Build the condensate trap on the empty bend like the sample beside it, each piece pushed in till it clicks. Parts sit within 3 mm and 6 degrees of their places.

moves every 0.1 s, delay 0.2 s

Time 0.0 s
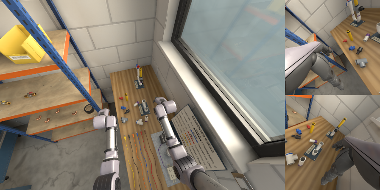C557 R528701348500600500471500596096t515488623i526605624m505606625r484606622l460602603e547651246 L431707329500600500529500404096t515512623i526395624m505394625r484394622l460398603e462645230 E483557

hold
R501497493500500501500 L492500496500500497500
R502492482500499504500 L480498491501499493500
R501489470500499506500 L469496483501498491500
R502486464501499507500 L465492477501497491500
R503483460501498507500 L466488471500494494500
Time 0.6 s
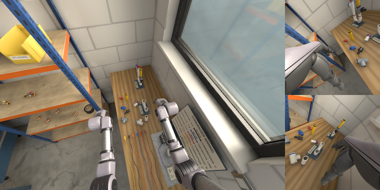C557 R528698343496600500471499596096t515488623i526605624m505606625r484606622l460602603e549653242 L426706326507600501530499404096t515512623i526395624m505394625r484394622l460398603e459646228 E483557

R504482457500497508500 L469483466499492498500
R504482457500498508500 L474481463498490502500
R504482457500498508500 L476479462498489505500
R503482457500497508500 L478480463498489506500
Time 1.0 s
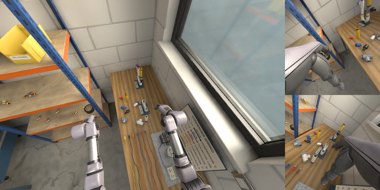C557 R530689323484599502468493595096t515488623i526605624m505606625r484606622l460602603e555656221 L411699311512599502541497409096t515512623i526395624m505394625r484394622l460398603e448652214 E483557

R504481457500497508500 L480480465498489506500
R503482458499497508500 L483482469498490506500
R502483461499498507500 L485484473498491505500
R502484466499498506500 L490489481498494503500
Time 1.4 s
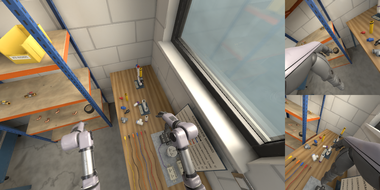C557 R531681304472596501466489593096t515488623i526605624m505606625r484606622l460602603e563655203 L402690296504600501555499416096t515512623i526395624m505394625r484394622l460398603e448655203 E483557

R501487470500498506500
R502491480 L500500499
R501496492499499501500
hold
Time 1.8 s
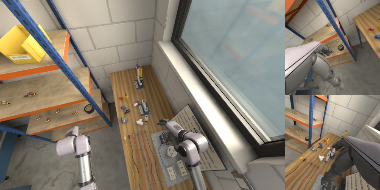C557 R531675292465594501465486592096t515488623i526605624m505606625r484606622l460602603e568651191 L399688290501600499559499419096t515512623i526395624m505394625r484394622l460398603e447656199 E483557

hold
L500500500
B500501498
B500503492
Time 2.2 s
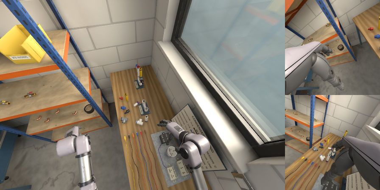C557 R531675291465594500464487592096t515488623i526605624m505606625r484606622l460602603e568651192 L399688290501600499559499419096t515512623i526395624m505394625r484394622l460398603e447656199 E483557

B500505484
B499507476
B499510469
B499513461
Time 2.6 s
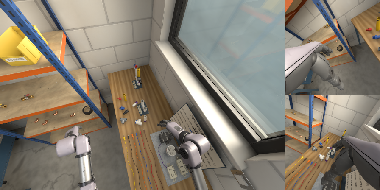C557 R532675291465594500465487593096t515488623i526605624m505606625r484606622l460602603e568651192 L399688291501600499558499419096t515512623i526395624m505394625r484394622l460398603e447655199 E483557

B499515453
B499517447
B500519442
B500520436
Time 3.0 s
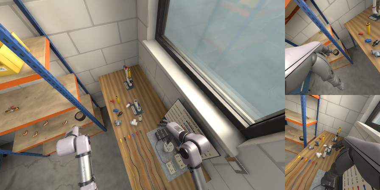C557 R537672292465594501468487594096t515488623i526605624m505606625r484606622l460602603e570648191 L405684298501600499555499417096t515512623i526395624m505394625r484394622l460398603e449652205 E483557

B499522431
B499523427
B499524425
B500525423
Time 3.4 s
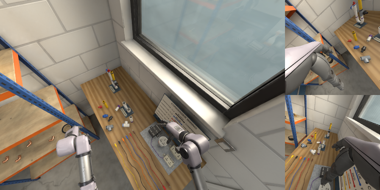C557 R537675289465594501469487594096t515488623i526605624m505606625r484606622l460602603e569651187 L404687295501600499555499416096t515512623i526395624m505394625r484394622l460398603e448655202 E483557

B500525421
B500526417
B499526418
B499527418
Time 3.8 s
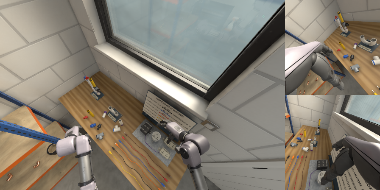C557 R536674288465594501468487594096t515488623i526605624m505606625r484606622l460602603e571651189 L404687293501600499556499417096t515512623i526395624m505394625r484394622l460398603e449655198 E483557

B499526420
B500526420
B500525423
B500523429
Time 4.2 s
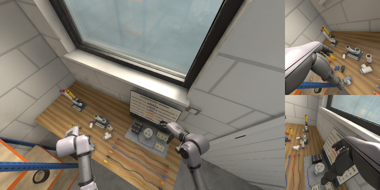C557 R535673289465594501467487593096t515488623i526605624m505606625r484606622l460602603e571649190 L403686292501600499557499418096t515512623i526395624m505394625r484394622l460398603e449653198 E483557

B499521431
B499520436
B499518442
B499517449
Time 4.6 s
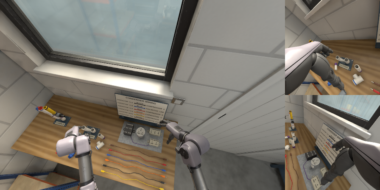C557 R536673293465594501468487594096t515488623i526605624m505606625r484606622l460602603e569650192 L404686297501600499556499417096t515512623i526395624m505394625r484394622l460398603e448654205 E483557

B499515454
B500512462
B500510468
B499508476
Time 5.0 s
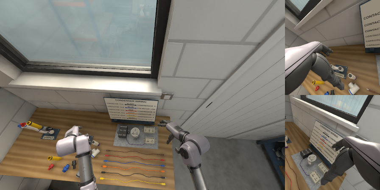C557 R536673290465594501467487593096t515488623i526605624m505606625r484606622l460602603e571650189 L404686293501600499557499418096t515512623i526395624m505394625r484394622l460398603e449654201 E483557

B499505484
B500502492
hold
R500500500
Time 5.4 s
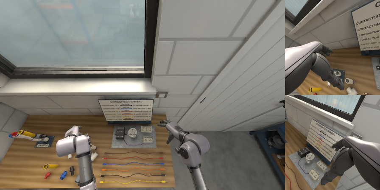C558 R534676292465594500465487593096t515488623i526605624m505606625r484606622l460602603e570652193 L401689293501600499558499419096t515512623i526395624m505394625r484394622l460398603e449656201 E483557

hold
hold
hold
R500502500 L500502500
R500507500e500507500 L500507500e500507500
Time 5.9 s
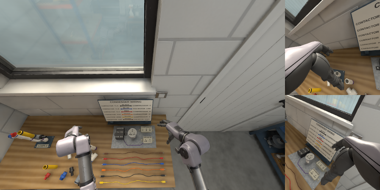C557 R535674291465594500464487592096t515488623i526605624m505606625r484606622l460602603e572650191 L402686290501600499559499419096t515512623i526395624m505394625r484394622l460398603e450654199 E483557

R500513500e500515500 L500513500e500514500
R500519500e500520500 L500519500e500520500
R500523500e500520499 L500523500e500521500
R500526500e501521499 L500526500e500521499
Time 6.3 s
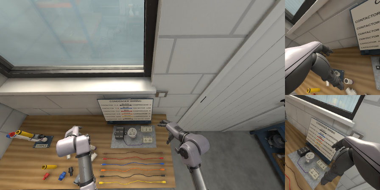C557 R533676292465594499463487592096t515488623i526605624m505606625r484606622l460602603e570651192 L400689290501600499560499420096t515512623i526395624m505394625r484394622l460398603e449655199 E483557

R500524499e500520499 L500524500e500521499
R500521500e500520500 L500521500e500521500
R500521500e500521500 L500520500e500521500
R500520500e500520500 L500519500e500520500
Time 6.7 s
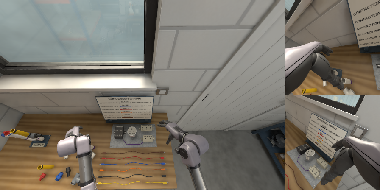C558 R533681296465594499463487592096t515488623i526605624m505606625r484606622l460602603e571655196 L401693295501600499559499420096t515512623i526395624m505394625r484394622l460398603e450659203 E483557

R500520500e500520500 L500519500e500520500
R500519500e500520500 L500519500e500520500
R500520500e500521500 L500520500e500521500
R500520500e500521500 L500521500e500521500
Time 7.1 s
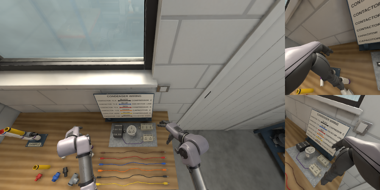C558 R531679290465594500465487593096t515488623i526605624m505606625r484606622l460602603e567653190 L399691291501600499558499419096t515512623i526395624m505394625r484394622l460398603e446657199 E483557

R500520500e500521500 L500520500e500521500
R500519500e500521501 L500519500e500521501
R500516500e500521501 L500516500e500521501
R500511500e500517502 L500511501e500516501
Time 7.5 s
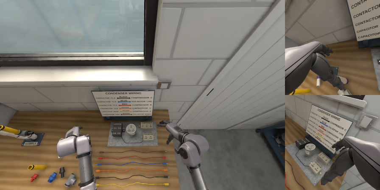C558 R532677290465594499464487592096t515488623i526605624m505606625r484606622l460602603e569652190 L399690289501600499559499420096t515512623i526395624m505394625r484394622l460398603e448656198 E483557

hold
L500501500
hold
R500501500
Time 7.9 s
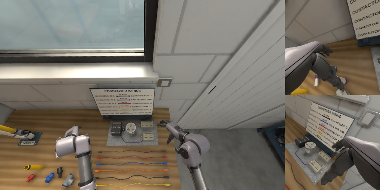C557 R529673293465594500464487592096t515488623i526605624m505606625r484606622l460602603e566649193 L397685292501600499559499419096t515512623i526395624m505394625r484394622l460398603e445653201 E483557

hold
E502500
E517499
E542498
E575496
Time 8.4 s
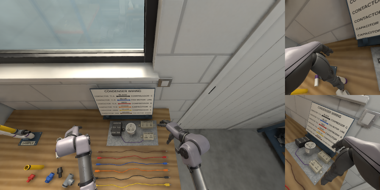C557 R529673293465594500464487592096t515488623i526605624m505606625r484606622l460602603e566649193 L397685292501600499559499419096t515512623i526395624m505394625r484394622l460398603e445653201 E484557

E605494
E630492
E647491
E654491
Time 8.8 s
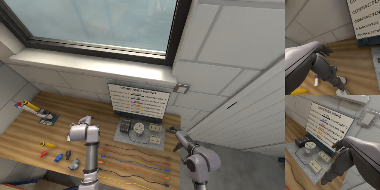C557 R543673280466594506483487598096t515488623i526605624m505606625r484606622l460602603e560649175 L413685305501600499542499409096t515512623i526395624m505394625r484394622l460398603e443653207 E499557

E651491
E637492
E614493
E584495
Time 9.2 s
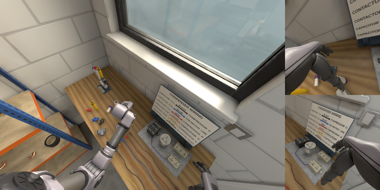C555 R564676243477594526546487588096t515488623i526605624m505606625r484606622l460602603e514652150 L477688342500600499478499402096t515512623i526395624m505394625r484394622l460398603e440656246 E541554

E550497
hold
hold
hold
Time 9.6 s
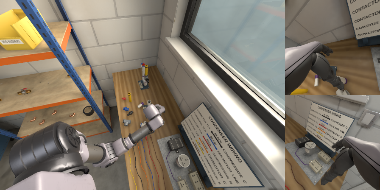C552 R564676214491594534580487558096t515488623i526605624m505606625r484606622l460602603e477653153 L530689342499600499437499423096t515512623i526395624m505394625r484394622l460398603e454657273 E560553

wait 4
Lr500502500
Lr502520501l502508504
Lr504552487l508536505
Lr505562457l512560485
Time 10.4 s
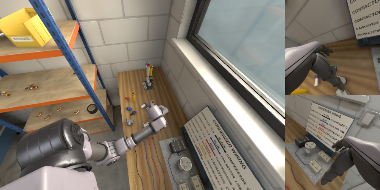C553 R563677210492594534583487554096t515488623i526605624m505606625r484606622l460602603e473653154 L535690340499600499433499426096t515512623i526395624m505394625r484395622l460398603e456658274 E562553

Lr503542447l510553458
Lr500514460l505527455
hold
Lr500500495l500499490
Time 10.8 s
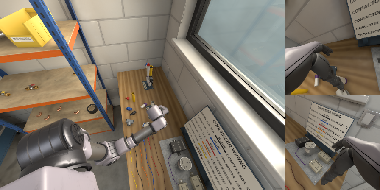C553 R563677210492594534583487554096t515488623i526605624m505606625r484606622l460602603e473653154 L535690340499600499433499426096t515512623i526395624m505394625r489460576l473463578e456658274 E562553

Lt500499501i500501501m500502500r500500498l500499495
L496499501500502500500t500495501i500505501m500505500
L493499501500504500500t500492501i499508501m500508500l500500499
L491499502500505500500t500490501i499509500m500510500
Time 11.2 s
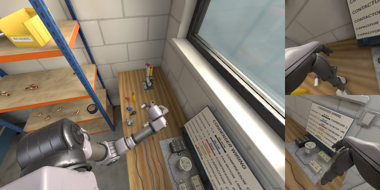C553 R564677210492594534583487554096t515488623i526605624m505606625r484606622l460602603e473653153 L535690340500600499433499426096t515511623i526396625m505395625r489460566l473462560e455658275 E562553

L492498502500505499500t500490501i500505499m500511500
L491498502500505499500t500489500i500503498m500511500
L491499502500504500500t500489500i500504499m500511500
L492501502500504500500t500489500i499507500m500511500
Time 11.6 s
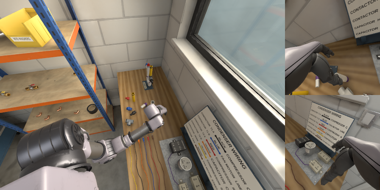C553 R564677210492594534583487554096t515488623i526605624m505606625r484606622l460602603e473653153 L532689340500600499428499431077t515500625i525408626m505407625r489460566l473462560e449658278 E562553

L492502502500504500500t500490500i499510500m500510500
L492503501500504500500t500497500i499511500m500505500
L492503501501505500500t500497500i500504500m500503500
L492503501501505500500t500497500i500503500
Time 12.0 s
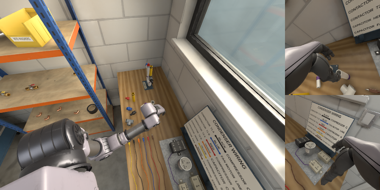C553 R563677210492594534583487554096t515488623i526605624m505606625r484606622l460602603e473653153 L528689341500600499423500436053t515487625i524416626m505420625r489460566l473462560e444657280 E562553

L493503502500504500500t500496499i500503499m500503499
L496505502t501478496i499513498m500512497r500500498l500500498
L499507501t500499500i500501500m500501500r500500499l500500499
L500508499t500504501i500498501m500497501r500500501l500500501
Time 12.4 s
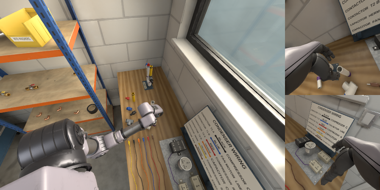C553 R563677210492594534583487554096t515488623i526605624m505606625r484606622l460602603e473653153 L525691342500600500420500441047t515484624i523421625m505422625r489460566l473462560e440657282 E562553

L500508499r500500501l500500501
L500508500
L500506501
L500504500
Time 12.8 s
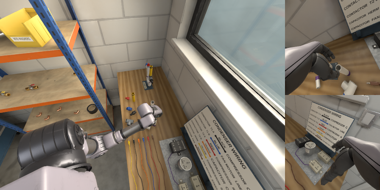C553 R563677210492594534583487554096t515488623i526605624m505606625r484606622l460602603e473653154 L525694342500600500419500441044t515482625i523423626m505423625r489460566l473462560e439657281 E562553

hold
hold
hold
L500509500500505500500t500495500i500505500m500503500
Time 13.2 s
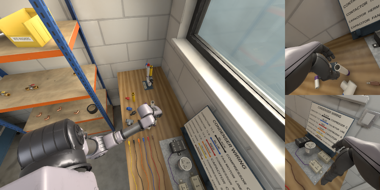C553 R564677210492594534583487554096t515488623i526605624m505606625r484606622l460602603e473653154 L525696342500600500419500441045t515483625i523423626m505423625r489460566l473462560e439657281 E562553

L500518500500508500500t500494500i499506500m500505500
L499520500500507500500t500494500i499506500
L500519500500505500500t500495500i499507500m500505500
L500514500t500495500i499507500m500505500
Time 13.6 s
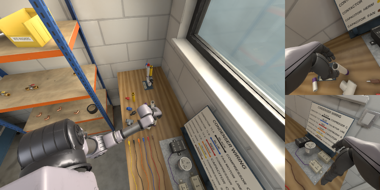C553 R563677210492594534583487554096t515488623i526605624m505606625r484606622l460602603e473653154 L525701342500600500415500447036t515479625i523428626m505426625r489460566l473462560e439657282 E562553

L500509500t500496500i499507500m500505500
L500504500t500495499i499507499m500505500
Lt500495499i499507499m500505500
Lt499500500i500502500m500505500
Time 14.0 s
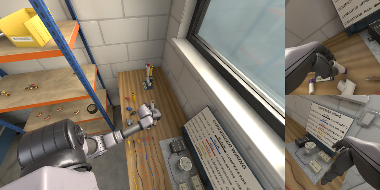C553 R563677210492594534583487554096t515488623i526605624m505606625r484606622l460602603e473653154 L525706342500600500414500450024t515474625i522436626m505432625r489460566l473462560e439657282 E562553

Lm500505500
Lm500505500
Lt501486497i499508498m500504498
Lt504463485i498519492m500514492r500500497l500500498
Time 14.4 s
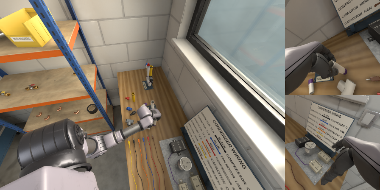C553 R563677210492594534583487554096t515488623i526605624m505606625r484606622l460602603e473653154 L525706342500600500414500450022t515475625i522437626m505438626r489460566l473462560e439657282 E562553

Lt506455478i498523490m500518490
Li498523490m500519490r500500497l500500497
Lt507457477i498525489m500521489r500500497
Lt508456477r500500497l500500498
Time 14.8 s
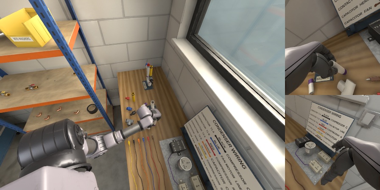C553 R563677210492594534583487554096t515488623i526605624m505606625r484606622l460602603e473653153 L525706342500600500414500450017t514470624i522439625m505438625r489460563l473462557e439657282 E562553

Lt508456476i498526488m500522488r500500497l500500498
Lt508455475i498527488m500523488r500500497l500500498
Lt508454474i498527487m500523487l500500498
L500498500t509453473i498528487m500524487r500499497l500499498
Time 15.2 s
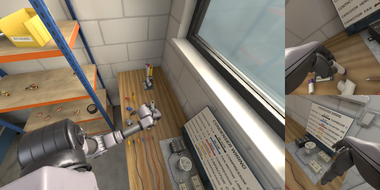C553 R563677210492594534583487554096t515488623i526605624m505606625r484606622l460602603e473653153 L525706342500600500414500450017t514470624i522439626m505438625r489460560l473462555e439657282 E562553

L500485500t509452472i498529486m500525486l500499498
L499471502t509452471l500499498
L497461510499503502500t509451470i498530485m500526485r500499499
L494457520497506504500t510450469r500498499l500499499
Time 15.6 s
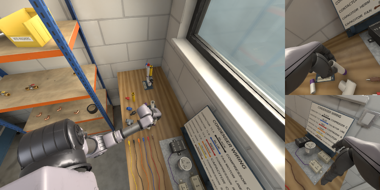C553 R564677210492594534583487554096t515488623i526605624m505606625r484606622l460602603e473653154 L524700342500600500414500450016t514470624i522439626m505438625r488459557l473461552e438656283 E562553

L491455530496508505500t510447465i497533483m500528483
L490460536495510506500l500499499
L494467543497510504500
L498475548499509500500t512447464
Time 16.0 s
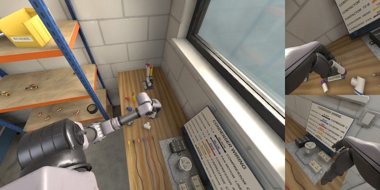C553 R563677210492594534583487554096t515488623i526605624m505606625r484606622l460602603e473653153 L521684351494600496409493458016t513470624i522439626m505437625r488457556l472461551e435651298 E562553

L501485549500509497500
L503492550501508494500
L503499545502506492500
L502505539503505493500
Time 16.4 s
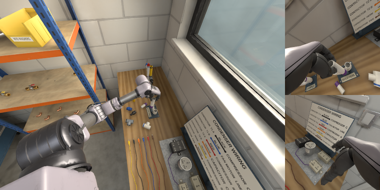C553 R563677211492594534583487554096t515488623i526605624m505606625r484606622l460602603e473653153 L521674375495600496404494473016t512470624i522439626m505437625r488457556l472460551e436636323 E562553

L501513523502503496500
L501519509501501498500
L501514502
L500505500
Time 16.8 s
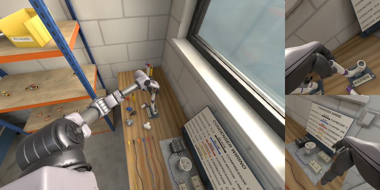C553 R564677211492594534583487554096t515488623i526605624m505606625r484606622l460602603e473653153 L522678386502600498402501478016t512470624i522439626m505437625r488457556l472460551e439633326 E562553

hold
Lt514447464m500529482
L500501500
L500503499500500499500
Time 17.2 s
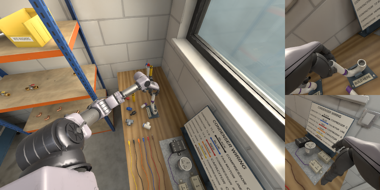C553 R563677210492594534583487554096t515488623i526605624m505606625r484606622l460602603e473653153 L522680386502600498402502478016t513470624i522439626m505438625r488457556l472460551e440634326 E562553

L500506499501500498500
L500506499
L500505500
L501504500t506448465i497534482m500527484
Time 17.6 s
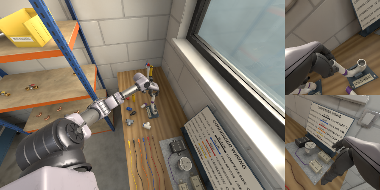C553 R563677210492594534583487554096t515488623i526605624m505606625r484606622l460602603e473653153 L522682386504600499403503478016t519470624i522438626m505439625r488457556l472460551e440635325 E562553

L500503500
L500504500
L500505500
hold
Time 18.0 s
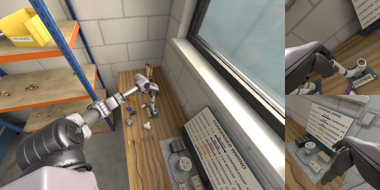C553 R564677211492594534583487554096t515488623i526605624m505606625r484606622l460602603e473653153 L522684386504600500403504478016t519470624i522438626m505439625r488457556l472460551e440635324 E562553

hold
Lt505448465m500527483
hold
L499501500499500500500
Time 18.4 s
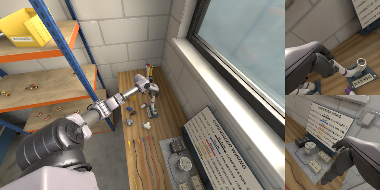C553 R563677210492594534583487554096t515488623i526605624m505606625r484606622l460602603e473653154 L522685386504600500403504478016t519470624i522438626m505439625r488457556l472460551e441635324 E562553

L499503501498500500500
L499505503497500500500
L499507501
L498509499t506448466
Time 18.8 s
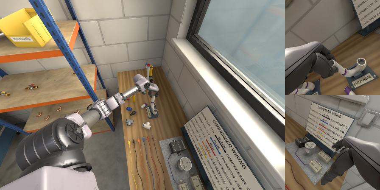C553 R563677210492594534583487554096t515488623i526605624m505606625r484606622l460602603e473653153 L522686387504600498403504478016t517470624i522438626m505438625r488457556l472460551e441635324 E562553

L498510497
L497510496
L495514494
L494517493
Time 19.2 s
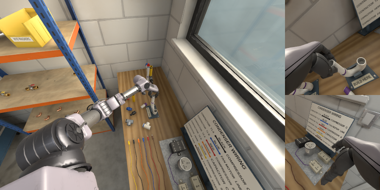C553 R564677211492594534583487554096t515488623i526605624m505606625r484606622l460602603e473654153 L522688387505600497403504478016t514469624i522439626m505438625r488457556l472460551e442635324 E562553

L494519493t511448464i497532483m500528483
L493522492
hold
L493521492
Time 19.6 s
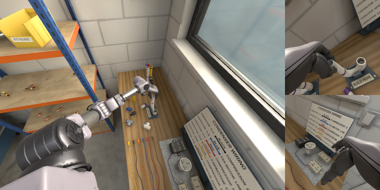C553 R564678211493594534583487554096t515488623i526605624m505606625r484606622l460602603e473654153 L522688386506600498403505478016t513469623i522439626m505437625r488457556l472460551e441636323 E562553

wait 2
L495514495
L497508498497501502500
L499504501
L500500502
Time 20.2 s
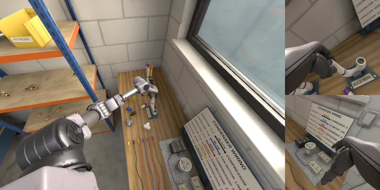C553 R564678211492594534583487554096t515488623i526605624m505606625r484606622l460602603e473654153 L522688386506600498403505478016t512469623i522439626m505437625r488457556l472460551e441636323 E562553

L500498502
L500497502
hold
hold
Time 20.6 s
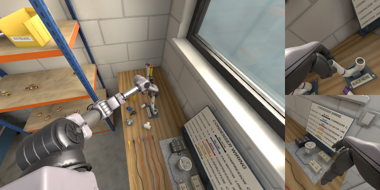C553 R564677210492594534583487554096t515488623i526605624m505606625r484606622l460602603e473653154 L522688386505600496402503478016t513469623i522439626m505437625r488457556l472460551e442635325 E562553

L500498502t505470487i499517493m500515493
L500499502t500499500i500501500m500501500
Lt500501500i500499500m500499500
L499500502
L499501502t500499499i500500499m500499500
L500499502t500500499i500500499m500499500
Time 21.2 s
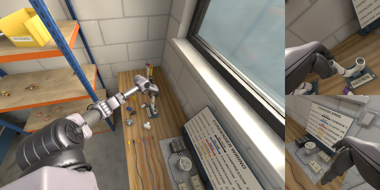C553 R564677210492594534583487554096t515488623i526605624m505606625r484606622l460602603e473653154 L522688386505600496402504479021t513472624i522437626m505436625r488457556l472460551e443635325 E562553

L499486501t500504500i500496500m500495500
L499471501500499500500t501507500i501492499m500492500r500502505l500501504
L498470496499496500500t502509501i501488499m500489500r500503506
L499478486498493499500t502509501i501489499m500489500r500502507l500501504
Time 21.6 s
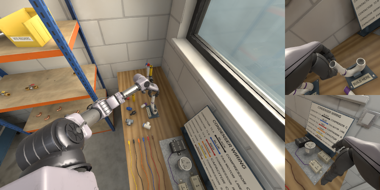C553 R564677210492594534583487554096t515488623i526605624m505606625r484606622l460602603e473653154 L521684387504600496402503478026t513474623i522433626m505432625r488457556l472460551e442634325 E562553

L500495476497489498500t501509501i501490500m500489500r500501506l500501505
L499510469496486498500t500510500i501492500m500489500
L497519466495484497500t500511500i501491500m500489500l500501504
L495522468494484497500t500510500i501492500m500491500r500500501
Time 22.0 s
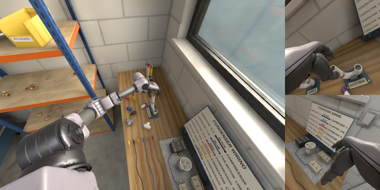C553 R564677210492594534583487554096t515488623i526605624m505606625r484606622l460602603e473654153 L521678378507600493407504463054t515487624i524419625m505417625r489460565l473462558e431635322 E562553

L492523470494483497500m500495500
L491523472495484496500m500499500
L490524472494484495500m500501500
L489524472494484495500
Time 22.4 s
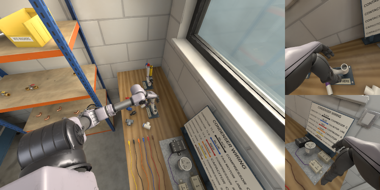C553 R564677210492594534583487554096t515488623i526605624m505606625r484606622l460602603e473653154 L518688364515598488420505441071t515496624i524411625m505409625r489460566l473462560e423642310 E562553

L489524472494484495500m500501500
L489524473494484495500
L488524474494485495500
L488525473494485495500
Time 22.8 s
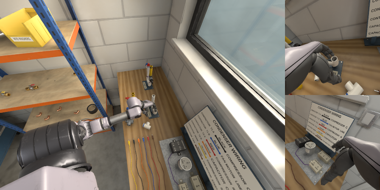C553 R564677210492594534583487554096t515488623i526605624m505606625r484606622l460602603e473653154 L514698352526595484437504422071t515497624i524411625m505410625r489460566l473462560e418648295 E562553

L488526474494485495500
L489528476494486495500
L493528485496491497500
L497525494499497499500
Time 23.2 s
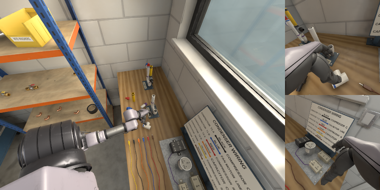C553 R563677210492594534583487554096t515488623i526605624m505606625r484606622l460602603e473653154 L509709340537591482456500410071t515497624i524411625m505410625r489460566l473462560e415652280 E562553

L500515500
hold
hold
hold
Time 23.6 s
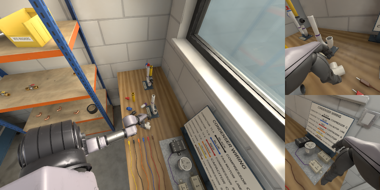C553 R563677210492594534583487554096t515488623i526605624m505606625r484606622l460602603e473653154 L508716339538591483459500409071t515497624i524411625m505410625r489460566l473462560e417653276 E562553

L500509501t500498500i500503500m500502500
L500517501t500495500i499506500m500505500
L501520500t500495500i499506500m500505500
L501519500t500495500i499506500m500505500
L500514500t500495500i499506500m500505500
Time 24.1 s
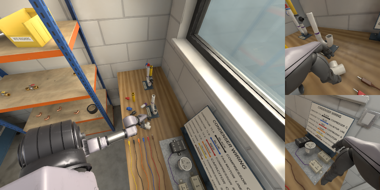C553 R563677210492594534583487554096t515488623i526605624m505606625r484606622l460602603e473653153 L508720339538591483459500409067t515495624i524414625m505412625r489460566l473462560e419653276 E562553

L500509500t500495500i499505500m500505500
Lt500495500i500505500m500505500
Lt500496500i500505500m500505500
Lt500496500i500504500m500505500
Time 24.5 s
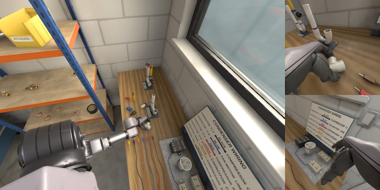C553 R563677210492594534583487554096t515488623i526605624m505606625r484606622l460602603e473653154 L509726339538591483459500409054t515489624i523421625m505418625r489460566l473462560e422654275 E562553

Lt500496500i500504500m500505500
Lt501500500i500499500m500501500
Lt502477496i499510498m500510497r500500499l500500499
Lt504455485i498521495m500520493r500500497l500500497
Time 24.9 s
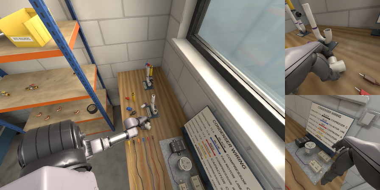C553 R563677210492594534583487554096t515488623i526605624m505606625r484606622l460602603e473653154 L509727339538591483459500409046t515486624i523425625m505424626r489460566l473462560e422655275 E562553

Lt507442472i497530490m500528488
Lt507444472m500529487r500500497
Lt508443471i497531489m500533486r500500497l500500498
Lt508446473i498530490m500532487l500500498
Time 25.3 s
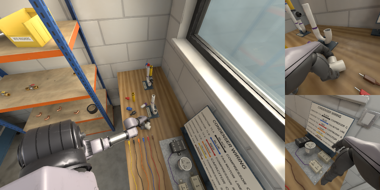C553 R563677210492594534583487554096t515488623i526605624m505606625r484606622l460602603e473653153 L509727339538591483459500409041t514482624i523427625m505424625r489460563l473462557e422655275 E562553

Lt506452479i498526492m500528489r500500497l500500498
Lt506457483i498523493m500525490r500499497l500500498
Ll500499498
L500498500t506457484r500499498l500499498
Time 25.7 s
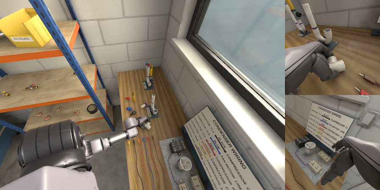C553 R563677210492594534583487554096t515488623i526605624m505606625r484606622l460602603e473653153 L509726339538591483459500409041t514481624i523427625m505423626r489460560l473462555e422655275 E562553

L500486500
L500472501501500501500r500499498l500499498
L503465507505501505500
L507466512509503510500t507452479i498526492m500528488r500499499
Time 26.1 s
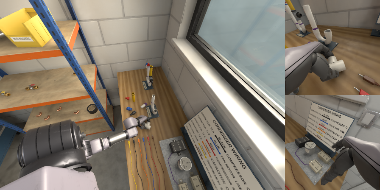C553 R564677210492594534583487554096t515488623i526605624m505606625r484606622l460602603e473653153 L509724339538591483459500409041t514482624i523427625m505423626r488459557l473462553e421654276 E562553

L511468516512504512500t507448475i498529490m500531486l500499499
L510473517512504513500t508443470i497531488m500533484r500499500
L509476517512503514500
L509477517513503514500
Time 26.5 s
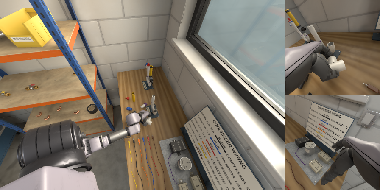C553 R564677210492594534583487554096t515488623i526605624m505606625r484606622l460602603e473653154 L511708345524597495454507411041t514481624i523427625m505423626r488458556l472460551e424655278 E562553

L510477516513503514500t510444470
L509477517513503514500
L509477517512503514500
L508477517512503514500
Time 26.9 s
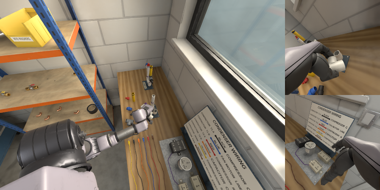C553 R563677210492594534583487554096t515488623i526605624m505606625r484606622l460602603e473653154 L514698353502599514448513415041t514481624i523428625m505423626r488457556l472460551e435657279 E562553

L508478517512503514500
L508478516512503515500
L509478517512502515500
L509479517511502515500
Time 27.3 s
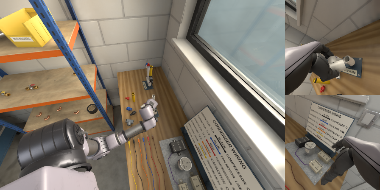C553 R563677210492594534583487554096t515488623i526605624m505606625r484606622l460602603e473653154 L517688362483593532441516421041t515481624i523427625m505423626r488457556l472460551e447657281 E562553

L508480517511502515500
L508480517511502515500
L508481518511502515500
L508483518511502515500
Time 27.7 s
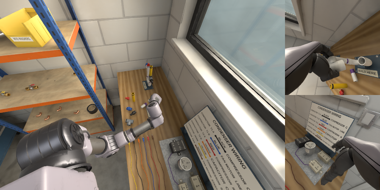C553 R563677210492594534583487554096t515488623i526605624m505606625r484606622l460602603e473653154 L520678370463580547435515425041t515481624i523427625m505424626r488457556l472460551e458656284 E562553

L507486520511502516500
L507489520511502516500
L507494522511503516500
L507500521510503514500
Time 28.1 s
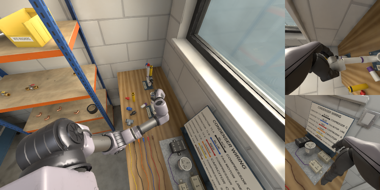C553 R563677210493594534583487554096t515488623i526605624m505606625r484606622l460602603e473653154 L522670379448560560430510429041t515481624i523427625m505424626r488457556l472460551e466653288 E562553

L505509514507502510500
L503516507503501505500
L500512502
L499505501
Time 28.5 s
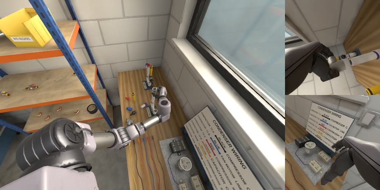C553 R564677211492594534583487554096t515488623i526605624m505606625r484606622l460602603e473653154 L525671387440542568427506432041t515481624i523427625m505424626r488457556l472460551e470651292 E562553

hold
hold
L500503500499500500500
L500505500497500501500
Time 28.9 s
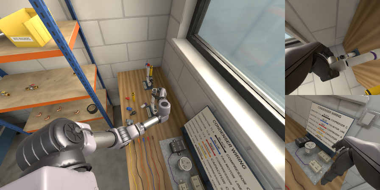C553 R563677210492594534583487554096t515488623i526605624m505606625r484606622l460602603e473653154 L525673387440542569426505433041t515481624i523427625m505424626r488457556l472460551e470651292 E562553

L500505500
L500505500
L500504500
L500504500
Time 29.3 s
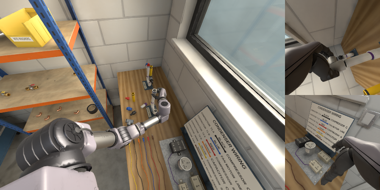C553 R564677210492594534583487554096t515488623i526605624m505606625r484606622l460602603e473653153 L525675387440543567426503432041t515481624i523427625m505424626r488457556l472460551e470651292 E562553

L500505500
L500507500
L500507500
L500506499
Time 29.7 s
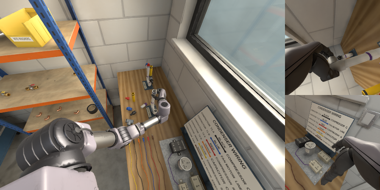C553 R564677210492594534583487554096t515488623i526605624m505606625r484606622l460602603e473653153 L524677387440543567426503432041t515481624i523427625m505424626r488457556l472460551e470651292 E562553

hold
hold
hold
hold
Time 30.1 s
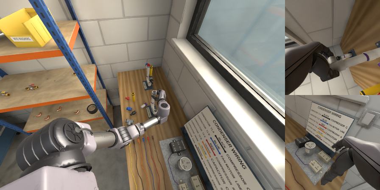C553 R563677210492594534583487554096t515488623i526605624m505606625r484606622l460602603e473653153 L524679387440543568426503433041t515481624i523427625m505424626r488457556l472460551e471651292 E562553

L500501500t505454482i498524493m500526490
Lt501483497i499508499m500509498
L500501500t500501500i500499500m500499500
L500501500
L500501499i500499500m500499500
L500501499t500500499i500499500m500499500
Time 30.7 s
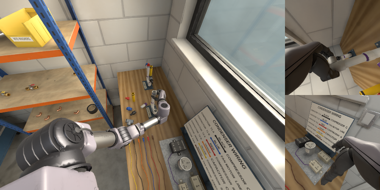C553 R563677210492594534583487554096t515488623i526605624m505606625r484606622l460602603e473653153 L524680387440543567426503433044t515484625i523427625m505423626r488457556l472460551e471651292 E562553

L500502500t500502499i500497500m500497500
L500502500t500505499i501493500m500493500r500501503l500501502
Lt500508500i501489500m500489499r500501505l500501504
L501500498t500507500i501487499m500489499r500501505l500501505
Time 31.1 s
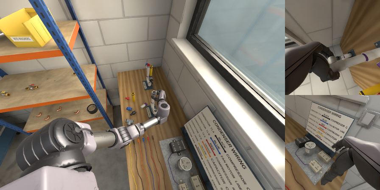C553 R563677210492594534583487554096t515488623i526605624m505606625r484606622l460602603e473653153 L524680387440543567426503433048t515485624i523424625m505420626r488457556l472460551e471651292 E562553

L509492490t500506501i501491500r500501505l500501505
L516484482t500502500i500497500m500498500r500501505l500501504
L515482484497498494500i500501500m500501500r500501504l500501503
L507484492493495489500t500499500i500503500m500502500l500501502
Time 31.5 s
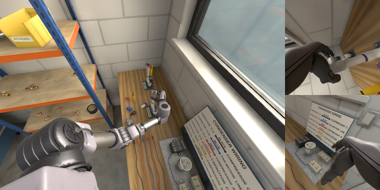C553 R563677211492594534583487554096t515488623i526605624m505606625r484606622l460602603e473653153 L526679385440543567426503432068t515493624i524411625m505409625r488458562l473461556e472651291 E562553

L500487500491493486500m500503500r500501501
L497489504491493485500m500503500l500500501
L495490505491494485500m500503500
L494491505490494485500
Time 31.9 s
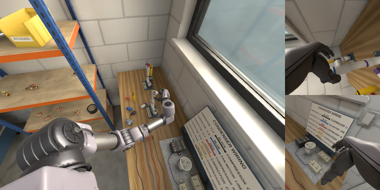C553 R564677211492594534583487554096t515488623i526605624m505606625r484606622l460602603e473653154 L530672381444560558433508427066t515493624i524413625m505411625r489460566l473463559e474650290 E562553

L494491506490493485500
L494491506490493485500
L494491506490494486500
L493491506490494485500
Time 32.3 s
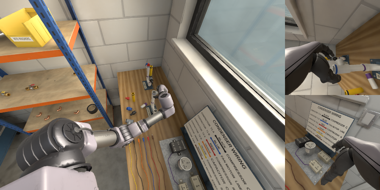C553 R564677210492594534583487554096t515488623i526605624m505606625r484606622l460602603e473653153 L528669383456579542442511419065t515493624i524413625m505413625r489460566l473462560e472649296 E562553

L493491506490493485500
L493492506490493486500
L493492506489494486500
L493492506489494486500
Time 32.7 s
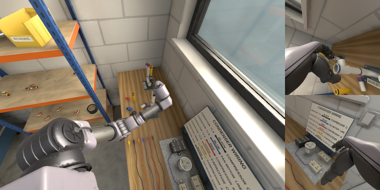C553 R563677210492594534583487554096t515488623i526605624m505606625r484606622l460602603e473653153 L526666384470591528452510413065t515493624i524413625m505413625r489460566l473462560e468648301 E562553

L493493505489494486500
L494496504489493486500
L495505504492495490500
L496513503494496493500
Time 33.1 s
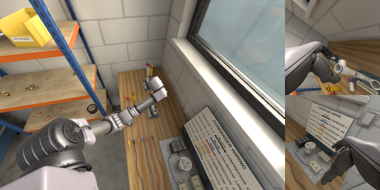C553 R564677210492594534583487554096t515488623i526605624m505606625r484606622l460602603e473653153 L523663386489599510462505408065t515493624i524413625m505413625r489460566l473462560e459645311 E562553

L498511501
L500503500499500499500
L501500500
L500500500500500500500
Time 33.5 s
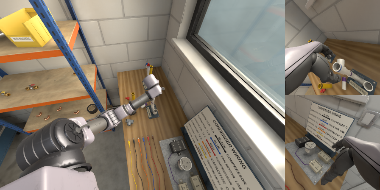C553 R563677210492594534583487554096t515488623i526605624m505606625r484606622l460602603e473653153 L522667387500600500468500405065t515493624i524413625m505413625r489460566l473462560e454643314 E562553

L500501500t500498500i500503500m500502500
L500507500t500494500i499506500m500505500
L500513500
L499515500t500495500i499505500m500505500
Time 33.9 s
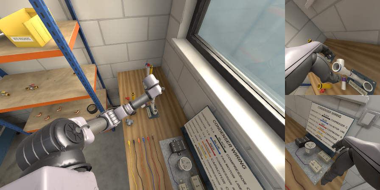C553 R564677210492594534583487554096t515488623i526605624m505606625r484606622l460602603e473653153 L522667387500600500468500405063t515492624i524414625m505414625r489460566l473462560e454643314 E562553

L499513500t500495500i500505500m500505500
L500508501i500505500m500505500
Lt500496500i500505500m500505500
Lt500496500i500505500m500505500
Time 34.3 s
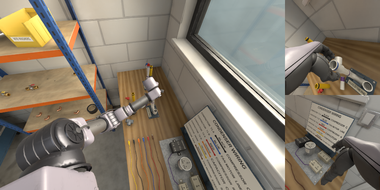C553 R563677210492594534583487554096t515488623i526605624m505606625r484606622l460602603e473653154 L522673387500600500468500405048t515485624i523422625m505422625r489460566l473462560e453644312 E562553

Lt500496500i500505500m500505500
Lt500496500i500504500m500504500
Lt500496500i500504500m500504500
Lt500496500i500504500m500504500
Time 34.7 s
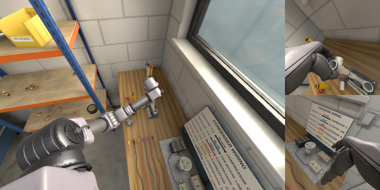C553 R563677210492594534583487554096t515488623i526605624m505606625r484606622l460602603e473653154 L522673387500600500468500405039t515481624i523427625m505427625r489460566l473462560e453644312 E562553

Lt500496500i500504500m500504500
Lt500496500i500504500m500504500
Lt500496500i500504500m500504500
Lt500501500i500505500m500505500
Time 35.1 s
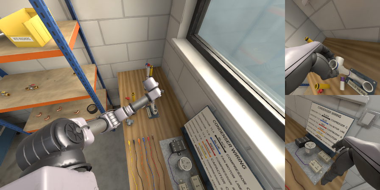C553 R563677210492594534583487554096t515488623i526605624m505606625r484606622l460602603e473653153 L522673387500600500468500405029t515477624i522432625m505432625r489460566l473462560e453644312 E562553

Lt501489498i500505499m500504499
Lt504466488i499515495m500514494r500499498l500500498
Lt507448472i498525489m500523487r500500497
Lt508446467i498529487m500527485r500500497l500500497
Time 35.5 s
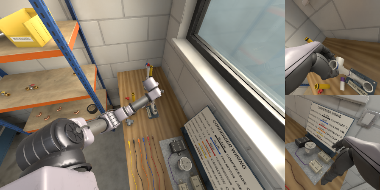C553 R564677210492594534583487554096t515488623i526605624m505606625r484606622l460602603e473653153 L522673387500600500468500405027t515476624i522434626m505434625r489460566l473462560e453644312 E562553

Lt509446466i497531486m500529484r500500497
L499500499500498500500r500500497l500500498
L500500500500488500500m500530483r500500497l500500498
L500501500500477500500r500500497l500500498
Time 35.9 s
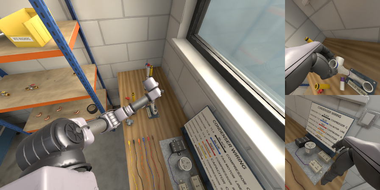C553 R564677210492594534583487554096t515488623i526605624m505606625r484606622l460602603e473653153 L522673387500600500468500405024t513473624i522434625m505434625r489460562l473462556e453644312 E562553

L500501499500466500500
L500501500500458501500r500499497l500499498
L501501500500455501500
L500501499500455501500
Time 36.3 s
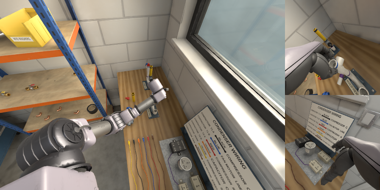C553 R563677210492594534583487554096t515488623i526605624m505606625r484606622l460602603e473653154 L522673387501600500508500400024t513473624i522434625m505434625r489460558l473462554e462645309 E562553

L500501499500455501500r500499499l500499498
L500500499500457501500
L500500499501467501500
L500500498502481501500
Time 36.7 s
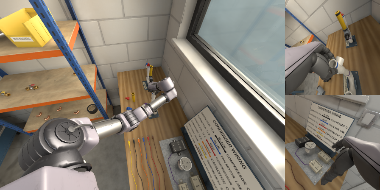C553 R564677210493594534583487554096t515488623i526605624m505606625r484606622l460602603e473653154 L522673387500600501575500433024t513473624i522434625m505434625r488458556l472461552e485635310 E562553

L500500498501491501500
hold
hold
L501500500499499501500
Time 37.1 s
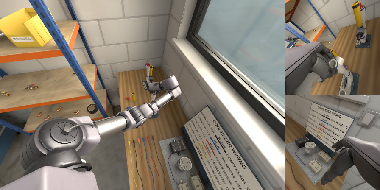C553 R563677210492594534583487554096t515488623i526605624m505606625r484606622l460602603e473653154 L522673387499600502585502448024t513473624i522434625m505434625r488458556l472461551e489631311 E562553

L501500501498497502500
L501501500
L500503499
L498506497
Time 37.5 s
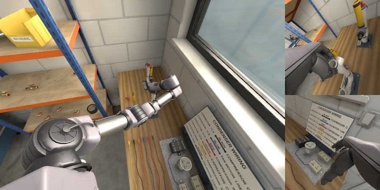C553 R564677211492594534583487554096t515488623i526605624m505606625r484606622l460602603e473653153 L522673387497600501587503450024t513473624i522434625m505434625r488458556l472461551e492628312 E562553

L498510496t512447466r500499500l500499499
L497514495
L496517493499500500500
L496520491t509447466m500529484
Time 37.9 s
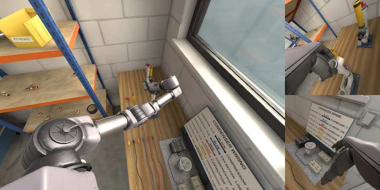C553 R564677211493594534583487554096t515488623i526605624m505606625r484606622l460602603e473653153 L522674387497600502587504450023t515472624i522433625m505434625r488457556l472460551e491630312 E562553

L496522491
L496522491
L496522491
hold
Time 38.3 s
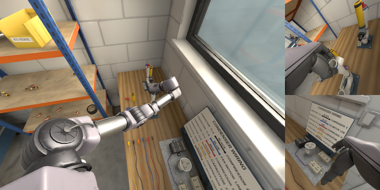C553 R564678211493594534583487554096t515488623i526605624m505606625r484606622l460602603e473654153 L522674387497600504587504451024t515473624i522433625m505434625r488457556l472460550e490631311 E562553

hold
L498516494
L499509496
L500505499
L501501500
L501499500
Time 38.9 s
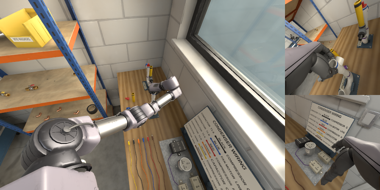C553 R563677210492594534583487554096t515488623i526605624m505606625r484606622l460602603e473654153 L522674387497600502587504451024t515473624i522433625m505434625r488457556l472460550e491629312 E562553

L501498501
L500497501
hold
hold
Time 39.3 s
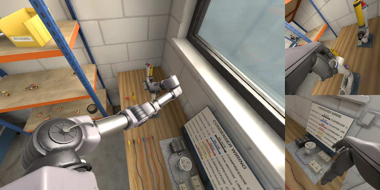C553 R563677210492594534583487554096t515488623i526605624m505606625r484606622l460602603e473653154 L522673387497600501587503450024t514472624i522433625m505434625r488457556l472460550e492628312 E562553

L501498501t506456478i498524491m500523489
L501499501t502484495i499509498m500508497
Lt500501500i500499500m500501500
L501500500m500499500
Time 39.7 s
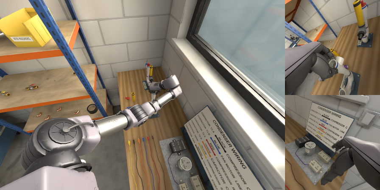C553 R563677210492594534583487554096t515488623i526605624m505606625r484606622l460602603e473653154 L522673387497600501587503450024t514473624i522433625m505433626r488457556l472460550e492628313 E562553

L501501500i500499500
L501499500t500500499
L501485500t500502499i500498499m500498499
L500471500t500507500i501494500m500494499r500501503l500501503
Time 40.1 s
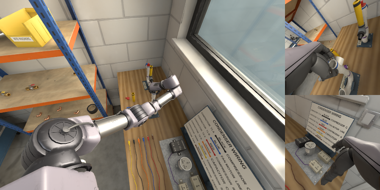C553 R563677210492594534583487554096t515488623i526605624m505606625r484606622l460602603e473653154 L522674387497600501587503450029t514475624i522431626m505431626r488457556l472460550e492628312 E562553

L498473497503503499500t501509501i501489500m500490499r500501505l501502505
L493485493506507498500t501508501r500501505l501503506
L484507485508509496500i500496500m500496500r500501505l500501505
L478525481509509494500t500501500r500501505l500500504
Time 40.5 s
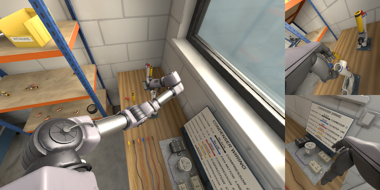C553 R564677210492594534583487554096t515488623i526605624m505606625r484606622l460602603e473654153 L521663386499600506584504446047t515483624i523421626m505422625r488458560l473462555e488632311 E562553

L474540485510509493500i500502500m500501500r500501504
L475547494510508492500
L477550503510508490500r500501501
L480549508509508490500
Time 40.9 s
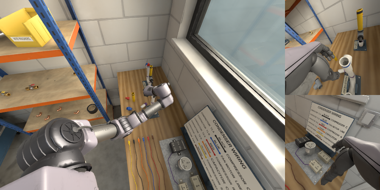C553 R564677210492594534583487554096t515488623i526605624m505606625r484606622l460602603e474653154 L513675381509598518577505437048t515485624i523421626m505422625r489459565l473462559e472645303 E562553

L480550511508507490500
L480550512508507489500
L481546511507507490500
L484541508505505492500
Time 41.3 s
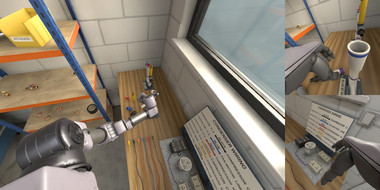C553 R564677210492594534583487554096t515488623i526605624m505606625r484606622l460602603e474653153 L504700385529591530569502428047t515484624i523422626m505422625r489460566l473462559e448653297 E562553

L491536505503503494500
L496530503
L499517501
hold
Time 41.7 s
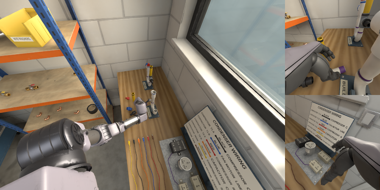C553 R563677210492594534583487554096t515488623i526605624m505606625r484606622l460602603e473653154 L499715388538587532565500424047t515484624i523422626m505422625r489460566l473462559e444653296 E562553

L500501500
hold
L501501500t500499500i500502500m500501500
L501509500t500495500i499505500m500505500
L500517500i499505500
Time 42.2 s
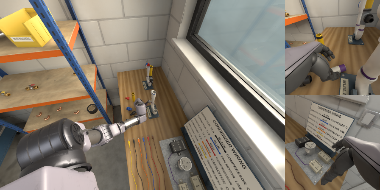C553 R563677210492594534583487554096t515488623i526605624m505606625r484606622l460602603e473653153 L499717388538587532565500424047t515484624i523422626m505422625r489460566l473462559e444653296 E562553

L500520500t500496500i499506500m500505500
L501518500t500496500i499506500m500505500
L500514500i499506500m500505500
L500509500t500496500i499506500m500505500
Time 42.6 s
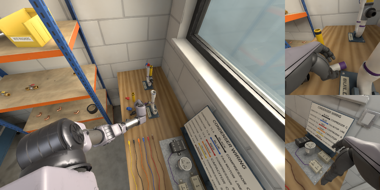C553 R563677210492594534583487554096t515488623i526605624m505606625r484606622l460602603e473653154 L500724388538587532565500424037t515480624i523428626m505428625r489460566l473462559e449653296 E562553

Lt500496500i499506500m500505500
L500501500t500496500i499506500m500505500
Lt500496500i500501499m500505500
Lt500499500m500505500
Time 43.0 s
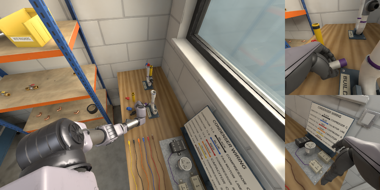C553 R563677210492594534583487554096t515488623i526605624m505606625r484606622l460602603e473653154 L500727388538587532565500424027t515476624i522434626m505433625r489460566l473462559e451653296 E562553

Lt500501500m500502500
Lt502478493i499514496m500509495r500500499l500500499
Lt505457480i498524492m500519490r500500497l500500498
Lt508445465i497531486m500526484
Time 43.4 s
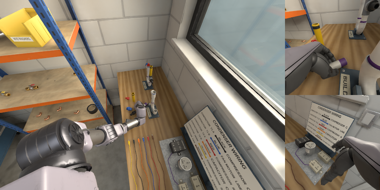C553 R563677210492594534583487554096t515488623i526605624m505606625r484606622l460602603e473653153 L500727388538587532565500424024t515475625i522435625m505437626r489460566l473462559e451653296 E562553

Lt508447466m500526484r500500497l500500498
Li497531485m500528484r500500497l500500498
Ll500500498
Lm500528483r500500497l500500498
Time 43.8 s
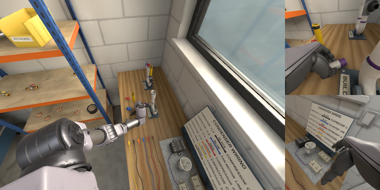C553 R563677210492594534583487554096t515488623i526605624m505606625r484606622l460602603e473653153 L500727388538587533565500424018t514470623i522438625m505437625r489460562l473462557e451653296 E562553

hold
Lt509449467i497532484m500529482r500499497l500499498
L500499500
L500487500
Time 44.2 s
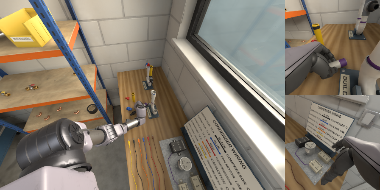C553 R563677210492594534583487554096t515488623i526605624m505606625r484606622l460602603e473653153 L500727388538587533565500424017t514470623i522437625m505437625r489460559l473462554e451653296 E562553

L500474499500501501500r500499499l500499498
L499471497501505505500
L499477494503510510500
L499482492503512513500t511449467r500499499l500499499
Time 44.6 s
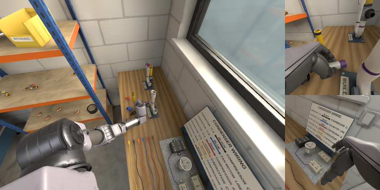C553 R563677211492594534583487554096t515488623i526605624m505606625r484606622l460602603e473653153 L499718387536588532563503422017t513470623i522439625m505437625r488458557l472460552e445653295 E562553

L500485491503512514500
L500487491503512514500
L501489491503512513500
L502489491503513513500
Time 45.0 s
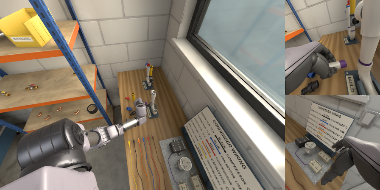C553 R564677210492594534583487554096t515488623i526605624m505606625r484606622l460602603e473653153 L499711383523592531546518413017t513470623i522439625m505437625r488458556l472459551e441654292 E562553

L503489491504513513500
L503490491504512513500
L504490490503512513500
L506490491503512513500t512449467m500530481
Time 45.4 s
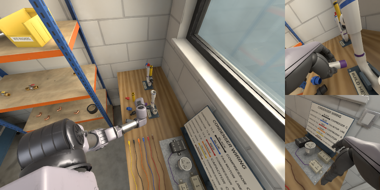C553 R564677210492594534583487554096t515488623i526605624m505606625r484606622l460602603e473653154 L499706379510594533523530407017t513470623i522439625m505437625r488458556l472459551e438655289 E562553

L507490492503513513500
L507490491503513513500
L507490491504513513500
L508491491504513513500
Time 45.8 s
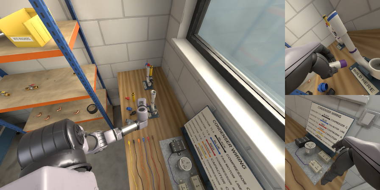C553 R564677210492594534583487554096t515488623i526605624m505606625r484606622l460602603e473653154 L501702376499594535502535407017t515470623i522439625m505437625r488458556l472459551e438655287 E562553

L509490492504512512500
L509490492503512512500
L509491492503513513500
L510491492504513513500
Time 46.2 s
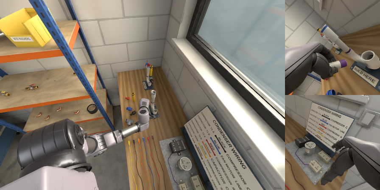C553 R564677210492594534583487554096t515488623i526605624m505606625r484606622l460602603e473653154 L505697372487589543474539411017t516471623i522439625m505438625r488458556l472459551e438656283 E562553

L510491492504513513500
L510492493504513512500
L510492494504513512500
L511492494504512513500
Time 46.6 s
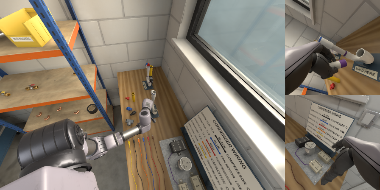C553 R564677210492594534583487554096t515488623i526605624m505606625r484606622l460602603e473653154 L509693369479583552450536422017t516471623i522439625m505438625r488458556l472459551e439657280 E562553

L512493494504512512500
L512494495504513512500
L511495495504513512500
L512495496505513513500
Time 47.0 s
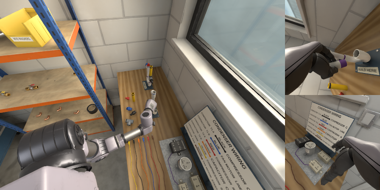C553 R564677210492594534583487554096t515488623i526605624m505606625r484606622l460602603e473653154 L513690367475576560432530433017t516471623i522439625m505438625r488458556l472459551e441658278 E562553

L513496496505513513500
L513498495505512512500
L513499495504512512500
L513501495505513513500
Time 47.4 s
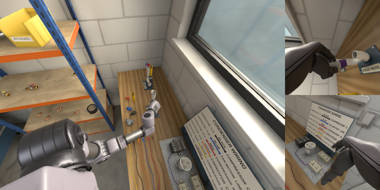C553 R564677210492594534583487554096t515488623i526605624m505606625r484606622l460602603e473653154 L519688365473565571414518452017t516471623i522439625m505438625r488458556l472459551e444658275 E562553

L513502496505513512500
L513504496505512512500
L512507496505512512500
L508513497503509508500
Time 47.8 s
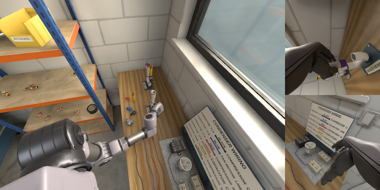C553 R563677210492594534583487554096t515488623i526605624m505606625r484606622l460602603e473653154 L525688364476554581405503470017t516471623i522439625m505438625r488458556l472459551e448658273 E562553

L503518498501504504500
L501513500
hold
hold
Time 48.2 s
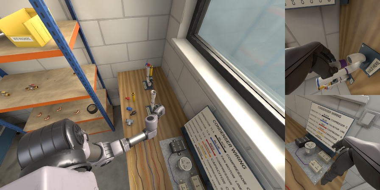C553 R563677210492594534583487554096t515488623i526605624m505606625r484606622l460602603e473653154 L527694363479550584403495478017t516471623i522439625m505438625r488458556l472459551e449658273 E562553

hold
L499500500497500499500
L499501501495500499500
L500501501493500499500
L500501501493500499500
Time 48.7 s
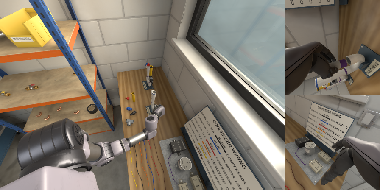C553 R563677210492594534583487554096t515488623i526605624m505606625r484606622l460602603e473653153 L527694363479551583402496478017t516471623i522439625m505438625r488458556l472459551e449658274 E562553

L500501501493500499500
L500501500494500499500
L500500500496500500500t508449468i497531484
L500500500
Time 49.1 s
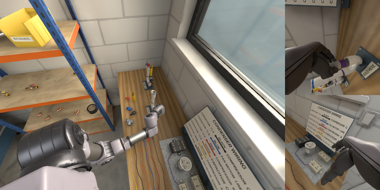C553 R563677210492594534583487554096t515488623i526605624m505606625r484606622l460602603e473653153 L527695363480561577402495479017t516471623i522439625m505438625r488458556l472459551e449658275 E562553

hold
hold
L500501500
hold
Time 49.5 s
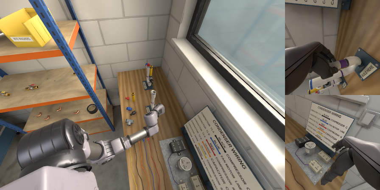C553 R563677210492594534583487554096t515488623i526605624m505606625r484606622l460602603e473653153 L527695363480563575402494479017t515471623i522439625m505438625r488458556l472459551e449658275 E562553

L501502500
L501503500
L500504500
L500504500
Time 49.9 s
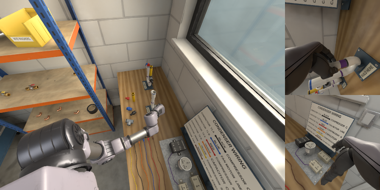C553 R564677210492594534583487554096t515488623i526605624m505606625r484606622l460602603e473653154 L528696363480563575402494479017t515471623i522439625m505438625r488458556l472459551e450658275 E562553

L499504500
L500504500
hold
L500501500
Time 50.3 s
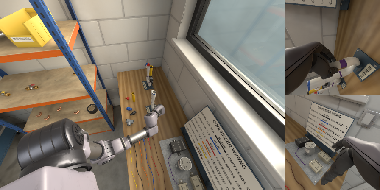C553 R564677210492594534583487554096t515488623i526605624m505606625r484606622l460602603e473653154 L528698363480563575402494479017t515471623i522439625m505438625r488458556l472459551e450658275 E562553

hold
hold
L500502500500500499500
L499505499
L499508499501500499500
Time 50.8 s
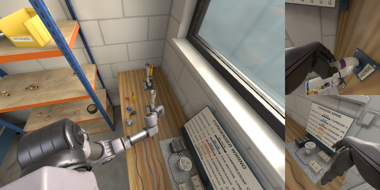C553 R564677210492594534583487554096t515488623i526605624m505606625r484606622l460602603e473653154 L528699363481563575402495479017t515471623i522439625m505438625r488458556l472459551e450658275 E562553

L499509499
L498509498
L496510497
L494513496
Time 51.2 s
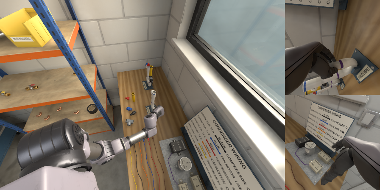C553 R564677211492594534583487554096t515488623i526605624m505606625r484606622l460602603e473653153 L527701363481562576402496479017t514471623i522439625m505438625r488458556l472459551e449658275 E562553

L493516495
L492518495t511448466i498529485m500528483
L491519495
L491519495
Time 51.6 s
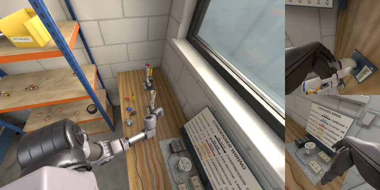C553 R564677211493594534583487554096t515488623i526605624m505606625r484606622l460602603e473654153 L527703362482561577402498479017t510470623i522440625m505437625r488458556l472459551e448658274 E562553

hold
hold
L494510499
L497505502
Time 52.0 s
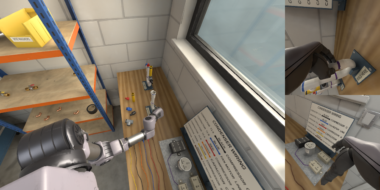C553 R564677211493594534583487554096t515488623i526605624m505606625r484606622l460602603e473654153 L527704362483561577402499480016t506470622i522441624m505436625r488458556l472459551e447658274 E562553

L499502503
L500499504
L500497504
L500496504
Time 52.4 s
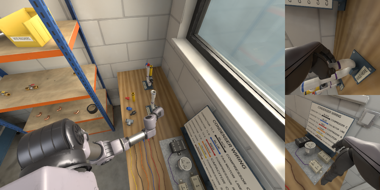C553 R563677210492594534583487554096t515488623i526605624m505606625r484606622l460602603e473653154 L527703362482563576402497479016t507470623i522441624m505436625r488458556l472459551e449658275 E562553

hold
Lt514449467m500529483
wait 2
L500495504
L500494504
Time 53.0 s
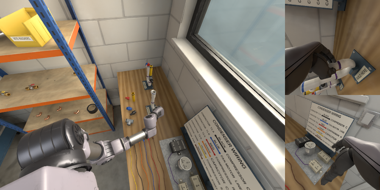C553 R564677210492594534583487554096t515488623i526605624m505606625r484606622l460602603e473653154 L527703362481563575402496479016t508470623i522441624m505436626r488458556l472459551e449658275 E562553

hold
L501494505t513450468
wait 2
L501495505t506471488i499515494m500516492
L501497505t501500500i500501500m500501500
L500498505t500501500i500499500m500499500
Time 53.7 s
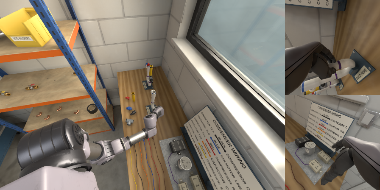C553 R563677210492594534583487554096t515488623i526605624m505606625r484606622l460602603e473653154 L527702362481564575402496479016t509469623i522441624m505436626r488458556l472459551e449658275 E562553

L500499504i500499500
L500500504i500499500m500499500
L500499501t500499500m500499500
L502489491t500503499i500496500m500495500
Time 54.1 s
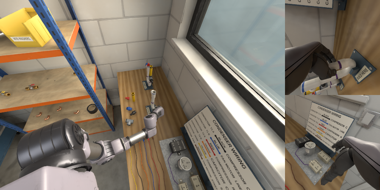C553 R563677210492594534583487554096t515488623i526605624m505606625r484606622l460602603e473653154 L527703362481563576402496479021t509473623i522438625m505434626r488458556l472459551e449658275 E562553

L503478482t503506500i501490500m500493499r500502505l500502504
L499475477498497497500t505509501i501487500m500491499r500503506l500501504
L491478479496494495500t505510501i501487500m500490499r500502507l500501504
L481485488494492493500t503510501i501489500m500490500r500500505l500501504
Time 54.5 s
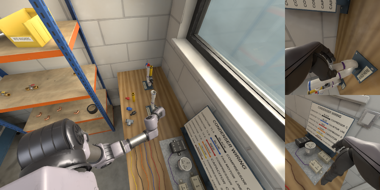C553 R564677210492594534583487554096t515488623i526605624m505606625r484606622l460602603e473653153 L528695356481564575403498477035t511478623i523429625m505427625r489460560l473461554e449658269 E562553

L474490497492489490500t502508500i501492500m500492500r500500504l500501504
L471496504492488490500m500496500l500501504
L471500508492488491500t501502500
L472503511492487491500
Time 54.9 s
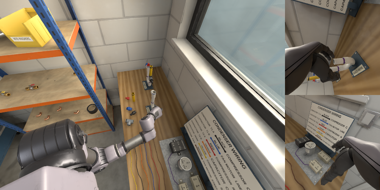C553 R563677210492594534583487554096t515488623i526605624m505606625r484606622l460602603e473653153 L517691353480574564407507463056t515489624i524418625m505417625r489460566l473462558e439658267 E562553

L472505514491486492500
L472507515491487492500
L473508516492487492500
L472510517492486493500
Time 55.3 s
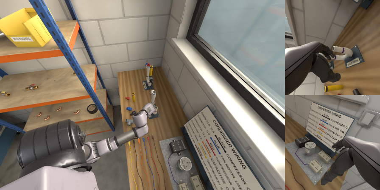C553 R564677210492594534583487554096t515488623i526605624m505606625r484606622l460602603e474653153 L505693358480584549418513444057t515489624i524417625m505417625r489460566l473462560e428656276 E562553

L473510517492486493500
L473510518492486493500
L473509518492486492500
L473510517492486492500
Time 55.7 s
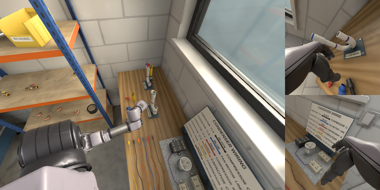C553 R563677210492594534583487554096t515488623i526605624m505606625r484606622l460602603e473653153 L493698365481592534433513427057t515489624i524417625m505417625r489460566l473462560e418651286 E562553

L473510517492486493500
L473510517492486494500
L474510517492486493500
L474511516493486493500
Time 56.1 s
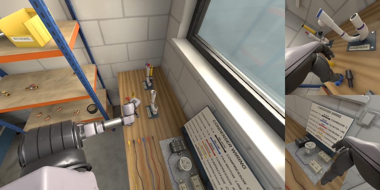C553 R563677210492594534583487554096t515488623i526605624m505606625r484606622l460602603e473653153 L483702371485597520450510414057t515489624i524417625m505417625r489460566l473462560e411646294 E562553

L473511516493486493500
L474512515492486493500
L475514515493487493500
L484519510496491496500
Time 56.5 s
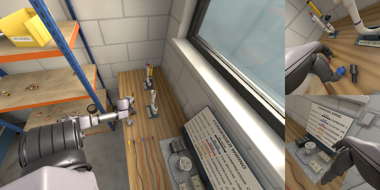C553 R563677210492594534583487554096t515488623i526605624m505606625r484606622l460602603e473653153 L470708378494600505473503404057t515489624i524417625m505417625r489460566l473462560e403636304 E562553

L493523503
L500515499
L501505499500500500500
hold
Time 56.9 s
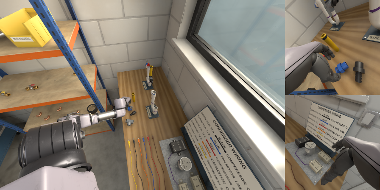C553 R564677210492594534583487554096t515488623i526605624m505606625r484606622l460602603e473653153 L466716380498600500481500402057t515489624i524417625m505417625r489460566l473462560e406638304 E562553

hold
hold
hold
L500508500t500496500i500504500m500503500
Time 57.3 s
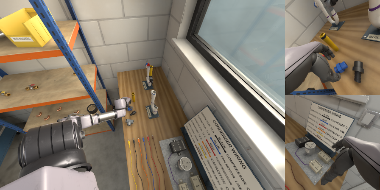C553 R564677210492594534583487554096t515488623i526605624m505606625r484606622l460602603e473653153 L466716381498600500481500402057t515489624i524417625m505417625r489460566l473462560e406638303 E562553

L501517500t500494500i499506500m500505500
L501520499500501499500
L500519499t500495500i500505500m500505500
L499514500i500504500m500505500
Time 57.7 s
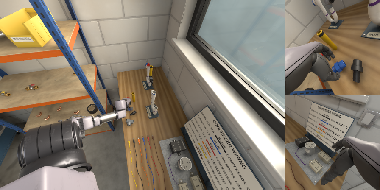C553 R564677210493594534583487554096t515488623i526605624m505606625r484606622l460602603e473653154 L466722380499600500480500402047t515484624i523422625m505421625r489460566l473462560e409642301 E562553

L500508500t500497500i500504500m500505500
Lt500497500i500504500m500505500
L500501500t500496500i500504500m500505500
Li500504500m500505500
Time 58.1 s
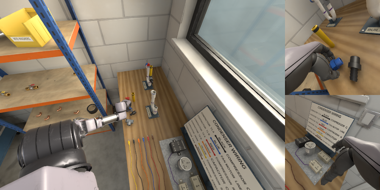C553 R564677210492594534583487554096t515488623i526605624m505606625r484606622l460602603e473653154 L466726380499600500480500402040t515481624i523426625m505426625r489460566l473462560e412644300 E562553

Lt500496500i500504500m500505500
Lt500497500i500504500m500505500
Lt500501500i500499500m500505500
Lm500505500
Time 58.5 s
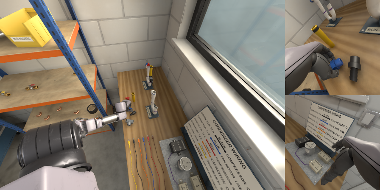C553 R563677210492594534583487554096t515488623i526605624m505606625r484606622l460602603e473653153 L466726380499600500480500402030t515478624i522431625m505433625r489460566l473462560e412644300 E562553

Lm500505500
Lt500499500m500501500
Lt501480495i499509498m500507496r500500499l500500499
Lt503464488i499517496m500514493r500500497l500500497
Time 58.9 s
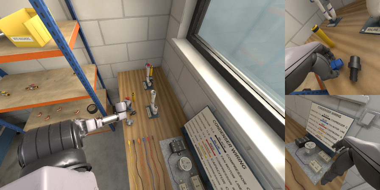C553 R563677210492594534583487554096t515488623i526605624m505606625r484606622l460602603e473653153 L466726380499600500480500402031t515480624i523429625m505437626r489460566l473462560e412644300 E562553

Lt505456481i498522493m500521489
Lt504460483i498520494r500500497
Lt505459482i498521493m500522489r500500497l500500498
L500498500l500500498
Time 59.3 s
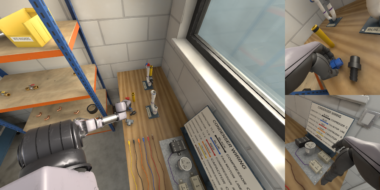C553 R563677210492594534583487554096t515488623i526605624m505606625r484606622l460602603e473653153 L466726380499600500480500402025t515475624i522432625m505436625r489460563l473462557e412644300 E562553

L500486500r500500497l500500498
L502473501r500499497l500500498
L510467502499506502500
L521467503498512503500r500499498l500499498
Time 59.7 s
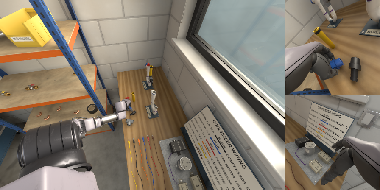C553 R563677210492594534583487554096t515488623i526605624m505606625r484606622l460602603e473653153 L466720380499600500480500402025t515475624i522433625m505437625r489460559l473462554e408641302 E562553

L528470506498515503500r500499498l500499498
L530473509498517503500
L530476513498517502500r500499499l500499498
L530478518498517502500r500498499
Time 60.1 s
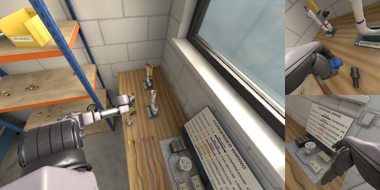C553 R564677210492594534583487554096t515488623i526605624m505606625r484606622l460602603e473653153 L475708382495600499463497407025t515475624i522433625m505437625r488459557l473461552e408637307 E562553

L528481520498517502500
L527482521498516501500t506457480i498522492m500523489l500499500
L525484521498515500500t507452475i498525490m500525487
L524484522498516500500t508448470i498528488m500528484
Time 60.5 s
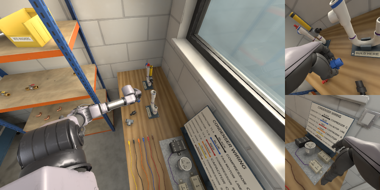C553 R564677210493594534583487554096t515488623i526605624m505606625r484606622l460602603e473653154 L489698391491600497438492422025t515475624i522433625m505437625r488457555l472460551e419636318 E562553

L523484521499516499500t509446467i498529487m500529483
L523484521499515498500
L522485520499515498500t509447468
L522485519499515498500
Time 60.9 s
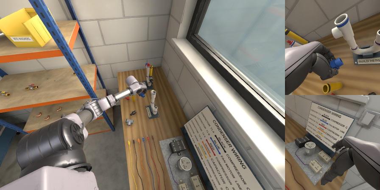C553 R563677210493594534583487554096t515488623i526605624m505606625r484606622l460602603e473653154 L499691400492600497422491439024t514474624i522433625m505437625r488457555l472460551e433633325 E562553

L521484517500515497500
L521484516500515496500
L522483512501516496500
L523482507501515496500
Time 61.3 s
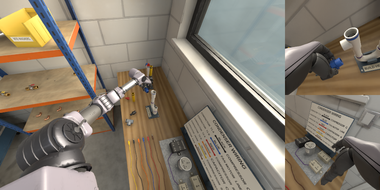C553 R563677210492594534583487554096t515488623i526605624m505606625r484606622l460602603e473653154 L509685408496600497409495458025t514474624i522433625m505437625r488457555l472460551e448627332 E562553

L517488496501510497500
L510495487500505498500t509449470i498528488m500528484
L503500488t508455477i498524491m500525487l500500499
L501500496t507460482i498521493m500522489
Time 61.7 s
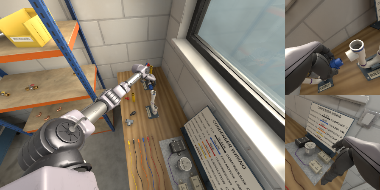C553 R564677211493594534583487554096t515488623i526605624m505606625r484606622l460602603e473654153 L517679408500600498404500473025t514474624i522433625m505437625r488457555l472460551e454624334 E562553

hold
Lm500521489
L500500499
L501500497500501500500
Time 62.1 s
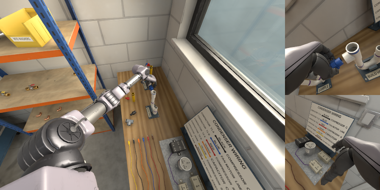C553 R563677210492594534583487554096t515488623i526605624m505606625r484606622l460602603e473653153 L517679406500600498404500473025t516475624i522432625m505437625r488457555l472460550e453625333 E562553

L501499495
L501499495500501500500
L501500496
L501500496
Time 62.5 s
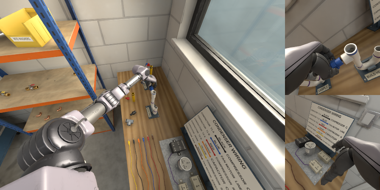C553 R563677210492594534583487554096t515488623i526605624m505606625r484606622l460602603e473653153 L518679404500600498403500475025t516475624i522432625m505437625r488457555l472460550e451626333 E562553

L501500496
L501500496
L501500496
Lt504460482i498522492l500500501
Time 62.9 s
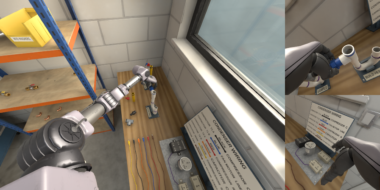C553 R563677210492594534583487554096t515488623i526605624m505606625r484606622l460602603e473653154 L518679403500600498403500475025t516475624i522432625m505437625r488457555l472460550e450627332 E562553

L501500498
hold
Lt504460482
hold
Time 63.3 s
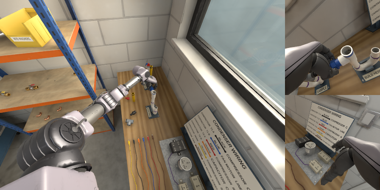C553 R563677210492594534583487554096t515488623i526605624m505606625r484606622l460602603e473653154 L518679402500600498403500475025t516475624i522432625m505437625r488457555l472460551e449628332 E562553

L501500497500499500500
L501501494
L502501492
L503501492
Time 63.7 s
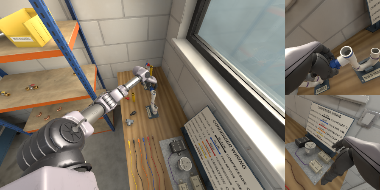C553 R563677210492594534583487554096t515488623i526605624m505606625r484606622l460602603e473653153 L518679400500600498403500474025t515475624i522432625m505437625r488457555l472460551e448628331 E562553

L503501492
L503502492t506457480i498523491m500523488
L504503491t507453475i498526489m500525486
L504504489t509448470i498528488m500528484
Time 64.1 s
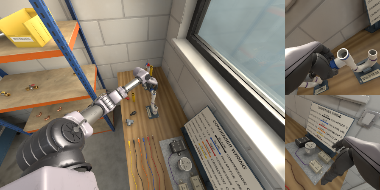C553 R563677211492594534583487554096t515488623i526605624m505606625r484606622l460602603e473653153 L519679398500600499404500474025t514475624i522433625m505437625r488457555l472460551e447630330 E562553

L505505487t511447468i498529487m500529483
L506505486498500499500t510446467i498529488
hold
hold
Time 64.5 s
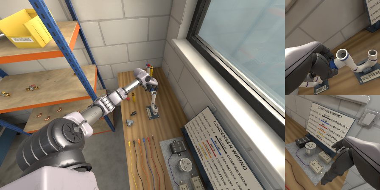C553 R563677211492594534583487554096t515488623i526605624m505606625r484606622l460602603e474654153 L520679397500600500404500472024t513475624i522433625m505437625r488457555l472460551e446631328 E562553

L503504491
L502503495
L501502498
L500501500
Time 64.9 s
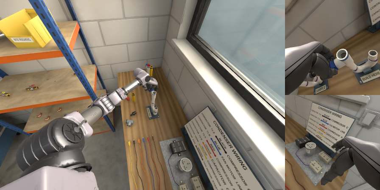C553 R563677211492594534583487554096t515488623i526605624m505606625r484606622l460602603e474654153 L519679398500600499404500472024t512475624i522433625m505437625r488457555l472460551e446630329 E562553

L500500502
L500500502
L500500502
hold
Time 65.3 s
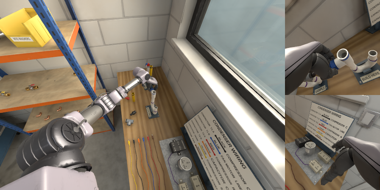C553 R563677210492594534583487554096t515488623i526605624m505606625r484606622l460602603e473653153 L519679399501600498404500473024t513475624i522433625m505437625r488457555l472460551e447629330 E562553

hold
Lt504469488i499515495m500515493
L500500501t499500500i500501500m500501500
Lt500501500i500499500m500499500
L500501500
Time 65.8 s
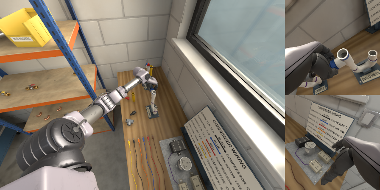C553 R563677210492594534583487554096t515488623i526605624m505606625r484606622l460602603e473653154 L519679399501600498404500473025t514475624i522433625m505437625r488457555l472460551e447629330 E562553

L500501499t499499500i500499500m500499500
L500498499t500499500i500499500m500499500
L499487501t500503499i500495500m500495500
L498474502t501506499i501490500m500489499r500502504l500502504
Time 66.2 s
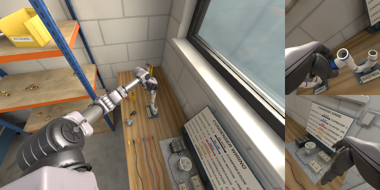C553 R563677210492594534583487554096t515488623i526605624m505606625r484606622l460602603e473653153 L519679398501600498404500473030t514478624i522431625m505435625r488457555l472460551e447629330 E562553

L494470500500497501500t501508500i501488500m500487499r500503506l501503505
L488474496500493503500t501508501i501489500m500488500r500502507l501502506
L482485491500489503500t500508501i501490500m500490500r500501506l500501505
L477497488500486504500t500509500i501490500m500491500r500501504
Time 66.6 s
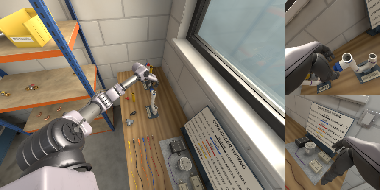C553 R564677211492594534583487554096t515488623i526605624m505606625r484606622l460602603e473654153 L517669398499600498405499470048t515484624i524420625m505423625r488459560l473462555e443627332 E562553

L475505485500485504500t500507500m500493500r500501503
L477510483500484503500i500497500
L479515481499485502500i500501500r500500501
L479519478499485501500i500502500
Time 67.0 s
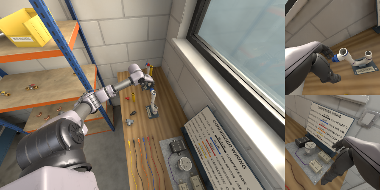C553 R563677210492594534583487554096t515488623i526605624m505606625r484606622l460602603e474653153 L506668392494600498415494448069t515494624i525409625m505412625r489460566l473463559e424624330 E562553

L479523476500484500500i500503500
L479526474500484499500
L479528471499484498500
L478529470499484497500
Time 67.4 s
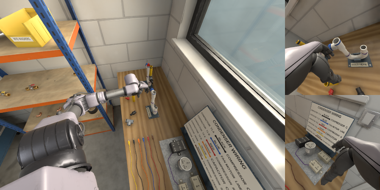C553 R563677210492594534583487554096t515488623i526605624m505606625r484606622l460602603e474654153 L497678381494600496430493429068t515495624i524411625m505412625r489460566l473462559e411624325 E562553

L476530469499484495500
L475530468499483494500
L474529468499483494500
L474529468499484493500
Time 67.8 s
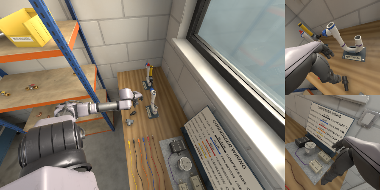C553 R563677210492594534583487554096t515488623i526605624m505606625r484606622l460602603e473654153 L488689369501600495446496416068t515495624i524412625m505412625r489460566l473462559e402627316 E562553

L473529468499484492500
L474528470499485493500
L476527472499486494500
L480526476499488494500
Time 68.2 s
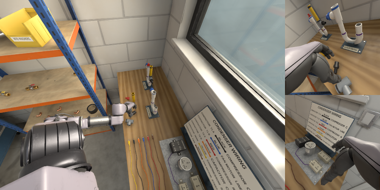C553 R563677210492594534583487554096t515488623i526605624m505606625r484606622l460602603e473653154 L477702355513599495468500405068t515495624i524412625m505412625r489460566l473462559e393631300 E562553

L488526486499493496500
L495525496
L500515500
hold
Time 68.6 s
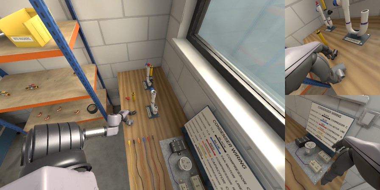C553 R563677210492594534583487554096t515488623i526605624m505606625r484606622l460602603e473653154 L470713347520598496482500402068t515495624i524412625m505412625r489460566l473462559e391635285 E562553

hold
hold
L501509500t500498500i500502500m500502500
L500518500t500495500i499505500m500505500
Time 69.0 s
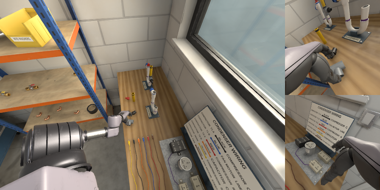C553 R563677210492594534583487554096t515488623i526605624m505606625r484606622l460602603e473653154 L470716347520598496482500402068t515495624i524412625m505412625r489460566l473462559e392638283 E562553

L500521500i499505500
L500519500t500495500i500505500m500505500
L500514500t500495500i500505500m500505500
L500509500i500505500m500505500
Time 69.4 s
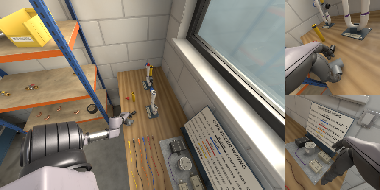C553 R563677210492594534583487554096t515488623i526605624m505606625r484606622l460602603e473653154 L470724347520598496482500402058t515490624i524417625m505417625r489460566l473462559e397642280 E562553

Lt500496500i500505500m500505500
Lt500496500i500505500m500505500
Lt500496500i500505500m500505500
Lt500496500i500505500m500505500
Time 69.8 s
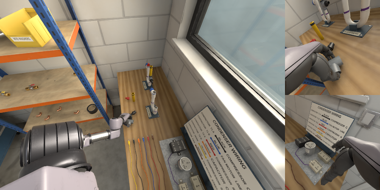C553 R563677210492594534583487554096t515488623i526605624m505606625r484606622l460602603e473653154 L470726347520598496482500402047t515485624i523423625m505423625r489460566l473462559e398643279 E562553

Lt500501500i500499500m500505500
Li500498500m500505500
Lt501489498i500506499m500504498
Lt503463490i498519496m500514495r500499498l500500498
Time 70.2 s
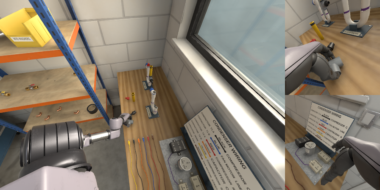C553 R563677210492594534583487554096t515488623i526605624m505606625r484606622l460602603e473653153 L470726347520598496482500402043t515485624i523424625m505428625r489460566l473462559e398643279 E562553

Lt506446475i498529491m500523489r500500497
Lt507448473i497530489m500528487r500500497l500500497
L500501500t506458477i497534486m500534482r500500497
Lr500500497l500500498
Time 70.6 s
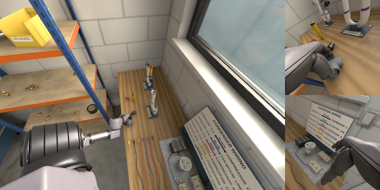C553 R563677210492594534583487554096t515488623i526605624m505606625r484606622l460602603e473653153 L470726347520598496482500402026t514469621i523428625m505427626r489460564l473462557e398643279 E562553

Lt508459478r500500497l500500498
Lr500500497l500500498
L500498500
L500486500r500499497l500499498
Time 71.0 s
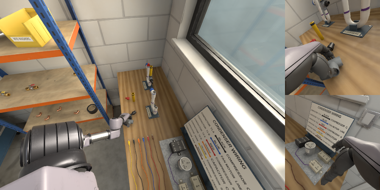C553 R563677210492594534583487554096t515488623i526605624m505606625r484606622l460602603e473653153 L470726347520598496482500402025t514468621i523428625m505426626r489460560l473462554e398643279 E562553

L501473500
L507469503505504503500
L514472504510508507500r500499499l500499499
L519478504512509509500
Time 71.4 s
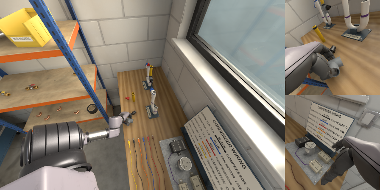C553 R563677211492594534583487554096t515488623i526605624m505606625r484606622l460602603e473653153 L471717348518598499480503402025t514469621i523429625m505427626r488459557l473462552e394639281 E562553

L520482504512509509500
L519484505513510509500m500534481r500499499l500499499
L519485505513510508500
L519486505513509509500
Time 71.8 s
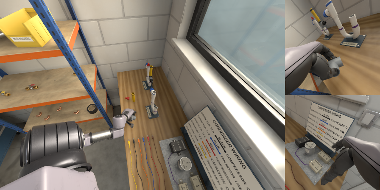C553 R563677210492594534583487554096t515488623i526605624m505606625r484606622l460602603e473653154 L479708350506599516464517408025t514469621i523429625m505427626r488458556l472461552e400644279 E562553

L519486505513509510500
L520486504513509510500
L520487504512509510500
L520487504512509510500t509459478i497533486
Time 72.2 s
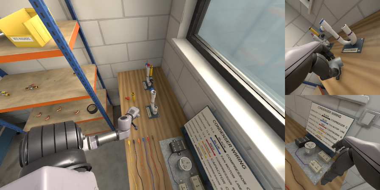C553 R564677210493594534583487554096t515488623i526605624m505606625r484606622l460602603e473653154 L487702353495594535449528419025t514469621i523429625m505428626r488457555l472460551e408649275 E562553

L520487505513509510500
L519487504512508510500
L519487504512508510500
L520488504512508511500
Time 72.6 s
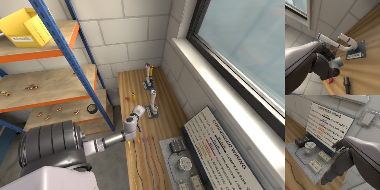C553 R563677210492594534583487554096t515488623i526605624m505606625r484606622l460602603e473653154 L495695356486584553434532432025t515469621i523429625m505428626r488457555l472460551e417653272 E562553

L520488504512508511500
L520488504512508511500
L519488504511507511500
L520489504511507512500
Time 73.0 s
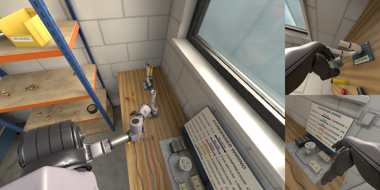C553 R563677210493594534583487554096t515488623i526605624m505606625r484606622l460602603e473653154 L504689358480569569421531447025t515469621i523429625m505428626r488457555l472460551e425656271 E562553

L520489503512507512500
L520490503512507512500t508459479m500534480
L520491504511507512500
L521493504511507512500
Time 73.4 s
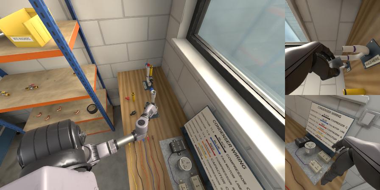C553 R564677210493594534583487554096t515488623i526605624m505606625r484606622l460602603e473653154 L512684360477554581412525459025t515469621i523429625m505428626r488457555l472460551e431657270 E562553

L521495504511507512500
L521498504511507513500
L520501504511507512500
L514510502507505508500
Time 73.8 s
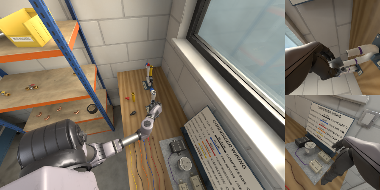C553 R563677210492594534583487554096t515488623i526605624m505606625r484606622l460602603e473653154 L522681362478532592404511473025t515470622i523430625m505429625r488457555l472460551e440658272 E562553

L507517501503503504500
L502512501
L500504501
L500500500500500500500
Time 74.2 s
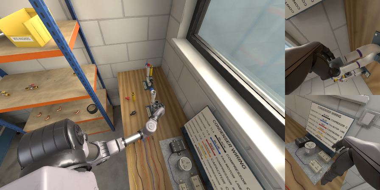C553 R563677210492594534583487554096t515488623i526605624m505606625r484606622l460602603e473653154 L526685363480524595402505478025t516470622i523430625m505429625r488457555l472460551e443658275 E562553

Lt506459479i497533486
hold
L500503500500500502500
L501505499500500504500
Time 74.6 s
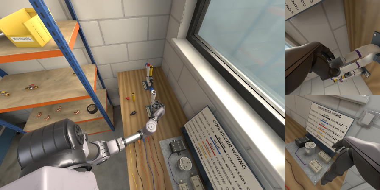C553 R563677210492594534583487554096t515488623i526605624m505606625r484606622l460602603e473653153 L526685363480524595402504478025t515470622i523430625m505429625r488457555l472460551e443658275 E562553

L501506499
L501505499
L500504500
L500504500
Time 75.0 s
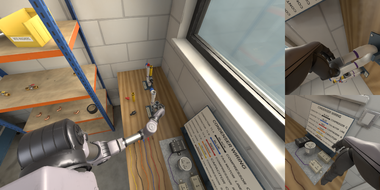C553 R564677210492594534583487554096t515488623i526605624m505606625r484606622l460602603e473653154 L526688363479523595402501478025t515470622i523430625m505429625r488457555l472460551e444658275 E562553

L500505500
L500506500
L499507500
L499506501
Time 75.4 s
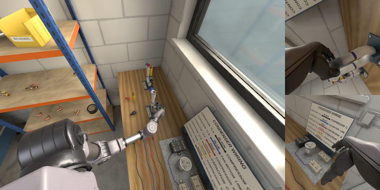C553 R564677210492594534583487554096t515488623i526605624m505606625r484606622l460602603e473653154 L527689363479523595402501478025t515470622i523430625m505429625r488457555l472460551e445658275 E562553

L500504501
hold
hold
Lm500533479
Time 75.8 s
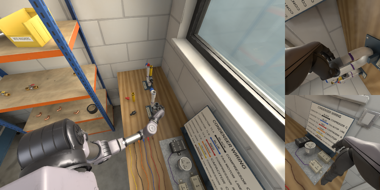C553 R563677210492594534583487554096t515488623i526605624m505606625r484606622l460602603e473653154 L526692363479523595402501478025t515470622i523430625m505429625r488457555l472460551e445658275 E562553

Lt505468487i498525491m500527486
Lt502488497i499509498m500510497
L499501501t500501500i500499500m500500501
Lm500499500
L500501501t500501500
L500501500t500501500i500500499m500500499
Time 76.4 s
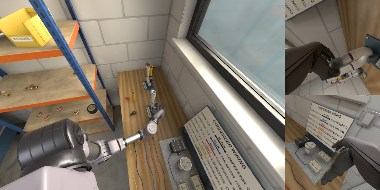C553 R563677210492594534583487554096t515488623i526605624m505606625r484606622l460602603e473653154 L526692363479523595402501478028t515471622i523428625m505427626r488457555l472460551e445658276 E562553

L500502500t500503500i500498499m500498499
Lt500510501i501493500m500493499r500501503l500501502
L500501501t500517503i501490501m500491500r500501505l501502505
Lt500523502i501489500m500490500r500501506l501502506
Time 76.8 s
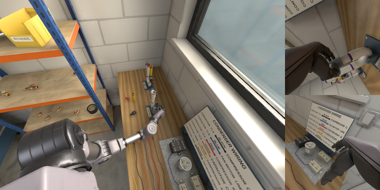C553 R563677210492594534583487554096t515488623i526605624m505606625r484606622l460602603e473653154 L526692363479523595402501478031t515473621i523427625m505426625r488457555l472460551e445658276 E562553

L499501499t501527501i501491500m500491500r500501506l500501505
L500496488t501526500i500495500m500495500r500501505l500500504
L504490476t501505500r500501504
L506488477495498497500t500494501
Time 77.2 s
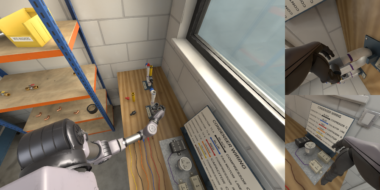C553 R563677211492594534583487554096t515488623i526605624m505606625r484606622l460602603e473653154 L527692361479523595402501478072t515500624i524413625m505413625r489459564l473462558e445658274 E562553

L504488487490496493500t500491501
L501487498488495491500
L499489503487494490500t500497500
L499490505486494490500
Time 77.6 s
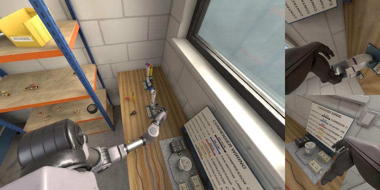C553 R564677211492594534583487554096t515488623i526605624m505606625r484606622l460602603e473653154 L528688354478534592403505474067t515495624i524413625m505413625r489460566l473462559e446659267 E562553

L499490507486495490500
L499490508486495490500
L498491508486495490500
L498491508486495490500
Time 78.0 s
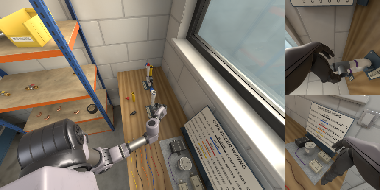C553 R563677210492594534583487554096t515488623i526605624m505606625r484606622l460602603e473653153 L528684357478558578408514464065t515493624i524413625m505413625r489460566l473462559e449658267 E562553

L499491508485496491500
L499492508485497492500
L499492508484497492500
L499492508483497492500
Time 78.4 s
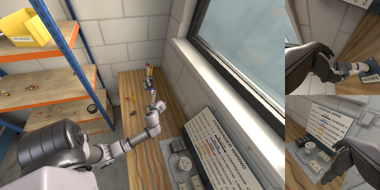C553 R564677210492594534583487554096t515488623i526605624m505606625r484606622l460602603e473653153 L527681359483575564412518456065t515493624i524413625m505413625r489460566l473462559e449658271 E562553

L499491508484497493500
L499491508483497494500
L499492507483498495500
L500492507483498495500
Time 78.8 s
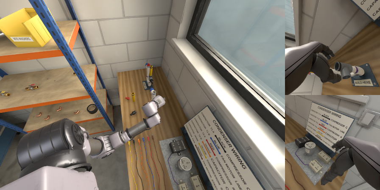C553 R563677210492594534583487554096t515488623i526605624m505606625r484606622l460602603e473653153 L527678362490590543416516448065t515493624i524413625m505413625r489460566l473462559e448657282 E562553

L500494507483498495500
L500494506482498495500
L499497506483497496500
L500505505487498497500
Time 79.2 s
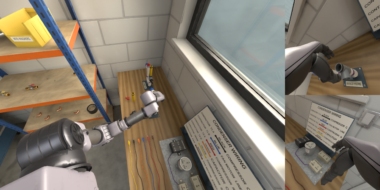C553 R564677210492594534583487554096t515488623i526605624m505606625r484606622l460602603e473653153 L527675364497599515419506442065t515493624i524413625m505413625r489460566l473462559e444651300 E562553

L500512503491499498500
L499510501495499499500
L500504500
hold
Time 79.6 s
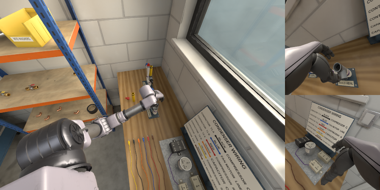C553 R563677210492594534583487554096t515488623i526605624m505606625r484606622l460602603e473653153 L527678365500600500421500439065t515493624i524413625m505413625r489460566l473462559e442649305 E562553

hold
L500507500t500498500i500502500m500502500
L500513500t500495500i500505500m500505500
L499515499
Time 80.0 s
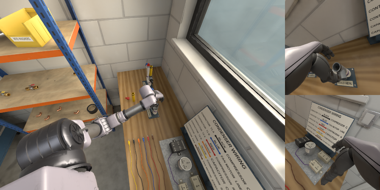C553 R563677211492594534583487554096t515488623i526605624m505606625r484606622l460602603e473653154 L527680365500600500421500439064t515493624i524413625m505413625r489460566l473462559e443649305 E562553

L499513499t500495500i500505500m500505500
L500508500t500496500i500505500m500505500
Lt500496500i500505500m500505500
Lt499496500i500505500m500505500
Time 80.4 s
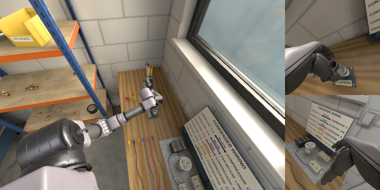C553 R563677210492594534583487554096t515488623i526605624m505606625r484606622l460602603e473653154 L527685365500600500421500439054t516488624i524419625m505419625r489460566l473462559e443650303 E562553

Lt500501500i500505500m500505500
Li500505500m500505500
L500500500i500505500m500505500
Li500505500m500505500
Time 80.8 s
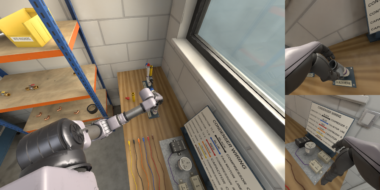C553 R564677210492594534583487554096t515488623i526605624m505606625r484606622l460602603e473653154 L527685365500600500421500439046t515487624i523426625m505426625r489460566l473462559e443650303 E562553

Li500505500m500505500
Li500505500m500505500
Li500505500m500505500
Li500505500m500505500
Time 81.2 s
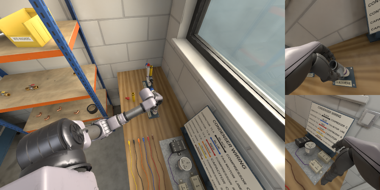C553 R563677210492594534583487554096t515488623i526605624m505606625r484606622l460602603e473653153 L527685365500600500421500439040t515487624i522432625m505432625r489460566l473462559e443650303 E562553

Li500505500m500505500
Lt500488499i500505499m500504499
Lt502464491i499515494m500514493r500500498l500500498
Lt505447477i498525488m500523486r500500497
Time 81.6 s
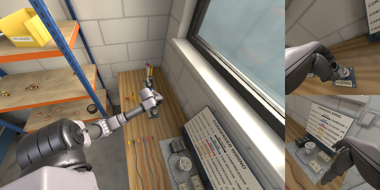C553 R564677210492594534583487554096t515488623i526605624m505606625r484606622l460602603e473653153 L527685365500600500421500439034t515485624i522436626m505436626r489460566l473462559e443650303 E562553

Lt507447472i498528486m500526484l500500497
L499500500500499500500t508447471i498530486m500528484r500500497
L500500500500490500500i497531486m500530483r500500497l500500498
L500500500500479500500l500500498
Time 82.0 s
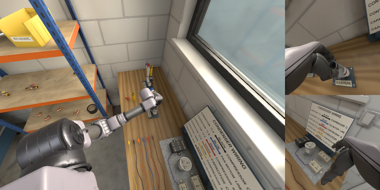C553 R564677210492594534583487554096t515488623i526605624m505606625r484606622l460602603e473653153 L527685365500600500421500439024t515477623i522438624m505437625r489460563l473462557e443650303 E562553

L500500500500469500500i497531485r500500497l500500498
L499501500500461501500
L499501499500458501500t508447470r500499497l500499498
L499501499500458501500
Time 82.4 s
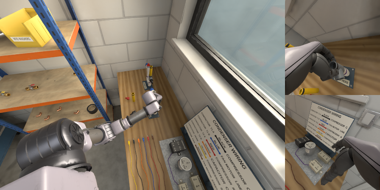C553 R563677211492594534583487554096t515488623i526605624m505606625r484606622l460602603e473653154 L527685365501600500448500415024t515477624i522439625m505437625r489460559l473462554e448652297 E562553

L499501499500457501500
L499501499500459501500r500499499l500499498
L499501500497470500500
L499500501495481499500
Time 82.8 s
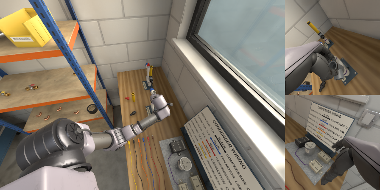C553 R564677211493594534583487554096t515488623i526605624m505606625r484606622l460602603e473653154 L527685365501600500516500401024t513477624i522439625m505437625r488459557l472461552e468652290 E562553

L499500501496491499500
hold
hold
L501500499499496502500
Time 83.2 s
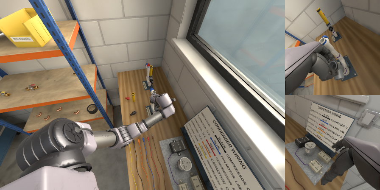C553 R563677210492594534583487554096t515488623i526605624m505606625r484606622l460602603e473653153 L527685366503600496533495406024t513477624i522439625m505437625r488458556l472460551e472650292 E562553

L502500499498492504500
L503500499
hold
L500500499
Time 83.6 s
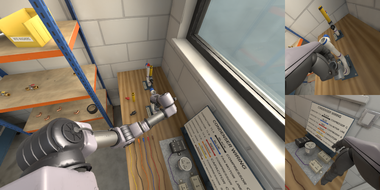C553 R564677211493594534583487554096t515488623i526605624m505606625r484606622l460602603e473653153 L527685366499600495539496408024t513477624i522439625m505437625r488458556l472460551e475649293 E562553

L500500499499500500500t511447470r500499499l500499500
hold
hold
L501501499499500499500
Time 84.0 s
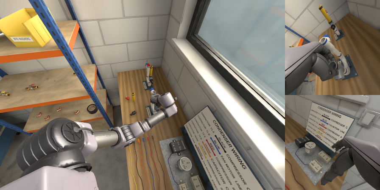C553 R563677211492594534583487554096t515488623i526605624m505606625r484606622l460602603e473653153 L527685366499600495540496408024t516477624i522439625m505438625r488457556l472460551e475649293 E562553

L500502499
L500504498
L499507497
L499510496
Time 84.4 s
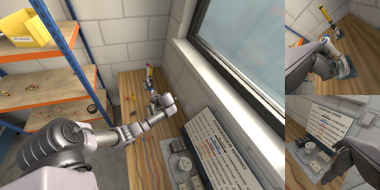C553 R563677211492594534583487554096t515488623i526605624m505606625r484606622l460602603e473653153 L527685366500600495540495408024t518478624i522439625m505438625r488457555l472459551e475649293 E562553

L498513494
L497517492t505446469
L496520491
L496522491
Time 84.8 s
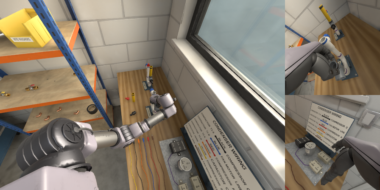C553 R564677211492594534583487554096t515488623i526605624m505606625r484606622l460602603e473654153 L527686366501600496540496408024t518478624i522439625m505438624r488457555l472459551e474649292 E562553

L496522490
hold
L496522490i498529485m500528484
hold
L496521491
L498515493
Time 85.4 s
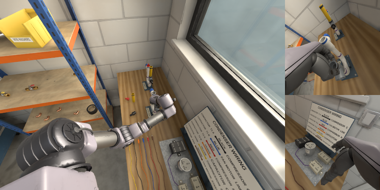C553 R564678211492594534583487554096t515488623i526605624m505606625r484606622l460602603e473654153 L526686366501600496540496409024t518478624i522439625m505439624r488457555l472459551e474650292 E562553

L500509495
L501504497
L502500498
L502499499
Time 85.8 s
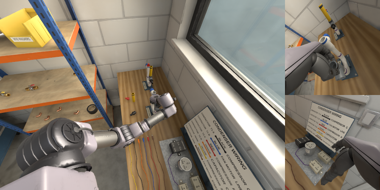C553 R563677211492594534583487554096t515488623i526605624m505606625r484606622l460602603e473654153 L527685366500600495540495409024t517477624i522439625m505438625r488457555l472459551e475649293 E562553

L502497499
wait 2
L502495499
L502493499
L502492500t506447470i497531484m500530481
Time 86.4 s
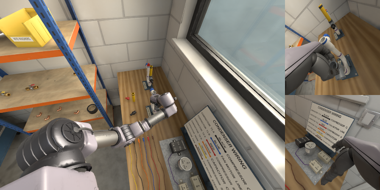C553 R563677210492594534583487554096t515488623i526605624m505606625r484606622l460602603e474653154 L527685366499600494540495409024t517477624i522438625m505438625r488457555l472459551e475649293 E562553

L502490500
L502490500m500529482
hold
hold
hold
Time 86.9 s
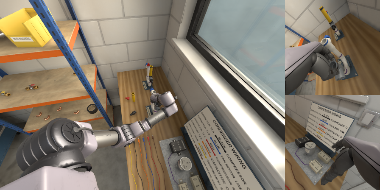C553 R564677211492594534583487554096t515488623i526605624m505606625r484606622l460602603e474653154 L527682366500600495540495408023t517477624i522438625m505438625r488457555l472459551e476648293 E562553

L500502500500503500500
L499504500501506499500
L498506500501507499500
L499505500501506499500
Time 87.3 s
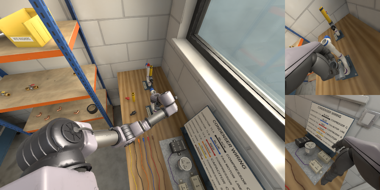C553 R564677210492594534583487554096t515488623i526605624m505606625r484606622l460602603e473653153 L527683366500600495537495407023t517477624i522438625m505438625r488457555l472459551e474649293 E562553

L500503500501503500500
hold
hold
hold
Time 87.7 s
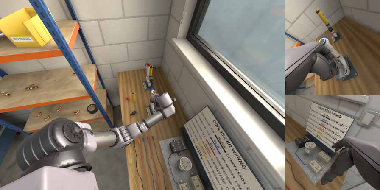C553 R563677210492594534583487554096t515488623i526605624m505606625r484606622l460602603e473653153 L527685366500600496531496405023t517477624i522438625m505438625r488457555l472459551e472650292 E562553

L501500500501501500500
L501501500501501501500
L500502499
L500504499
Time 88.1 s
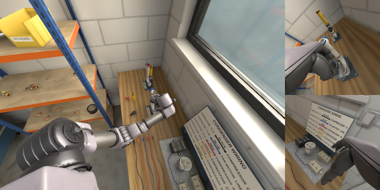C553 R563677210492594534583487554096t515488623i526605624m505606625r484606622l460602603e473653153 L527685366500600497530497405023t517477624i522438625m505438625r488457555l472459551e472650292 E562553

L498507498
L497511496500500500500
L496514494
L495518493
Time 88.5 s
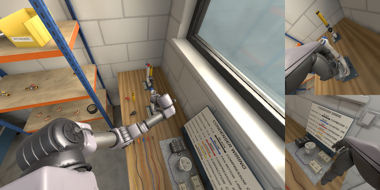C553 R564677211492594534583487554096t515488623i526605624m505606625r484606622l460602603e473653153 L527685366499600498530498405023t517477624i522438625m505438625r488457555l472459551e472650291 E562553

L495519493
L494522491
L494523491
hold
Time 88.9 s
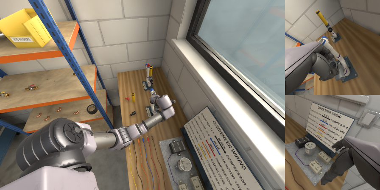C553 R564678211493594534583487554096t515488623i526605624m505606625r484606622l460602603e473654153 L527686366501600498530498405023t517477624i522438625m505438625r488457555l472459551e471651290 E562553

hold
L496516494
L498510496
L499504498
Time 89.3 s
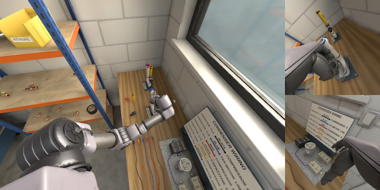C553 R564678211492594534583487554096t515488623i526605624m505606625r484606622l460602603e473654153 L527686366501600498530498405023t517477624i522439625m505438625r488457555l472459551e471651291 E562553

L500500499
L501498499
L501497500
hold
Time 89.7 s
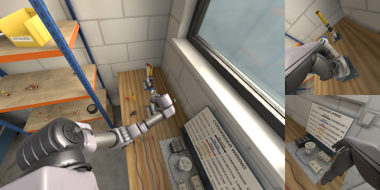C553 R563677210492594534583487554096t515488623i526605624m505606625r484606622l460602603e473653153 L527685366499600497530498405023t517477624i522438625m505438625r488457555l472459551e472650292 E562553

hold
L500498500t502470490i499516494m500516493
L500499500t500499500i500501500m500501500
Lt500501500i500499500m500499500
L501500499
L501501499t500500499i500500499m500500499
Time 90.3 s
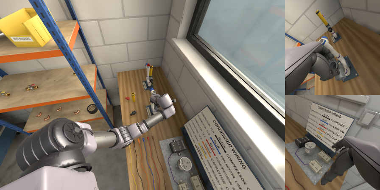C553 R563677210492594534583487554096t515488623i526605624m505606625r484606622l460602603e473653154 L527685366499600498530498405028t517479624i522436626m505436626r488457555l472459551e472650292 E562553

L501499500i500500499m500500499
L500485500t500504499i500496499m500496499
L498470500t499505500i501491500m500491499r500502505l500502504
L487473499500497501500t498505501i501487500m500487499r500501505l500501504
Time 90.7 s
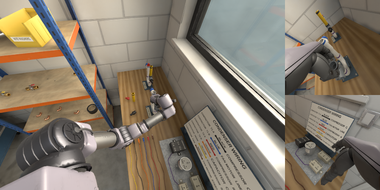C553 R563677210492594534583487554096t515488623i526605624m505606625r484606622l460602603e473653154 L527683366499600498530498405031t517480623i522434625m505434625r488457555l472459551e473650292 E562553

L473488498499494502500t498504501m500490500r500500506l500501504
L462509498498492503500t499501501r500501505l500501504
L458524499498491504500m500499501r500501504l500501504
L455532500499491504500r500502504l500501503
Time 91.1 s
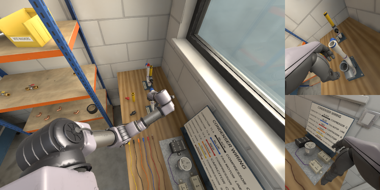C553 R563677210492594534583487554096t515488623i526605624m505606625r484606622l460602603e473653153 L519676365498600497535498406048t515486624i523422625m505422625r488458561l473461555e469650293 E562553

L456533501499491503500l500501502
L456533502499492503500
L458532502500492503500
L457533501500492503500
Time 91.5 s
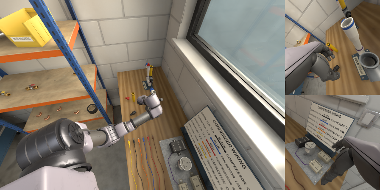C553 R563677210492594534583487554096t515488623i526605624m505606625r484606622l460602603e474653153 L497691365493600494549498413048t515485624i523421625m505422625r489460566l473462559e450653295 E562553

L458533500499492503500
L461532500499493502500
L468530501500494502500
L480529500500496501500
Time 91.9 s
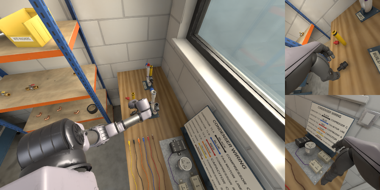C553 R563677210492594534583487554096t515488623i526605624m505606625r484606622l460602603e474653153 L479706365490599492559499419048t515485624i523421625m505422625r489460566l473463560e437653295 E562553

L492527500
L499516500
L501505500
hold
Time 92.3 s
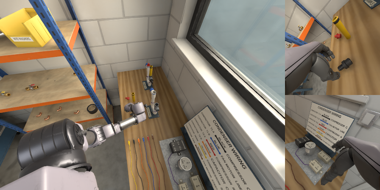C553 R564677210492594534583487554096t515488623i526605624m505606625r484606622l460602603e473653153 L473716365489599491562500421048t515485624i523421625m505422625r489460566l473463560e435653294 E562553

hold
L500508499t500498500i500501501m500502500
L500517500t500495500i500504501m500505500
L500520500i500505500m500505500
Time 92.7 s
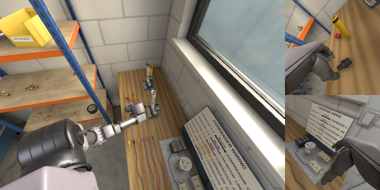C553 R563677210492594534583487554096t515488623i526605624m505606625r484606622l460602603e473653154 L474717366489599492562500421048t515485624i523421625m505422625r489460566l473463560e436653293 E562553

L500519500t500495500i499506500m500505500
L500513500t499496500i499506500m500505500
L501508500t499496500i499505500m500505500
L501504500t500496500i499506500m500505500
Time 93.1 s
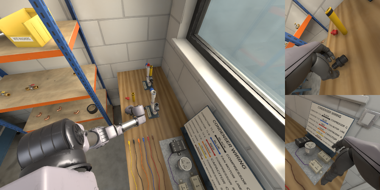C553 R563677210492594534583487554096t515488623i526605624m505606625r484606622l460602603e473653154 L473726365489599491562500421036t515479624i523428626m505428625r489460566l473463560e440654292 E562553

Lt500495500i499506500m500505500
Lt500495500i499506500m500505500
L499500500t500495500i499506500m500505500
Lt500495500i499506500m500505500
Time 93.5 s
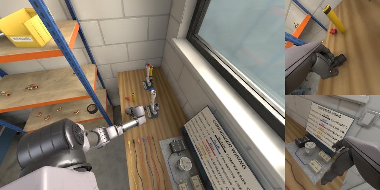C553 R563677210492594534583487554096t515488623i526605624m505606625r484606622l460602603e473653154 L474727365489599492562500421023t515474625i522435626m505435626r489460566l473463559e441654292 E562553

Lt500495500i499507500m500506500
Lt500495500i499507500m500506500
Lt500500499i500502499m500506500
Lt501492498i500506498m500503498
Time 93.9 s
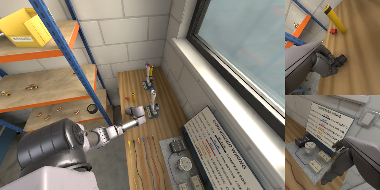C553 R563677210492594534583487554096t515488623i526605624m505606625r484606622l460602603e473653153 L474727366489599492562500421014t515470625i521441627m505441626r489460566l473463560e440654292 E562553

Lt502478493i499511496m500507496r500499498l500500498
Lt504466487i499517494m500512493r500500497
Lt505464484i498519492m500515492l500500497
Li498520491r500500497
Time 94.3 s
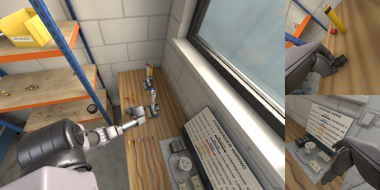C553 R563677210492594534583487554096t515488623i526605624m505606625r484606622l460602603e473653153 L474727366489599492562500421012t514469624i521442626m505442625r489460565l473463559e440654292 E562553

Lm500516492r500500497l500500498
L500498500t505466485l500500498
L500486500r500500497l500500498
L501473499500499499500
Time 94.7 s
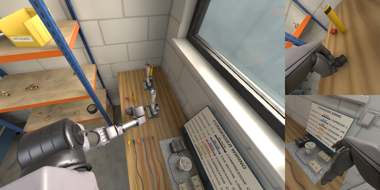C553 R563677210492594534583487554096t515488623i526605624m505606625r484606622l460602603e473653153 L474726365489599492562500421010t514468624i521442626m505442625r489460561l473463555e440654292 E562553

L507472495499497494500r500499497l500499498
L514479491497494488500
L519485488496493484500
L519490487496492484500r500499498l500499498
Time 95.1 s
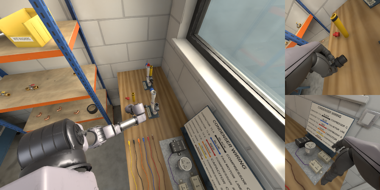C553 R563677210492594534583487554096t515488623i526605624m505606625r484606622l460602603e473653153 L477716363499599490565493424010t514468624i521443626m505442625r488459558l473462553e434653293 E562553

L519492487496492484500
L520494487496492483500
L520495487496492483500
L520495486495492484500
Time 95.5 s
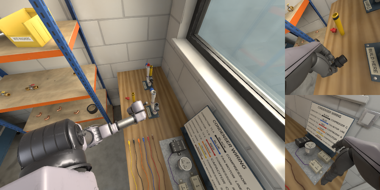C553 R564677210492594534583487554096t515488623i526605624m505606625r484606622l460602603e473653153 L487712357525596486569472433010t514468624i521443626m505442625r488458556l472461551e429652293 E562553

L520494486495492484500
L519494487495492484500
L519495487495492484500
L519495487494492484500
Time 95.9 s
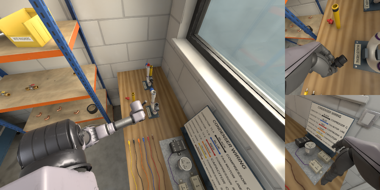C553 R564677210492594534583487554096t515488623i526605624m505606625r484606622l460602603e473653153 L497709351549585484567451445010t514468624i521443626m505442625r488458556l472461551e425651293 E562553

L519495486494493484500
L519495487494493484500
L519494487494492484500t506466484r500499500l500499500
L519494487493492484500
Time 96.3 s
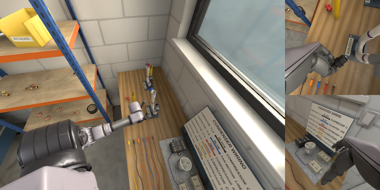C553 R563677210492594534583487554096t515488623i526605624m505606625r484606622l460602603e473653153 L505707346568572485560434456010t514468624i521443626m505442625r488458556l472461551e422651292 E562553

L518494487493492484500
L518494488493492485500
L517494489493493485500
L518493490493493484500
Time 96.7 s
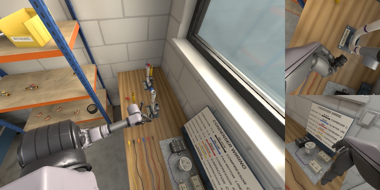C553 R563677210492594534583487554096t515488623i526605624m505606625r484606622l460602603e473653154 L514703340585552488547417470010t514468624i521442626m505442625r488457556l472460551e419651289 E562553

L517493492493492485500
L517493493493492485500
L517492495493492484500
L516492497493493485500
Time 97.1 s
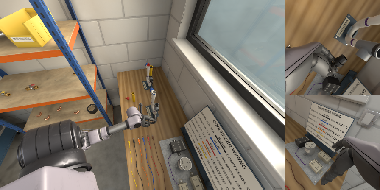C553 R564677210492594534583487554096t515488623i526605624m505606625r484606622l460602603e473653154 L523699336596527496526405486010t514468624i521442626m505442625r488457556l472460551e418651285 E562553

L516492500493493485500
L515491504494493486500
L508494511496495490500
L501497517498497495500
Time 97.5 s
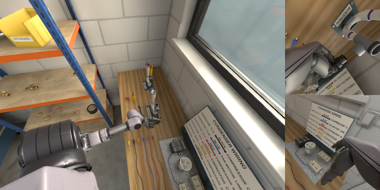C553 R564677210492594534583487554096t515488623i526605624m505606625r484606622l460602603e473653154 L531694337600505505505400498010t514468624i521442626m505442625r488457556l472460551e419652284 E562553

L498499513
hold
hold
hold
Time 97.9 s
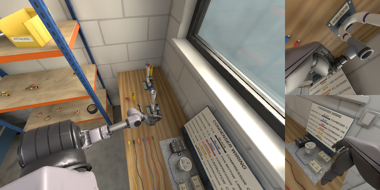C553 R563677211492594534583487554096t515488623i526605624m505606625r484606622l460602603e473653153 L531693342600500508500400500010t514468624i521442626m505442625r488457556l472460551e419651288 E562553

L499499503500498500500
L498499505500497500500
hold
hold
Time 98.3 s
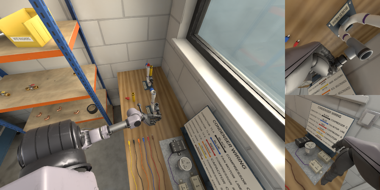C553 R563677210492594534583487554096t515488623i526605624m505606625r484606622l460602603e473653153 L530693342599500510500400500010t514468624i521442626m505442625r488457556l472460551e419651288 E562553

L500500501
Lt507466485i498521491m500516491
hold
hold
L500501500502500500500
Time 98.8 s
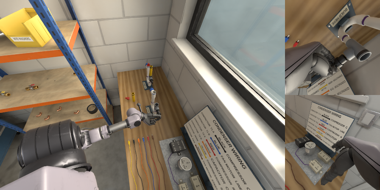C553 R563677210492594534583487554096t515488623i526605624m505606625r484606622l460602603e473653153 L530693343599500511500400500010t515468624i521442626m505443625r488457556l472460551e419651288 E562553

L500501501
L500501503501500500500
L500500504t504466485m500514493
L499500504
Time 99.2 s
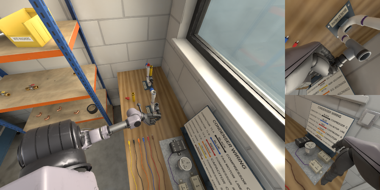C553 R563677210492594534583487554096t515488623i526605624m505606625r484606622l460602603e473653153 L530693343599500510500400498010t516468624i521442626m505443625r488457556l472460551e419651288 E562553

L499500504
L499500504
L499499505
hold
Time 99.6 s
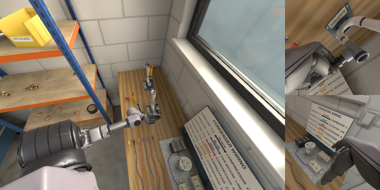C553 R563677210492594534583487554096t515488623i526605624m505606625r484606622l460602603e473653153 L530694345599500510500400498010t515468624i521442626m505443625r488457556l472460551e419651289 E562553

L500499505
hold
hold
L500499502
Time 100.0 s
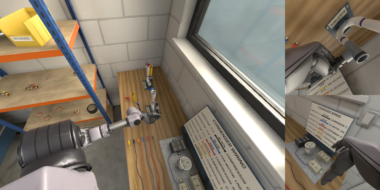C553 R564677210492594534583487554096t515488623i526605624m505606625r484606622l460602603e473653154 L530694345599500510500400498010t515468624i521442626m505443625r488457556l472460551e419650290 E562553

L501499499
L501499497
L501499495
L501500496
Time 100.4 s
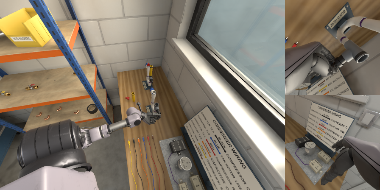C553 R563677211492594534583487554096t515488623i526605624m505606625r484606622l460602603e473653154 L530693345599500510500400498010t515468624i521442626m505443625r488457556l472460551e419651289 E562553

hold
hold
hold
L500500500502500501500
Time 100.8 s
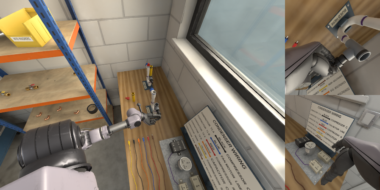C553 R564677210492594534583487554096t515488623i526605624m505606625r484606622l460602603e473653154 L530693343599500510500400498010t515468624i521442626m505443625r488457556l472460551e419651288 E562553

L500499500503500501500t504466485
L500499501
L499500502501500500500
L499500503
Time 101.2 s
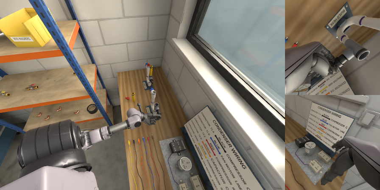C553 R564677210492594534583487554096t515488623i526605624m505606625r484606622l460602603e473653154 L530693343599501510501400495010t515468624i521442626m505443625r488457556l472460551e419651287 E562553

L499500503
L499500504
L499500505
hold
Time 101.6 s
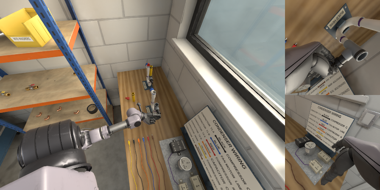C553 R563677210492594534583487554096t515488623i526605624m505606625r484606622l460602603e473653153 L530693345599501510501400494010t515468624i521442626m505443625r488457556l472460551e419651288 E562553

hold
hold
L500500503498500500500
L499499506497499500500
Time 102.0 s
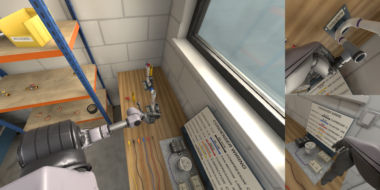C553 R563677210492594534583487554096t515488623i526605624m505606625r484606622l460602603e473653153 L530693346599501510501400494010t515468624i521442626m505443625r488457556l472460551e419651289 E562553

L498499508
L498499508
L499499508
L499499507
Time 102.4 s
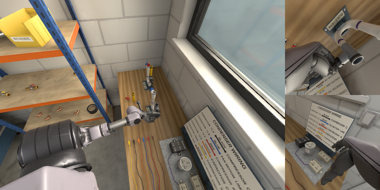C553 R563677210492594534583487554096t515488623i526605624m505606625r484606622l460602603e473653153 L529693349599501511501400497010t515468624i521442626m505443625r488457556l472460551e418650292 E562553

L499497508
L499497510
L499496512
L499496513501500499500t506466485i498520491m500516491
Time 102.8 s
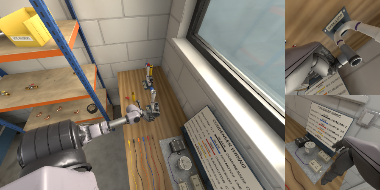C553 R564677210492594534583487554096t515488623i526605624m505606625r484606622l460602603e473653154 L529693350599501511501400498010t513468624i521442626m505442625r488457556l472460551e418649294 E562553

hold
hold
hold
L500497508
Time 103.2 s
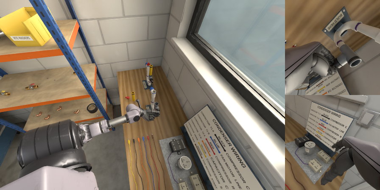C553 R564677210492594534583487554096t515488623i526605624m505606625r484606622l460602603e473653154 L528693350599500511500400499010t512468624i521442626m505442625r488457556l472460551e418648296 E562553

L501498504
L501498502
L501499500
L501499499
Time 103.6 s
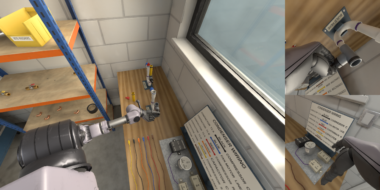C553 R563677210492594534583487554096t515488623i526605624m505606625r484606622l460602603e473653154 L529693350599500511501400498010t512468624i521442626m505442625r488457556l472460551e418649294 E562553

L501499498
hold
hold
L502500499500500500500t503474490i499516494m500512494
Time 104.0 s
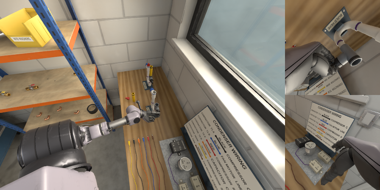C553 R563677210492594534583487554096t515488623i526605624m505606625r484606622l460602603e473653154 L529693349599500511501400497010t514468624i521442626m505442625r488457556l472460551e418649292 E562553

L502500500t501491497i500505498m500504498
L501499500t500501500i500499500m500499500
hold
L501500501i500499500
L499500501t500501500m500499500
L486500498t500502500i500497500m500497500
L475500495t501506499i501492499m500493499r500501503l500501502
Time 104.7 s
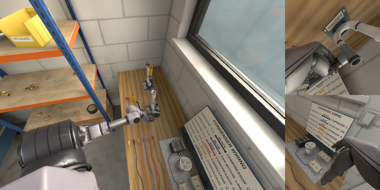C553 R563677210492594534583487554096t515488623i526605624m505606625r484606622l460602603e473653153 L529693349599500511501400497015t513470624i522440626m505441625r488457556l472460551e418649293 E562553

L479500496t501507500i501489499m500491500r500501505l500502505
Lt501509500i501489499m500490500r500501505l501502506
Lm500493501r500501506l500501505
Lt500502500m500496500r500501505l500500503
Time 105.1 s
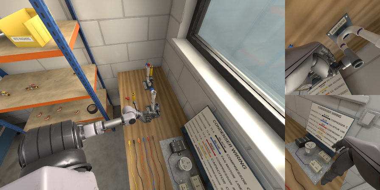C553 R563677210492594534583487554096t515488623i526605624m505606625r484606622l460602603e474653153 L521693348599501511501400497029t514476624i522431626m505432625r488458559l473462555e410645294 E562553

Ll500500502
Lt500503501i500496501m500503498
Lt500513502i501486503m500517487
Lt500524501i502476501m500527469
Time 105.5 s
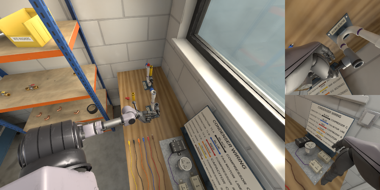C553 R563677210492594534583487554096t515488623i526605624m505606625r484606622l460602603e473653153 L521693348599500511501400497038t515480624i523426625m505427625r489459565l473462559e410646294 E562553

Lt501527498i503475498m500524460r500501501
Lt501520497m500512467
hold
Lm500502493
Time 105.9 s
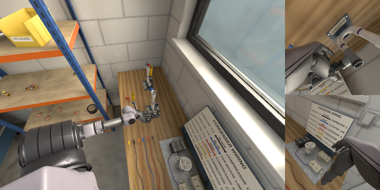C553 R563677210492594534583487554096t515488623i526605624m505606625r484606622l460602603e473653154 L521693348599500511501400497059t515502626i525403627m505454595r489460565l473462559e410646294 E562553

Lm500500495
L498500501501501501500t500499500i500502500
L491503507504503505500t500495501i500505501
L484505514508506509500t500492502i499508501
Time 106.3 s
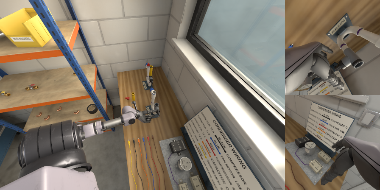C553 R564677210492594534583487554096t515488623i526605624m505606625r484606622l460602603e473653154 L521693348599500511501400497071t515512623i526396625m505457576r489460566l473462559e410645294 E562553

L480506518510508511500t500490501i499509500
L478506519511509512500t500489500i499510500
L478506518511509512500t500489500i499510500
L479506518511509512500t499490500i499510500
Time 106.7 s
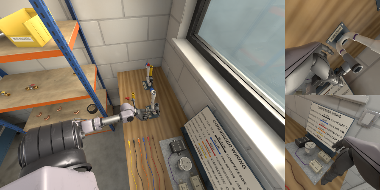C553 R563677211492594534583487554096t515488623i526605624m505606625r484606622l460602603e473653153 L514696354599514502514402484056t515503625i525406626m505457574r489460566l473462559e406640301 E562553

L479506518510508512500t500490500i499511500
L478505518510508512500t500489500i499511500
L477505518510509512500t500490500i499510500
L478505519510509512500t500492500i500505500
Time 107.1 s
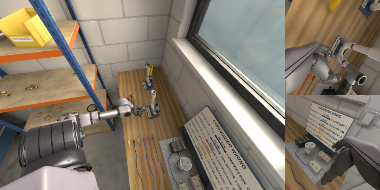C553 R564677210492594534583487554096t515488623i526605624m505606625r484606622l460602603e473653153 L504699361594532492528410466037t515490625i524419626m505457574r489460566l473462559e404634308 E562553

L478505519510509512500t500502500i500502500
L478505519510510512500t500496499i499509498m500500498r500500499l500500499
L477505519510510513500t500501500i500501500m500499500r500499500l500500501
L477504519510509513500i500501500m500500501
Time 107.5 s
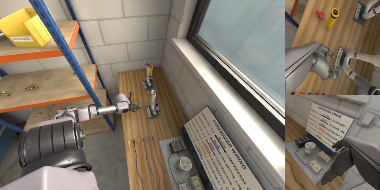C553 R564677210492594534583487554096t515488623i526605624m505606625r484606622l460602603e473653153 L494702369585550486537423449027t515483625i523426626m505457574r489460566l473462559e402630313 E562553

L478504518509509512500t500493499i499504499m500500499r500500499l500500499
L477504519509510512500t500497500i500498500m500501500r500501500l500501500
L477503520509510512500l500501500
L478503520509510512500m500500501r500500501l500500501
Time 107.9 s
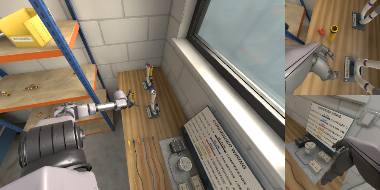C553 R563677210492594534583487554096t515488623i526605624m505606625r484606622l460602603e473653153 L483705377572567482541439433020t515479624i522432625m505456574r489460565l473462559e402627316 E562553

L479503521509510512500
L480503521509510512500
L481502522510511512500
L483502523510511511500
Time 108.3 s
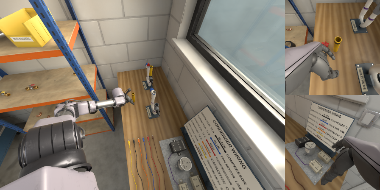C553 R563677210492594534583487554096t515488623i526605624m505606625r484606622l460602603e473653153 L473706386555582482539456419022t515479624i523427625m505457574r489460566l473463560e403626318 E562553

L485502524509511511500
L486502524509511511500
L486502525510511511500
L486502525510511511500
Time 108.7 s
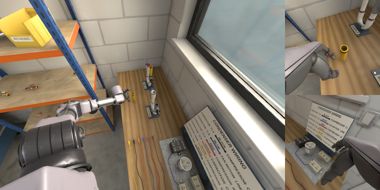C553 R564677210492594534583487554096t515488623i526605624m505606625r484606622l460602603e473653154 L465708397537592486530474408022t515479624i523427625m505457574r489460566l473462560e407628319 E562553

L487503525509511511500
L489506523509510510500
L492514516507507506500
L497521506503503503500
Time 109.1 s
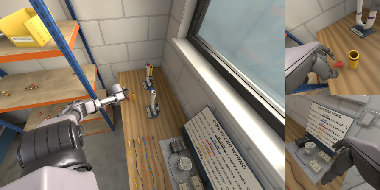C553 R563677210492594534583487554096t515488623i526605624m505606625r484606622l460602603e473653154 L458709408519598495516491402022t515479624i523427625m505457574r489460566l473462560e414631320 E562553

L499515500
hold
L499501500
hold
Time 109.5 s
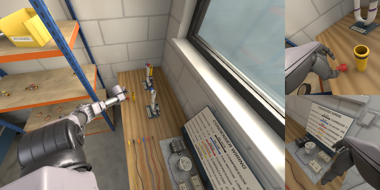C553 R564677210493594534583487554096t515488623i526605624m505606625r484606622l460602603e473653154 L456715411515599498511496401022t515479624i523427625m505457574r489460566l473462560e420635319 E562553

L501500500
hold
hold
L500509500500499500500t500496500i500503500
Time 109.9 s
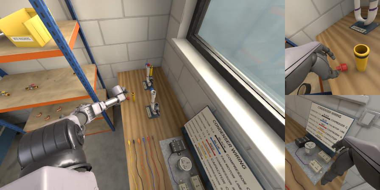C553 R563677210492594534583487554096t515488623i526605624m505606625r484606622l460602603e473653154 L456715411515599498512496401022t515479624i523427625m505457574r489460566l473462560e420635318 E562553

L500518501t500494500i500504500
L501520500500499500500i500504500
L501518500t500495500i500504500
L500514500t500496500i500504500
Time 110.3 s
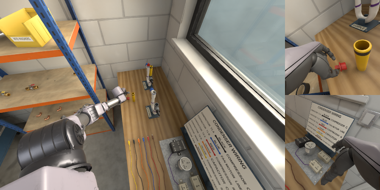C553 R564677210493594534583487554096t515488623i526605624m505606625r484606622l460602603e473653154 L456721411515599498513496401015t515475624i522431625m505457574r489460566l473462560e427638318 E562553

L500509500t500496500i500504500
L500504500t500496500i500504500
Lt500496500i500504500
Lt500496500i500505500
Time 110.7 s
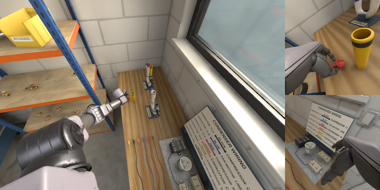C553 R563677210492594534583487554096t515488623i526605624m505606625r484606622l460602603e473653154 L456726411515599498513496401008t515470624i522435625m505457574r489460566l473462560e432639318 E562553

Lt500496500i500505500
Lt500496500i500505500
Lt500496500i500505500
Lt500499500i500501500
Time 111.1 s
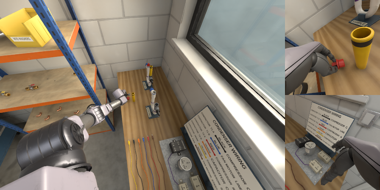C553 R563677210492594534583487554096t515488623i526605624m505606625r484606622l460602603e473653154 L456726411515599498513496401002t515466624i522440626m505457574r489460566l473462560e432639318 E562553

Lt501492497i499508497m500500499r500500499l500500499
Lt502485494i499515493m500500497r500500497l500500497
Lt502480492i498519491
Lm500500497r500500497
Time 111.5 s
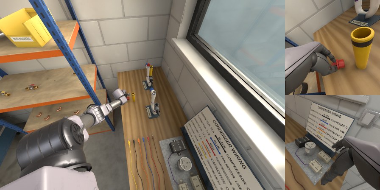C553 R564677210492594534583487554096t515488623i526605624m505606625r484606622l460602603e473653153 L456726411515599498513496401000t514464624i521443625m505457573r489460565l473462559e432639318 E562553

Lt505481493m500500497r500500497l500500498
Lm500500497l500500498
Lm500500497r500500497l500500498
L500497500m500500497r500500497l500500498
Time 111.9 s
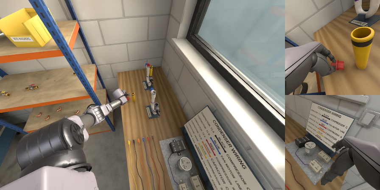C553 R563677210492594534583487554096t515488623i526605624m505606625r484606622l460602603e473653153 L456726411515599498513496401000t512463624i521444625m505457569r489460561l473462556e432639318 E562553

L500485501
L500471502501500501500t507481493m500500497r500499497l500499498
L505460506503503505500
L512458510506505510500
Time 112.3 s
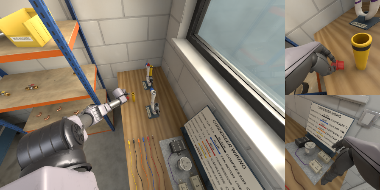C553 R563677210492594534583487554096t515488623i526605624m505606625r484606622l460602603e473653153 L456719412514599499513497401000t512463624i521444625m505456566r489460558l473462554e425637318 E562553

L517458512509507513500m500499498r500499499l500499498
L517463511510507513500
L519466508510507513500
L522470503510508513500
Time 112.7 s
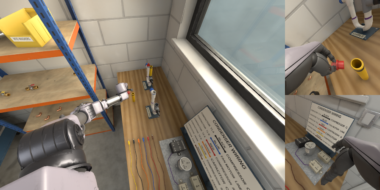C553 R563677210492594534583487554096t515488623i526605624m505606625r484606622l460602603e473653153 L462701417497599511503511401000t513463624i521444625m505456563r488458556l472461551e421634320 E562553

L527472497511509514500
L528474493511508514500
L529476489510508513500
L530477486510509512500
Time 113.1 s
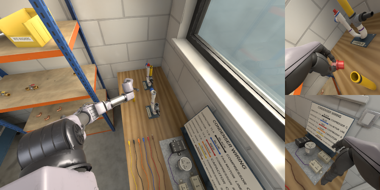C553 R563677210492594534583487554096t515488623i526605624m505606625r484606622l460602603e473653154 L471689417481595526489524404000t513463624i521444625m505455563r488458556l472461551e424636319 E562553

L531478483510510513500t508481493r500499500l500499500
L532479482510510513500
L532478481510510512500
L532478479510509512500
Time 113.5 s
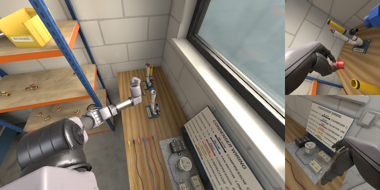C553 R563677210492594534583487554096t515488623i526605624m505606625r484606622l460602603e473653154 L484679411468584544470535411000t514463624i521444625m505455563r488458556l472460551e430642314 E562553

L531479479510509512500
L532480479510510512500
L531480478510510513500
L532480477511510513500
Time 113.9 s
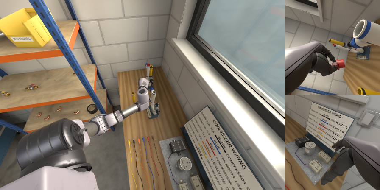C553 R564677210492594534583487554096t515488623i526605624m505606625r484606622l460602603e473653154 L499667402460567563449540424000t516464624i521443625m505455563r488457556l472460551e440649305 E562553

L533482477510509512500
L532484477510509512500
L531489477509509512500
L529495479508508512500
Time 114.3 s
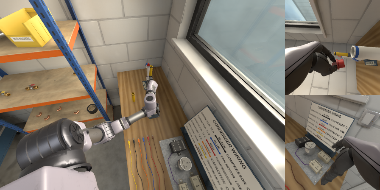C553 R564677210492594534583487554096t515488623i526605624m505606625r484606622l460602603e473653154 L512659393459550576433540437000t516464624i521443625m505455563r488457556l472460551e447652298 E562553

L519507486506506508500
L509516493
L502512498500501501500
Lt504480492
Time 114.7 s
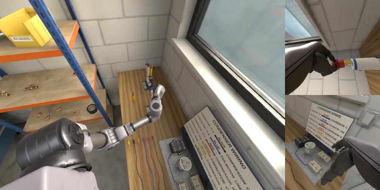C553 R563677210492594534583487554096t515488623i526605624m505606625r484606622l460602603e473653154 L522659386461536585422535449000t516464624i521443625m505455563r488457556l472460551e454655290 E562553

hold
hold
L499501500
hold
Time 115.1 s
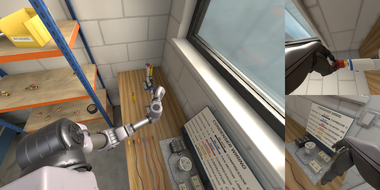C553 R563677210492594534583487554096t515488623i526605624m505606625r484606622l460602603e473653153 L523660386461536585421535449000t515463624i521443625m505455563r488457556l472460551e454655290 E562553

L500501500500500501500
L499503501500500503500
L499504500500500505500
L499504500500500505500
L499503500499500503500
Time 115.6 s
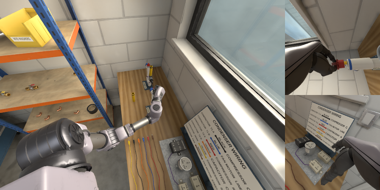C553 R564677210492594534583487554096t515488623i526605624m505606625r484606622l460602603e473653153 L522661386460535585420533449000t515463624i521443625m505455563r488457556l472460551e454655290 E562553

L500501500499500502500
L500500500
hold
hold
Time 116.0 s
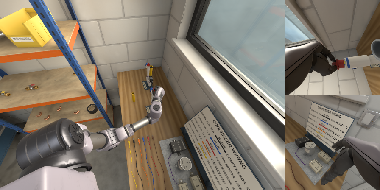C553 R563677210492594534583487554096t515488623i526605624m505606625r484606622l460602603e473653153 L522662386458533585419528449000t515463624i521443625m505455563r488457556l472460551e454655290 E562553

L500501500501500499500
L501501500
L501502500
L500502500
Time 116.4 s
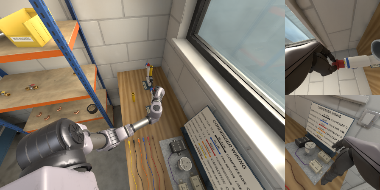C553 R563677210492594534583487554096t515488623i526605624m505606625r484606622l460602603e473653154 L522662386459533585419529449000t515463624i521443625m505455563r488457556l472460551e454655290 E562553

L500503500
L500504500
L500504500
L500504500
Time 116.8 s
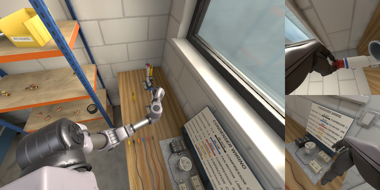C553 R563677210492594534583487554096t515488623i526605624m505606625r484606622l460602603e473653154 L522664386459533585419529449000t515463624i521443625m505455563r488457556l472460551e454655290 E562553

hold
hold
hold
L500503500
L500506499
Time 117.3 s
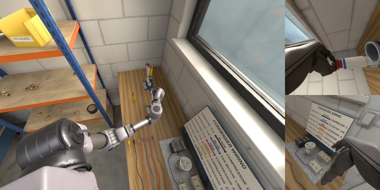C553 R563677210492594534583487554096t515488623i526605624m505606625r484606622l460602603e473653154 L522665386459533585419529449000t515463624i521443625m505455563r488457556l472460551e454655290 E562553

L499508499
L498509499
L498509498
L497510496
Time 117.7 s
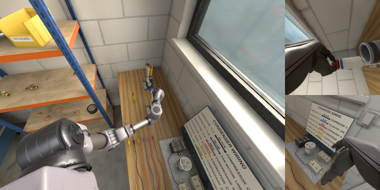C553 R564677210492594534583487554096t515488623i526605624m505606625r484606622l460602603e473653154 L522668385459533585419529449000t514463624i521443625m505455563r488457556l472460551e454655289 E562553

L495513494
L494516493499500501500t507483494
L493519492t503484494
L493520492
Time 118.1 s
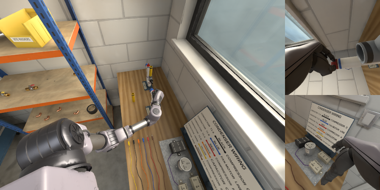C553 R564677211493594534583487554096t515488623i526605624m505606625r484606622l460602603e473654153 L521669385459531586419531450000t514460623i522440626m505455563r488457556l472460551e453655288 E562553

L494521492
hold
L494520493
hold
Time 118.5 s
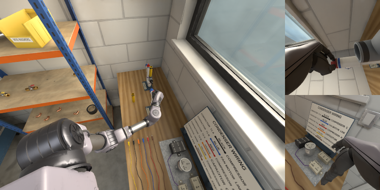C553 R564678211493594534583487554096t515488623i526605624m505606625r484606622l460602603e473654153 L521669384459530586419532451000t513458622i522439626m505455563r488457556l472460551e452655288 E562553

L495519493
L497514496
L500508499
L501503501
L502500502
L502498502
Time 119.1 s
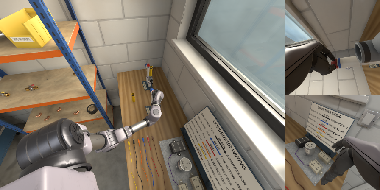C553 R563677210492594534583487554096t515488623i526605624m505606625r484606622l460602603e473654153 L522669385459531586419531450000t513459623i522440626m505455563r488457556l472460551e453655289 E562553

L501497501
L500497501t504482493i499518493
hold
hold
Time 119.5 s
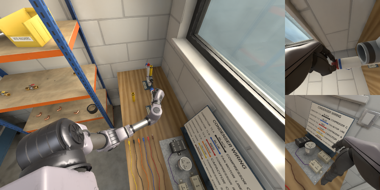C553 R563677210492594534583487554096t515488623i526605624m505606625r484606622l460602603e473653154 L522668385459533585419529449000t514462623i521442625m505455563r488457556l472460551e454655290 E562553

hold
L501499501t501490497i499509497
Lt499500500i500500499
L500500501t500501500i500499500
L500501501i500499500
Lt500500499i500499500
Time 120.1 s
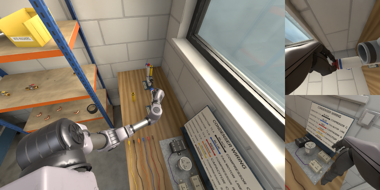C553 R564677210492594534583487554096t515488623i526605624m505606625r484606622l460602603e473653154 L522668386458533585419529449001t514464624i522441625m505455563r488457556l472460551e454655290 E562553

L501501498i500499500
L506496488t500504500i500495500m500500501
L510490479t501510500i501492500m500501505r500502505l500501504
L508493483t501513501i501490500m500502507r500501505l501503505
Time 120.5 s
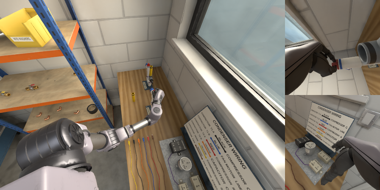C553 R563677211492594534583487554096t515488623i526605624m505606625r484606622l460602603e473653153 L522668385458532585419529449002t514465624i522440625m505455563r488457556l472460551e454655289 E562553

Lt501513500i501489500m500501507r500501505l501502506
L500499501t501511500i501491500m500500506r500501505l500501504
Lm500499504r500501505l500500503
Ll500500502
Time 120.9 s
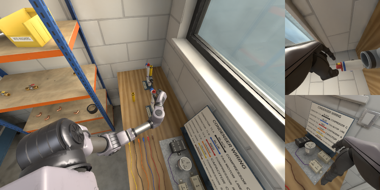C553 R563677211492594534583487554096t515488623i526605624m505606625r484606622l460602603e473653154 L525665380458532585419529449023t515480624i523426626m505457571r489459562l473462557e456656285 E562553

hold
Lt500503501i500495501m500500505
Lt500512502i501486502m500496523
Lt500521500i502477500m500477542
Lt500524498i502478498m500445544
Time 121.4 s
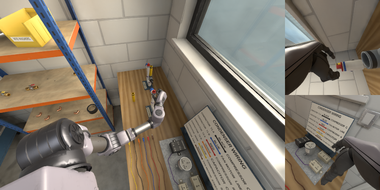C553 R563677210492594534583487554096t515488623i526605624m505606625r484606622l460602603e473653154 L525665379458533585419529449029t515484624i523423626m505456575r489460566l473462559e457656285 E562553

Li502485497m500444527
Lt500509498m500463508
Lm500483500
Lm500494500
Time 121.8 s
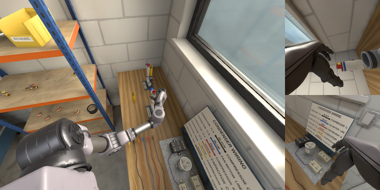C553 R563677210492594534583487554096t515488623i526605624m505606625r484606622l460602603e473653153 L525665379458533585419529449090t515509624i526397625m505410625r489460566l473462559e456656285 E562553

hold
hold
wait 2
L492500510495498494500t500496501i500503501m500501500
L484500521490497489500t500490502i499507501m500504500
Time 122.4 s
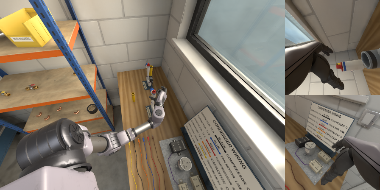C553 R563677210492594534583487554096t515488623i526605624m505606625r484606622l460602603e473653153 L525665379458533585419529449096t515512623i526394624m505394625r489460566l473462559e456656285 E562553

L480500526488497487500t500487501i499510501m500508500
L479501524487497487500t500487501i499510500m500510500
L478503521487496487500t500488500i499510500m500511500
L477505519487496488500t500489500i499510500m500511500
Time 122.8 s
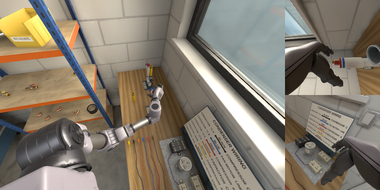C553 R563677211492594534583487554096t515488623i526605624m505606625r484606622l460602603e473653153 L518666388462551577426533442084t515501624i525404626m505400625r489460566l473462559e451654293 E562553

L475507518486497488500t500489500i499510500m500511500
L474509516486497488500t500495500i499511500m500511500
L473510514485496489500t500496500i500504500m500511500
L474512513485496490500t500497500i500504500m500505500
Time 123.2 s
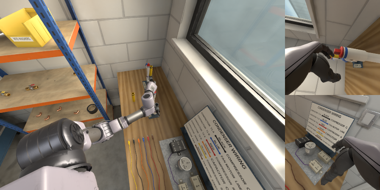C553 R564677210492594534583487554096t515488623i526605624m505606625r484606622l460602603e473653153 L510669395469570565434534433060t515489624i524415626m505412625r489460566l473462559e443651300 E562553

L474512512485497490500i500502500m500504500
L473513511484496490500t501488498i499509499m500506498r500500499l500500499
L474512510484496491500t500501500i500501500m500501500r500501500l500500501
L474513510484495491500t500502500
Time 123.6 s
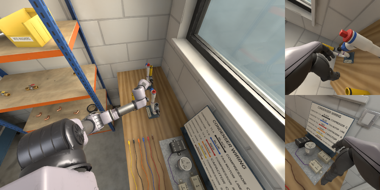C553 R563677210492594534583487554096t515488623i526605624m505606625r484606622l460602603e473653153 L497675401480588543444526421047t515484624i523422626m505422625r489460566l473462559e426641313 E562553

L473513509484495491500t499505501i500497500r500500501l500500501
L473514508483495492500
L474515508484494492500
L476517507485494492500
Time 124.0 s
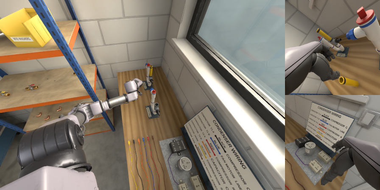C553 R563677210492594534583487554096t515488623i526605624m505606625r484606622l460602603e474653153 L487681403489597522452514414046t515484624i523423625m505423625r489460566l473462560e416632320 E562553

L483522504490496494500
L492524501496498497500
L499516499
hold
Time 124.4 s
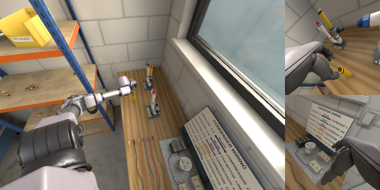C553 R563677211492594534583487554096t515488623i526605624m505606625r484606622l460602603e473653153 L477690406500600500460500408046t515484625i523423625m505422625r489460566l473462560e412626324 E562553

hold
hold
L501509499500501500500t500497500i500501500m500502500
L501518499500502500500t500493500i500505500m500505500
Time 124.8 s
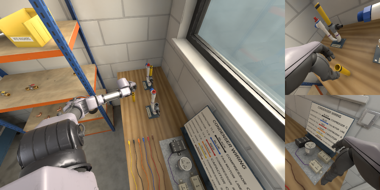C553 R563677211492594534583487554096t515488623i526605624m505606625r484606622l460602603e473653154 L477693406500600500460500408046t515484625i523423625m505422625r489460566l473462560e413627323 E562553

L501521499m500505500
L500519500500501500500t500495500i500504500m500505500
L500514501t500495500i500504500m500505500
L500509500t500495500i500504500m500505500
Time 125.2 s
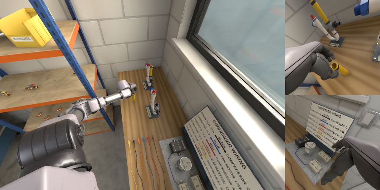C553 R563677210492594534583487554096t515488623i526605624m505606625r484606622l460602603e473653154 L477700405500600500458500409035t515478625i523427625m505427625r489460566l473462560e418632320 E562553

Lt500495500i500504500m500505500
Lt500495500i500504500m500505500
L499500500t500495500i500504500m500505500
Lt500500499i500504500m500501500
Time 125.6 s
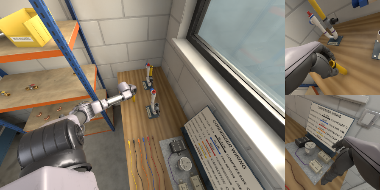C553 R564677210492594534583487554096t515488623i526605624m505606625r484606622l460602603e473653153 L477703405500600500458500409025t515473625i522432625m505433625r489460566l473462560e419634320 E562553

Lt500500499i500504500
Li500504500m500500499
Li500505500
Lt501490498i500504499m500505498r500500499l500500499
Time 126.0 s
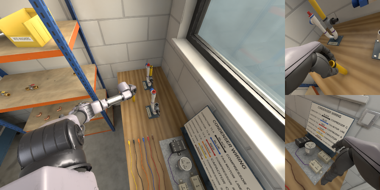C553 R563677210492594534583487554096t515488623i526605624m505606625r484606622l460602603e473653154 L477703405500600500458500409022t515472624i522436625m505434626r489460566l473462560e419634320 E562553

Lt503470489i499513495m500515494r500500497l500500498
Lt506454476i498522490m500522489l500500497
Lt507451471i498525488m500525487r500500497
Lt507452471i498526488m500526486r500500497l500500498
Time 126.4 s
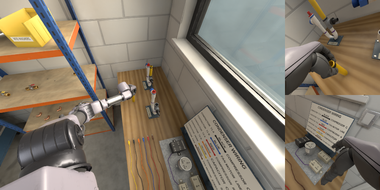C553 R563677210492594534583487554096t515488623i526605624m505606625r484606622l460602603e473653153 L477704405500600500458500409018t515471624i522438625m505436625r489460565l473462559e419634320 E562553

Lt508452470i498526487m500528485l500500498
Lt509452469m500529484r500500497l500500498
L500498500t510450467i498526487r500500497l500500498
L500486501t510450466m500530483l500499498
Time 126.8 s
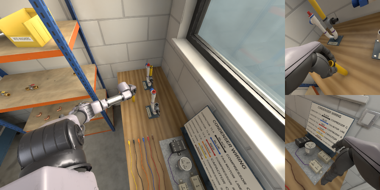C553 R563677210492594534583487554096t515488623i526605624m505606625r484606622l460602603e473653153 L477704405500600500458500409015t514468623i522440624m505435625r489460561l473462556e419634320 E562553

L501474500500500501500i498527486r500499497l500499498
L509466495500501502500m500531482l500499498
L519465487499501503500l500499498
L527464481499502504500r500499499
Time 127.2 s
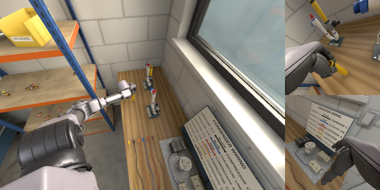C553 R563677211492594534583487554096t515488623i526605624m505606625r484606622l460602603e473653154 L477696405499600500458500409014t514467623i522440624m505435625r488459557l473461553e414629323 E562553

L529467479500502504500
L531467476500502504500
L531469475500502503500
L530470475500503502500
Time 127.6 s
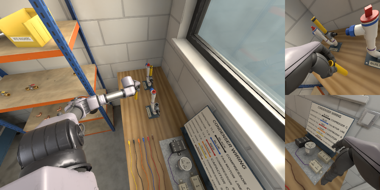C553 R563677210492594534583487554096t515488623i526605624m505606625r484606622l460602603e473653153 L487682398494600500456498410014t514467623i522440624m505435625r488458556l472461552e415628324 E562553

L529470474500503502500
L529468473500503501500
L529468473500503500500
L529470474500503499500
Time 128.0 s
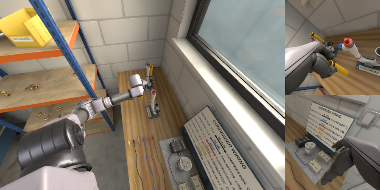C553 R563677210492594534583487554096t515488623i526605624m505606625r484606622l460602603e473653154 L500669387491600501453497412014t514467623i522440624m505435625r488458556l472461552e424633322 E562553

L530471473501503498500
L530474474501502497500
L531478475501502496500
L530486477501502495500
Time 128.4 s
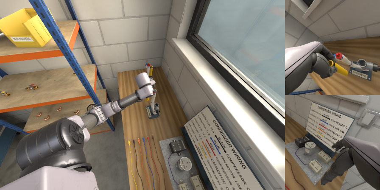C553 R563677210493594534583487554096t515488623i526605624m505606625r484606622l460602603e473653154 L515654374493600503449499414014t514467623i522440624m505435625r488458556l472461552e443643315 E562553

L525496481501502495500
L516507488
L507515495
L501511499
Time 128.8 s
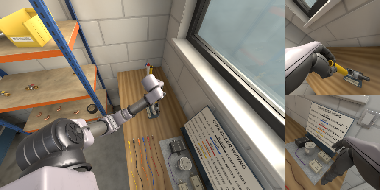C553 R564677210493594534583487554096t515488623i526605624m505606625r484606622l460602603e473653154 L526649365500600505447504415014t514467623i522440624m505435625r488458556l472461552e455647307 E562553

L500504500
L500500501500500499500
hold
Lt511450467i498526487m500532481r500499500l500499499
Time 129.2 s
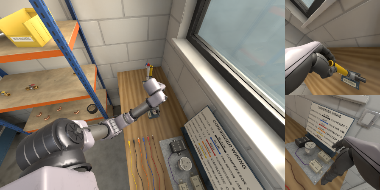C553 R563677210492594534583487554096t515488623i526605624m505606625r484606622l460602603e473653154 L528653364500600505446504416014t514467623i522440624m505435625r488458556l472461552e456649304 E562553

hold
L500503499
L500506499501500500500
L500506499
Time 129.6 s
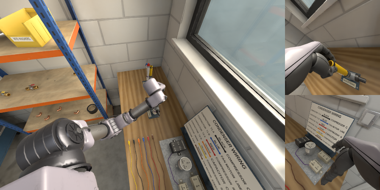C553 R564677210492594534583487554096t515488623i526605624m505606625r484606622l460602603e473653153 L528653364501600505446505416014t515468623i522440624m505435625r488457556l472460551e456649304 E562553

L500505500
L500504501
L500504500
L500504500
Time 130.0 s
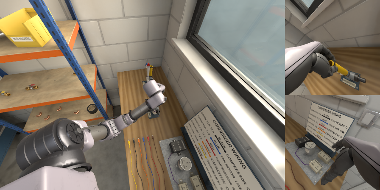C553 R563677210492594534583487554096t515488623i526605624m505606625r484606622l460602603e473653154 L528655364501600506446505416014t516468623i522440624m505436625r488457556l472460551e455650302 E562553

L500505500
hold
hold
hold
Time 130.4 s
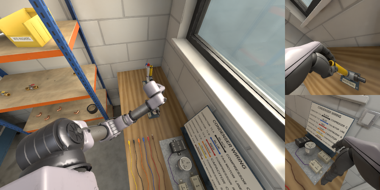C553 R563677210492594534583487554096t515488623i526605624m505606625r484606622l460602603e473653154 L528657364501600506446505416014t516468623i522440624m505436625r488457556l472460551e454650302 E562553

L499502500
L499505500
L499507500
L499508500
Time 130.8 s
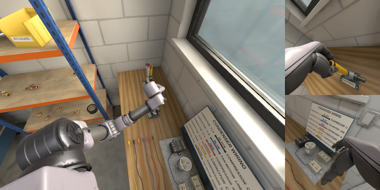C553 R563677210492594534583487554096t515488623i526605624m505606625r484606622l460602603e473653154 L528659364501600506446505416014t516468623i522440624m505436625r488457556l472460551e454650301 E562553

L498509499
L498509498
L497513496
L496516495499500500500
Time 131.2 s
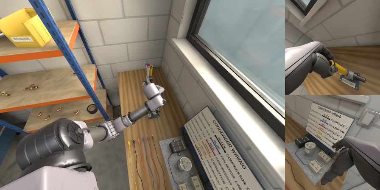C553 R564677211492594534583487554096t515488623i526605624m505606625r484606622l460602603e473654153 L527660364501600506446506416014t516468623i522440624m505436625r488457556l472460551e453651300 E562553

L496519495t507449465i498527486m500528484
L495520495
L495520495
Lt506461471i499517491m500532483
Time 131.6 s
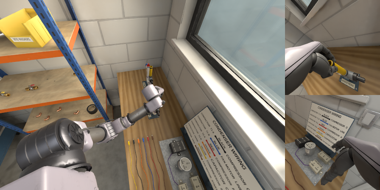C553 R564678211493594534583487554096t515488623i526605624m505606625r484606622l460602603e473654153 L527662363503600507446507416007t516463622i521447622m505434625r488457556l472460551e451652299 E562553

Lt508465474i498520490m500531484
Li498521489
L492508500t508464472i498523487m500532483
L493505502i498524487m500532483
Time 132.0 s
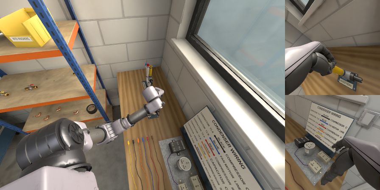C553 R564677211493594534583487554096t515488623i526605624m505606625r484606622l460602603e473654153 L528664362504600506446507416000t515452618i521447623m505436625r488457556l472460551e451652298 E562553

L494503504t508463472
L494501504i498524487m500532482
L494499504t508461470i498524486m500532482
L494498504t509460469i498525486
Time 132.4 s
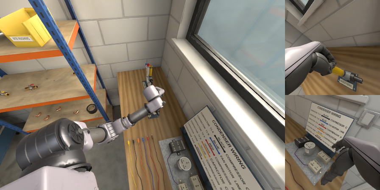C553 R564677210493594534583487554096t515488623i526605624m505606625r484606622l460602603e473654154 L529664363503600506446506416000t515453619i521448623m505438625r488457556l472460551e452652299 E562553

L493496504m500532481
L492497503i498527485
Lt510464471m500527482
Lm500528482
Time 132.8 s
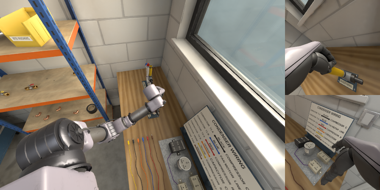C553 R564677210493594534583487554096t515488623i526605624m505606625r484606622l460602603e473654154 L529663363503600505446506416000t514449618i521447624m505444625r488457556l472460551e453651300 E562553

Li498528484
L493498502t509464472m500527482
L496498501t506475484i499517492m500517489r500501502l500501502
L499498500t503506501i501494499m500496497r500501505l501502505
Lt502530506i502480501m500481500r500504507l500501506
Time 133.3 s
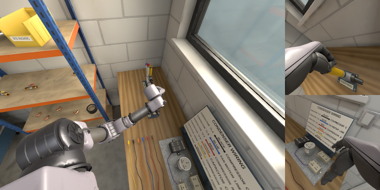C553 R564677210493594534583487554096t515488623i526605624m505606625r484606622l460602603e473654154 L530663363503600505446506416000t513449619i521448624m505445625r488457556l472460551e454651299 E562553

Lt501535505i502479501m500480501r500502507l500500506
Lt499536504m500484502r500501505l500501504
L498500501499500500500t499520500l500501503
L499498501t500503500m500499500
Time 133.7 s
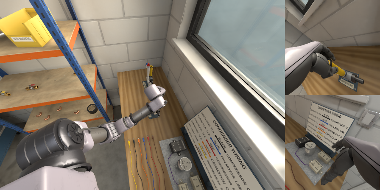C553 R563677210492594534583487554096t515488623i526605624m505606625r484606622l460602603e473654153 L529663363502600506446506416039t515481624i523427625m505426625r489460565l473461558e455651299 E562553

L498497502498500501500t500495500
L497496502
L497496503498501501500
L497496502497501501500
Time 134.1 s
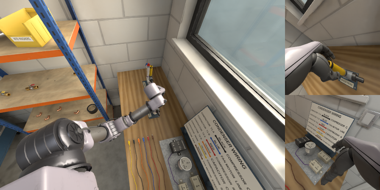C553 R564677210492594534583487554096t515488623i526605624m505606625r484606622l460602603e473653153 L528661364501600503446503416043t515483624i523425626m505425625r489460566l473462560e454650301 E562553

L497496502
L498497501499500500500
hold
hold
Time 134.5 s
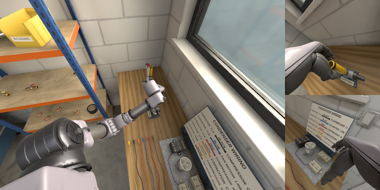C553 R563677210492594534583487554096t515488623i526605624m505606625r484606622l460602603e473653153 L527660365500600500446500416042t515482624i523425626m505425625r489460566l473462560e453649304 E562553

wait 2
Lt500497500i500504500m500504500
Lt500495500i499505500m500505500
Li499506500m500505500
Lt500496500i499506500m500505500
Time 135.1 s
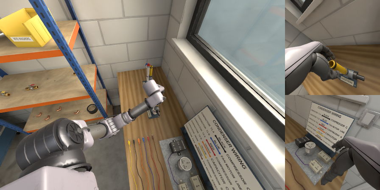C553 R563677210492594534583487554096t515488623i526605624m505606625r484606622l460602603e473653153 L527660365500600500446500416039t515481624i523427626m505427625r489460566l473462560e453649304 E562553

Lt499496500i499506500m500505500
Lt499496500i499506500m500505500
Lt500496500i499506500m500505500
Lt500496500i499506500m500505500
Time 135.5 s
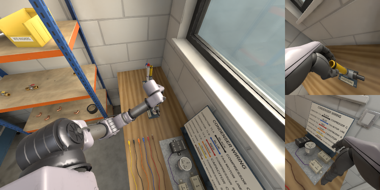C553 R563677210492594534583487554096t515488623i526605624m505606625r484606622l460602603e473653154 L527660365500600500446500416027t515476624i522434626m505433625r489460566l473462560e453649304 E562553

Lt500498500i499506500m500505500
Lt501489497i499506498m500505498
Lt504466487i499516493m500514493r500500498l500500498
Lt507448470i498526486m500523486r500500497
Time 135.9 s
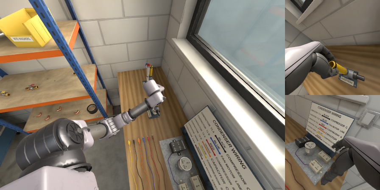C553 R564677210492594534583487554096t515488623i526605624m505606625r484606622l460602603e473653153 L527660365500600500446500416021t515475625i522439626m505438626r489460566l473462560e453649304 E562553

Lt509446465i498529485m500526484l500500497
Lt510446464i497531484m500528483r500500497
Lt512447465r500500497l500500498
L500500500l500500498
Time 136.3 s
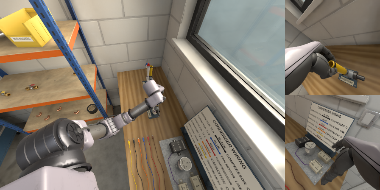C553 R563677210492594534583487554096t515488623i526605624m505606625r484606622l460602603e473653154 L527660365500600500446500416016t512470624i522440625m505438625r489460563l473462557e453649304 E562553

Lr500500497l500500498
L500499500
L500498500r500499497l500499498
L500497501
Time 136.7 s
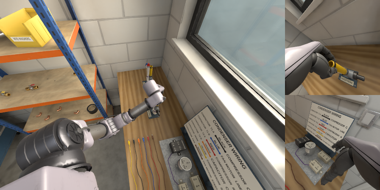C553 R563677210492594534583487554096t515488623i526605624m505606625r484606622l460602603e473653153 L527660365500600500446500416016t512470624i522440625m505438625r489460559l473462555e453649304 E562553

hold
Lr500499499l500499498
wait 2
L500498500t514447465r500499499l500499499
L500497500
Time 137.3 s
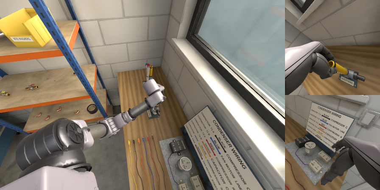C553 R563677210492594534583487554096t515488623i526605624m505606625r484606622l460602603e473653153 L527659365500600500446500416016t512470624i522440625m505438625r488458556l472460552e453649305 E562553

L500497500
hold
hold
hold
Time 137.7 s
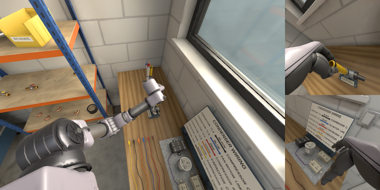C553 R563677210492594534583487554096t515488623i526605624m505606625r484606622l460602603e473653153 L527658365500600500446500416016t516471624i522440626m505439625r488457556l472460551e453648305 E562553

L500497500
L500494500
hold
L500498500
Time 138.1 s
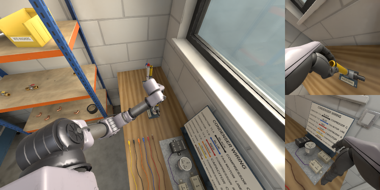C553 R563677210492594534583487554096t515488623i526605624m505606625r484606622l460602603e473653153 L527657365500600500446500416016t517471624i522439626m505439625r488457556l472460551e454648306 E562553

hold
hold
L500503499
L500506499t507447465i497532483
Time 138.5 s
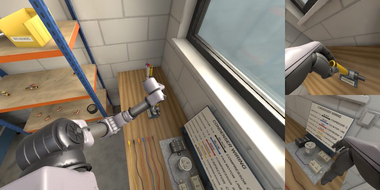C553 R563677210492594534583487554096t515488623i526605624m505606625r484606622l460602603e473653153 L527656365500600500446500416016t517471624i522439626m505439625r488457556l472460551e454648306 E562553

L499509499
L499509499501500500500
L499509498
L498509498
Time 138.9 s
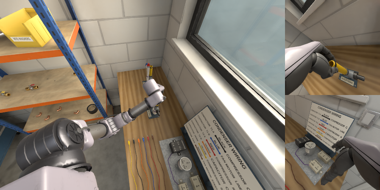C553 R563677211492594534583487554096t515488623i526605624m505606625r484606622l460602603e473653154 L527660365500600501446501416016t515471624i522440626m505439625r488457556l472460551e453649304 E562553

L498510497499500500500
L497513496
L496516495
L496518495
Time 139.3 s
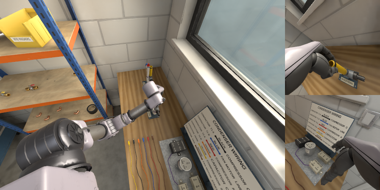C553 R564677211492594534583487554096t515488623i526605624m505606625r484606622l460602603e473654153 L527661364501600502446502416016t515470624i522440626m505439625r488457556l472460551e452650303 E562553

hold
hold
L497512497
L498507499
L500503500
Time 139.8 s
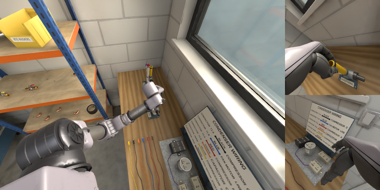C553 R564678211493594534583487554096t515488623i526605624m505606625r484606622l460602603e473654153 L527661364502600502446503416016t515471624i522440625m505439625r488457556l472460551e451650303 E562553

L500500500
L500499500
L500497500
hold
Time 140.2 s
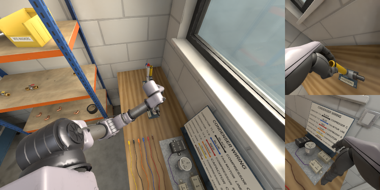C553 R564677210492594534583487554096t515488623i526605624m505606625r484606622l460602603e473653153 L527660364500600501446501416016t515471624i522440625m505439625r488457556l472460551e453649304 E562553

hold
hold
L500498500
L500497500
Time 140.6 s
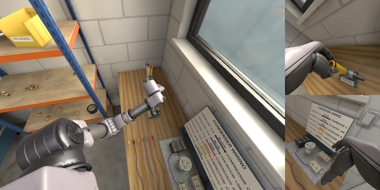C553 R563677210492594534583487554096t515488623i526605624m505606625r484606622l460602603e473653154 L527659364500600501446501416016t515471624i522440625m505439625r488457556l472460551e453649304 E562553

L500497500
hold
hold
hold
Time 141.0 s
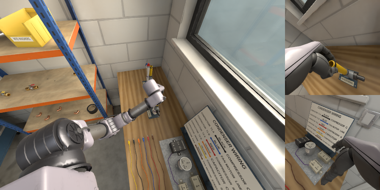C553 R564677210492594534583487554096t515488623i526605624m505606625r484606622l460602603e473653154 L527658364500600501446501416016t515471624i522440625m505438625r488457556l472460551e453649305 E562553

L500501500t504469487i499517493m500515493
Lt501500500i500501500m500501500
L499502500t500501500i500499500m500499500
hold
L500501500t500499500i500499500m500499500
Li500499500m500499500
L500494500t500503499i500495500m500495500r500500501
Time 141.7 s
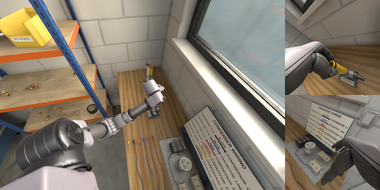C553 R563677210492594534583487554096t515488623i526605624m505606625r484606622l460602603e473653153 L527659364500600501446501416021t515474624i522438626m505437625r488457556l472460551e453649304 E562553

L500487501t500505499i501491499m500491499r500502505l500501504
L501484501t500508499i501489499m500489499r500503506
L501486500499500500500t500504501i501493500m500494500r500502507l500501504
L500491500m500499501r500501505l500501504
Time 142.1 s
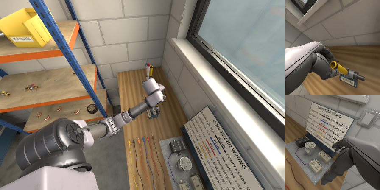C553 R563677211492594534583487554096t515488623i526605624m505606625r484606622l460602603e473653154 L527655365500600501446501416031t514477624i522432625m505430625r488459558l472460553e454648306 E562553

Lr500500504l500501504
Lm500501500l500501503
Ll500501502
Lt501497500i500502500m500502500r500500501
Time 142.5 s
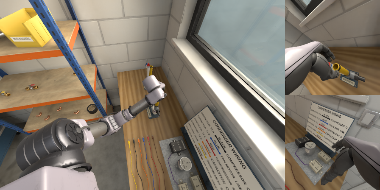C553 R563677210492594534583487554096t515488623i526605624m505606625r484606622l460602603e473653153 L527652365500600500446500416039t514481625i523426626m505427626r489460565l473461557e455647308 E562553

Lt501494500i499506500m500505500
hold
Lt500494500i499506500m500505500
Lt500495500i499506500m500505500
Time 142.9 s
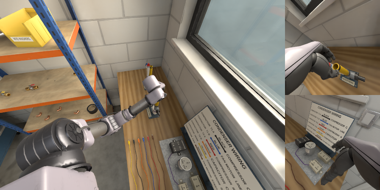C553 R563677210492594534583487554096t515488623i526605624m505606625r484606622l460602603e473653153 L527652365500600500446500416029t515476625i522431626m505431625r489460566l473462559e455647308 E562553

Lt500495500i499506500m500505500
Lt500495500i499506500m500505500
Lt500495500i499506500m500505500
Lt500495500i499506500m500505500
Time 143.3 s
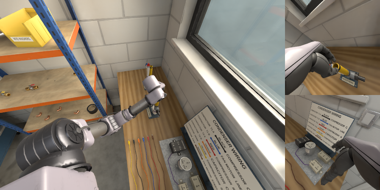C553 R563677210492594534583487554096t515488623i526605624m505606625r484606622l460602603e473653153 L527652365500600500446500416019t515471625i522437626m505436625r489460566l473462559e455647308 E562553

Lt500495500i499507500m500505500
Lt500495500i499507500m500505500
Lt500494500m500505500
Lt500494500i500504499m500505500
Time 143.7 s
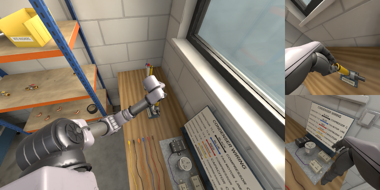C553 R563677210492594534583487554096t515488623i526605624m505606625r484606622l460602603e473653154 L527652365500600500446500416004t515464625i521446626m505443626r489460566l473462559e455647308 E562553

L500502500
L500504500t501484494i499509496m500508496r500500499l500500499
L500505500t505466481i498519491m500516490r500500497l500500498
L500505500t506460475i498523488m500518488l500500497
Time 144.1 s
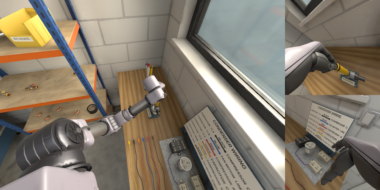C553 R563677210492594534583487554096t515488623i526605624m505606625r484606622l460602603e473653153 L527653365500600500446500416000t515458625i521449626m505449625r489460566l473462559e455647307 E562553

L499506499t505470482i499518491m500512492r500500497
L498509498t503479489i499514494m500507496r500500497l500500498
L497512497t502488494i499509497m500503499r500500497l500500498
L496515496t501496497i500503499m500498501r500500497l500500498
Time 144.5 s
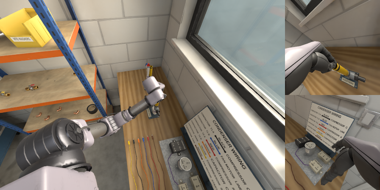C553 R564677211492594534583487554096t515488623i526605624m505606625r484606622l460602603e473653153 L527654365501600501446501416000t514455623i521449625m505452623r489460562l473462556e454648307 E562553

L495518495499500502500t500501499i500499500m500496502r500499497l500500498
L495521494t500500499m500496502r500499497l500499498
L494523493r500499499
L494524493r500499501l500499500
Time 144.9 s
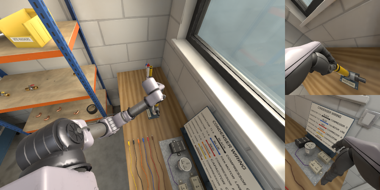C553 R564677211493594534583487554096t515488623i526605624m505606625r484606622l460602603e473654153 L527654365502600502446503416000t513460623i520452624m505450624r488459559l473462554e453648306 E562553

hold
Lt501498499i500496502m500498501r500500502l500500501
L495519494l500500501
L496513496l500500501
L498507497m500499501
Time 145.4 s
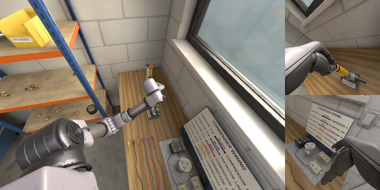C553 R564678211493594534583487554096t515488623i526605624m505606625r484606622l460602603e473654153 L527655365503600502446504416000t513461623i520452624m505449624r488459560l473461554e452649305 E562553

L499501499
L499497500m500501500
L500494500t503478490i499509495m500511494r500500501l500500501
L500494500t507459474i498522487m500520486r500500499l500500499
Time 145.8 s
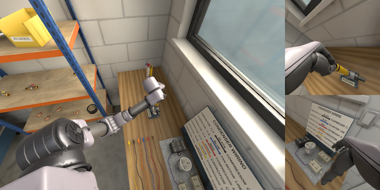C553 R563677210492594534583487554096t515488623i526605624m505606625r484606622l460602603e473654153 L527654365501600500446501416000t513460623i521450625m505448625r488459560l473461554e454648307 E562553

L500498500t509456467i498525484m500522484r500499497l500499498
Lt507465476i498520489m500518488
Lt507473482i499515492m500514491r500499497l500499498
Lt506478486i499511495m500511493
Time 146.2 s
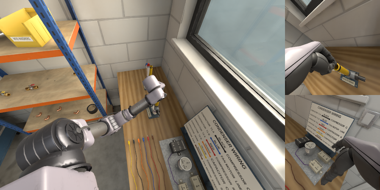C553 R563677210492594534583487554096t515488623i526605624m505606625r484606622l460602603e473653154 L527652365500600500446500416000t513453620i521451624m505450624r488458559l473461554e455647308 E562553

Lt504490492i500503498m500503497r500501501l500501500
Lt501513501i501486503m500487502r500501505l500501504
Lt500530502i502473503m500476503
Lt500531504m500476504r500501506l500501505
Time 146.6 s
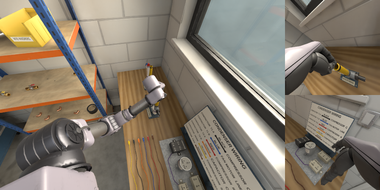C553 R563677210492594534583487554096t515488623i526605624m505606625r484606622l460602603e473653154 L527652365500600500446500416000t514454618i521446625m505447623r488459558l473461553e455647308 E562553

Lt500521502m500486501r500501505l500501504
Lt500507501i500497499r500501504
Lt500500501m500500499
L500501500i500502498l500500501
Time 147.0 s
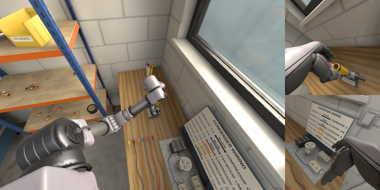C553 R563677210492594534583487554096t515488623i526605624m505606625r484606622l460602603e473653153 L527652365500600500446500416044t514483622i523422628m505425627r489460565l473462558e455647308 E562553

L500507500
L500514500t501498501m500501500
L500518500i500501500
L500517500
L500510500
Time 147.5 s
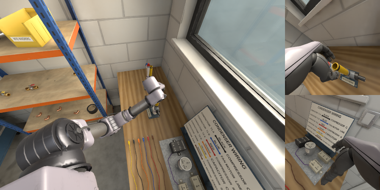C553 R563677210492594534583487554096t515488623i526605624m505606625r484606622l460602603e473653153 L527656365500600500446500416041t515482624i523425626m505426626r489460566l473462560e454648306 E562553

Li500501500m500500499
Lt500499500m500501499
hold
Li500503499m500502500
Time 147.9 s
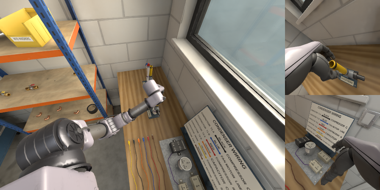C553 R564677210492594534583487554096t515488623i526605624m505606625r484606622l460602603e473653154 L527660365500600500446500416039t515481624i523426626m505426626r489460566l473462560e453649305 E562553

Lt500496500i499507499m500505500
hold
Lm500505500
Lt500497500i500503500m500505500
Lt500497500i500503500m500505500
Lt500497500i500503500m500505500
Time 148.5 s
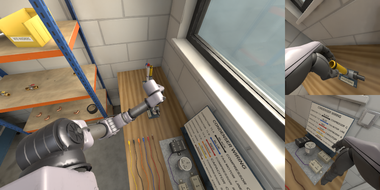C553 R563677210492594534583487554096t515488623i526605624m505606625r484606622l460602603e473653154 L527660365500600500446500416029t515477624i522433625m505432625r489460566l473462560e453649305 E562553

Lt500496500i500503500m500505500
Li500503500m500505500
Lt500501500i500503500m500500499
Li500504500m500499499
Lt501488497i500504499m500507497
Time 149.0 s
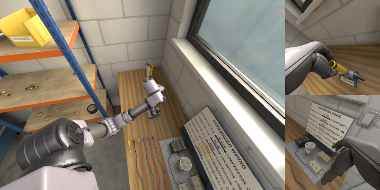C553 R564677210492594534583487554096t515488623i526605624m505606625r484606622l460602603e473653153 L527660365500600500446500416022t515475624i522437625m505437625r489460566l473462560e453649305 E562553

Lt503466488i499514495m500518493r500500497l500500498
Lt505457480i498520491m500522489
Lr500500497l500500497
Li498521491m500522488r500500497
Lm500523488l500500498
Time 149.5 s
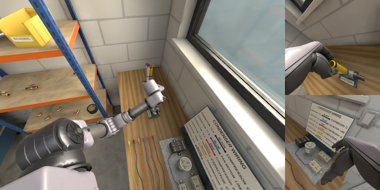C553 R563677210492594534583487554096t515488623i526605624m505606625r484606622l460602603e473653153 L527660365500600500446500416017t515471624i522439625m505439625r489460563l473462558e453649305 E562553

Lr500500497l500500498
Lr500499497l500500498
hold
Lr500499497l500499498
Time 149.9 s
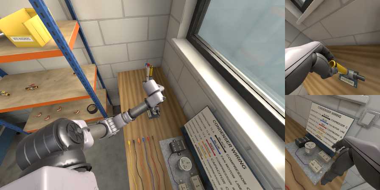C553 R563677210492594534583487554096t515488623i526605624m505606625r484606622l460602603e473653153 L527660365500600500446500416017t515471624i522439625m505439625r489460560l473462555e453649305 E562553

hold
L500498500
L500497500r500499499l500499498
L500497500t506457478i498522490m500524487
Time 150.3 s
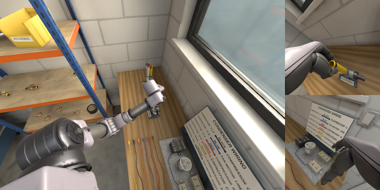C553 R563677210492594534583487554096t515488623i526605624m505606625r484606622l460602603e473653153 L527660365500600500446500416017t515471624i522439625m505439625r488459556l473461553e453649305 E562553

Lt507453473i498525488m500527484r500499499
Lt508449468i498527486m500529482l500499499
L501497500t509447465i498529485m500531480
Lt506457478i498522490m500524487
Lt502484495i499508497m500509496
L500498501t500501500i500499500m500499500l500501501
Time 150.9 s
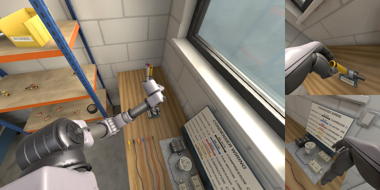C553 R563677210492594534583487554096t515488623i526605624m505606625r484606622l460602603e473653154 L527660365500600500446500416016t515470624i522439625m505439626r488457555l472460551e453649305 E562553

L500499501
L500500500t500501500
L500501500i500499500m500499500
L500499500t500502500i500497500m500497500
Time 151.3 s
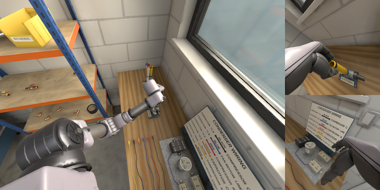C553 R564677210492594534583487554096t515488623i526605624m505606625r484606622l460602603e473653154 L527659365500600500446500416022t515474624i522437625m505437626r488457555l472460552e453649305 E562553

L500487500t500505499i501493500m500492499r500501503l500501502
L500472500t500508500i501490500m500490499r500501505l500501504
L500462500t500508500i501489500m500490499r500500506l500501505
L500458500t500509500i501489500m500490500r500501506l500501505
L500457500t500508500i501491500m500492500r500501505l500501504
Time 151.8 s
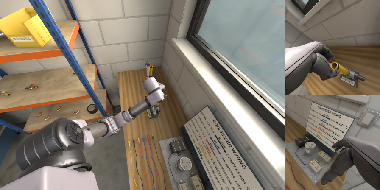C553 R564677211492594534583487554096t515488623i526605624m505606625r484606622l460602603e473653154 L527651365500600500446500416036t515479624i523428625m505428625r488458559l473461554e456646309 E562553

L501461500i500495500r500502504
L500466500
L500473500
L500485500
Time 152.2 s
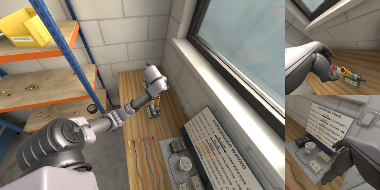C553 R563677210492594534583487554096t515488623i526605624m505606625r484606622l460602603e473653153 L527635365500600500446500416054t514488624i524418625m505419625r489460565l473463559e462642314 E562553

L500494500
hold
hold
hold
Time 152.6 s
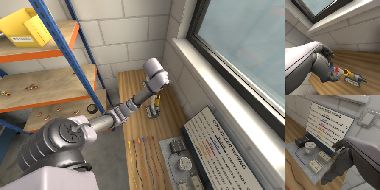C553 R563677210492594534583487554096t515488623i526605624m505606625r484606622l460602603e473653153 L527628365500600500446500416055t514489624i524418625m505418625r489460566l473463559e465639317 E562553

hold
hold
hold
hold
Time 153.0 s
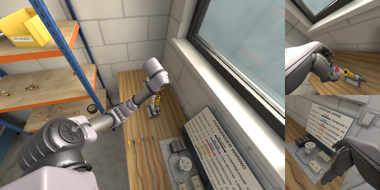C553 R563677210492594534583487554096t515488623i526605624m505606625r484606622l460602603e473653154 L527628365500600500446500416055t514489624i524418625m505418625r489460566l473463559e465639317 E562553

hold
hold
hold
hold
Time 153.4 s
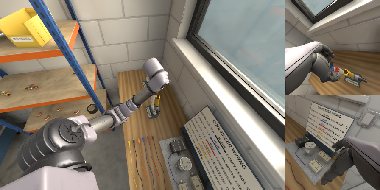C553 R563677210492594534583487554096t515488623i526605624m505606625r484606622l460602603e473653154 L527628365500600500446500416055t514489624i524418625m505418625r489460566l473463559e465639317 E562553

done
